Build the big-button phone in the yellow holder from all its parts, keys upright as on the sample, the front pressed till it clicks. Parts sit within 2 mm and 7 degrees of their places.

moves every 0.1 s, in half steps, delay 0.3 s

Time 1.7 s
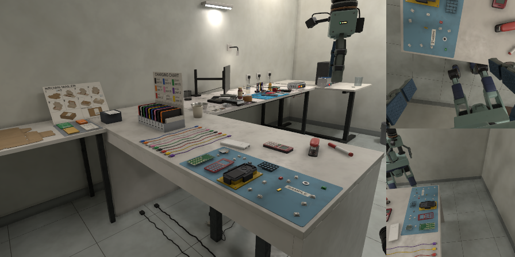C517 R604520431500600500543500590138e689438411

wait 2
B501502500
B503505501
B504508502
B505510502
B506512502
B507514502
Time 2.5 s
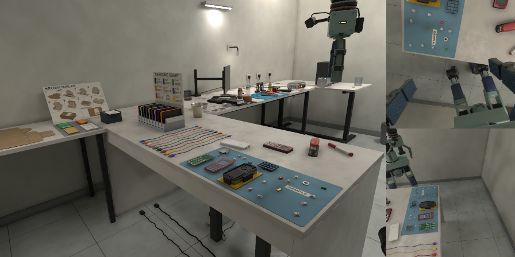C517 R602520430499600500543501590138e688438410

B508516503
B509518504
B511521504
B512523504
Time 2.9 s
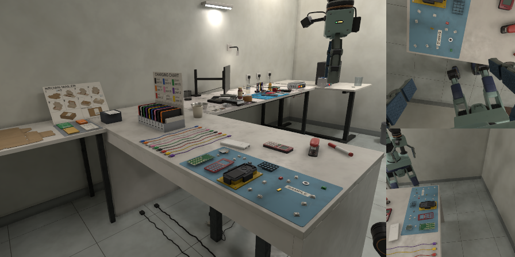C517 R597520425500600500542500591138e683438407

B513524504
B513526505
B514528505
B515530506
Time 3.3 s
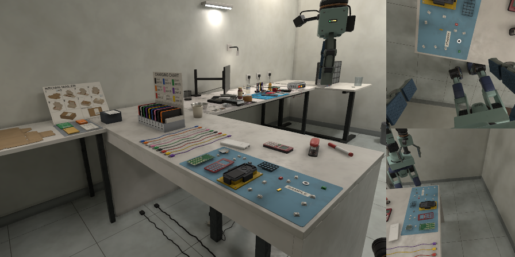C517 R588520417500600500541500591138e675438400

B516531506
B517533506
B517534506
B518535506
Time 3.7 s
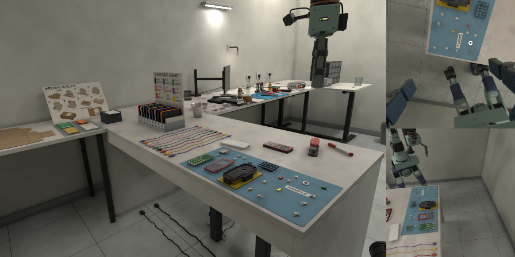C517 R577520406500600500540501592138e664438391

B519537507
B519537507
B519537507
B519539507
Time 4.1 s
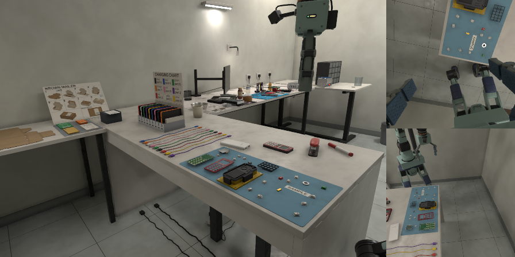C517 R563520393499600500538501593138e651438380

B520540507
B521540507
B521540508
B520540508
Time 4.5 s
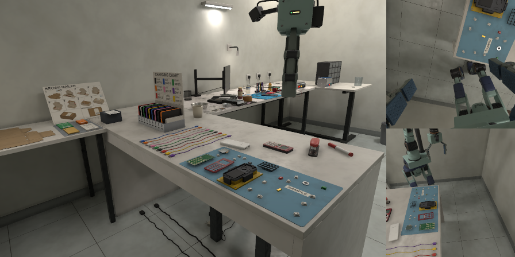C517 R548520378500600500536500593138e637438367

B520540507
B520539507
B520540507
B520539507
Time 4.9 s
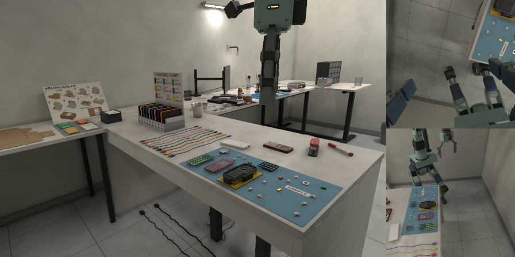C517 R533520362500600500534500594138e621438353

B519539507
B519538507
B519537507
B518535507
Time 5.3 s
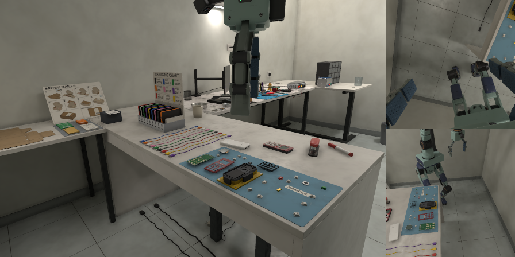C517 R518520347500600500532500595138e607438339

B517534506
B517533506
B517532506
B516531506
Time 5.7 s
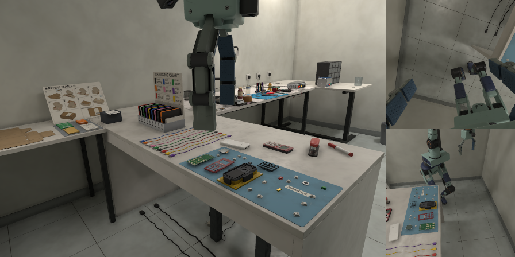C517 R505520331500600500530500595138e594438326

B514529505
B513527505
B513525505
B512523504
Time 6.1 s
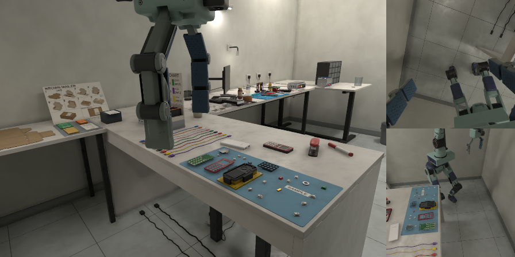C517 R494520318500600500528500596138e582438314

B511522504
B510520504
B509517503
B508515502
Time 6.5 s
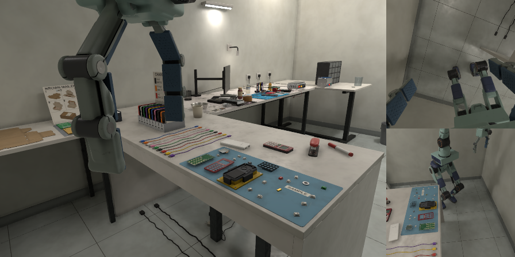C517 R485520308500600500527500596138e574438304

B507513502
B505510502
B504508502
B503506501
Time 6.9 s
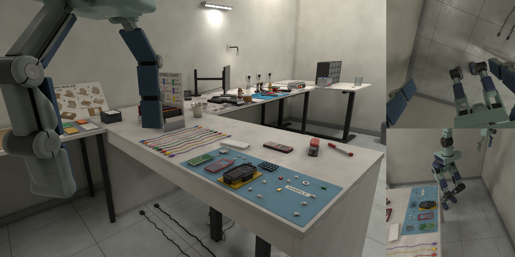C517 R480520300500600500526500597138e567438297

B502504501
B501502500
B504501496
B510502490
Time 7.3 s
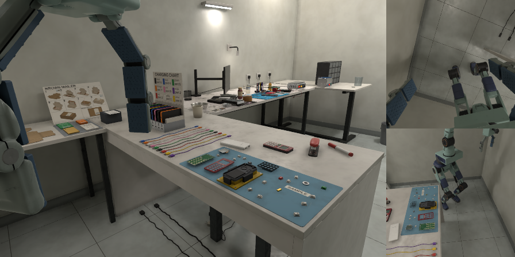C517 R477520297500600500525500597138e565438294

B518505482
B525507475
B531509469
B537510463
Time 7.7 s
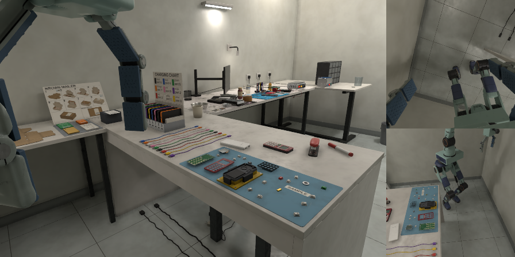C517 R475520299499600500527500596138e563438294

B543512457
B549513452
B553514447
B557514442
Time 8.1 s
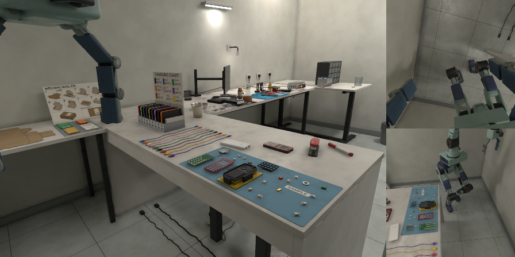C517 R461520312499600500537501593138e550438297

B560514440
B564515436
B567516434
B569517432
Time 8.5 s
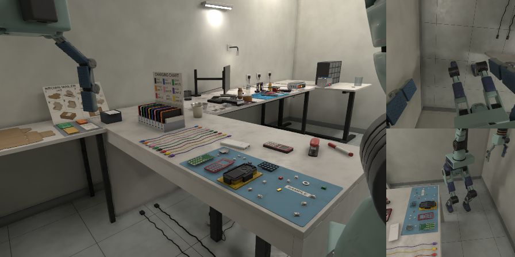C517 R442520335499600500552501585138e528438305

B569517431
B569516430
B569516431
B567516433
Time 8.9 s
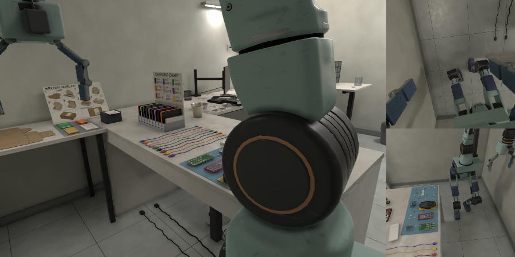C517 R425520367499600500568501573138e503438321

B565516435
B563515438
B559515441
B556514444
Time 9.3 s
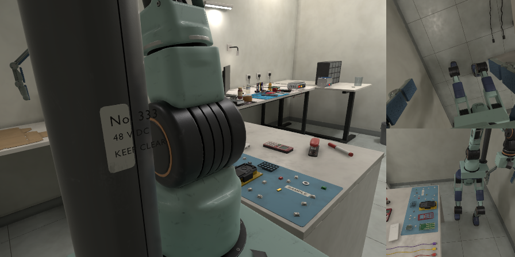C517 R414520403499600500582501557138e481438342

B551513449
B546512454
B541511459
B535509465
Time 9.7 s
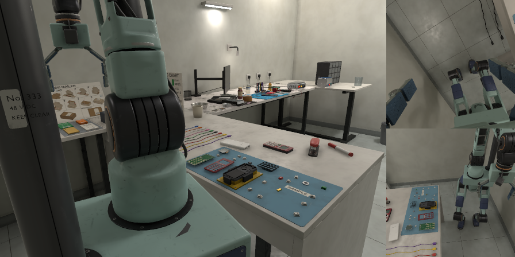C517 R411520435499600500591501542138e465438364

B529508471
B522506477
B514504485
B508503492
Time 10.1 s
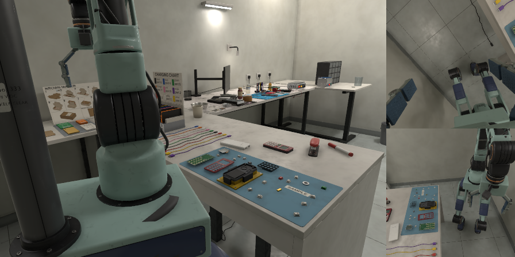C517 R412520457499600500595501531138e457438380

hold
hold
hold
hold
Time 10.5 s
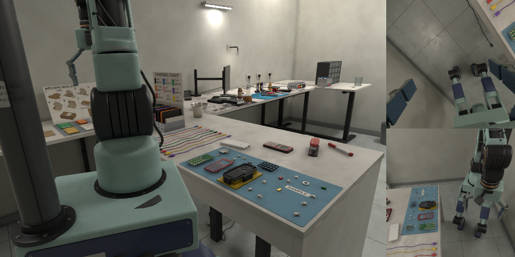C517 R413520464499600500596501527138e455438387

hold
R513500508500500500460
R531500517500498500460
R561502529500496500460
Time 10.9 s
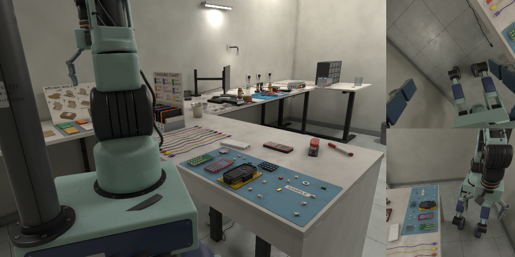C517 R413520464499600500596500527138e455438387

R588504539500496500460
R611508544500496500460
R622514540500494500460
R630518532500494500460
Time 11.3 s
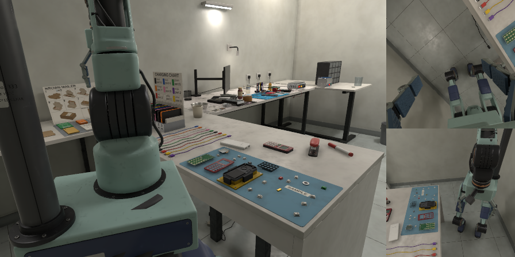C517 R423520468500600500596500529112e456438388

R632522525499494498460
R629526516499494498463
R628530508502494499500
R633532498502494499500
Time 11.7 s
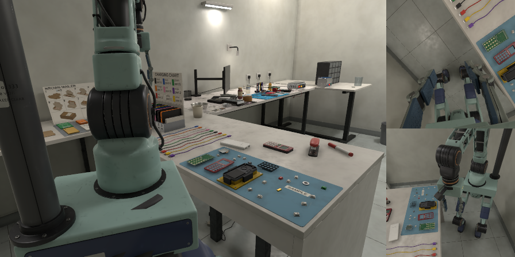C517 R450524477499600500594501533054e460438390

R630536490501494497500
R628542484499494498500
R624544478499494498500
R623546469501494497500
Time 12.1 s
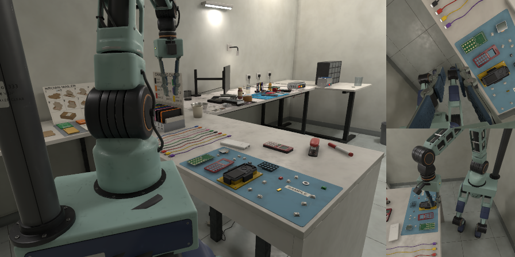C517 R479530478499600500593501537025e466439393

R616548461501494497500
R613552454499494498500
R610556451500494500500
R605558444500496500500
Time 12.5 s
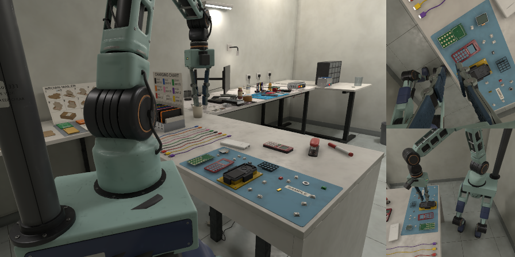C517 R507541472499600500591501542025e473441396

R603560438499494498500
R599564433501494497500
R595566428501494497500
R588568424499494498500
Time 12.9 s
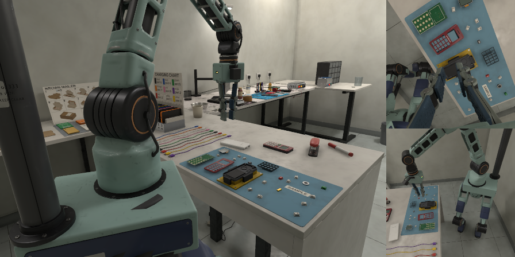C517 R531553461499600500589501545024e482444399

R580568421499494498500
R573566423
R560556434501496497500
R538540452499496498500
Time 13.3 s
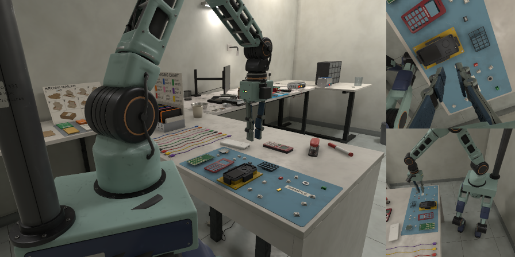C517 R551568445499600500587501550025e493448400

R523526469
R511510488
hold
hold
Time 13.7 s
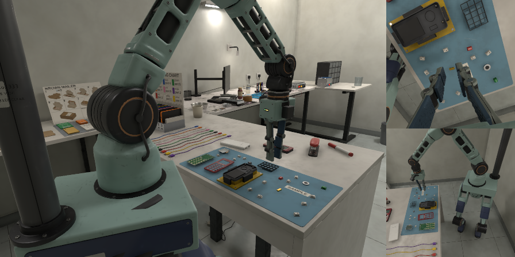C517 R563579432500600500585500552024e504452399

hold
R499510496
R502524493
R502546489
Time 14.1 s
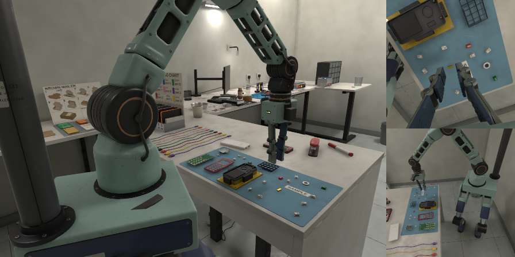C517 R563580431500600500585500552025e505453399

R505564483503498501500
R504570482
R503568480
R502552487
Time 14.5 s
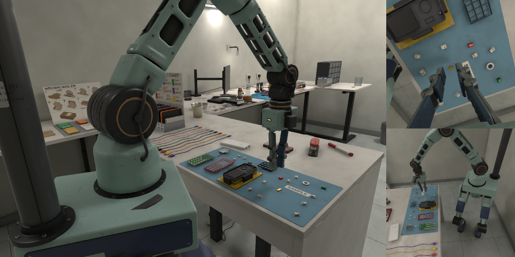C517 R564587429500600500585500552025e507455401

R502532493
R501512496
hold
R500500500
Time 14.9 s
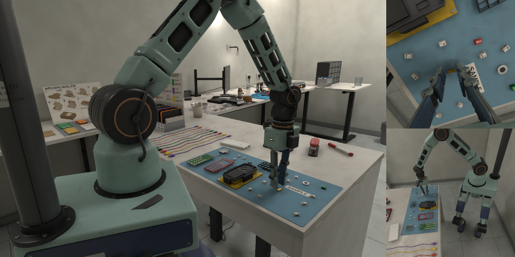C517 R565600426500600501585500553024e515461402

hold
hold
R502506499
R502514499500502500500
R503512501
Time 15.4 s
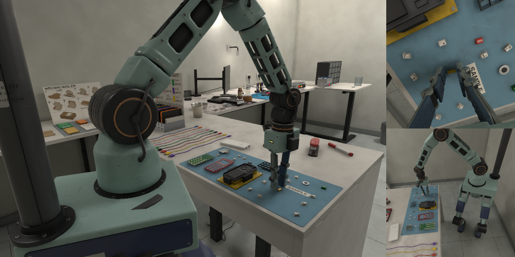C517 R565601425500600501585500553025e516462402

hold
R500500500
R499500498500500500489
R500500500
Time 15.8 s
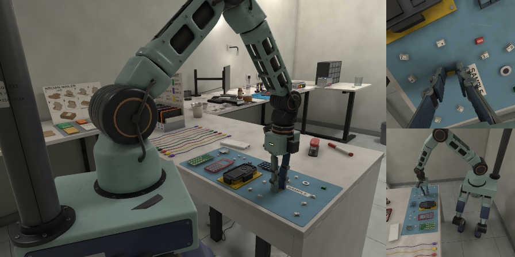C517 R565603425500600501585500552025e517463403

hold
hold
hold
R500500500500500500496
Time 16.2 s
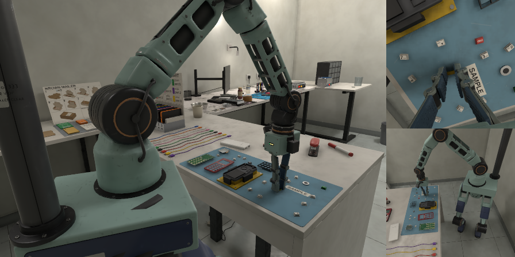C517 R565603425500600501585500552017e517463403

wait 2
R498484501
R494466506500498500500
R478452529500494500500
R460452554500492500500
R440468576498488501500
R430488590498484501500
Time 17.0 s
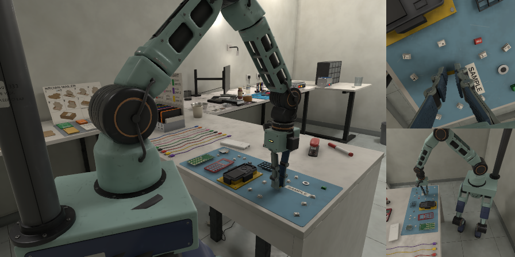C517 R564600426500600501585500553016e515461402

R438502581500486500500
R451508564500490500500
R473514537502494499500
R491520516
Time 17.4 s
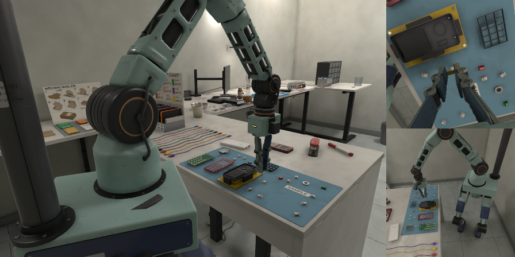C517 R553592441500600500580500560016e505457407

R499514503
R500504500
hold
hold
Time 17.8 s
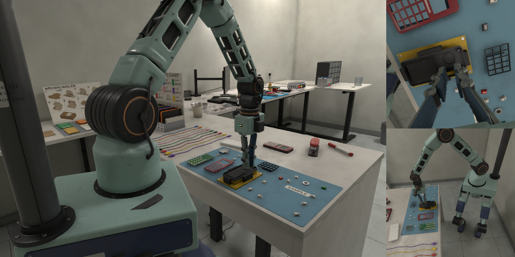C517 R545595451501600500577499564016e502459412

R500504500
R499506498
R497506499
R498506501
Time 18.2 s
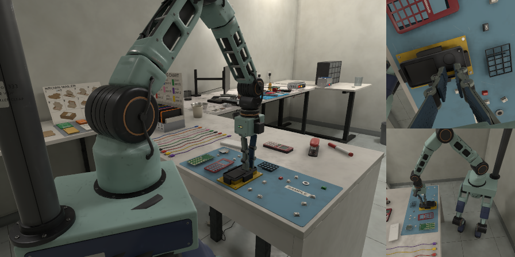C517 R545596451500600501577499564016e503459412

hold
hold
hold
R500500500500500500510
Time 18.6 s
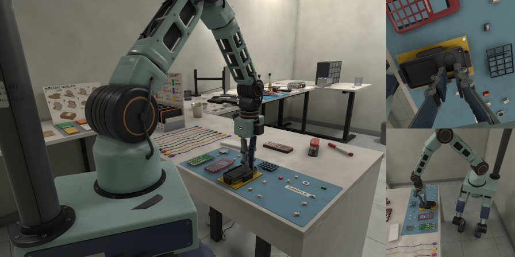C517 R545597451501600501577499564016e503460412

R500500500498500501504
R502492499
R504480499
R518474491502500499508
R541478483
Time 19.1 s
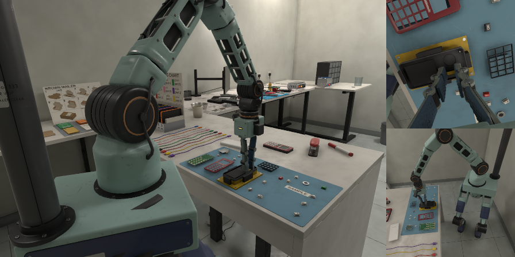C517 R545597451500600500577500564022e503460413

R567488474
R592498465
R608502458
R613506454498500501500
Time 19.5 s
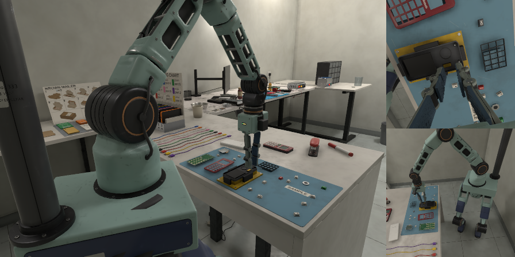C517 R550592449501600501577499564027e504458410

R610518457
R606536458
R585540466
R558532477
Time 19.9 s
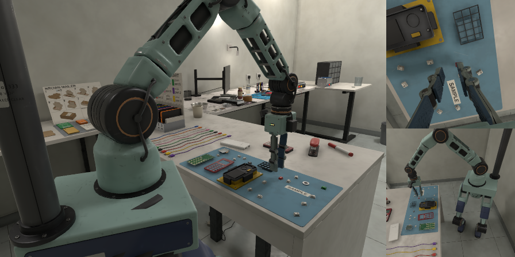C517 R572593440500600500577500564029e516464406

R530520489
R513510495
hold
hold
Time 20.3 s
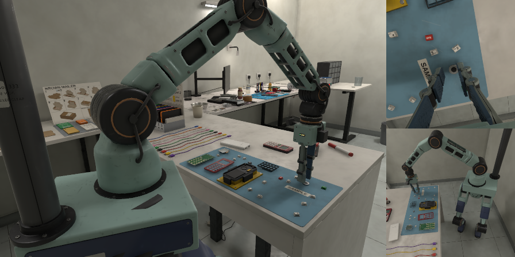C517 R590600433499600500577501564029e528476403

hold
R498506501
R499512503
R499510503
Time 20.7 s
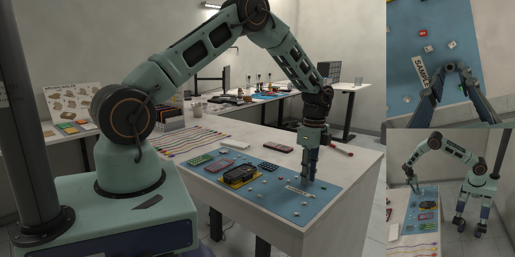C517 R592601432500600500577500564029e529477403

R498504501
hold
R500500500500500500490
hold
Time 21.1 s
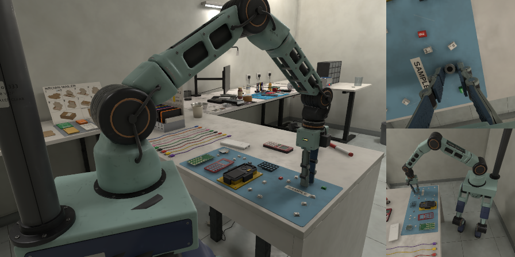C517 R592603433500600500577500564029e530478404

hold
hold
hold
R500500500500500500497
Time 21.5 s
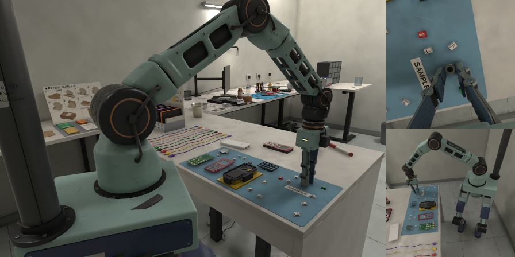C517 R592603433500600500577500564021e530478404

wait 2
R498486501
R492470503
R474454511
R451448524
R422460536
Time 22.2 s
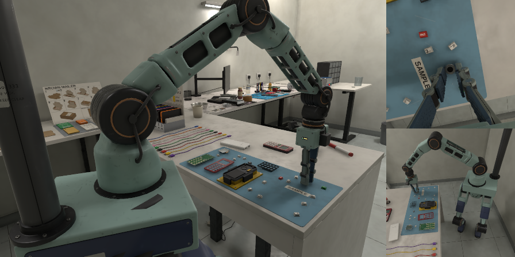C517 R592601433500600500577500564021e529477403

R402484545e440458523
R396496547e442466527
R392498549e443470524
R392500549e444474522
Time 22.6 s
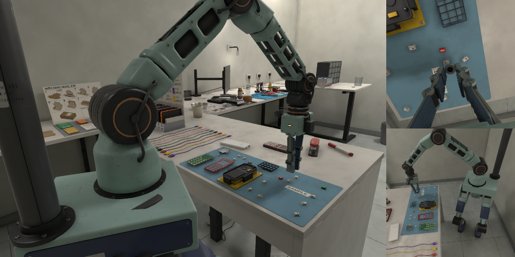C517 R578592439501600500577500564021e520468404

R396502547e448478521
R415504541501498502500e460486518
R440510528
R466516516501500502500
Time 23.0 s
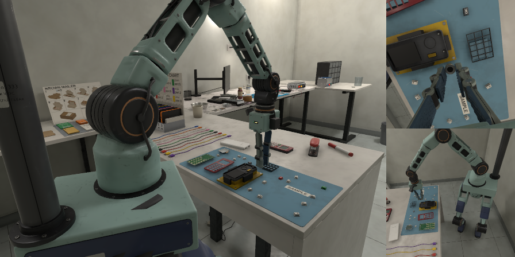C517 R554592449501600500577500564021e507461410

R485520505
hold
R500504500
hold
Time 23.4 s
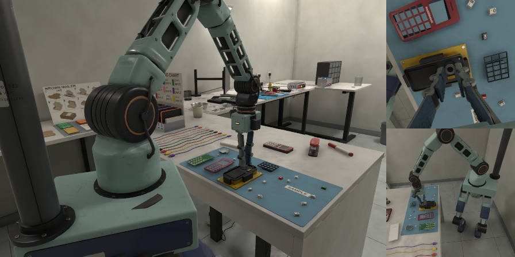C517 R543594455500600500576500565021e501459413

hold
R502504499
R500508500
R501508502
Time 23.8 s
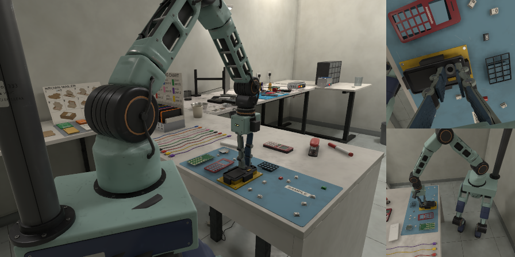C517 R543595455500600500576500565021e501460414

R500506500
hold
hold
hold
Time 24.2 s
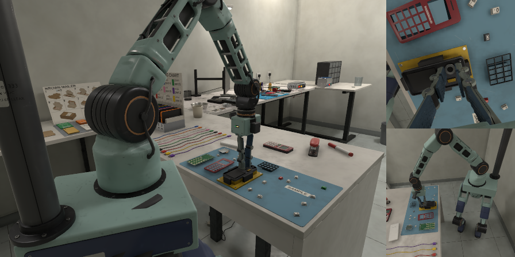C517 R543597455500600500576500565021e502460414

R501500502500500500504
hold
hold
hold
R500492500
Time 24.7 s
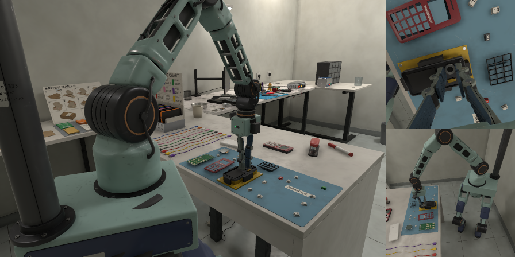C517 R543597455500600500576500565024e502461415

R498478501
R486472509500514500500
R468482524500536500500
R446492545500562500539
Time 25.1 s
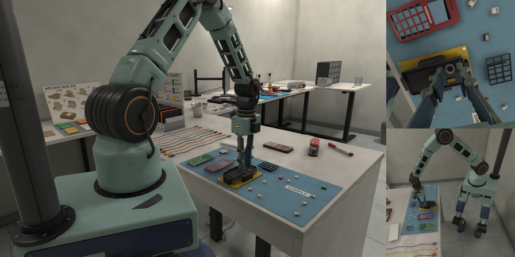C517 R543596455500600500576500565025e502460414

R422496562500586500500
R406500571499600498500
R403502574499606498500
R404510576500606500500
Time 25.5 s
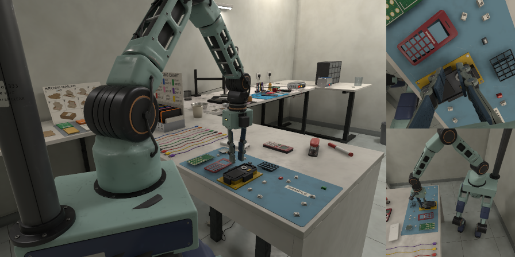C517 R534592462500600501594500534030e495458417

R407524573501604502500
R424532561500588500500
R441532544500564500500
R468522524502536499500
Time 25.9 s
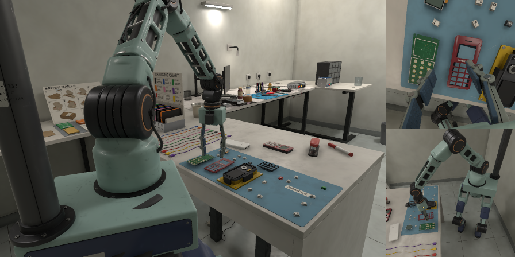C517 R512594478500600500590500457064e476461427

hold
R498500501501502502500
R500500500501500502500
hold
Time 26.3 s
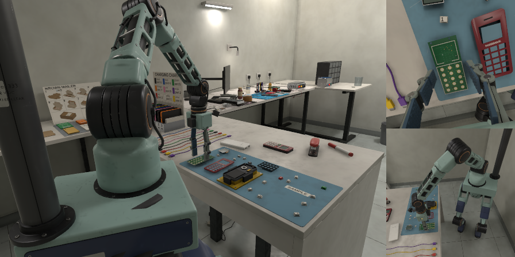C517 R502600487501600500565500424064e465469435

R500504500
R500514500
R502516499
R503508501
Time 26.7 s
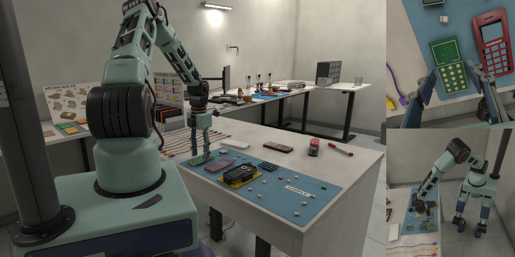C517 R502600487500600500564500423064e465469435

hold
hold
R500500500500500500486
hold
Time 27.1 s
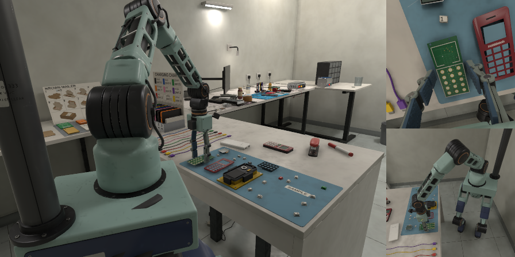C517 R502602487500600500564500423064e466470436

hold
hold
hold
hold
R500500500500500500495
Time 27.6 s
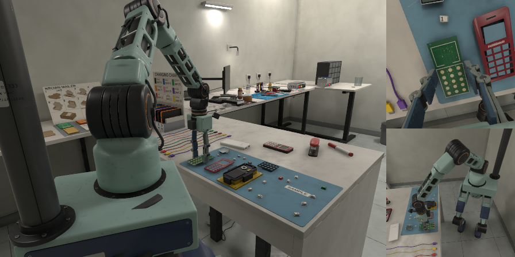C517 R502602487500600500564500423055e466470436

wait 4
R501486497
R504470494
R518456479
R535454460e506466470
R556470438
R569488420
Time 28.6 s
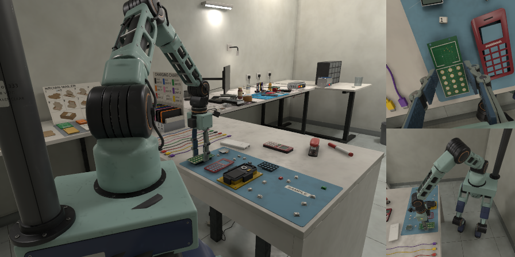C517 R502599486500600500564500423055e465468435

R577498413
R577500411
R576500414
R574500416
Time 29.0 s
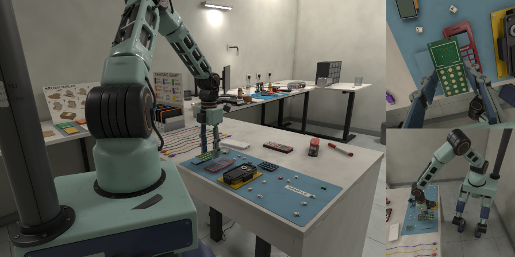C517 R514592473500600501564501423055e471461428

R561504432
R542510451
R522514473
R509518488
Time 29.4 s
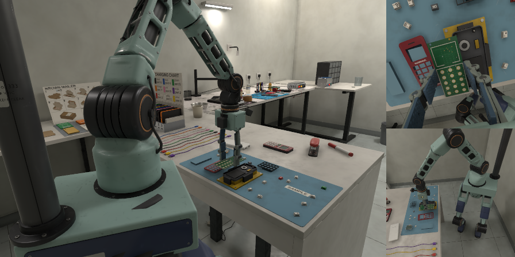C517 R531592454500600501564501423055e482457421

hold
R500504500
hold
hold
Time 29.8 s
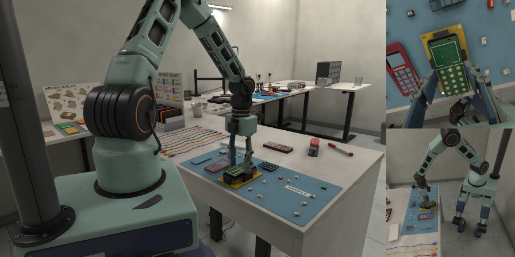C517 R537595447500600500564500423055e487458420

R501500502
hold
R501502502
hold
hold
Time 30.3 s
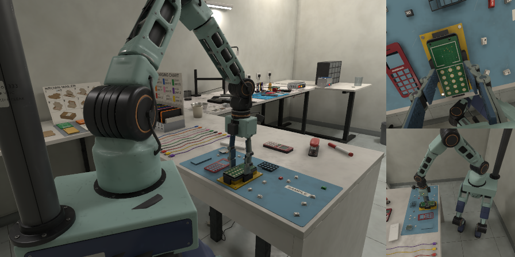C517 R537596447500600500564500423055e487458420

hold
R501500497
hold
hold
hold
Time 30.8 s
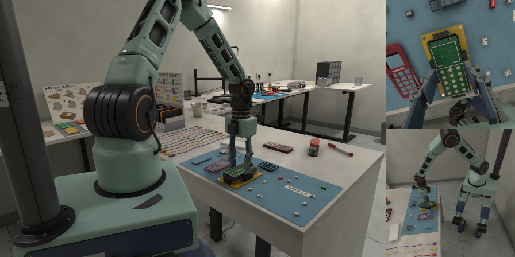C517 R537596448500600500564500423055e487459421

hold
R500500500500500500510
R500500500500500500504
hold
hold
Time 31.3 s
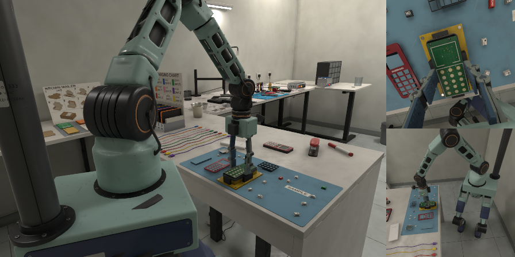C517 R537596447500600500564500423055e488459421

hold
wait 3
R501486502500498500500
R498474507500494500500
R495474529500482500500
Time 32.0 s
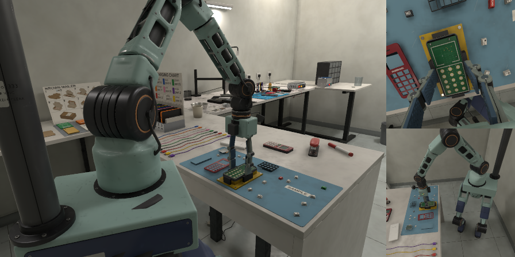C517 R537596447500600500564500423059e488459421

R494484555500464500491
R491494584500444500500
R490500603500430500500
R488500617500422500500
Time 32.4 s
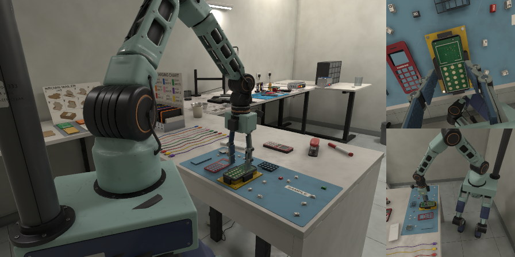C517 R537592450500600501569500428059e486457419

R488502617500422500500
R487504619502420499500
R486510615502422499500e513556542
R488522610502424499500e515570548
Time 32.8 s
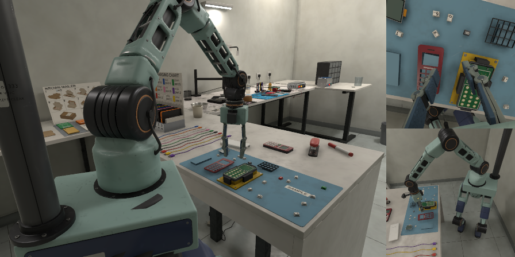C517 R534591471500600500595500470050e487463426

R489536601503432501500
R491536577503448501500
R496526544504470499500
R499512522504486499500
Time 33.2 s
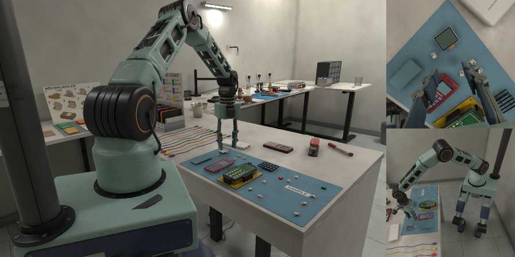C517 R532593497500600499596500529050e490476435

hold
R500500500
hold
R500502500
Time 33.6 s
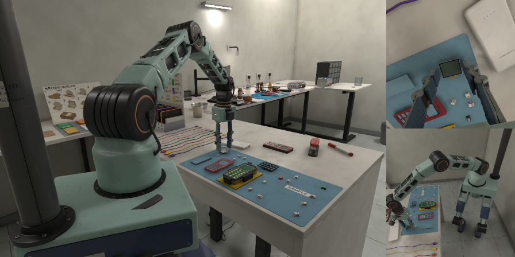C517 R530599509500600500584500555050e493487441

R500508500
R498516501
hold
hold
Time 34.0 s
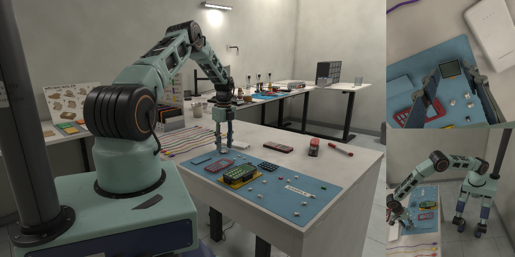C517 R530599509500600501584500554050e493487441

hold
R500500500500500500490
hold
hold
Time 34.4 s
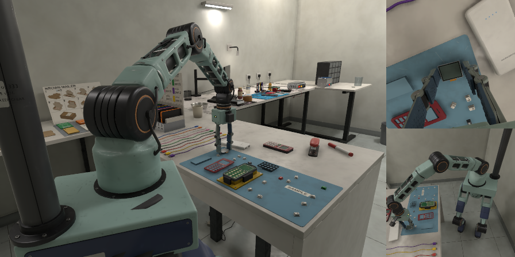C517 R530601509500600501584500554050e493488441

hold
hold
R499500498500500500496
hold
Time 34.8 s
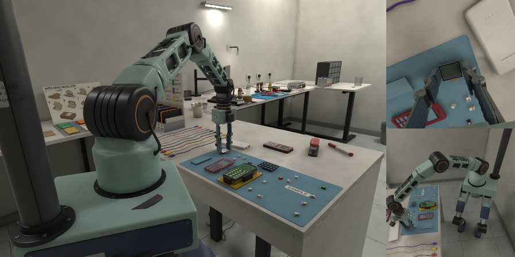C517 R530601509500600501584500554043e493488441

R500500500
hold
R502492499
R501476496500502500500
R505460479500516500500
R512450451500538500500
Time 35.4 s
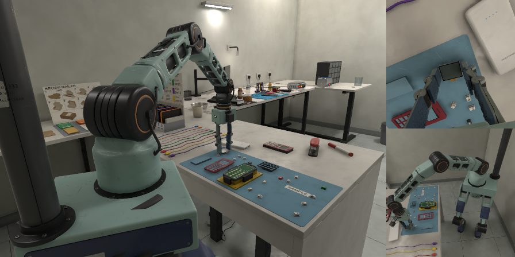C517 R530601509500600501584500554043e493488441

R521458421500560500500
R526478393498578501500
R528496382499588503500
R530500375499592503500
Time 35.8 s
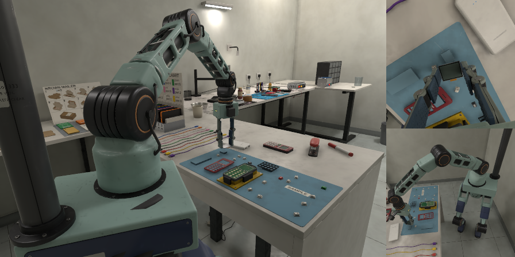C517 R532592501500600501593499536043e492480437

R532500374498592501500
R530500381498590501500
R525502398498578501500e493478481
R519508421498558501500
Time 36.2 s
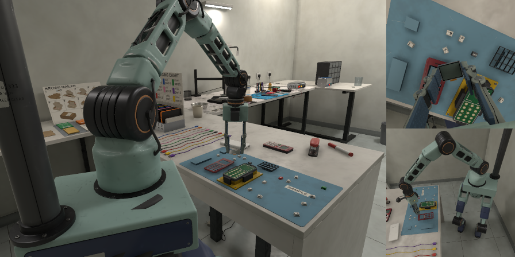C517 R538591475500600502595501470043e490466428

R511516454498534501500
R505522479498516501500
R501518496
hold
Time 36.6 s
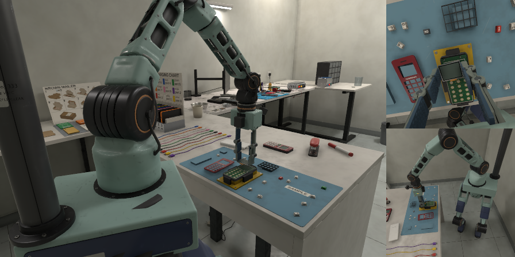C517 R543592455500600501567501426043e489461422

hold
R500500500
hold
hold
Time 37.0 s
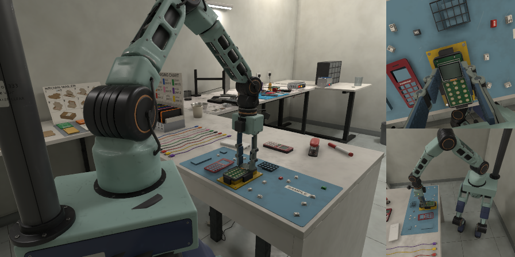C517 R544595453500600501564501423043e490462423

R503502501500498500500
hold
R500502500
R500502500
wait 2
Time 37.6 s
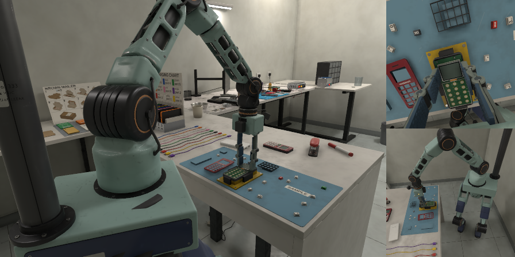C517 R544595453500600501565501424043e491462423

hold
hold
R498500501
hold
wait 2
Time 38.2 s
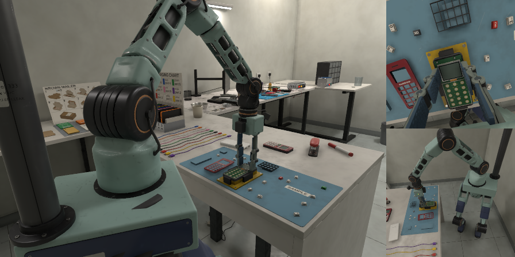C517 R544596453500600501565501424043e491463423

R500500500500500500510
R500500500500500500504
hold
hold
hold
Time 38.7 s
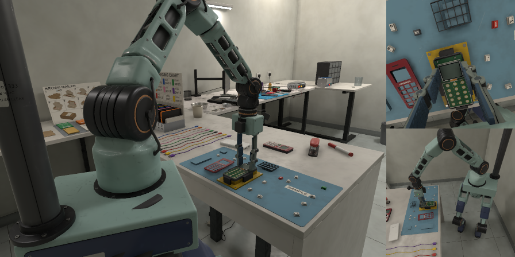C517 R544596454500600501565501424045e491463424

hold
R502486499500502500500
R507474502500510500512
R520478508500536500500
R534492518500566500500
R548500523500590500500
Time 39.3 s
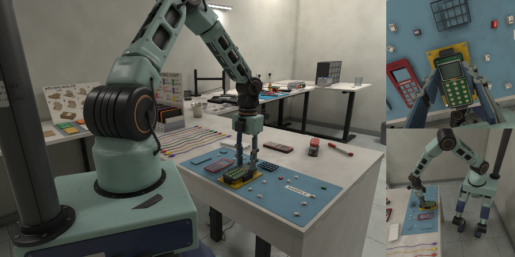C517 R544595453500600501565501424047e490462423

R556500527500604500500
R559500528500608500500
R559504528500608500500
R555518525500602500500
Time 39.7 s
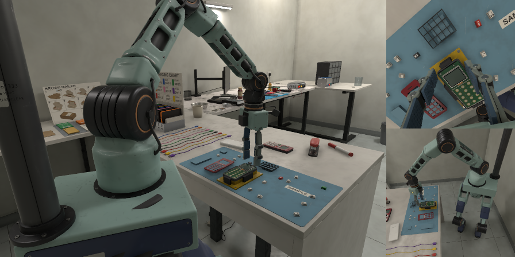C517 R551592457500600501524501403059e490466427

R548532521499588498500
R531536515501558497500
R513528508502528499500
R505516502502510499500
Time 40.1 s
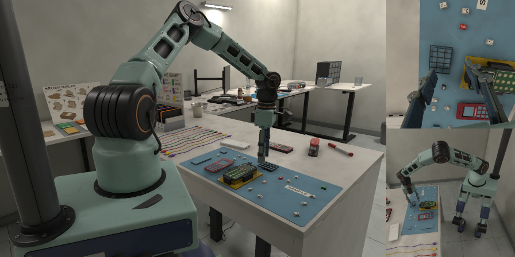C517 R564593463499600500446500416059e494479436

hold
hold
hold
R499508498
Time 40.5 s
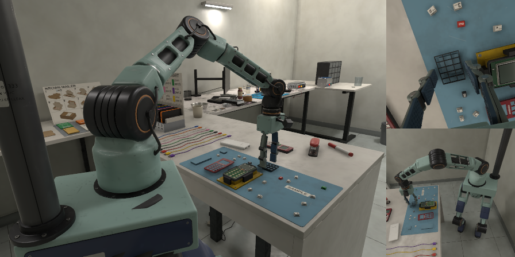C517 R568599465500600500425500434059e497486439

R499514498
hold
R502502499
R502500499500500500487
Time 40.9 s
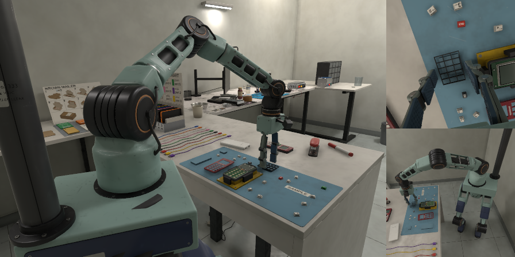C517 R568600465500600501425500434059e497486439

hold
hold
hold
hold
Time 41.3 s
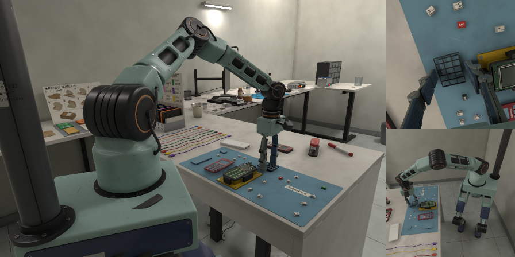C517 R568601465500600501425500434058e497487439

R500500500500500500495
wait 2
R498486501
R495470498500494500500
R479454488500474500500e475462490
R462452477500452500500
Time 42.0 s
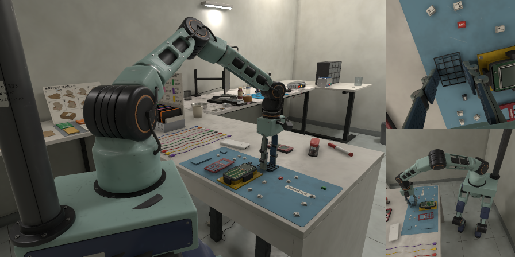C517 R568601465500600501425500434050e497487439

R442466468500428500500
R428486458498412501500
R423496455498404501500
R423498455498402501500
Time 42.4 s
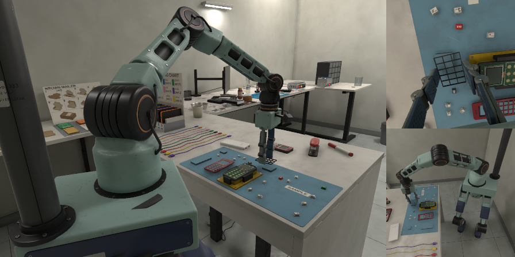C517 R564593462500600501439501421050e492478436

R422500453498400501500
R425502456498406501500
R436508463498420501500
R455514474498440501500
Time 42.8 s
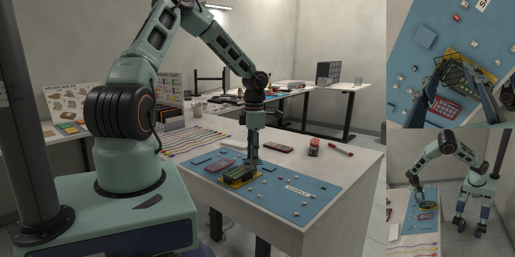C517 R547591452501600501506501400050e486463426

R476518485499466503500
R490520495499488503500
R497514499
R500504500500500500500
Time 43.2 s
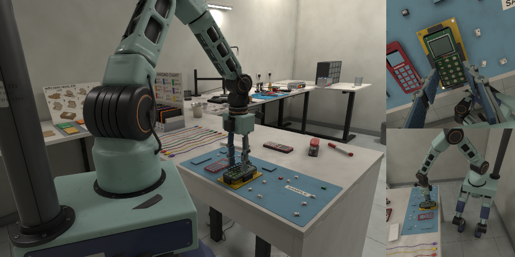C517 R534592444501600501562500421050e484455417

hold
hold
R500502500
R502502499
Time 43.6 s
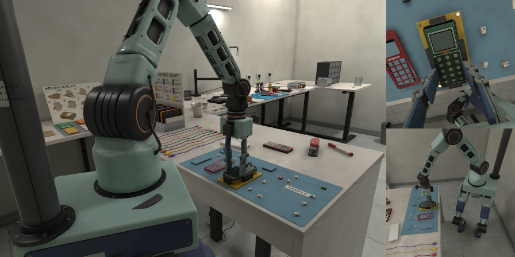C517 R532595444500600500566500425050e486456418

R503502501
R501502502
hold
hold
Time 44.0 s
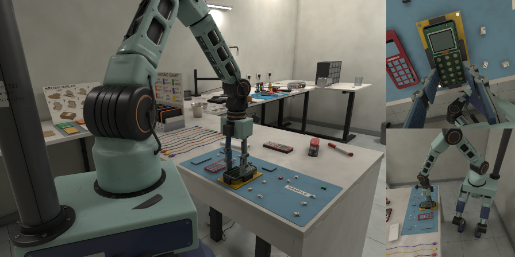C517 R533595443500600500566500425050e486456418

hold
hold
R499500498
hold
R500502500
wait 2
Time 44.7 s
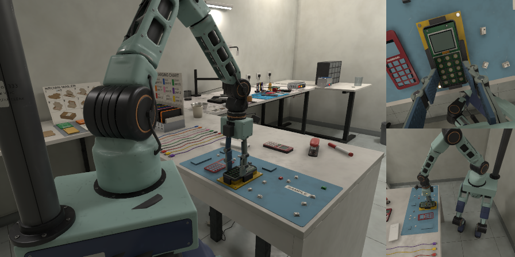C517 R533596444500600500566500425050e486456418

hold
R500500500500500500510
R500500500500500500504
R502492499
R504478499
R523472494
R554480485500498500500
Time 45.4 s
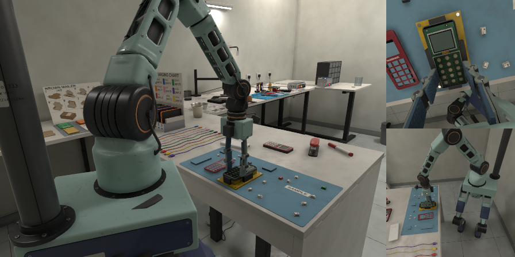C517 R533596444500600500566500425050e486456418

R587490476500498500466
R610498470500498500500
R624500467500496500500
R626500466
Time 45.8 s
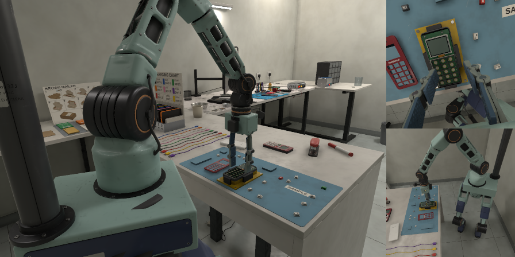C517 R538591442500600501566500425055e487455416

R630502465499498498500
R625506464499496498500
R623518465501496497500e578562492
R624536467501496497500
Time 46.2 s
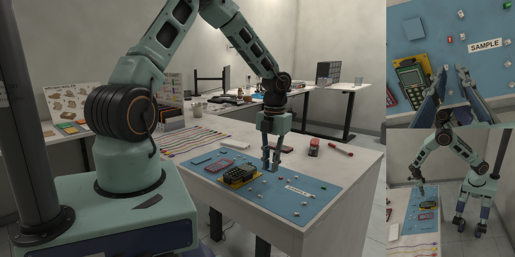C517 R565591435499600500568501427021e503462415

R601544473
R568536482
R539524490
hold
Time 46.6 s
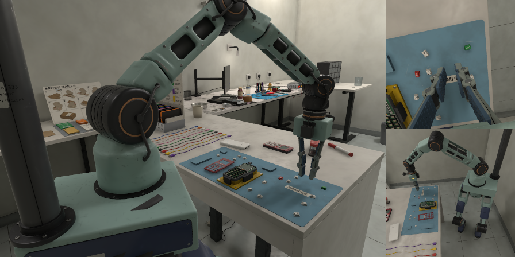C517 R592595427499600500570500429021e521476413

R503502501
hold
hold
R499508503500496500500
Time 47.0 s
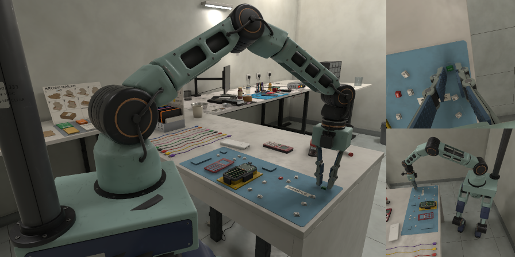C517 R603601424500600500570500429021e529485411

R501514504
R501512502500498500500
R500506500
hold
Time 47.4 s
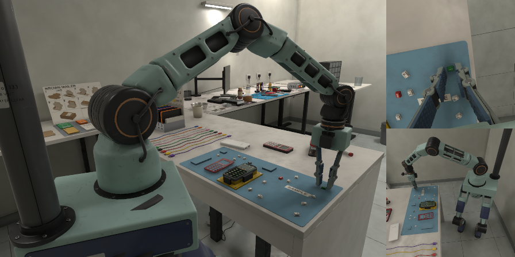C517 R602601425500600501571500430021e529485411

hold
R500500500500500500489
hold
hold
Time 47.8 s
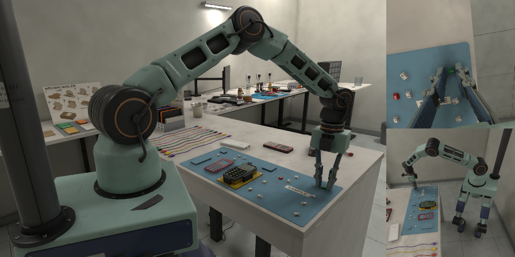C517 R602603425500600500572500430021e529486411

hold
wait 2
R498484501500502500500
R494466502500508500500
R479450507500528500500
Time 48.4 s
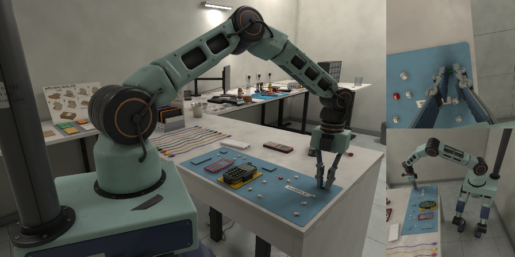C517 R602603425500600500572500430012e529486411

R461444516500552500500
R443458524500578500500
R432480528500596500500
R427496528501600502500
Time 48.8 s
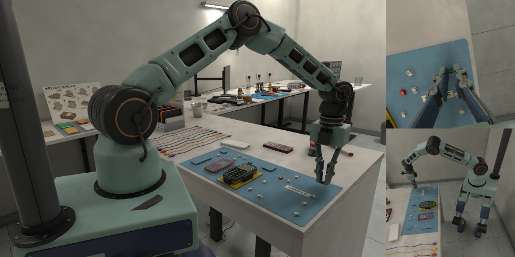C517 R601596426500600501565500424012e526481412

R425498529501602502500e432486547
R427500528498600501500e432492547
R426502530498602501500e431494544
R426500530501602502500e430496537
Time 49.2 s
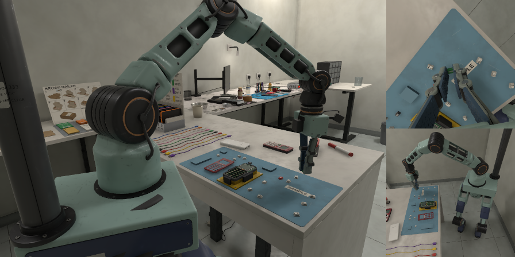C517 R586591431501600501503501400012e513473419

R427500528501602502500
R425500529501604502500
R425500529500602500500
R427500528498602501500
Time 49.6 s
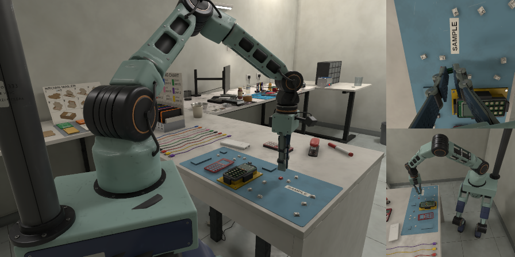C517 R570591438501600501432501426012e497471429

R426502530501604502500
R428502530501600502500
R427502528501600502500e421518522
R437504525501586502500
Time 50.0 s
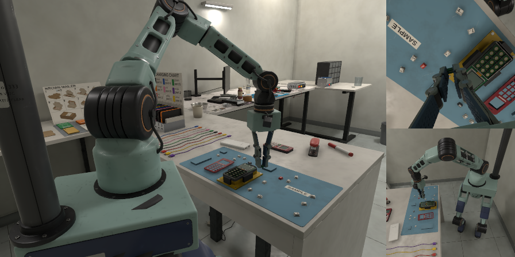C517 R553590444501600500400501497012e480472435

R454508519500566500500
R475514509498538501500
R491518503499514503500
R498512501
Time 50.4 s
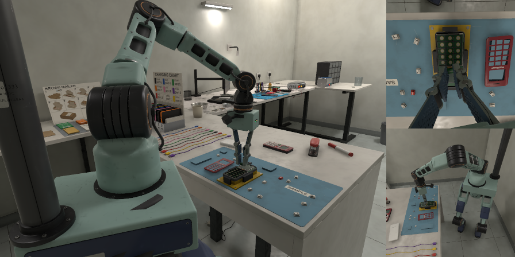C517 R538591450501600501423500563012e464475439

hold
hold
hold
R502504499
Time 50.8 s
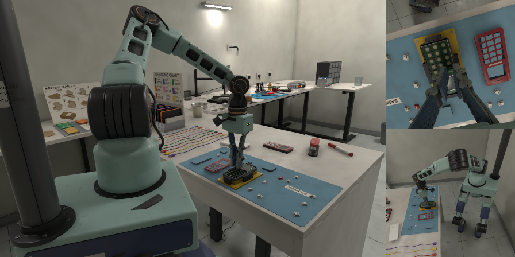C517 R535594451500600500435500576012e461477441

R503508497
R501508497
R499506498
hold
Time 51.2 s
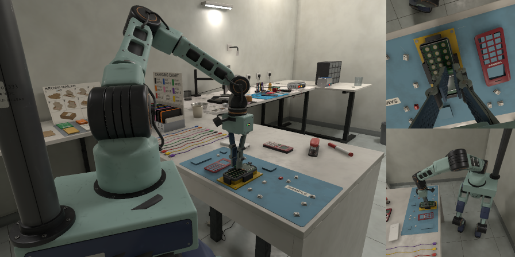C517 R535594451500600500435500576012e461477441

hold
hold
R500500500500500500504
hold
hold
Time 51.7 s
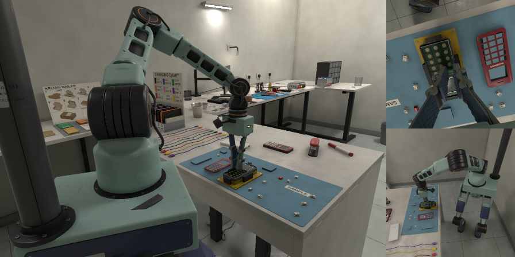C517 R535596451500600500435500576012e462478441

hold
R500496500
R500486500
R497484492502500499540
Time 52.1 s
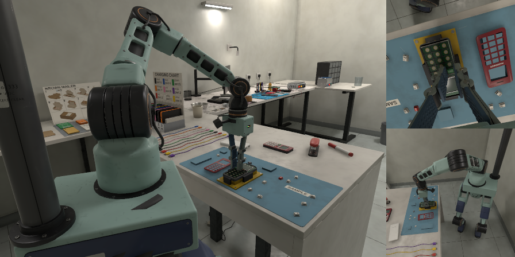C517 R535595451500600500435500576016e462478441

R493490479500500500540
R491496469500500500540
R491500469500500500535
R493506475
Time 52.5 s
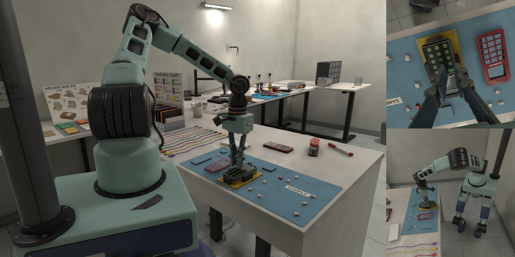C517 R534593449500600501435499576019e461476440

R496512489
R499512498
hold
hold
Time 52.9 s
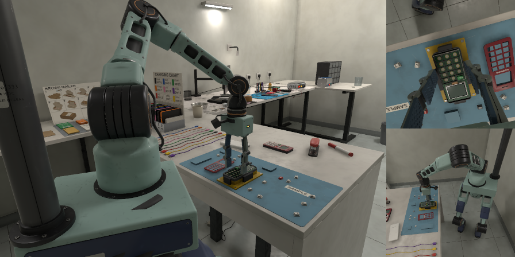C517 R533594443500600501435499576058e461473438

hold
R500504500
R499508503
R497506503
R496502506
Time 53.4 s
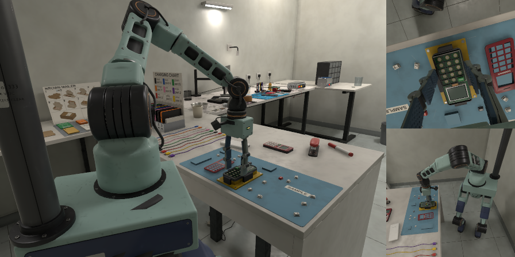C517 R533595443500600501435500576058e461474439

hold
hold
R503498497
R504498494
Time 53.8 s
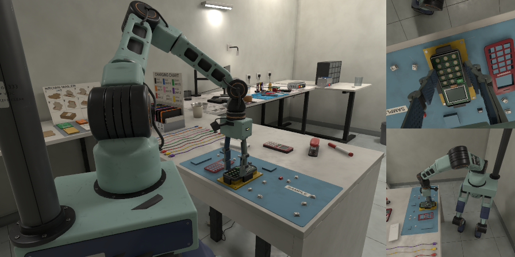C517 R532596444500600501435500576058e461475439

hold
hold
hold
R501486502500498500500
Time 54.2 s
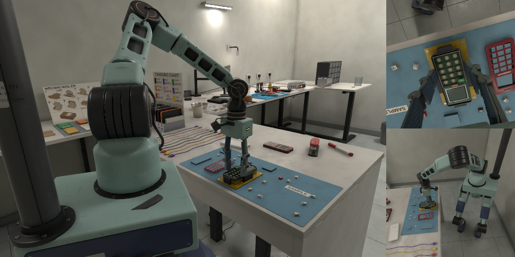C517 R533596444500600501435500576058e461475439

R498472507500490500500
R494476525500464500500e487488492
R490488544500436500463e492492494
R487496560500412500500e500492494
R486498569500398500500
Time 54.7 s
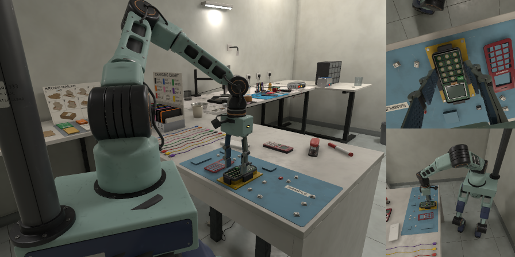C517 R532593444500600501432499574058e461473438

R486500573500392500500
R486500575502390499500
R486500573502392499500
R486500573500392500500
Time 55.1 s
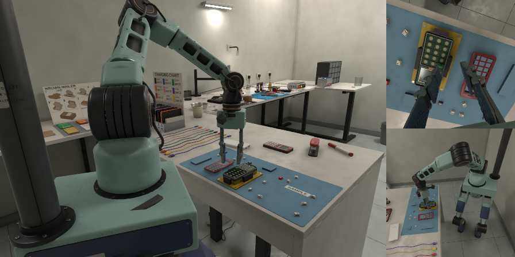C517 R530591457500600500402500520037e460471437

R484500576500390500500
R484500576503390501500e520510508
R484504574503390501500
R484510574502390499500
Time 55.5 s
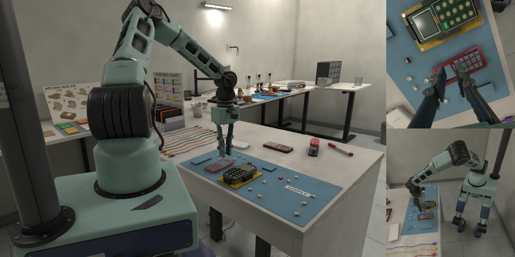C517 R526591473500600500420500440021e464471437

R488526568502400499500
R487542560500412500500
R491542539500440500500
R497532520502470499500
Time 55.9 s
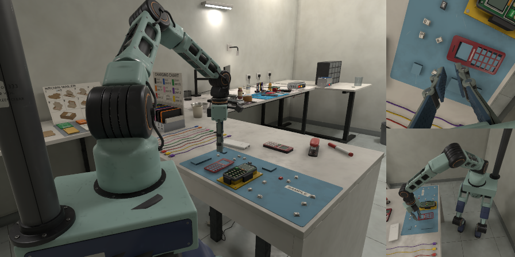C517 R523592489500600500491500400021e469475439

R500514506
hold
hold
hold
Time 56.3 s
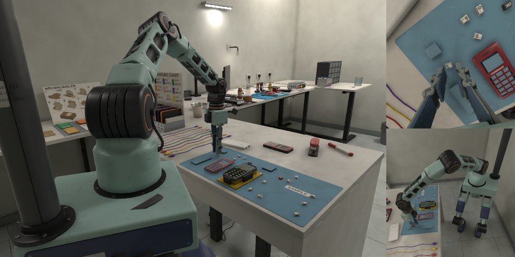C517 R521600499500600500538500407021e473482443

R502508499500498500500
R501516497500496500500
R499514498
hold
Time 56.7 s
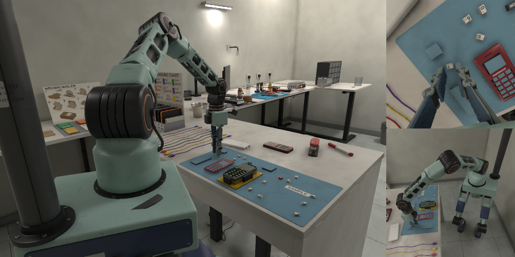C517 R521600499500600500538500407021e473482443

hold
R500500500500500500489
hold
hold
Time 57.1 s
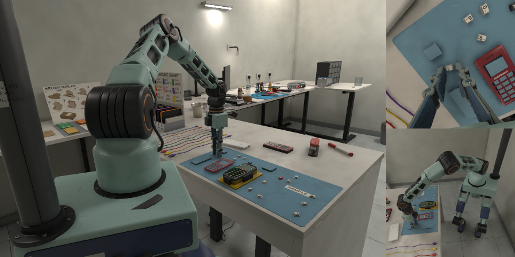C517 R521603499500600500540500408021e474483443

hold
hold
R500500500500500500497
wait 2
R500486500
R502470493
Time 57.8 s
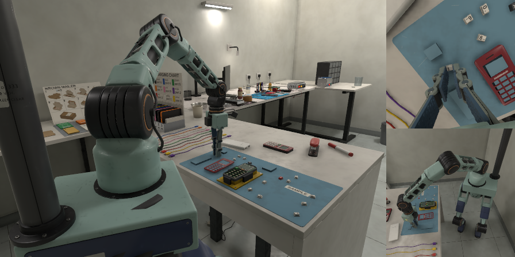C517 R521603499500600500540500408012e474483443

R505452473500496500500
R511446447500492500500
R517458422500486500500
R522478399498482501500
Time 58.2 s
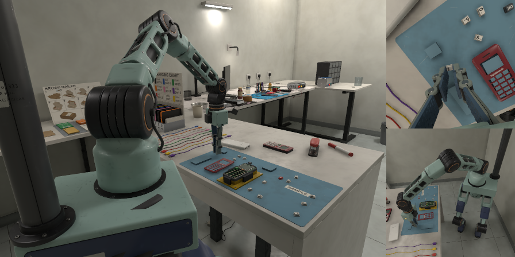C517 R521598497500600500540500408012e473481442

R523492386498482501500
R523498386498482501500
R521500386498480501500e522460454
R521502393498480501500e521464457
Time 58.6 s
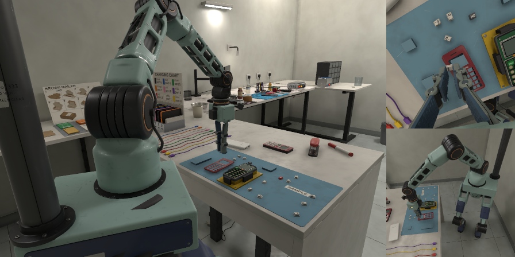C517 R525591479501600501550501413012e474467433

R516504414498486501500e522476465
R512508438498490501500e518486479
R507514466e513498493
R504518486e508506506
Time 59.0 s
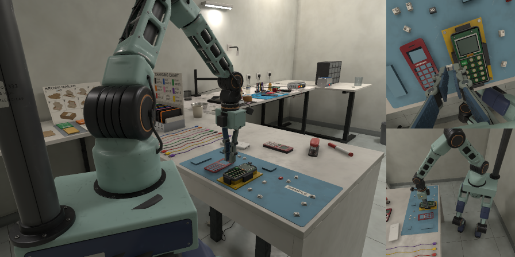C517 R530591454501600501562501421012e480457422

R501512497e503508508
hold
hold
hold
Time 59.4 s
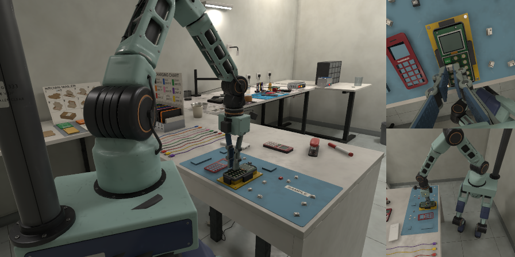C517 R531594448500600501564500423012e483456419

R499504503
R499506503
R501508502
R500506500
hold
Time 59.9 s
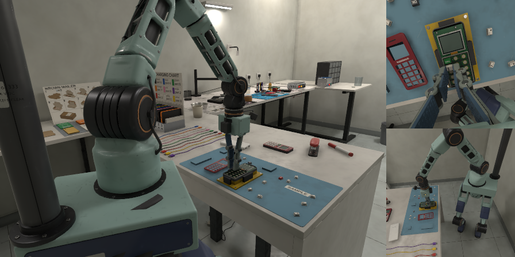C517 R531594448500600500564500423012e483456420

hold
hold
R500500500500500500504
hold
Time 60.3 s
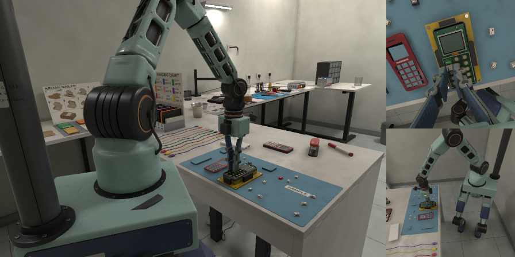C517 R531595448500600500564500423012e483457420

hold
hold
R502494499
R501482497500498500500
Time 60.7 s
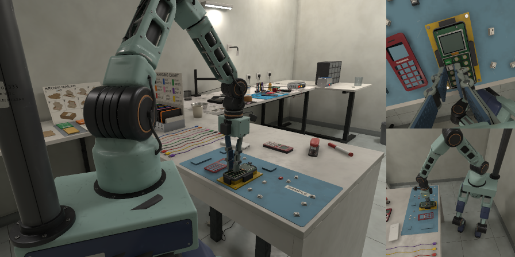C517 R531595448500600500564500423017e483457420

R507476485500496500504
R519482464500494500500
R533496437500490500500
R548506413500486500500
R553520403500484500500
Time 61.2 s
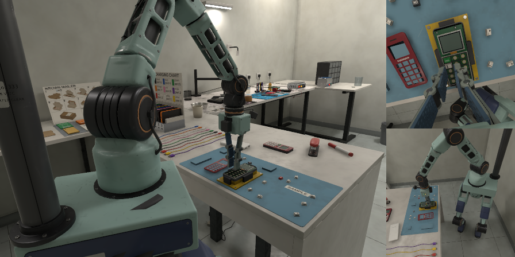C517 R532592447500600500566500424017e483455418

R553536405500484500500
R540540422500488500500
R527532444500492500500
R515518471500496500500
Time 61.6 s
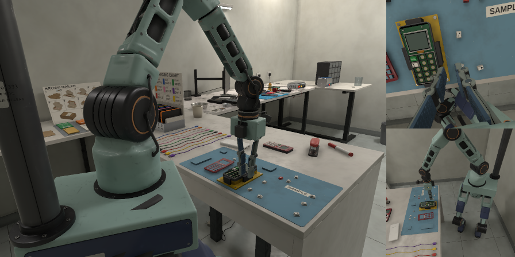C517 R541594429501600501573500431021e492453411

R507508489
R501502497
hold
hold
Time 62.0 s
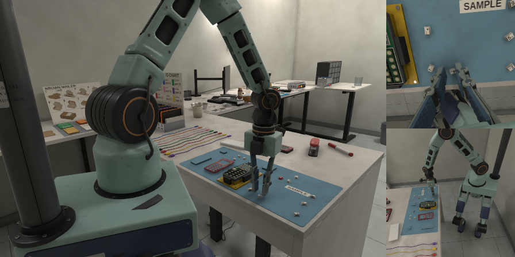C517 R548600417500600501577501436021e503456406

R500508500500498500500
R500514500
R500512500
hold
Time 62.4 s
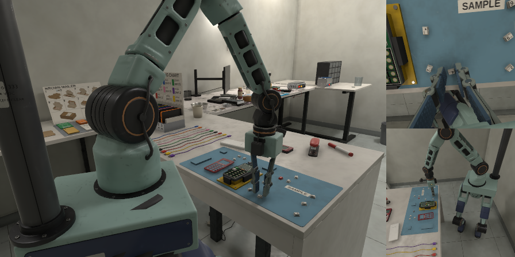C517 R548601417500600501577500436021e503456407

hold
R500500500500500500489
hold
hold
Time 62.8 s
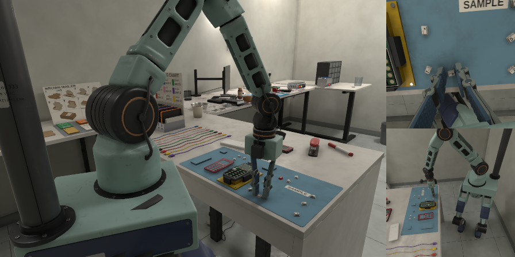C517 R548603417500600501578501437020e505457407

hold
hold
hold
R499484503500504500500
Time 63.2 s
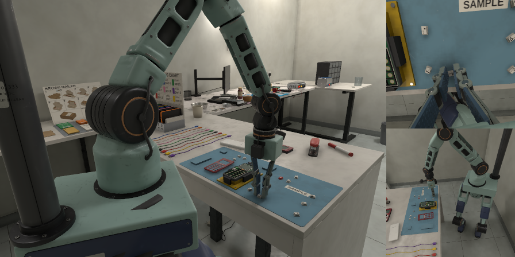C517 R548603417500600501578501437012e505457407

R498468505500514500500
R491450512500540500500
R486446520498566501500
R480460528500586500500
R482482532500598500500
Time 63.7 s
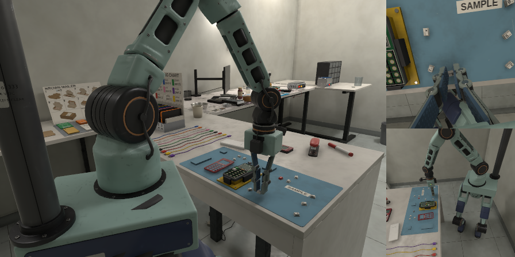C517 R548598417500600501572501431012e502455407

R480496533500604500500e453514548
R480500533498602501500
R479500531500600500500
R481500530500602500500
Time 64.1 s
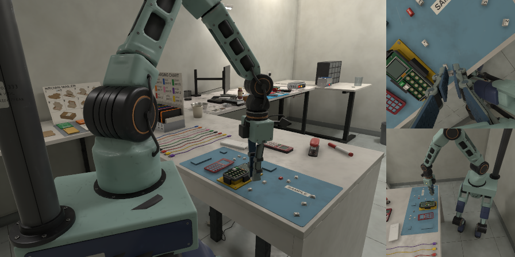C517 R544591423501600501513501401012e490452411

R479500531500604500500
R480502533500602500500
R479502531500602500500
R479500531500604500500
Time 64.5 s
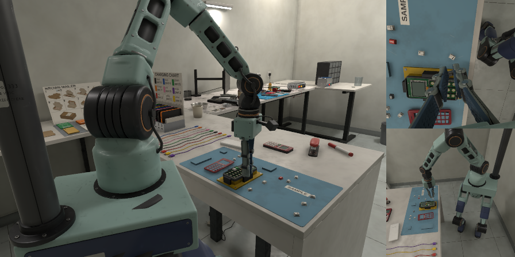C517 R539591430501600500440501420012e480457421

R480500533502602499500
R480500533502604499500
R479500531500600500500
R479502531500600500500e451540530
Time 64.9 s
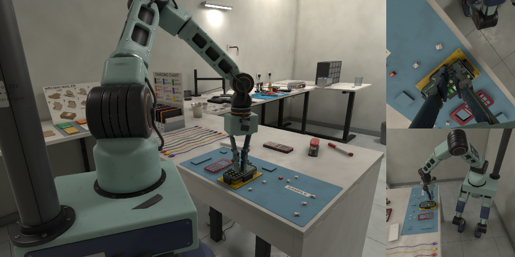C517 R535591437501600500401501487012e470462429

R482504528500586500500e461536527
R488506519500566500500e474526518
R493512511503538501500e489520512
R497518503503516501500e499514509
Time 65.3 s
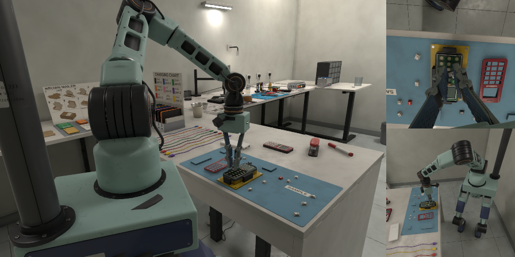C517 R530591444501600500419501558012e459470436

R500512500500504500500e504506505
hold
hold
hold
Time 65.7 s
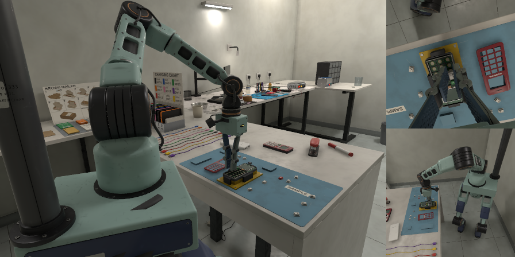C517 R529594446500600501436500577012e456475439

R499504498
R497508499
R500508500
R500506500
hold
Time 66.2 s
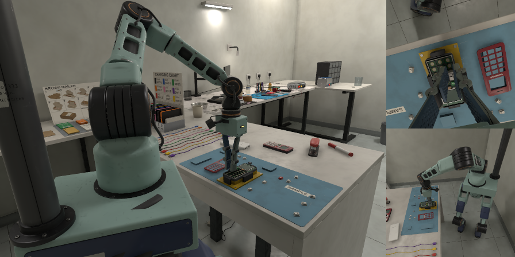C517 R529594446500600500435500576012e456475439

R500502500
hold
hold
R500500500500500500504
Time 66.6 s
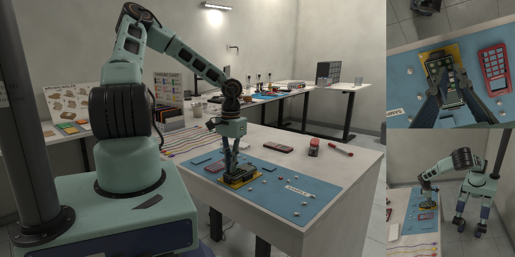C517 R528595446500600500435500576012e457475440

hold
hold
hold
R502494499
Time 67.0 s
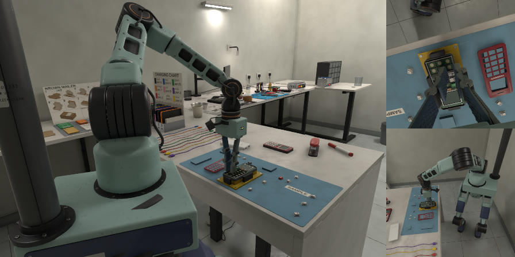C517 R528596446500600500435500576016e457475440

R501484497
R506480492500488500504
R512486479500468500500
R523494462500444500500
R533498448500424500500
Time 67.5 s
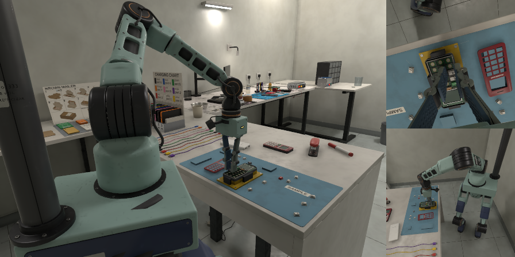C517 R529594446500600500435500576016e456475439

R537502438500412500500
R537508438500408500500
R534520446500418500500
R527534456498434501500
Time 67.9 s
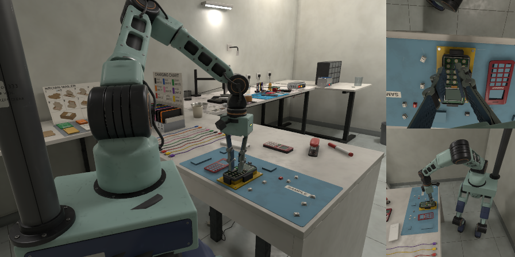C517 R533592438501600501411500545020e464468435

R518536472500458500500e543512502
R508530487499480498500e524514507
R502516495499494498500e511508502
R500506500e503504501
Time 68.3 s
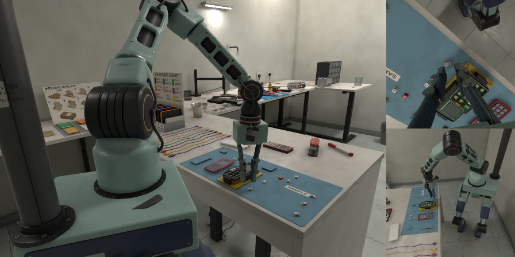C517 R541596426500600501401500486020e479465430

hold
hold
R500508500500498500500
R502514499
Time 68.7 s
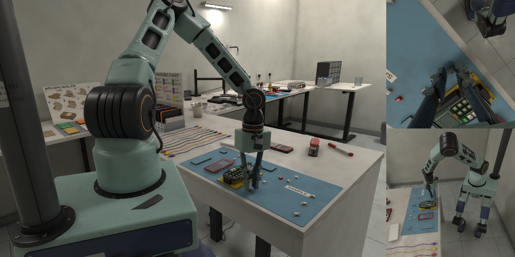C517 R542601424500600501403500477020e482466430

R502512499
hold
hold
R500500500500500500490
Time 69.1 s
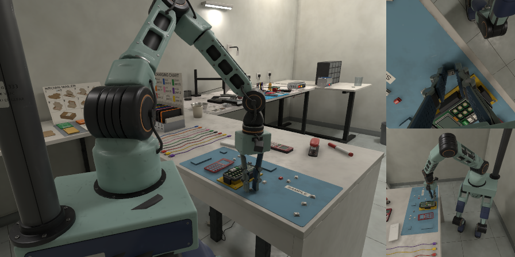C517 R542603424500600500403500476020e483467431

hold
hold
R500500500500500500497
hold
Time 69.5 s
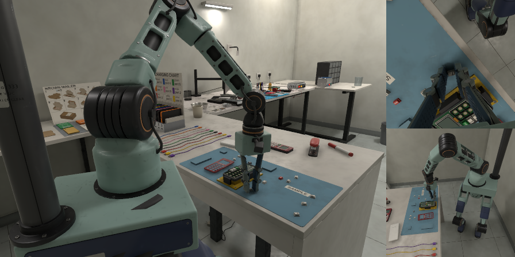C517 R542603424500600500403500476015e484468431

hold
R498488501
R497472503500506500500
R488454515500524500500
R478446527500544500500
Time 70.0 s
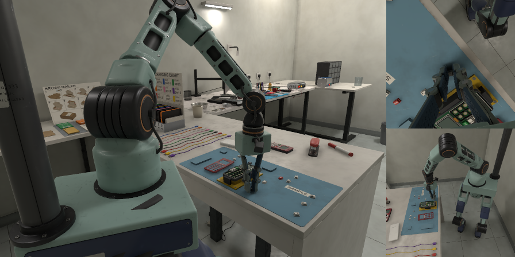C517 R542603424500600500403500476012e484468431

R466462542500566500500
R459482551500584500500
R454494556498594501500
R454498556499592503500
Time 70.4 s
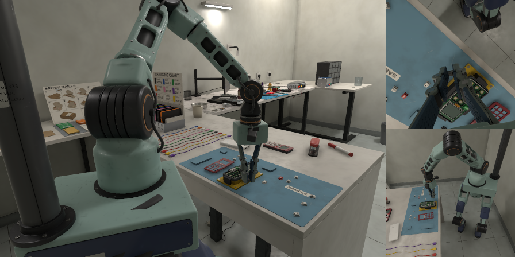C517 R540594427501600501400501494012e475464430

R462504548501576502500
R472506533500556500500
R485510518500532500500e479522514
R494514508
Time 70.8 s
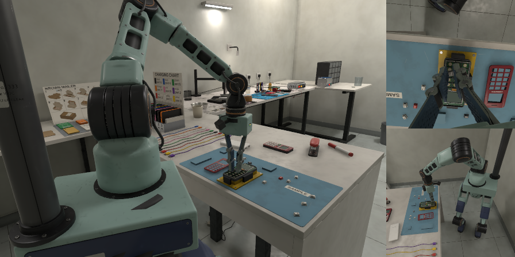C517 R530591439500600500417500556012e460469435

R501512502502502499500
hold
hold
hold
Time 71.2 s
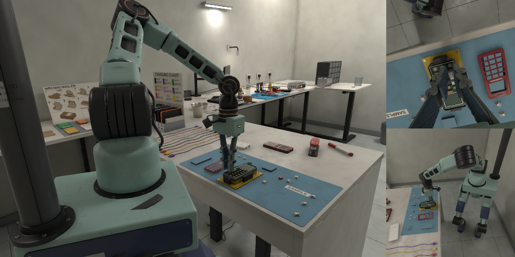C517 R526593444500600500436500577012e454473438

R499502498
R499506498
R500508500
R500506500
R500504500
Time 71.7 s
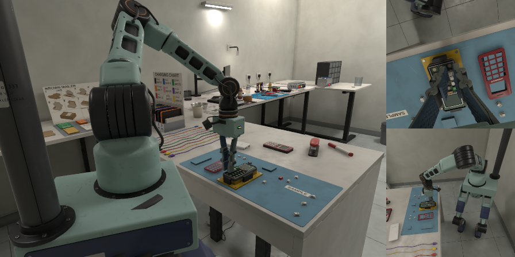C517 R526594444501600501436500577012e455473438

hold
R500500500
hold
R500500500500500500504
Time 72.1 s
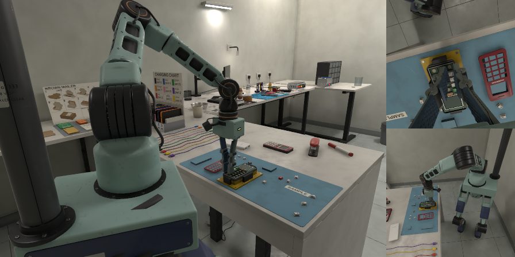C517 R526595444501600501436500577012e455474438

R500500500
hold
hold
R500498500
R502488499
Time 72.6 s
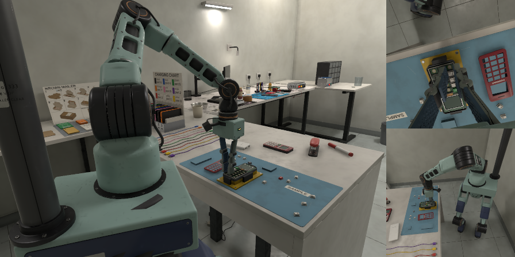C517 R526596444501600501436500577016e455474438

R504478499500494500504
R518480498500474500500
R534488494500450500500
R552496490498426501500
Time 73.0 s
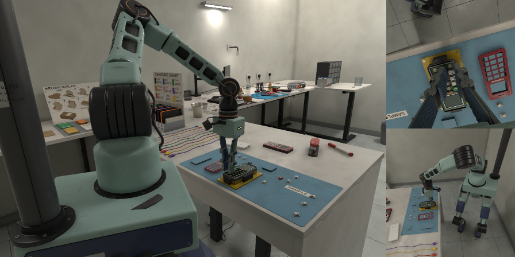C517 R526594444501600501435500576018e455473438

R561498487498410501500
R567500487500402500500e574492489
R567500487502402499500e572494487
R566504487500404500500
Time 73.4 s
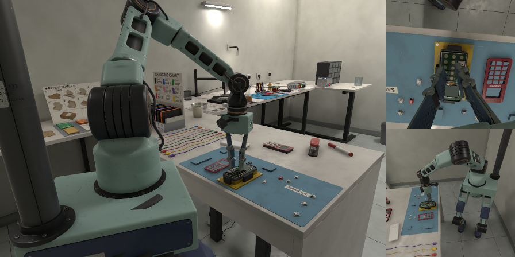C517 R535592442500600500409500541020e462470436

R564512488500408500500
R548528492500430500500
R532538493502452499500
R516536497502474499500
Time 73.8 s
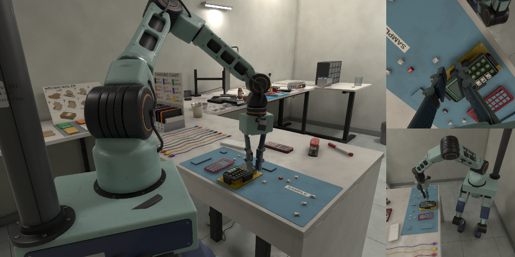C517 R550592439500600500405500468020e478469433

R506526498
hold
R500502500
hold
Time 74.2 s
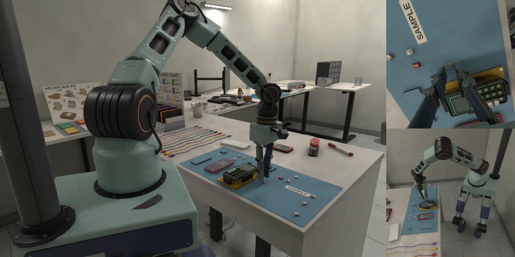C517 R556600438499600500420500441020e490472432

hold
R500510500
R501516502
R503514501
hold
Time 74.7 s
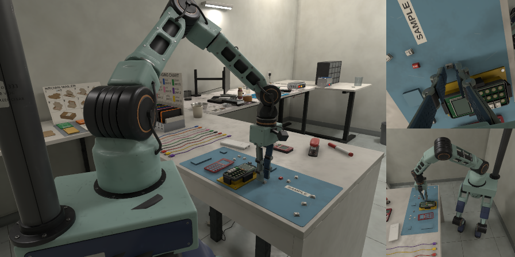C517 R556600438500600501419500441020e490473433

hold
R500500500500500500490
hold
hold
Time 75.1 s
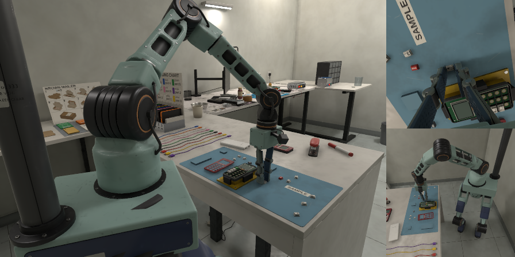C517 R556603438500600500419500441020e491474433

hold
hold
R500500500499500498496
hold
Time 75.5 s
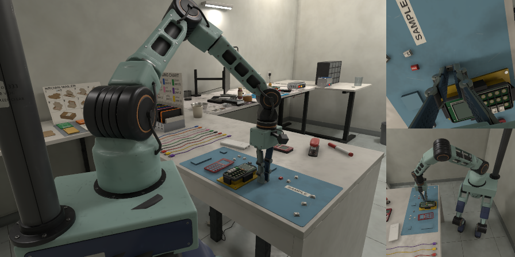C517 R556603438500600500419500441013e491474433

R498500501500500500500
hold
R500496500
R500484500500498500500
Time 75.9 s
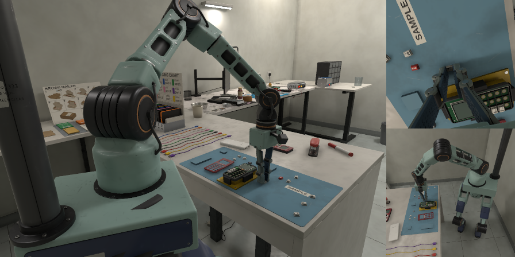C517 R556603438500600500419500441013e491474434

R496470499500492500500
R480454503500472500500
R463446504500450500500
R449460505500426500500
R436482506498408501500
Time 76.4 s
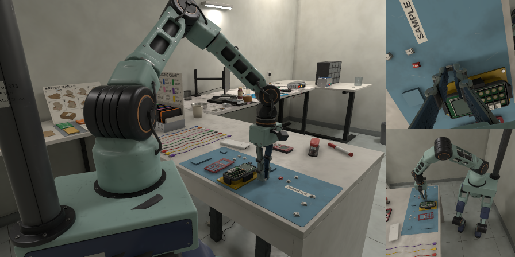C517 R556599438500600501421501439013e490472432

R431496508498400501500
R431500509498400501500
R433500509499402503500
R432500507499402503500
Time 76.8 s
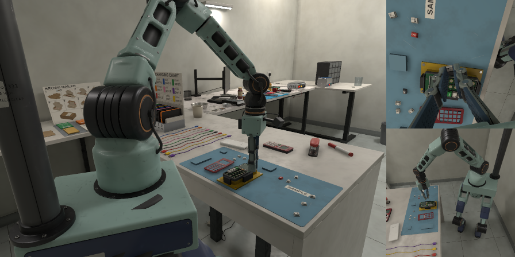C517 R545591439501600501463501407013e483460424

R444502505501418502500
R457506505500436500500
R476512504500464500500e496500501
R488516502501486502500
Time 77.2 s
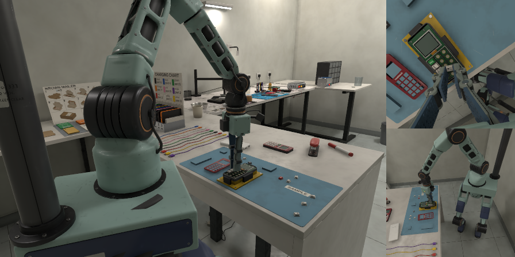C517 R530591441500600500537500407013e480453417

R497512499
hold
R500500500
hold
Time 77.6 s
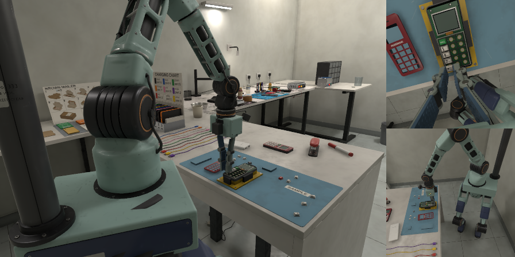C517 R524593442500600501564500423013e479452415

hold
R501504502
R501506502
R500508500
R500506500
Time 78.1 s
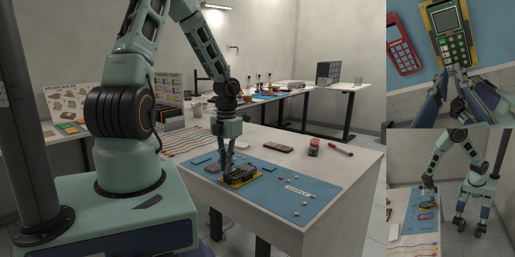C517 R524594442500600501564501423013e480452416

hold
hold
hold
R500500500500500500510
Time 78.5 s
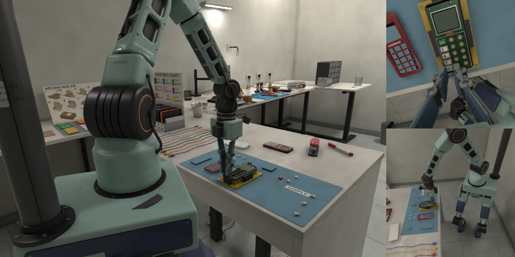C517 R524595442500600501564501423013e481453417

R500500500500500500503
R500494500
R501482502500498500500
R508476512500484500500
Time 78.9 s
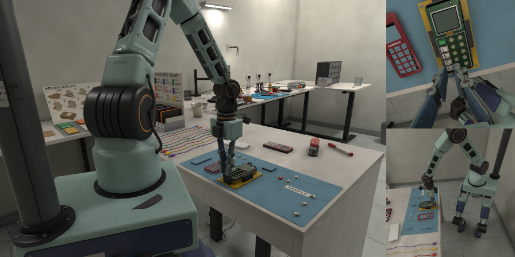C517 R524595442500600501564501423020e481453417

R523482528500464500500
R540492547500442500500
R553498566500420500500
R561500576500408500500
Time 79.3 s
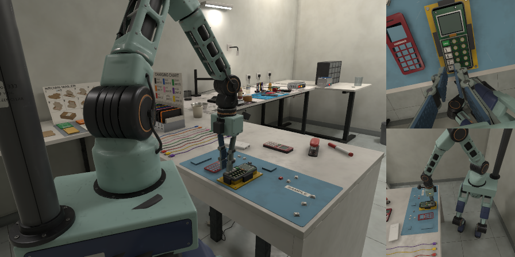C517 R525592444500600501570501429016e480452415

R563500577500406500500
R564504579501402497500
R564510579502402499500
R557522571502414499500
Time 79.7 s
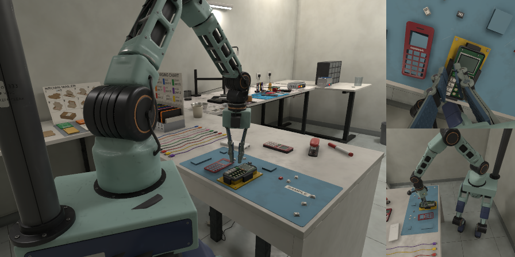C517 R537591458499600500598501482016e488457419

R545538556502432499500
R527542535502456499500
R512532517504480499500
R504518505504494499500
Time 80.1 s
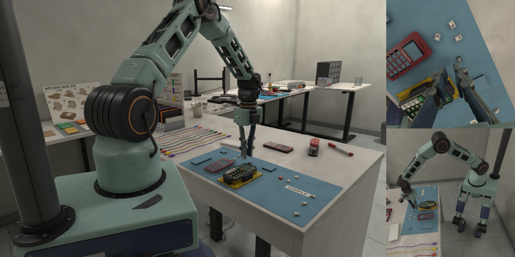C517 R550595474499600499587501548016e501469424

hold
hold
hold
hold
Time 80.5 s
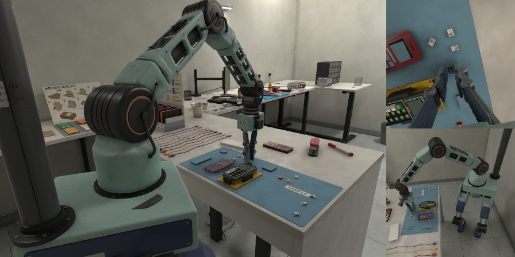C517 R552601478499600500579500561016e506476427

R498508501
R497516499
R499512498
R500504500
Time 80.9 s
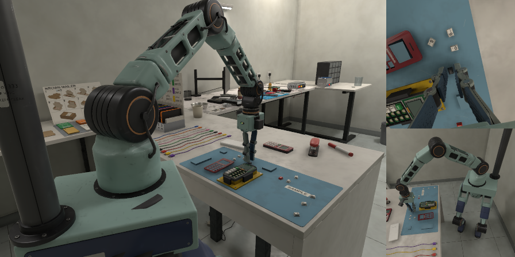C517 R552601478500600501579500561016e506476426

hold
R500502500500500500492
hold
hold
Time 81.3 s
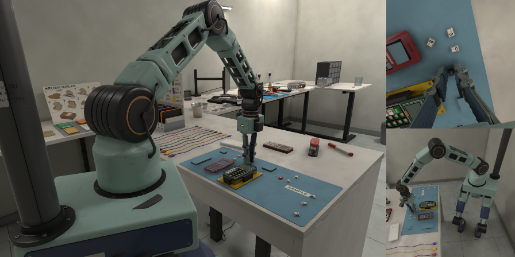C517 R552603478500600501579500561016e507477427

R500500500500500500497
hold
hold
R499484498500504500500
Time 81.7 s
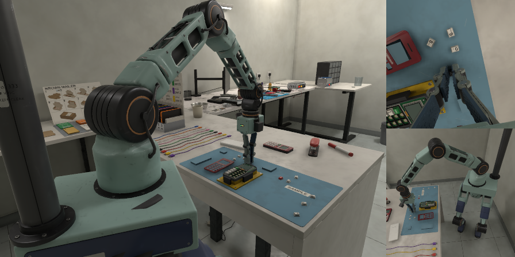C517 R552603478500600501579500561009e507477427

R498466494499514498500
R493448486499542498500
R488444477500568500500e457460492
R485460469500588500500
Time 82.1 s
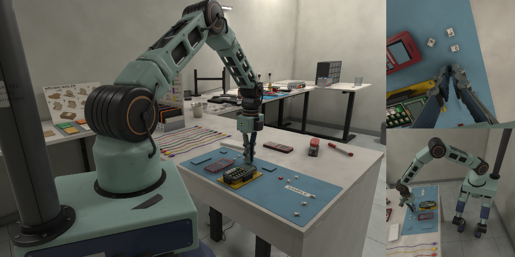C517 R552601477500600501581500559008e507476427

R484482466500600500500
R484496466500604500500
R484500466500604500500
R484500466498604501500
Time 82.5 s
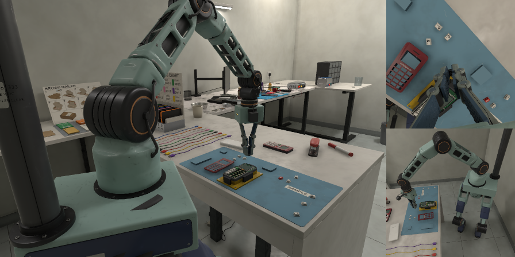C517 R549591472501600501600499507008e498468425

R484500466499602503500
R483500464500604500500
R485500463500602500500
R483500464500604500500
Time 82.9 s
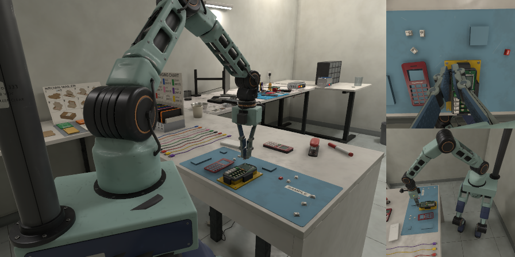C517 R546591464501600500575500433008e490465426

R484500466500604500500e460500514
R484500466498604501500
R484502466498604501500
R484504467500594500500
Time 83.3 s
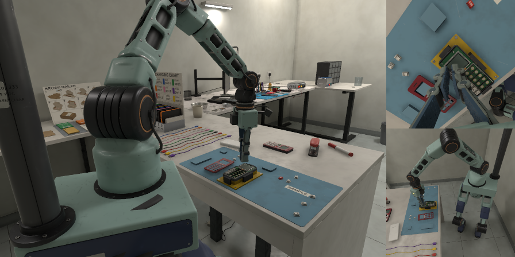C517 R542591456501600501505501400008e483463427

R486506473500580500500
R491512482500552500500
R497518491498524501500
R499512496498508501500
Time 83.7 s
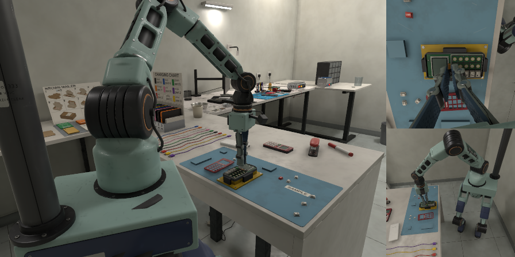C517 R539591449501600500437501423008e476464429

hold
hold
hold
R502504499
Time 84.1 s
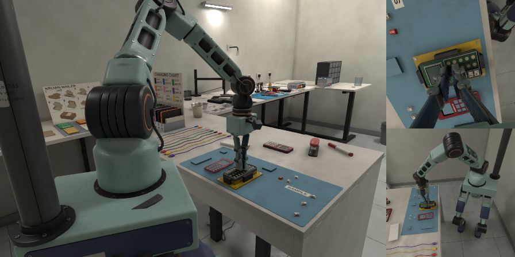C517 R538594447500600500423500436008e474465431

R504508501
R503508501
R500506500502500499500
hold
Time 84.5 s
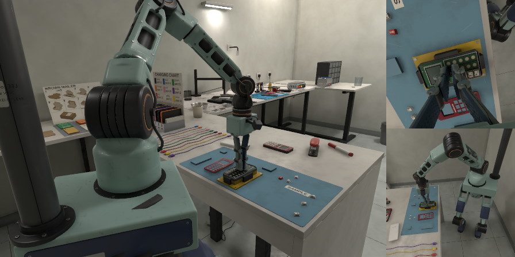C517 R538594447500600500423500436008e475466431

hold
hold
R500500500500500500505
hold
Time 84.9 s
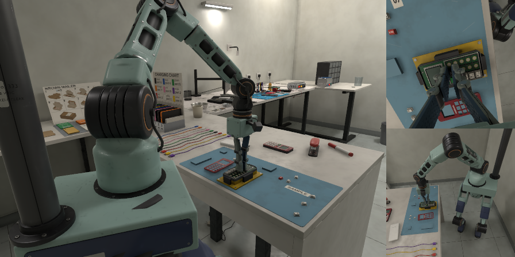C517 R538596447500600501423501436008e475466432

hold
hold
R502494499
R502482499500498500500
R513478500500484500500
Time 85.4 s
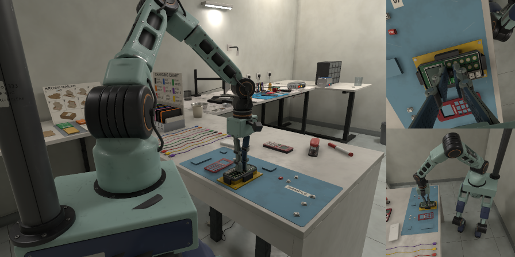C517 R538596447500600501423501436013e475466432

R528484496500464500500
R550492493498440501500
R569498491500420500500
R579504489500404500500
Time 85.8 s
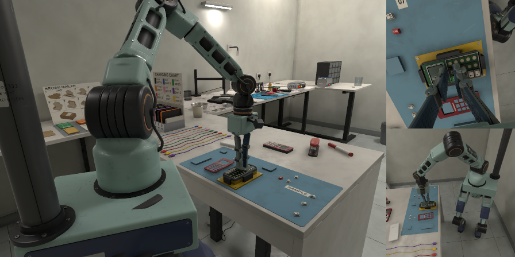C517 R539592447501600501427501432013e476464430

R581508488500402500500e575516484
R579520489500404500500e576526486
R575536490500408500500
R567540491502420499500
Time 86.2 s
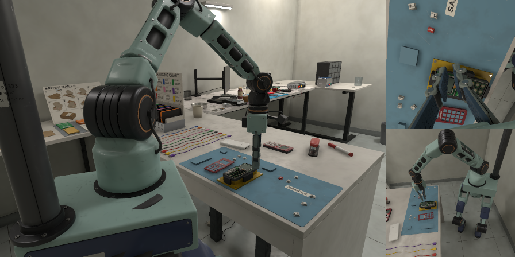C517 R553592445500600500476500403013e489465427

R543530495502446499500
R524518496501470497500
R508508499501488497500
hold
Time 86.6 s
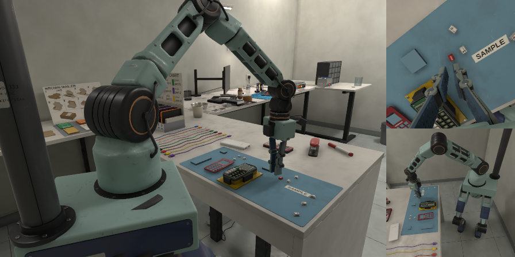C517 R570598443500600500542500409013e505472424

R498498501500500500500
R500500500
hold
R500504500
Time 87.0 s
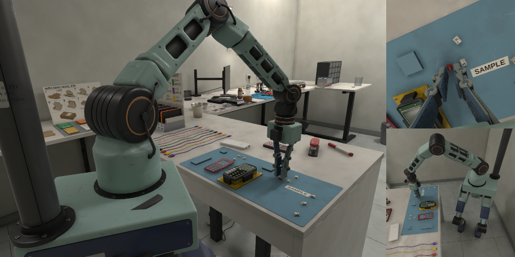C517 R573601442500600501555500416013e509473423

R500512500
R500514500
R501508502
hold
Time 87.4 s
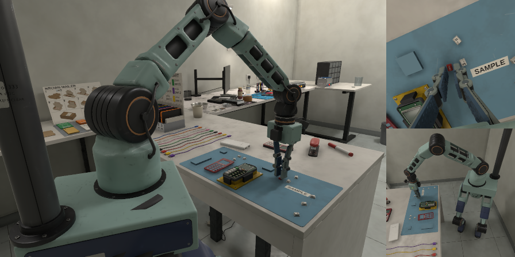C517 R573601442500600500555500416013e509474423

hold
R500500500500500500495
hold
hold
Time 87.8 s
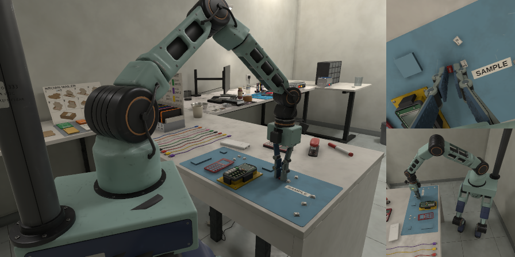C517 R573603443500600500555500416013e510475423

R500500500500500500497
hold
hold
R497486499500498500500
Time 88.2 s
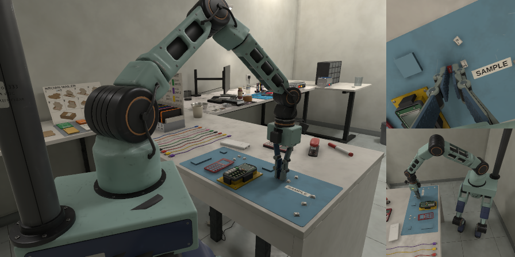C517 R573603443500600500555500416009e510475423

R494468500500492500500
R481450500500472500500
R465444502500446500500
R448460503500422500500
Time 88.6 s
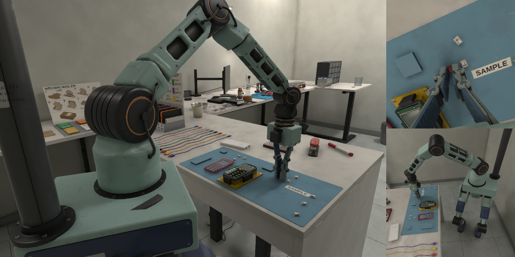C517 R573602443500600500555500416008e509474423

R437482503498406501500
R434496504498398501500
R436500504501398502500
R436500504501398502500
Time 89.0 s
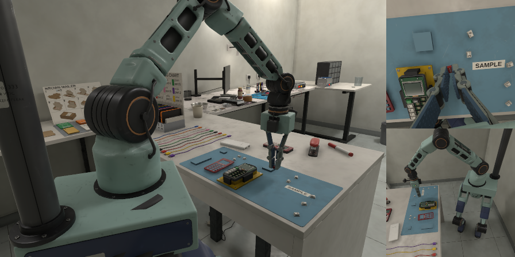C517 R565592443501600501582500443008e504464417

R436500504498402501500
R444502505498416501500
R457506505500434500500
R475512500501462502500
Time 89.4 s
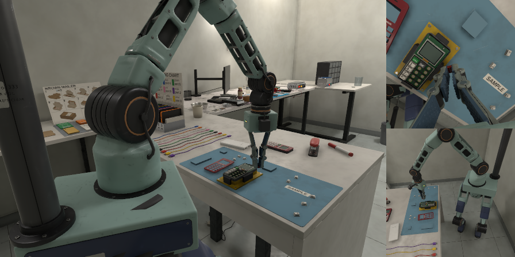C517 R551591444500600501598500518008e501457410

R489516500501486502500
R498512501
R500504500
hold
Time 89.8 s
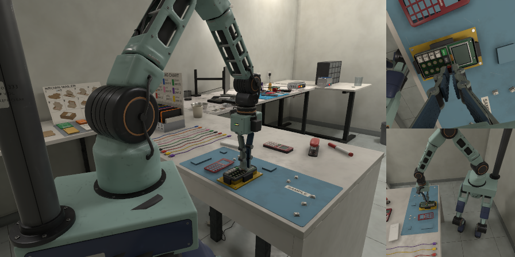C517 R541592444500600501578499563008e499454407

hold
R502502499
R502506499
R500508500
R500508500
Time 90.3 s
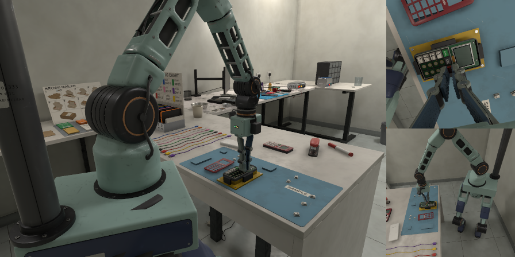C517 R541594444500600501577500564008e500455408

hold
hold
hold
R499502498
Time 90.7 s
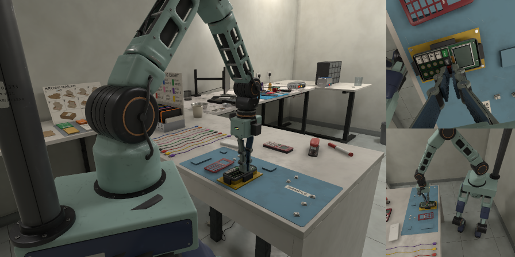C517 R541595444500600501577500564008e501456408

R497502499
hold
R497502499
hold
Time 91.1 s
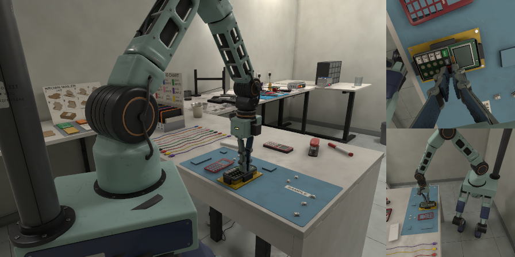C517 R541595444500600501577499564008e501456408

hold
R500502500
hold
hold
hold
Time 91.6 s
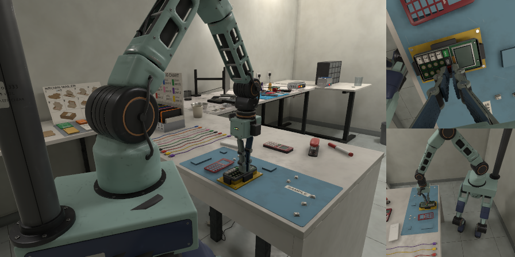C517 R541595444500600501577500564008e501456408

R500500500500500500505
hold
hold
hold
R502492499
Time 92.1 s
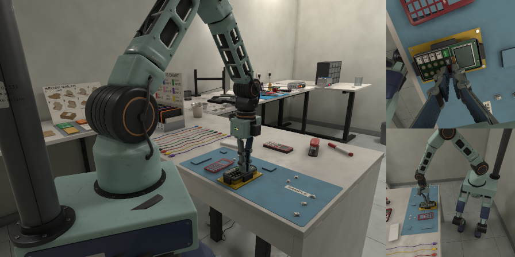C517 R541596444500600501577500564008e501456408

R504480499e487490498
R521474495500498500507e494492496
R546482492e514504493
R577494483e538518493
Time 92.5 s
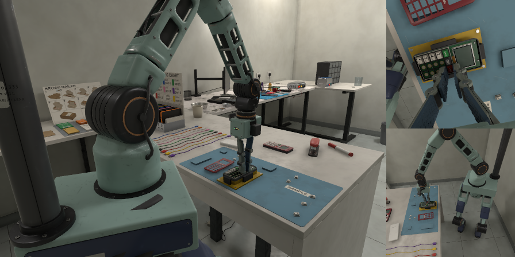C517 R541595444500600501577500564013e501455408

R603504479500498500500e557532493
R617520476500496500500e569544497
R617538476499496498500e577558501
R597544481
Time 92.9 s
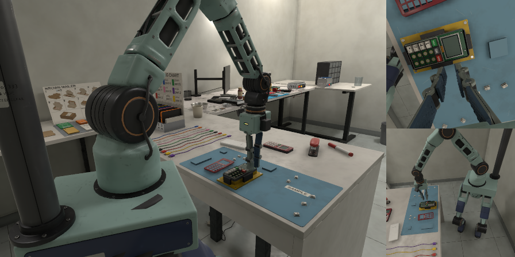C517 R551591442500600501576500565020e503456407

R567536485
R536520494
R515508499
hold
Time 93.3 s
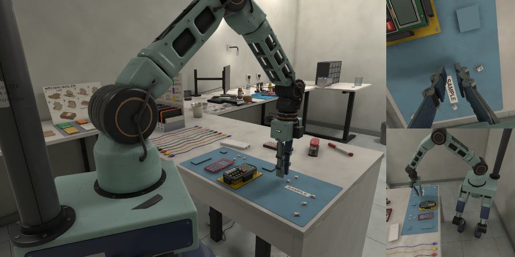C517 R575598437499600500575501567020e519468406

hold
R498508501500496500500
R498514501
R498512501500498500500
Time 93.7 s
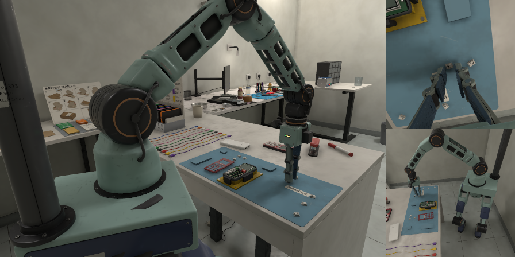C517 R579601436500600500575500567020e522471406

hold
hold
R500500500500500500490
hold
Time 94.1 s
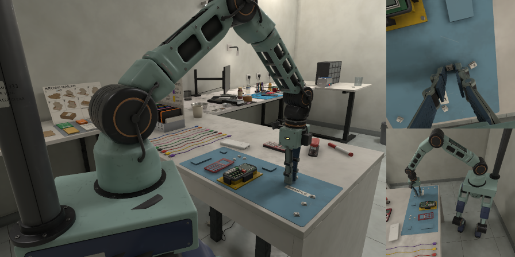C517 R579603436500600500573500568020e523472406

hold
hold
R500500500500500500497
hold
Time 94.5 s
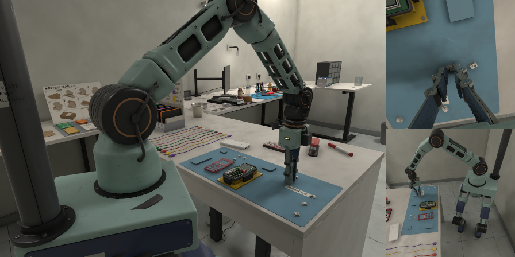C517 R579603436500600500573500568012e523472406

hold
R500486500500502500500
R494468500500506500500
R475450502500526500500
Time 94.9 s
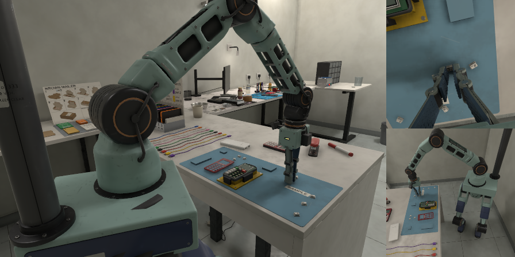C517 R579603436500600500573500568012e523472406

R454444508500550500500
R432458511500574500500
R417480510500592500500
R413494512498598501500
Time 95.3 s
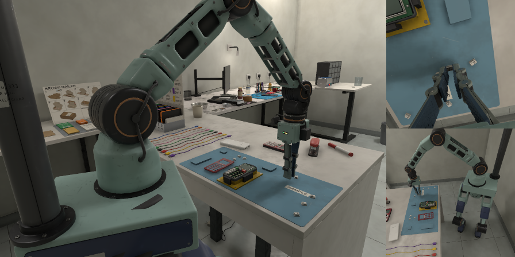C517 R577596437500600501579500561012e519467406

R409498513499600503500
R408500511501600502500
R412502510500598500500
R427504509498582501500
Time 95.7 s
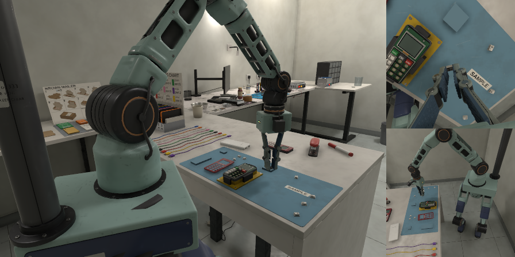C517 R560590439501600501600499501012e504458410

R446508509499562503500e455500522
R470514504501536502500
R488518502500512500500
R497512499
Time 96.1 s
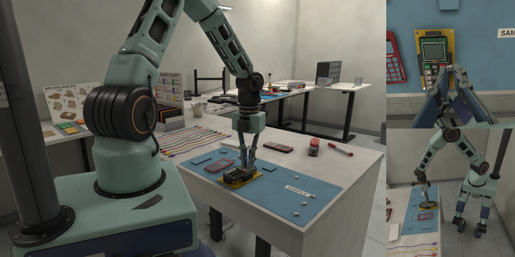C517 R541591441501600501576500435012e489454414

R500504500499500503500
hold
R500500500500500500500
R500500500
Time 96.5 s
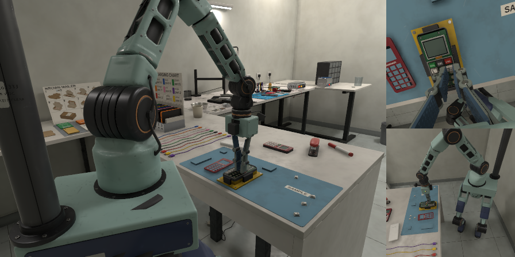C517 R537594442501600500565500424012e486456417

hold
hold
R500504500
R500508500
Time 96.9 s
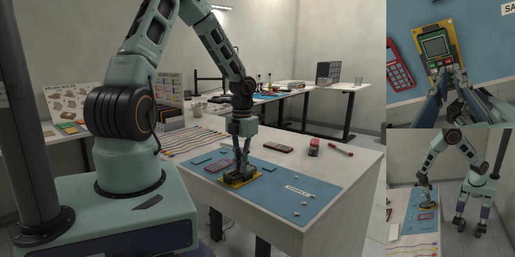C517 R537594442500600500564500423012e487456417

R500508500
R500506500
R500504500
hold
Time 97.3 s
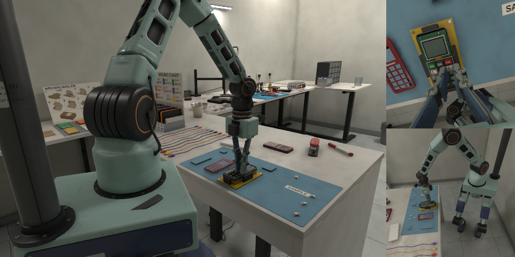C517 R537595442500600500564500423012e487456418

hold
R500500500500500500504
hold
hold
hold
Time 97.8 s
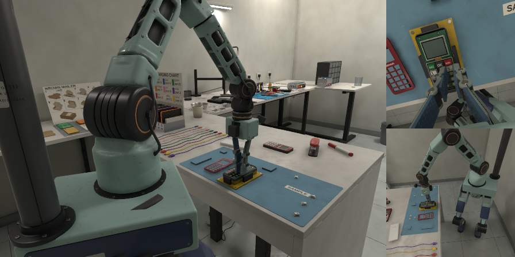C517 R537596442500600500564500424012e487457418

R500498500
R499486503
R501474510
R506478536
R513490566500498500500
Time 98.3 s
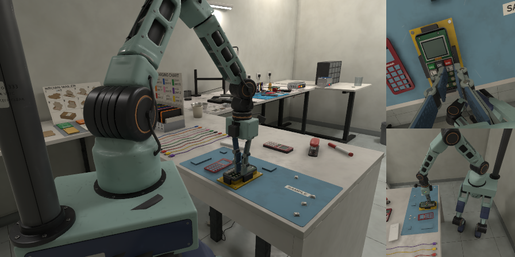C517 R537595442500600500564500423016e487457418

R518498593500496500500
R522500615500496500500
R524504627500496500500
R522512624
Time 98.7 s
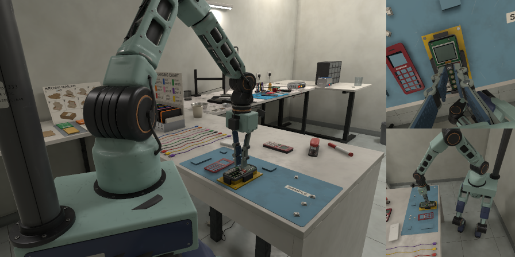C517 R538591450500600500565500424016e485457420

R523528619502498499500
R521542613504496499500
R515542584
R510530554
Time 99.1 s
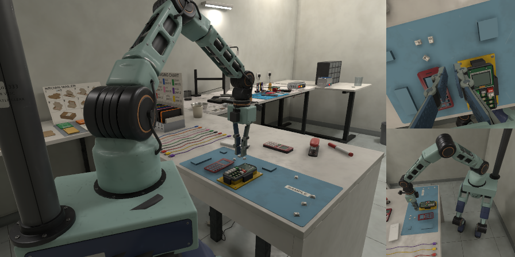C517 R543592476500600499567500426016e487471432

R506514523
R503504508
hold
hold
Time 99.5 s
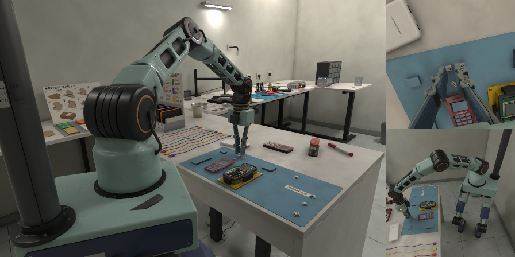C517 R546600495500600500568500427016e492487441

R499508498
R499514498
R502512499
R503506501
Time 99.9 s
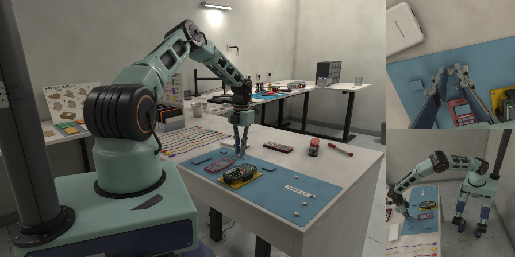C517 R546601496500600501568500427016e492488441

hold
hold
R500500500500498500494
hold
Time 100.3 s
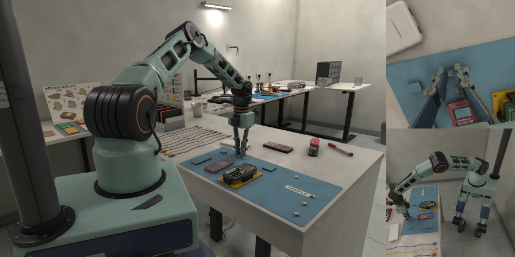C517 R547603496500600501568501427016e493489441

hold
R500500500
hold
R500500500500502500497
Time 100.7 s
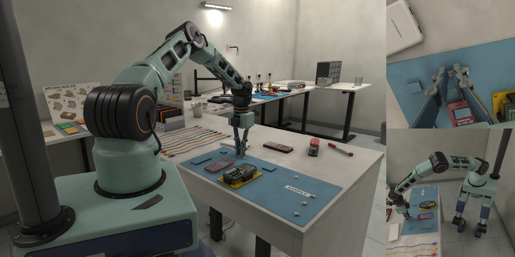C517 R546603496500600501569501427013e493489441

hold
hold
R499484498
R498468494500506500500
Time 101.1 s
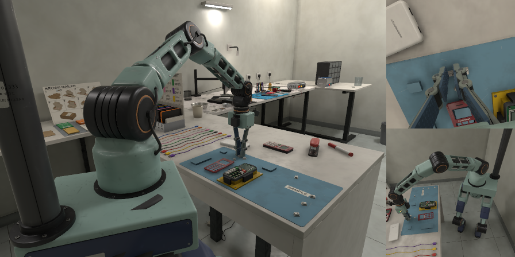C517 R546603496500600501568501427012e493489441

R496450482500528500500
R493444468500552500500
R490456455500576500500
R486480441498594501500e458468494
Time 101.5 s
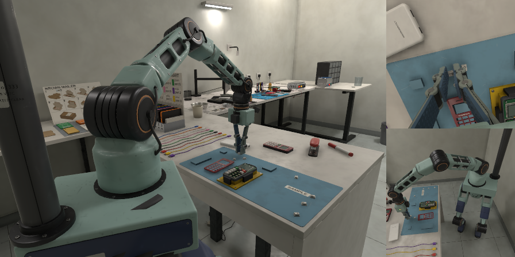C517 R546598495500600501565501424012e492486441

R485496440498600501500e454476497
R485498440500602500500e459480498
R487500439500600500500
R486500437500602500500
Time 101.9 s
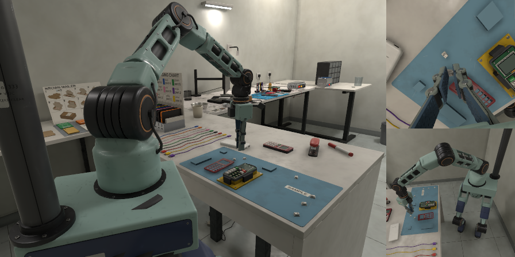C517 R544591484500600501509501400012e485477438

R487500439498600501500
R485500440498602501500
R485502440500600500500
R484500438500602500500
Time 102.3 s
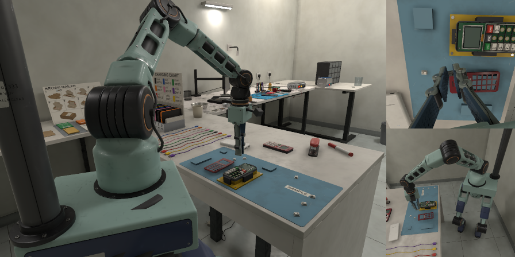C517 R541591470501600501437502423012e476472437

R487500439498600501500
R487500439499600503500e470506506
R487502439501602502500
R486502441500598500500
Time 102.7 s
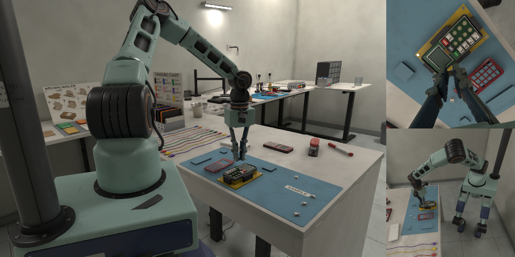C517 R538590457501600501401501489012e469470436

R489504451498582501500
R491508463498562501500
R495514479498536501500
R499518490498514501500
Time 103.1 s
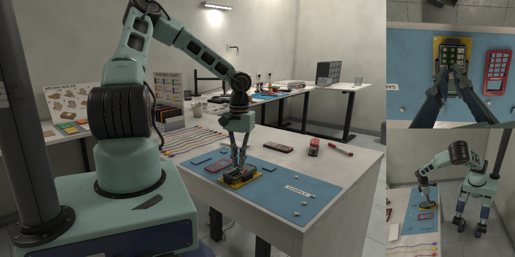C517 R535591444501600501420500559012e463471436

R501512497
R500504500
hold
R500500500500500500500
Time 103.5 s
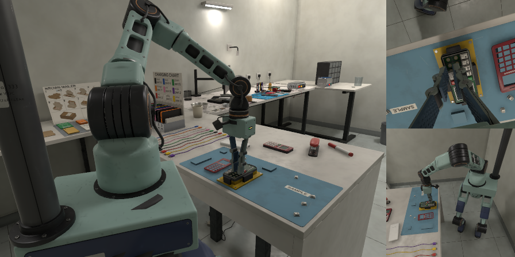C517 R534594439500600500436500577012e462473438

R500500500
R500502500
R498506501
R500508500
R500506500
hold
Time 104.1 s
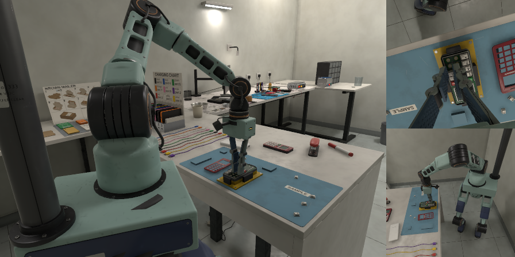C517 R534594439500600500436500577012e463473438

hold
R500500500500500500504
hold
hold
hold
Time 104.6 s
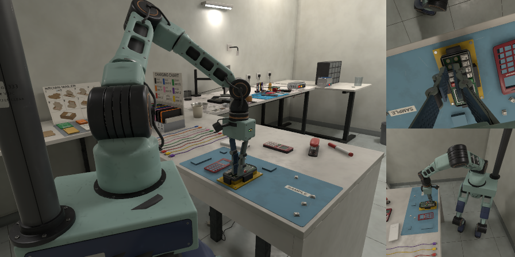C517 R534595439500600500436500577012e463474439

hold
R502488499
R506478498
R523478488500496500500
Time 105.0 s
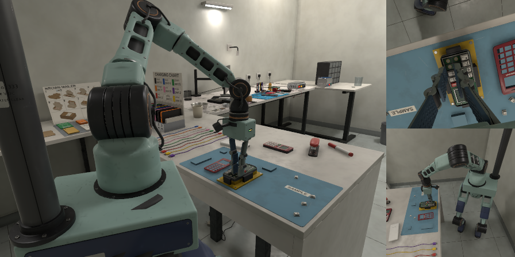C517 R534595439500600500436500577016e463474439

R544486476500492500504
R571494462500488500500
R591500451500484500500e584516502
R600500448500482500500
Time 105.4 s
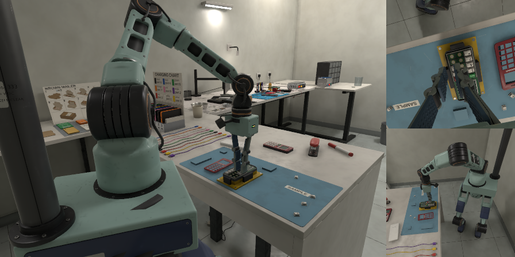C517 R537592438501600500434500575016e464472437

R602500447500482500500
R600506446500482500500
R600516446502482499500
R596530449501484497500
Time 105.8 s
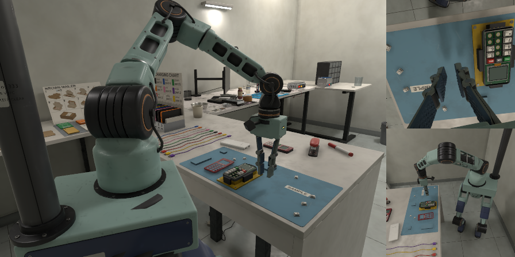C517 R558591427500600500425500567020e481475437

R586540455499484498500
R565536467499488498500
R539526480501494497500
R518512491
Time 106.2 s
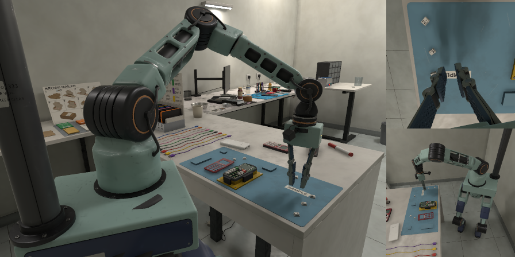C517 R579596416499600500417499556020e503481433

hold
hold
hold
R500508500500498500500
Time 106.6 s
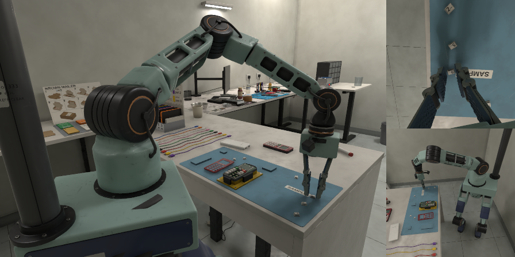C517 R587601411500600500415500552020e513487429

R498514501500496500500
R498512501
R500506500
hold
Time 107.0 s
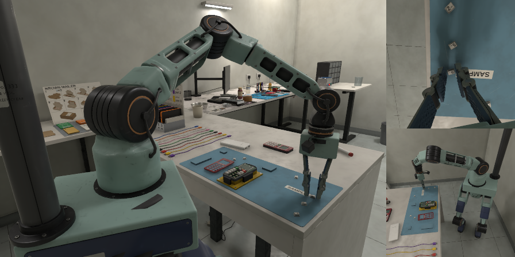C517 R587602412500600500414500552020e513487429

hold
R501498502500500500490
hold
R500500500
hold
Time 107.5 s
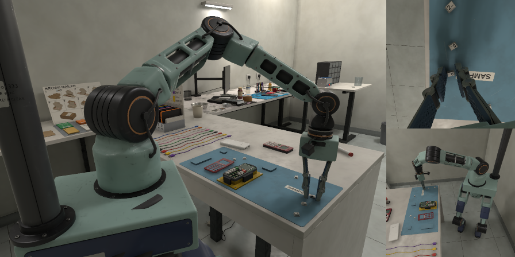C517 R587603412500600500414500551020e514488430

R500500500500500500497
R500500500
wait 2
R498484501e491494503
R491464503500502500500e479484505
R466448516500506500500
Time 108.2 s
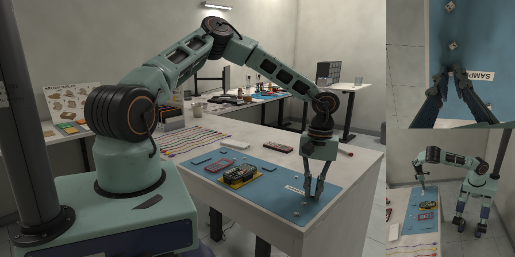C517 R587603412500600500414500551012e513488430

R439444530500510500500
R412460544500516500500
R393484551498520501500
R384498556498520501500
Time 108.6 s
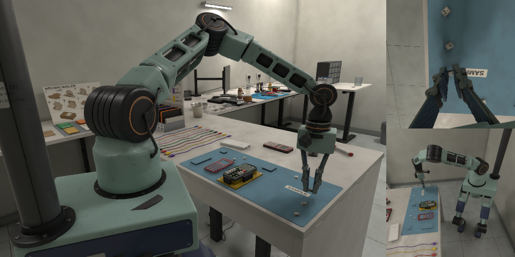C517 R583596413500600501415500553012e508484431

R386500555501520502500
R384500556501520502500
R385502553499520503500e393488510
R403504545499518503500
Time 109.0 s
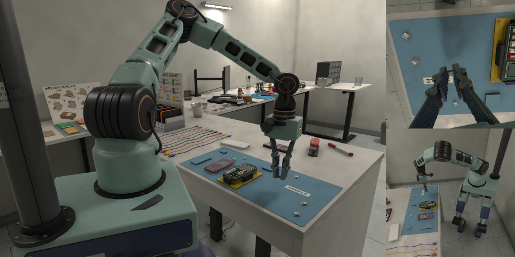C517 R561591424501600500423501564012e487475435

R425508535499514503500
R458514519
R484518508501502502500
R497514503
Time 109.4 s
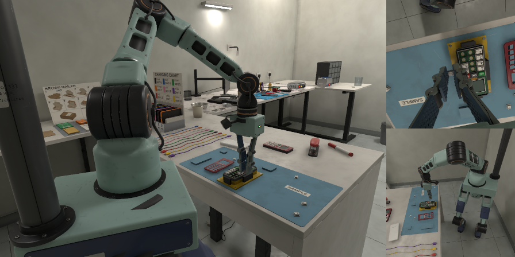C517 R537591435501600500433500574012e465471437

hold
hold
hold
R500504500
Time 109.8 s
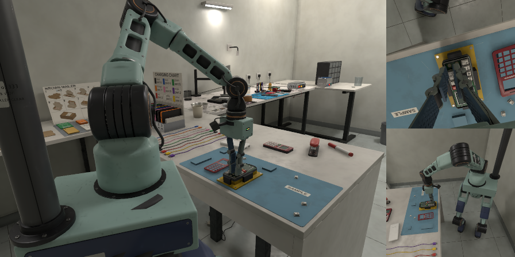C517 R532594438500600500436500577012e461472437

R500506500
R500508500
R500506500
hold
hold
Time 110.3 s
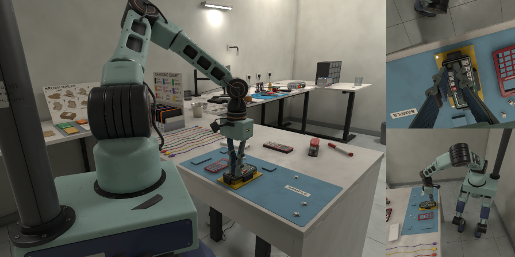C517 R532595438500600500436500576012e461472438

hold
hold
R501502497
hold
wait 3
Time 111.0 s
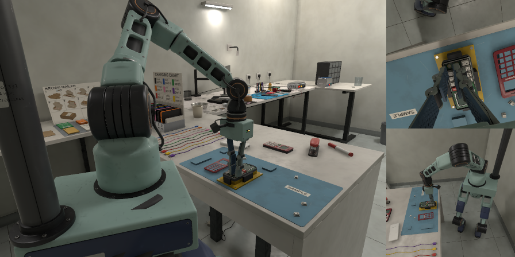C517 R532595438500600501435500576013e462472438

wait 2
R500500500500500500504
hold
R501494502
R503480501500498500500
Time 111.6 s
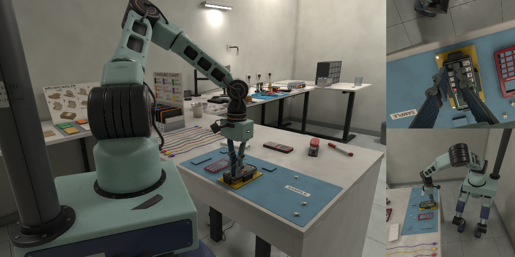C517 R532595437500600500436500576013e462473438

R518476502500482500500
R540484505500458500500
R565492509500434500504
R587496512500412500500
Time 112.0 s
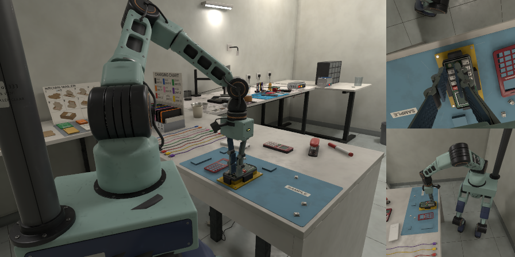C517 R532593438500600500435500576017e461472437

R598500512500402500500e588512497
R602500513502396499500e590516491
R600502511502396499500
R600506511502398499500
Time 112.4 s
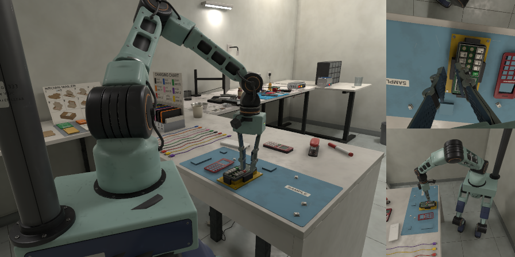C517 R545591439500600500408500538021e473471436

R598520512501400497500
R595538511501402497500
R580542510502416499500
R556534508502440499500
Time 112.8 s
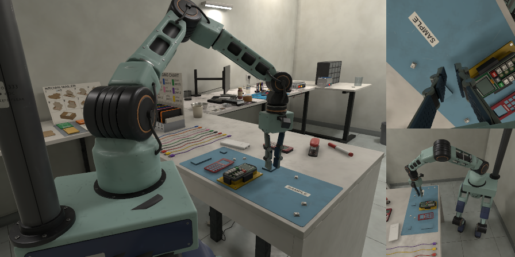C517 R568592442499600500408499461021e494476433

R529520505501468497500
R510508503501488497500
hold
R500500500
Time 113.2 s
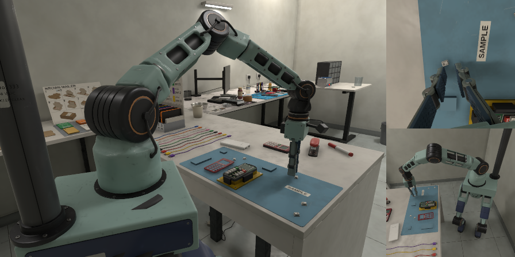C517 R585600444499600500448499415021e511485430

hold
R500504500
R500512500500498500500
R500514500
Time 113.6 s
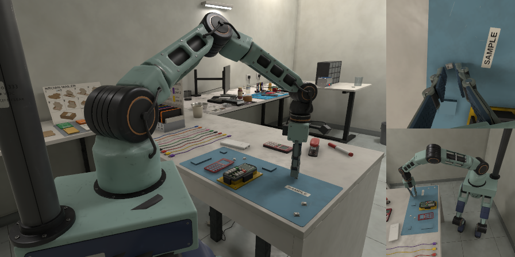C517 R586601445500600500452500412021e512486429

R500510500
hold
hold
R501500502500500500489
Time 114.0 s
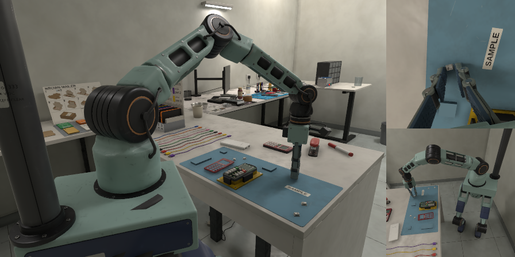C517 R586603445500600500453500412021e513487430

hold
R500500500
hold
hold
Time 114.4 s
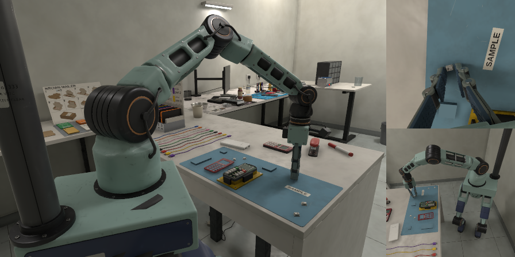C517 R586603445500600500453500412020e513487430

hold
R497484499500498500500
R491466499500494500500
R466448495500480500500
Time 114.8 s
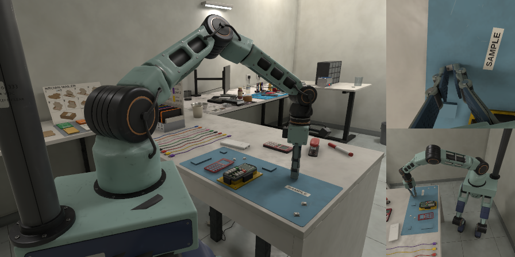C517 R586603445500600500453500412012e513487430

R439442490500464500500e445430490
R408458486500446500500
R388482482498434501500
R379496481498428501500
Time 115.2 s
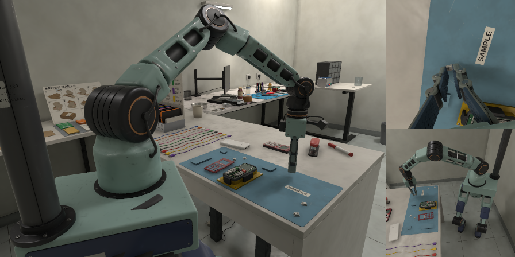C517 R581595444500600501463501407012e509481428

R376498480498428501500
R376500480499428503500
R383502482499430503500
R399504485499440503500
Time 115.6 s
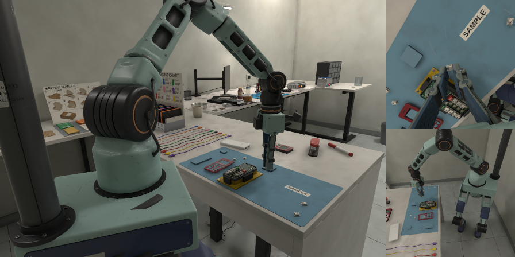C517 R557591440501600501513501401012e495464423

R424506489498456501500
R458514494498474501500
R484518497499490503500
R497514499
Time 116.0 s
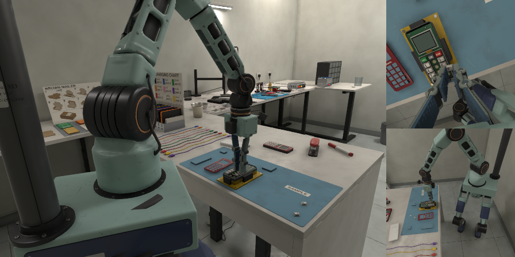C517 R533591436501600501558500418012e485452413

hold
hold
hold
R502504499
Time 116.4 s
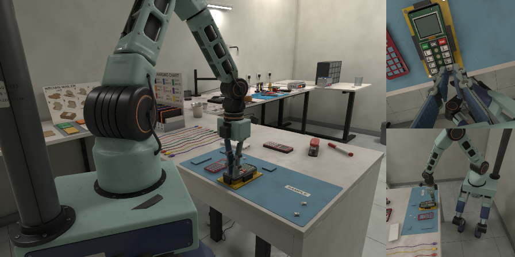C517 R529594435500600500564500423012e484452413

R500506500
R500506500
R500506500
hold
hold
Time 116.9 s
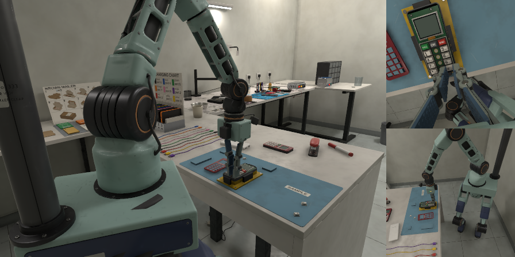C517 R529595435500600500564500423012e485452413

hold
hold
R500500500500500500504
hold
hold
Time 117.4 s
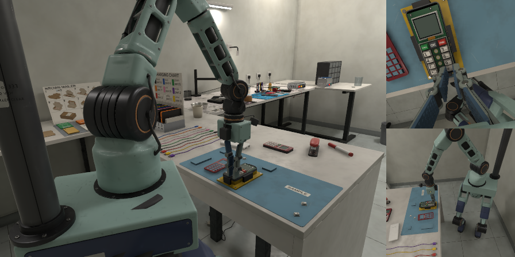C517 R529595435500600500564500423012e485453414

hold
R500494500
R500482500
R506476492500504500500
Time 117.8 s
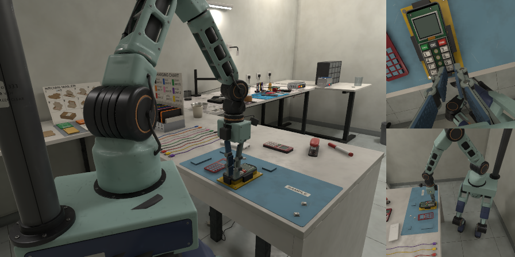C517 R529595435500600500564500423016e485453414

R518482479500512500500
R535492460500522500500
R554498436500534500500
R568500421500540500500
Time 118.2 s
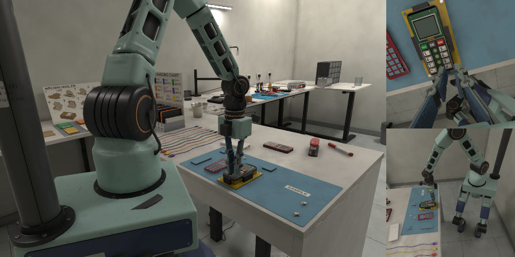C517 R530592434500600500562500422016e484451412

R576500414500544500500
R576502414500546500500
R573510413500546500500
R572524415500544500500
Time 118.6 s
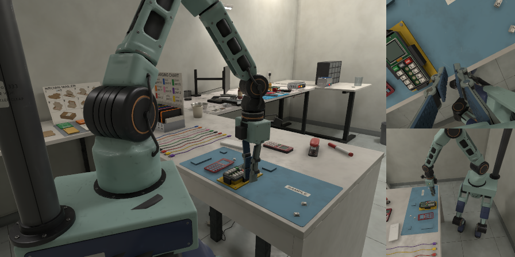C517 R543591419500600501539500408016e490451409

R569538420499542498500
R557540433499534498500e560540502
R538532452499524498500e544532504
R519518476499512498500e523518500
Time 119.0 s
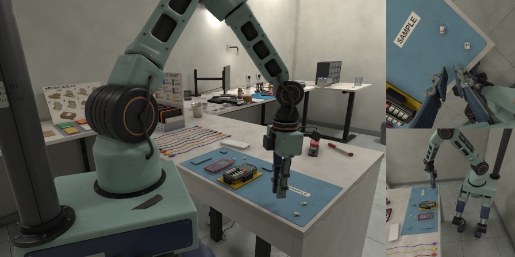C517 R559595401500600501506501400016e503455406

R507506491e508506499
R502500499
hold
hold
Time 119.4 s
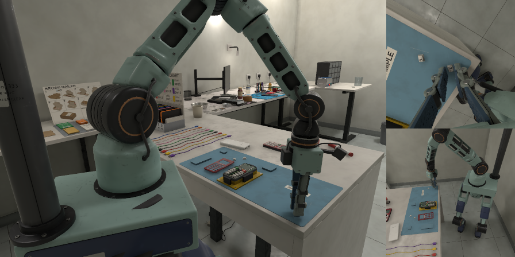C517 R567601392500600501490501401016e513462406

R499508503
R501516502500498500500
R500512500
hold
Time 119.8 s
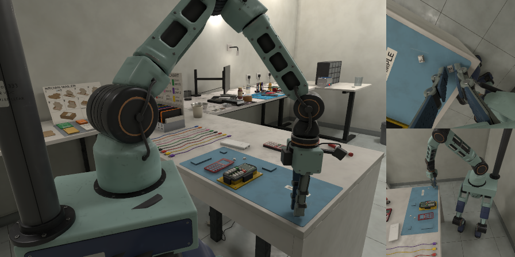C517 R567601392501600501490501400016e513462406

R500500500
R500500500500500500492
hold
R500500500
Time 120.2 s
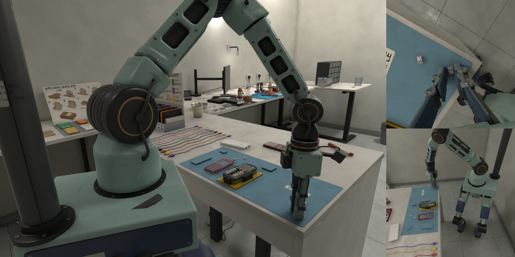C517 R567603392501600501491501400016e515463406

R500500500500500500497
hold
hold
hold
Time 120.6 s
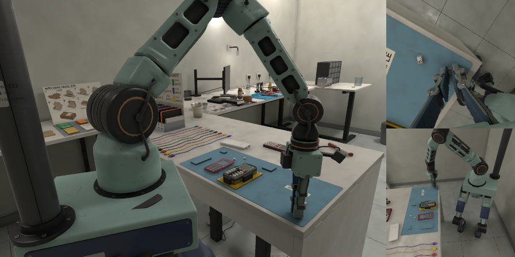C517 R567603392501600501491501400009e515463406

hold
R500486500500498500500
R498470505500494500500
R486452522500474500500
R476444540500450500500
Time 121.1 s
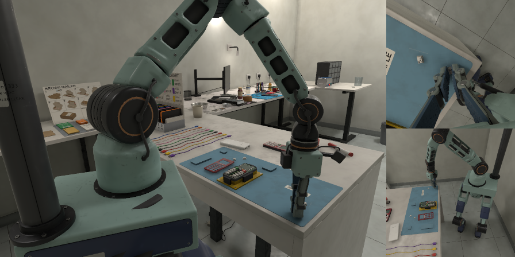C517 R567603392500600501491501400008e515463406

R468456558498428501500
R458478572498410501500
R454494580500402500500
R455500577500402500500
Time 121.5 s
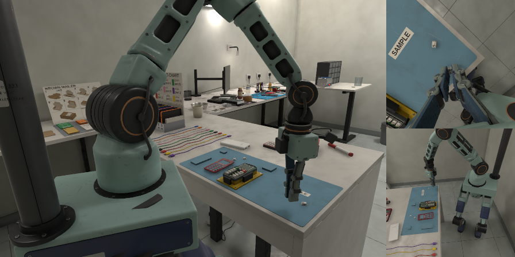C517 R563592398501600501518501402008e507457404

R455500577501402502500
R453500582501400502500
R456500579500402500500
R456500579500402500500
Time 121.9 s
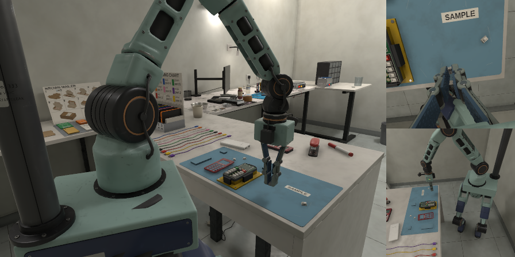C517 R553591415501600500580500440008e500452404

R455500577500402500500
R455502577503404501500
R465504563501422502500
R472508548500440500500
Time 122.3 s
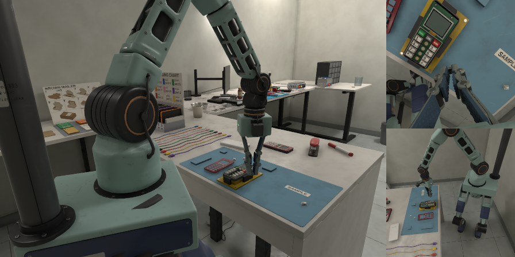C517 R543591433500600500599500513008e497451405

R484514527502466499500
R493518511502488499500
R498512501
R500504500501500502500
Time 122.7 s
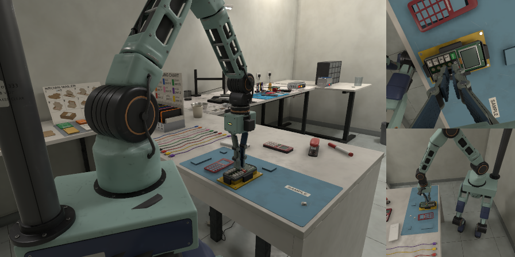C517 R535592446500600500578500562008e496453408

hold
hold
R497502499
R499502496
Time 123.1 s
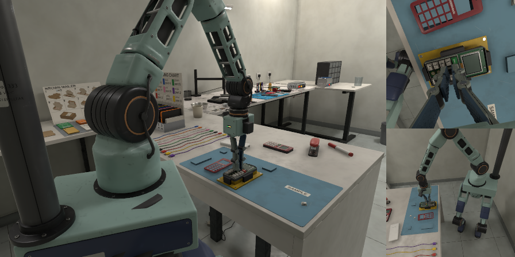C517 R535594446500600500577500564008e497454409

R499504498
hold
hold
hold
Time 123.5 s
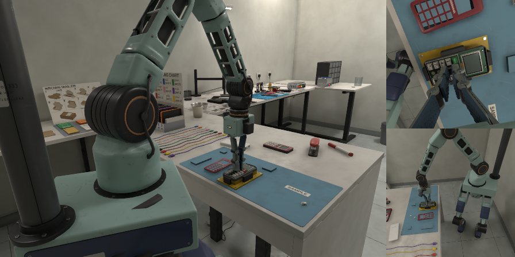C517 R535594446500600500577500564008e498454409

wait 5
R500500500500500500505
hold
hold
hold
hold
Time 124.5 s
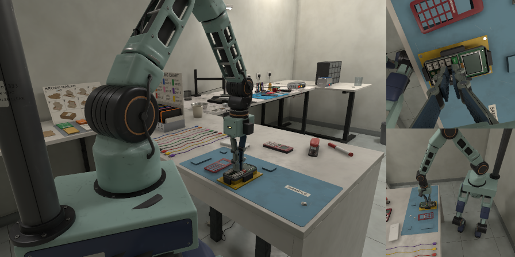C517 R535595446500600500577500564009e498454409

hold
R504488499500502500500
R510476492500506500507
R530480470500520500500
R551492446500534500500
R575500425500548500500
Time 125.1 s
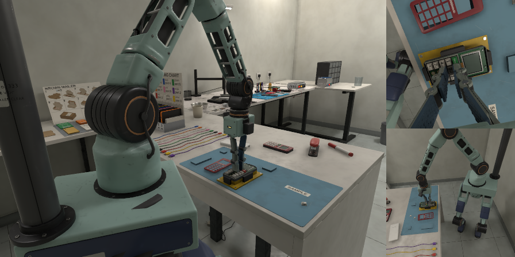C517 R535594446500600500577500563013e497454408

R589500411500558500500
R594502405500562500500
R595508403500564500500
R593526408499560498500e553532494
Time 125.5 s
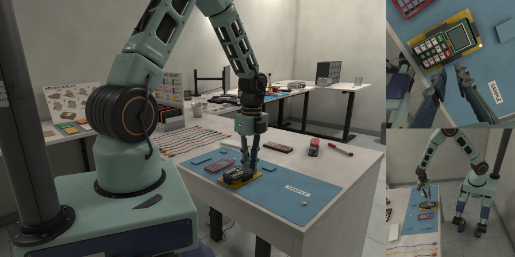C517 R546591435500600501590500543020e500453404

R586542414499556498500
R564542435499542498500
R542530457499528498500
R519516481499514498500
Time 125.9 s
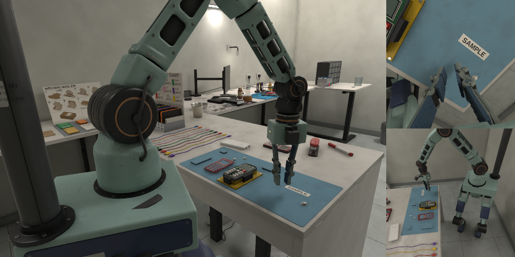C517 R567594414500600501600500497020e511457399

R504506494
R500500500
hold
hold
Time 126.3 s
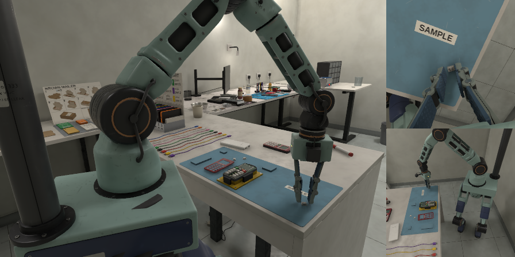C517 R577600404500600501596500473020e520464398

R501508502500498500500
R501514502
R501512502
hold
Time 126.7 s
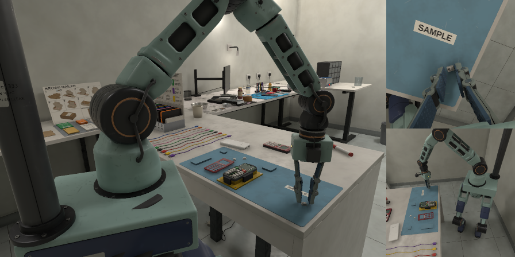C517 R577601404501600501596500474020e520464398

R500500500
R500500500500500500490
hold
hold
R500500500500498500497
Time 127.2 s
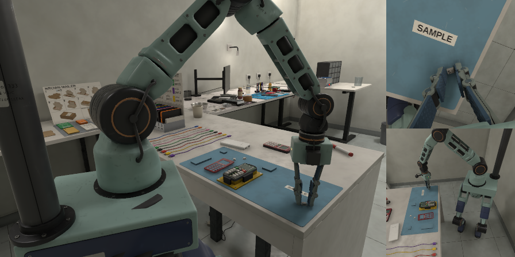C517 R577603404501600501597500474020e521465399

hold
hold
R499484503500502500500
R492466507500504500500
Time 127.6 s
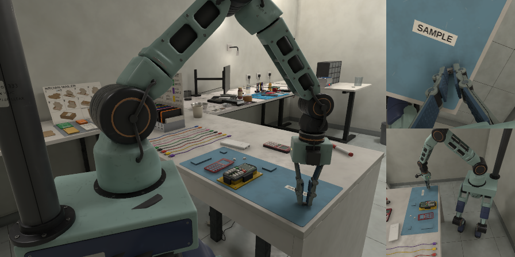C517 R577603404500600501597500475012e521465399

R474448522500510500500
R451444543500520500500
R430460565498528501500
R414484579498536501500
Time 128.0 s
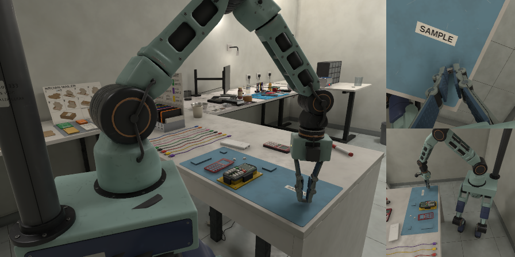C517 R577599405501600501597500474012e519463399

R407498584500538500500
R405500585501538502500
R405500586501538502500
R412502580501536502500
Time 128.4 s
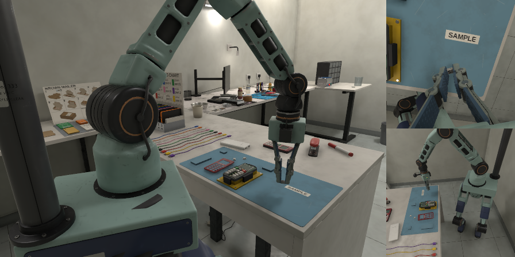C517 R562590418501600500589499455012e504455404

R423504570501532502500
R442506552500524500500
R466514531500514500500
R485518512501506502500
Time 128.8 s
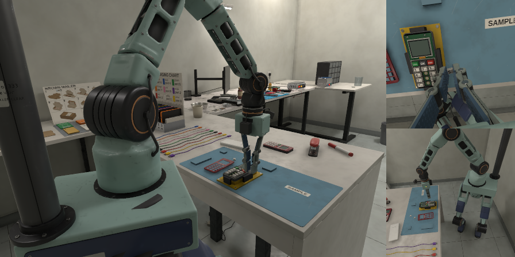C517 R541591436501600500573500431012e490453413

R497512503
hold
hold
R502500499
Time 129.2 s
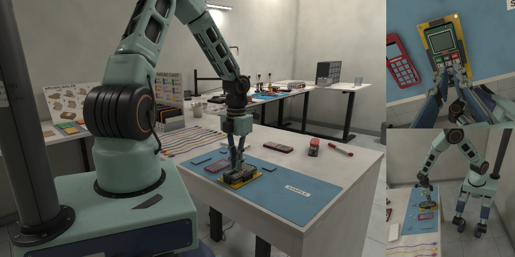C517 R533593444501600500564500423012e484455417

hold
hold
R500502500
R500504500
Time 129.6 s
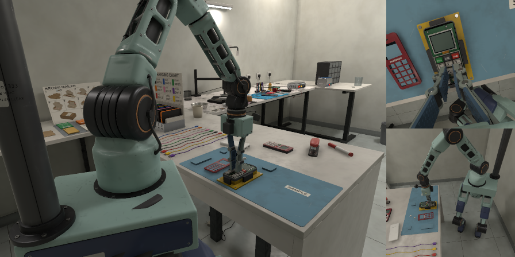C517 R533594444500600500564500423012e485455417

R500504500
R500504500
hold
hold
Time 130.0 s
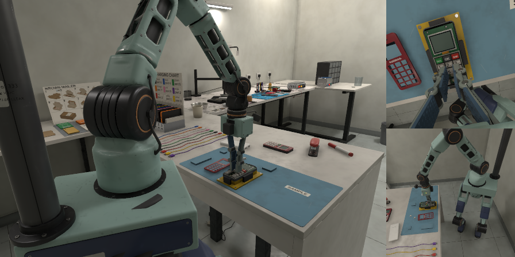C517 R533594444500600500564500423012e485455417

hold
R500500500500500500504
hold
hold
hold
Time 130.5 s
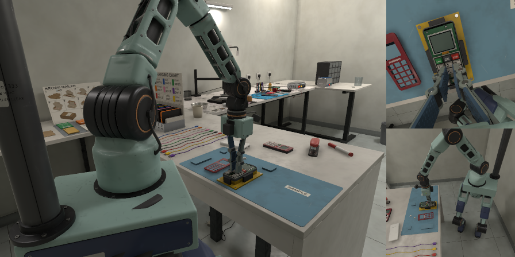C517 R533595444500600500564500423012e485455418

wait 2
R501488502500498500500
R501478508500496500500
R505480532500484500500
R509490561500470500500
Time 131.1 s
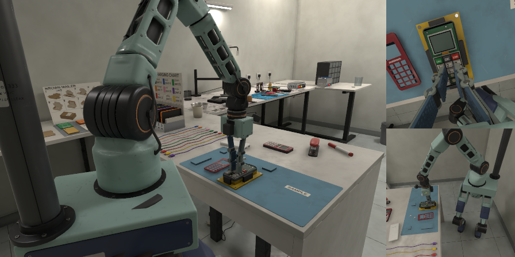C517 R533595444500600500564500423016e485455418

R511498592500454500500
R516502611500442500500e510544545
R519506620500438500500e515554550
R515514620500440500500
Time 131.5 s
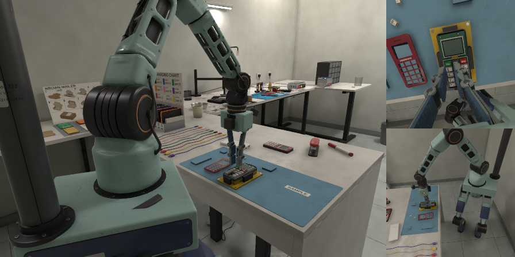C517 R534591451500600501573500431016e485456418

R513528597502452499500
R511542574502462499500
R508540542502478499500
R502530516504492499500
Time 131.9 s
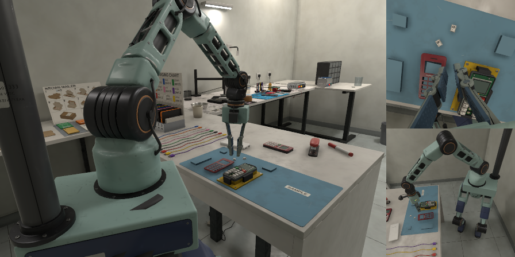C517 R537592476500600499595500470016e488467429

R501514502504498499500
hold
hold
hold
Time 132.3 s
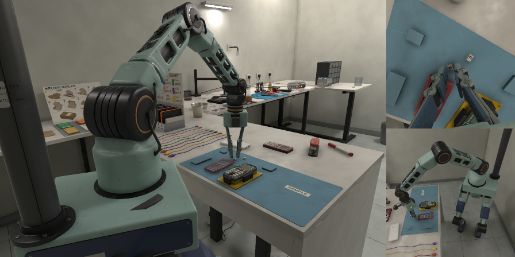C517 R539600487500600500599500488016e492477435

R500508500500502500500
R501514502
R500512500
R500504500
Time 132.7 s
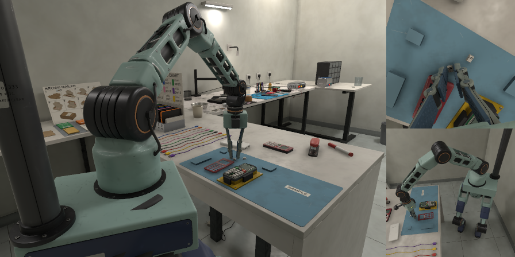C517 R539601487500600501599500489016e492477435

hold
R500502500500500500492
hold
R500500500
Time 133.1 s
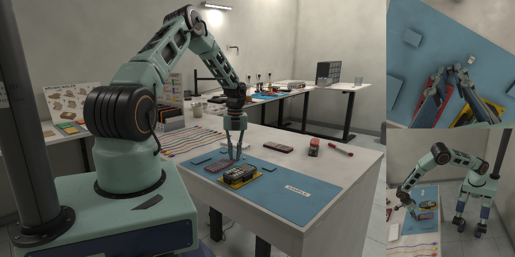C517 R539603487500600500599500488016e493478436

hold
hold
R500500500500500500497
hold
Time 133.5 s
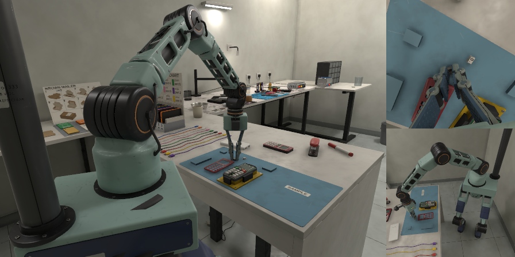C517 R539603487500600500599500488009e493478436

hold
R499482498
R499464490500496500500
R494448464500482500500
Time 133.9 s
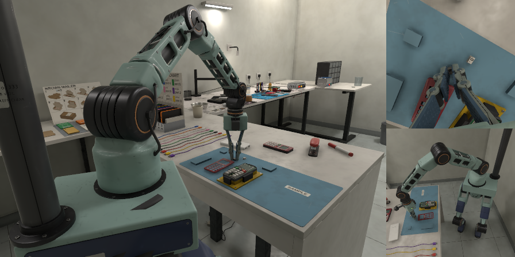C517 R539603487500600500599500488008e493478436

R487444434500466500500
R481458405500450500500
R478482385500440500500
R475496375498436501500
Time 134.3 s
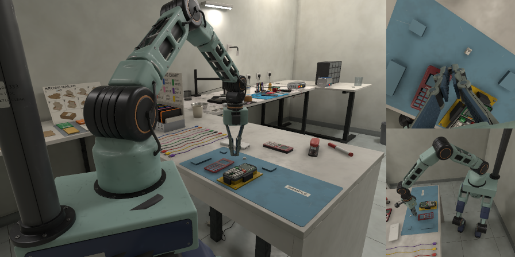C517 R538595482500600501600500498008e492472432

R476498379498438501500
R479502397498446501500
R484508419498458501500
R490514455496476501500
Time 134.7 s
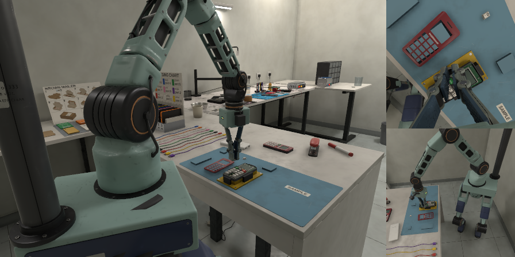C517 R533591456501600501591499541008e492456416

R497520480
R501514496498498501500
hold
hold
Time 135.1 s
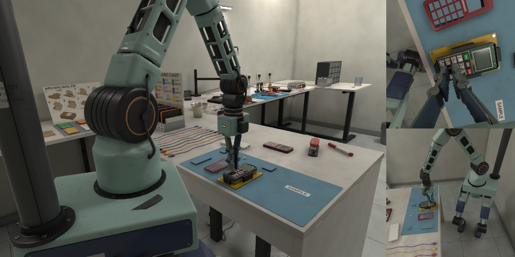C517 R530593442500600501577499564008e493451405

hold
R501502502
R501504502
R499506503
hold
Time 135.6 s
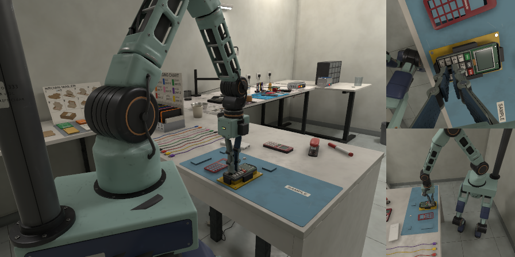C517 R530594442500600500577500564008e494451406

R500502500
hold
hold
hold
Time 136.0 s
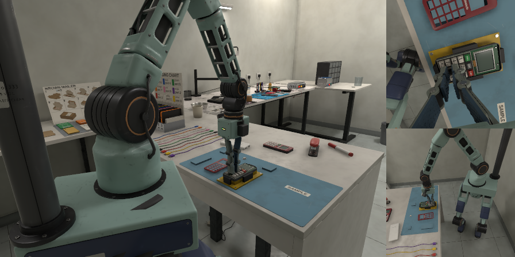C517 R530595442500600500577500564008e495452407

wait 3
R499500498
hold
R500498500
hold
R500500500
hold
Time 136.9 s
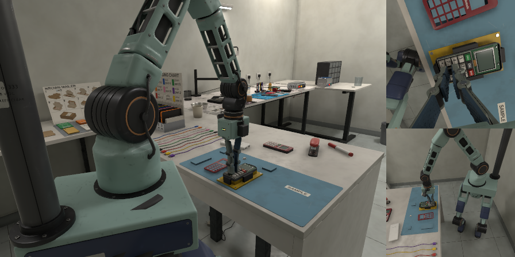C517 R530595442500600500577500564008e495452407

hold
R500500500500500500505
hold
hold
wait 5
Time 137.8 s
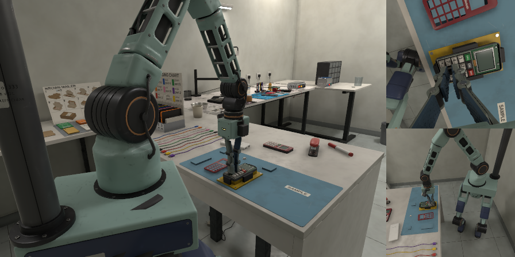C517 R530595442500600500577500564009e495452407

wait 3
R501488502500502500500
R503478509500510500504
R513482531500532500500
R526492556500556500500
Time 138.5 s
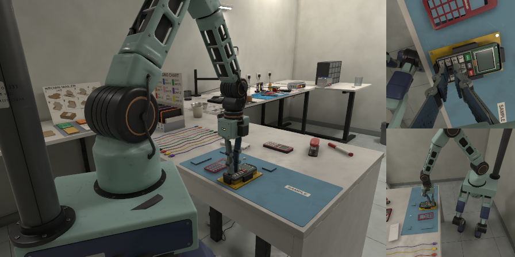C517 R530594442500600500577500564013e495452407

R536498585500580500500
R542500600500596500500
R546506607500604500500
R546512605502604499500
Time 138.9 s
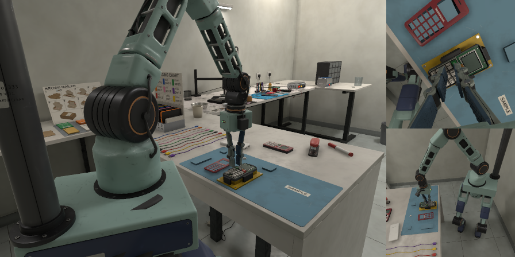C517 R534591451500600500593500537018e493453410

R544528601502602499500
R540542596502596499500
R532542573501574497500e503582556
R521530548501548497500e499556534
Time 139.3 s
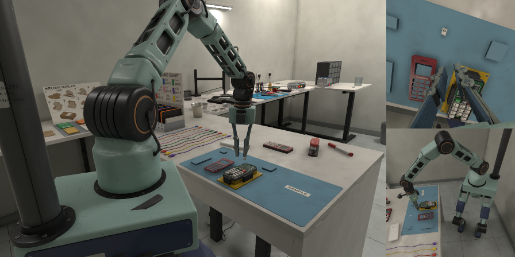C517 R544593474499600500592501460017e492467427

R510516522504524499500e501526515
R505506507e501504502
hold
hold
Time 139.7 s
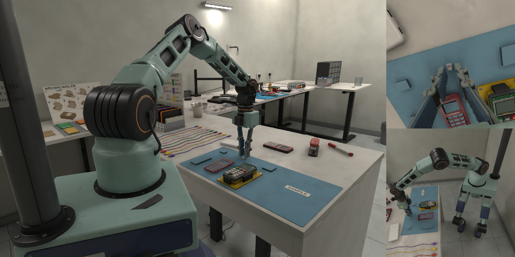C517 R550600489499600500562500421018e493484439

R501508497
R501514497
R502512499
R500504500
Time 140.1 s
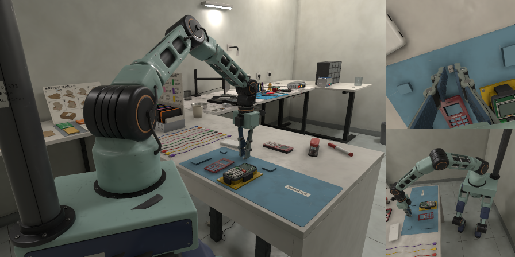C517 R550601489500600501561501421018e493485440

hold
hold
hold
R501500502500500500491
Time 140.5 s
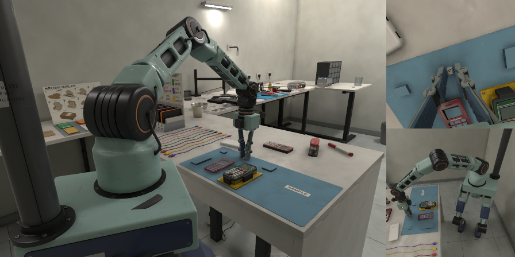C517 R550603488500600501561501421018e494486440

hold
hold
hold
R499500498500500500497
hold
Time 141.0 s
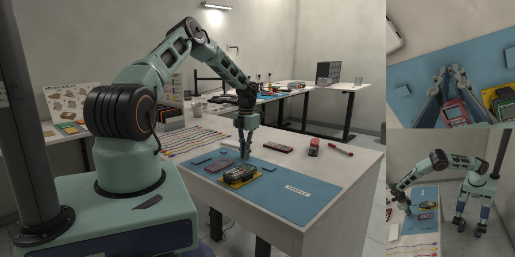C517 R550603489500600501561501421009e494486440

R500500500
hold
hold
R499486498500498500500
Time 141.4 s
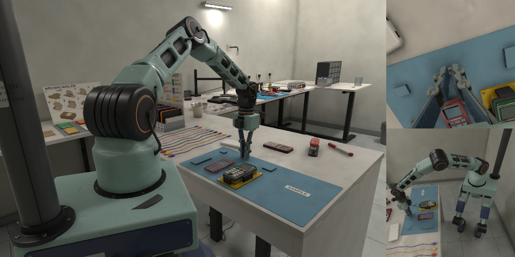C517 R550603488500600501561501421008e494486440

R497468492500492500500
R486450473500474500500
R475444447500450500500
R464456422500426500500
R455478403498410501500
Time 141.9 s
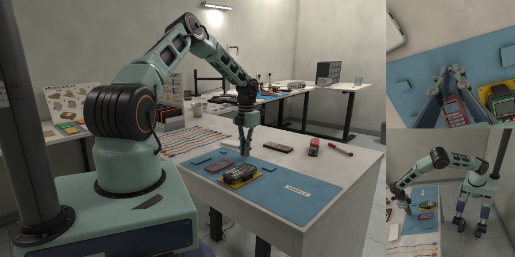C517 R549598487500600501565501424008e493483439

R453494396498404501500
R452498394498400501500
R451498397498400501500
R452500400498404501500
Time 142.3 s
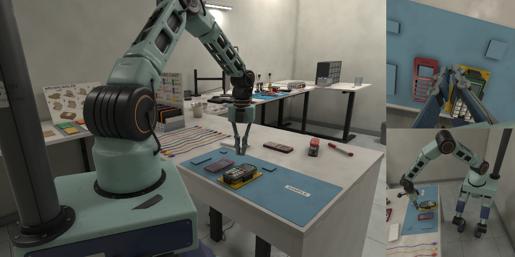C517 R541591469500600501596500473008e490466427

R459504413498418501500
R471508436498438501500
R483516464498464501500
R495518485498486501500
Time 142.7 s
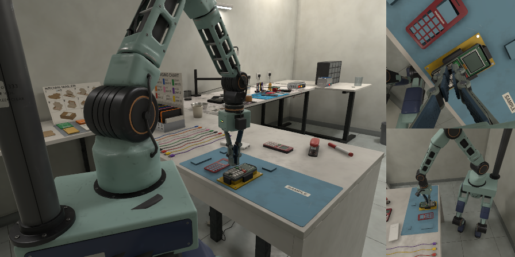C517 R531591446500600502589499545008e491452410

R499512498
R501504502
R500500500
hold
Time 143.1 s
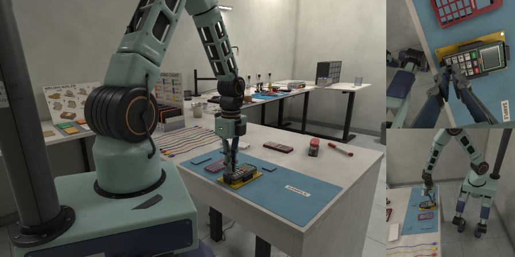C517 R527594440500600501577499564008e493450405

hold
R500502500
R500504500
R500504500
hold
R500502500
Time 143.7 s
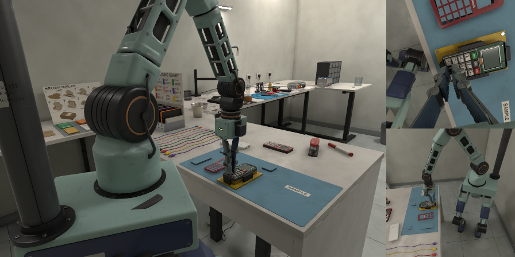C517 R527594440500600501577500564008e493450406

hold
hold
hold
R500500500500500500505
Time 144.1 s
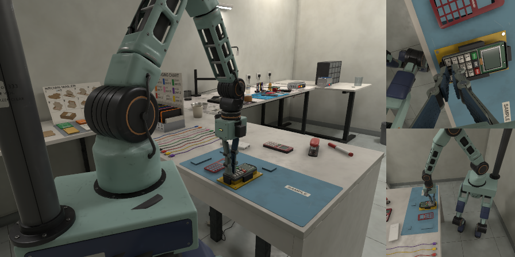C517 R527595440500600501577500564008e493451406

hold
hold
hold
hold
hold
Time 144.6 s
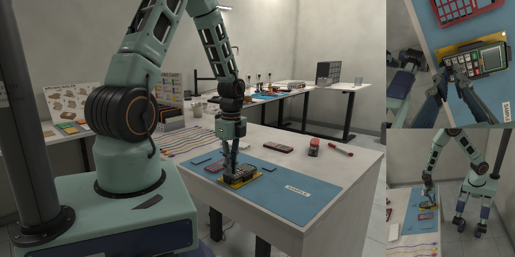C517 R527595440500600501577500564013e493451406

R501488502500502500500
R500478506500508500540
R495484523500530500540
R491494541500554500540
R487500560500578500540
R486500573500596500529
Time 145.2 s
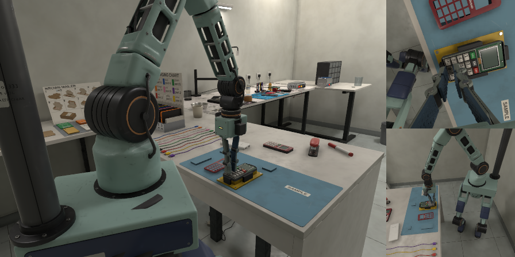C517 R527592440500600501579500562016e492450405

R484502580500604500500
R485508577500602500500
R487522572500598500500e459544565
R487536566500590500500
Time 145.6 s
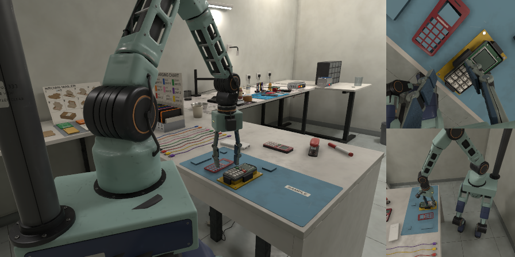C517 R525591453500600501600500510068e486453414

R491536546502560499500
R496526525502532499500
R497514510502514499500
hold
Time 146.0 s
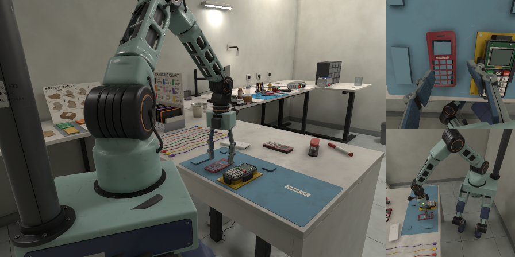C517 R522596469500600500580500440069e477463428

hold
R502500499
R502500499500500500500
R500500500
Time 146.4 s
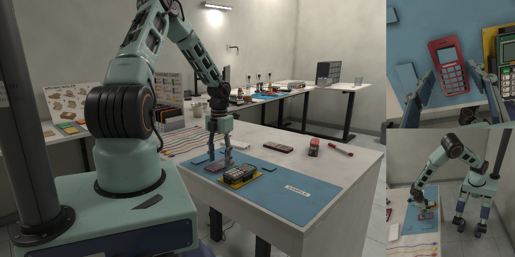C517 R521600472500600500570500429069e476466431

R500506500
R500514500
R500516500
hold
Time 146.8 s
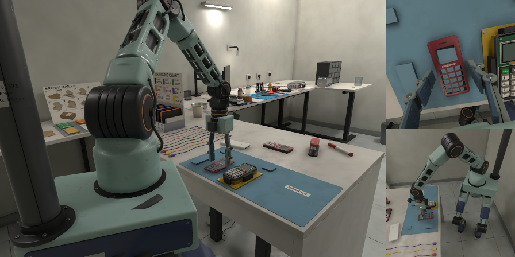C517 R521600472500600500570500429069e476466431

hold
R500500500500500500484
hold
hold
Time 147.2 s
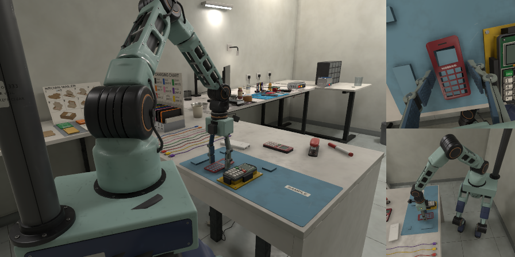C517 R521602472500600500570500429069e477467432

hold
hold
R500500500500500500492
hold
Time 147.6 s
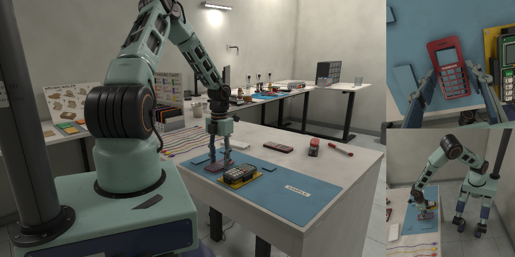C517 R521602472500600500570500429059e477467432

hold
R500486500
R500470500
R504454494
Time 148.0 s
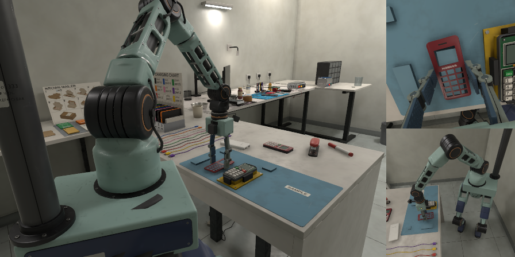C517 R521602472500600500570500429059e477467432

R511450483500502500500
R528462460500504500500
R544484438500506500500
R557498421498508501500
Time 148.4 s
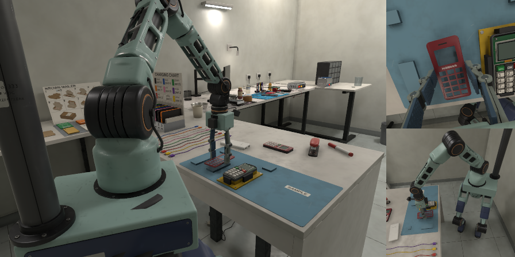C517 R522595471500600501570500429059e476464430

R557500416498508501500
R544502433500506500500
R532506453500504500500
R515512478
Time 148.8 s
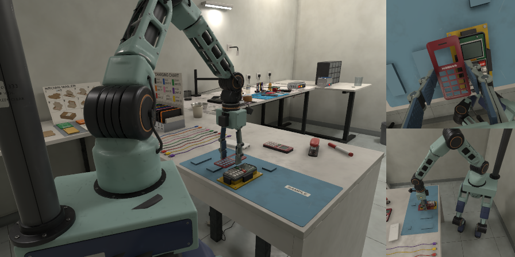C517 R532591457500600501566500425059e480459423

R504516494
R500512500
hold
hold
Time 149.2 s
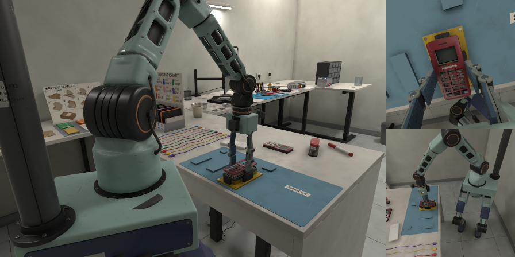C517 R538593448500600501565501424059e486457420

R500502500
R500506500
R500508500
R500506500
R500504500
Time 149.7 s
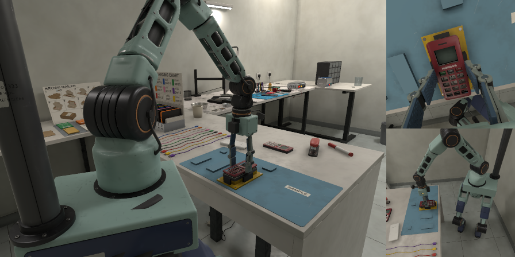C517 R538594448500600500565500424059e487458421

hold
hold
hold
R500504500
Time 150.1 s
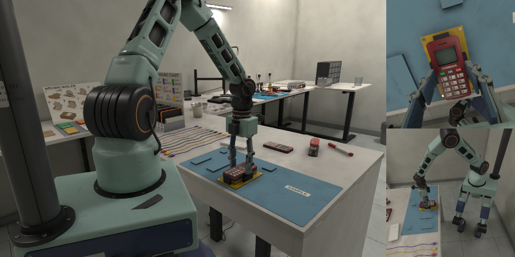C517 R538596448500600500565500424059e487459421

R500508500
R500514500
R500520500
R500526500
R500532500
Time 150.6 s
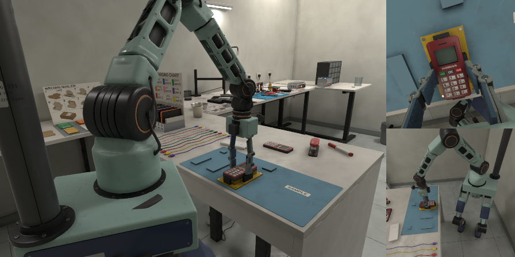C517 R538596448500600501565501424059e488459421

hold
hold
R500522500
R500512500
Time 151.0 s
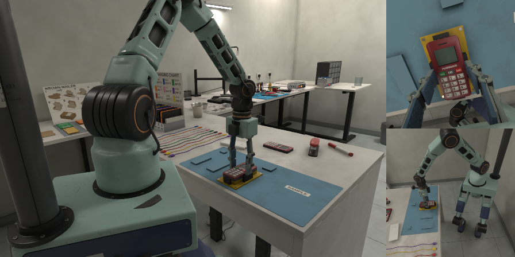C517 R538596448500600501565501424059e488460422

R500504500
R500498500
R500496500
hold
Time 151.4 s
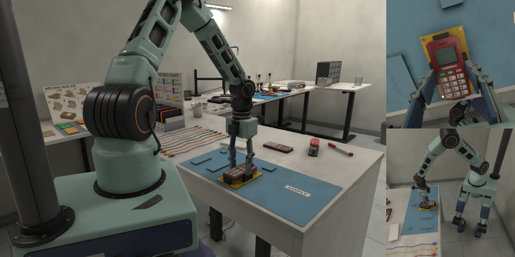C517 R538597448500600501565500424059e488460422

hold
R500500500
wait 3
R500500500500500500511
hold
hold
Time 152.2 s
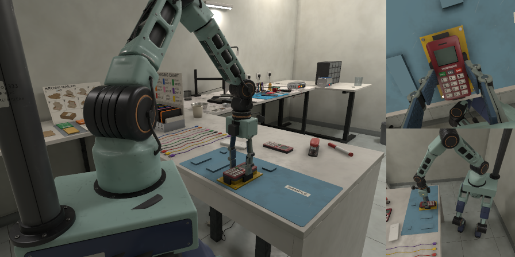C517 R538597448500600501565500424059e488459421

hold
R500494500
R500482500
R500462500
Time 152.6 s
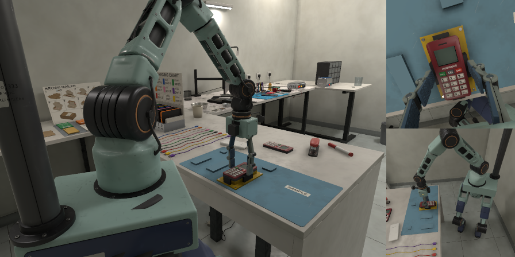C517 R538596448500600501565500424070e488459421

R500434500
R500414500
R500410500
R500420500
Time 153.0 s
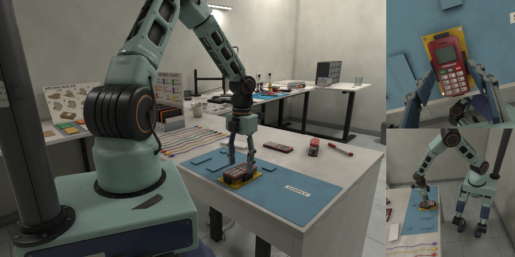C517 R538592448500600501565500424070e486457419

R500442500
R500466500
R500486500
hold
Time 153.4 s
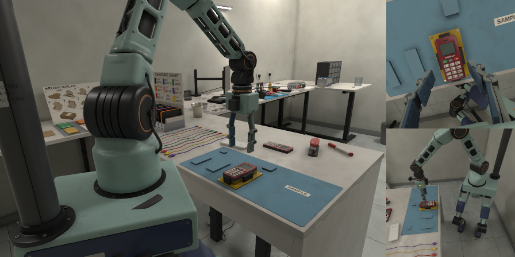C517 R538573448500600501565501424070e479449410

hold
hold
hold
hold
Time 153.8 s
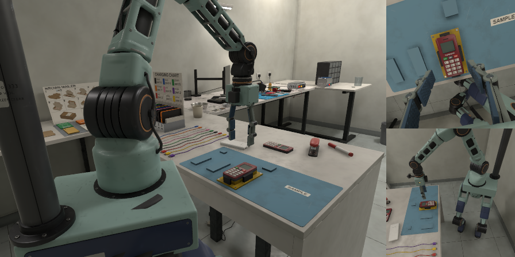C517 R538569448500600501565500424070e478447408

hold
hold
hold
hold
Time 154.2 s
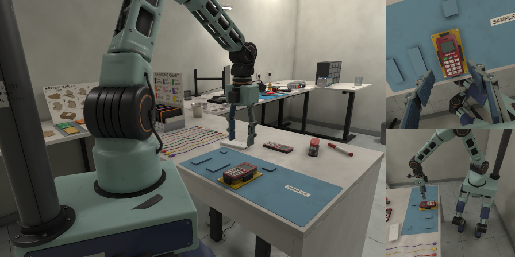C517 R538569448500600501565500424070e478447408

hold
hold
hold
hold
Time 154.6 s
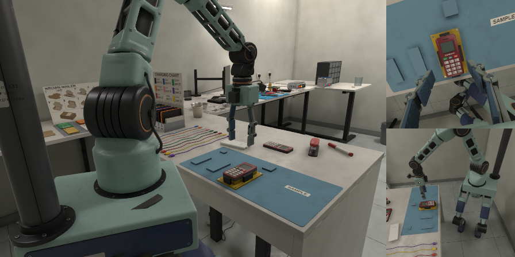C517 R538569448500600501565500424070e478447408

done
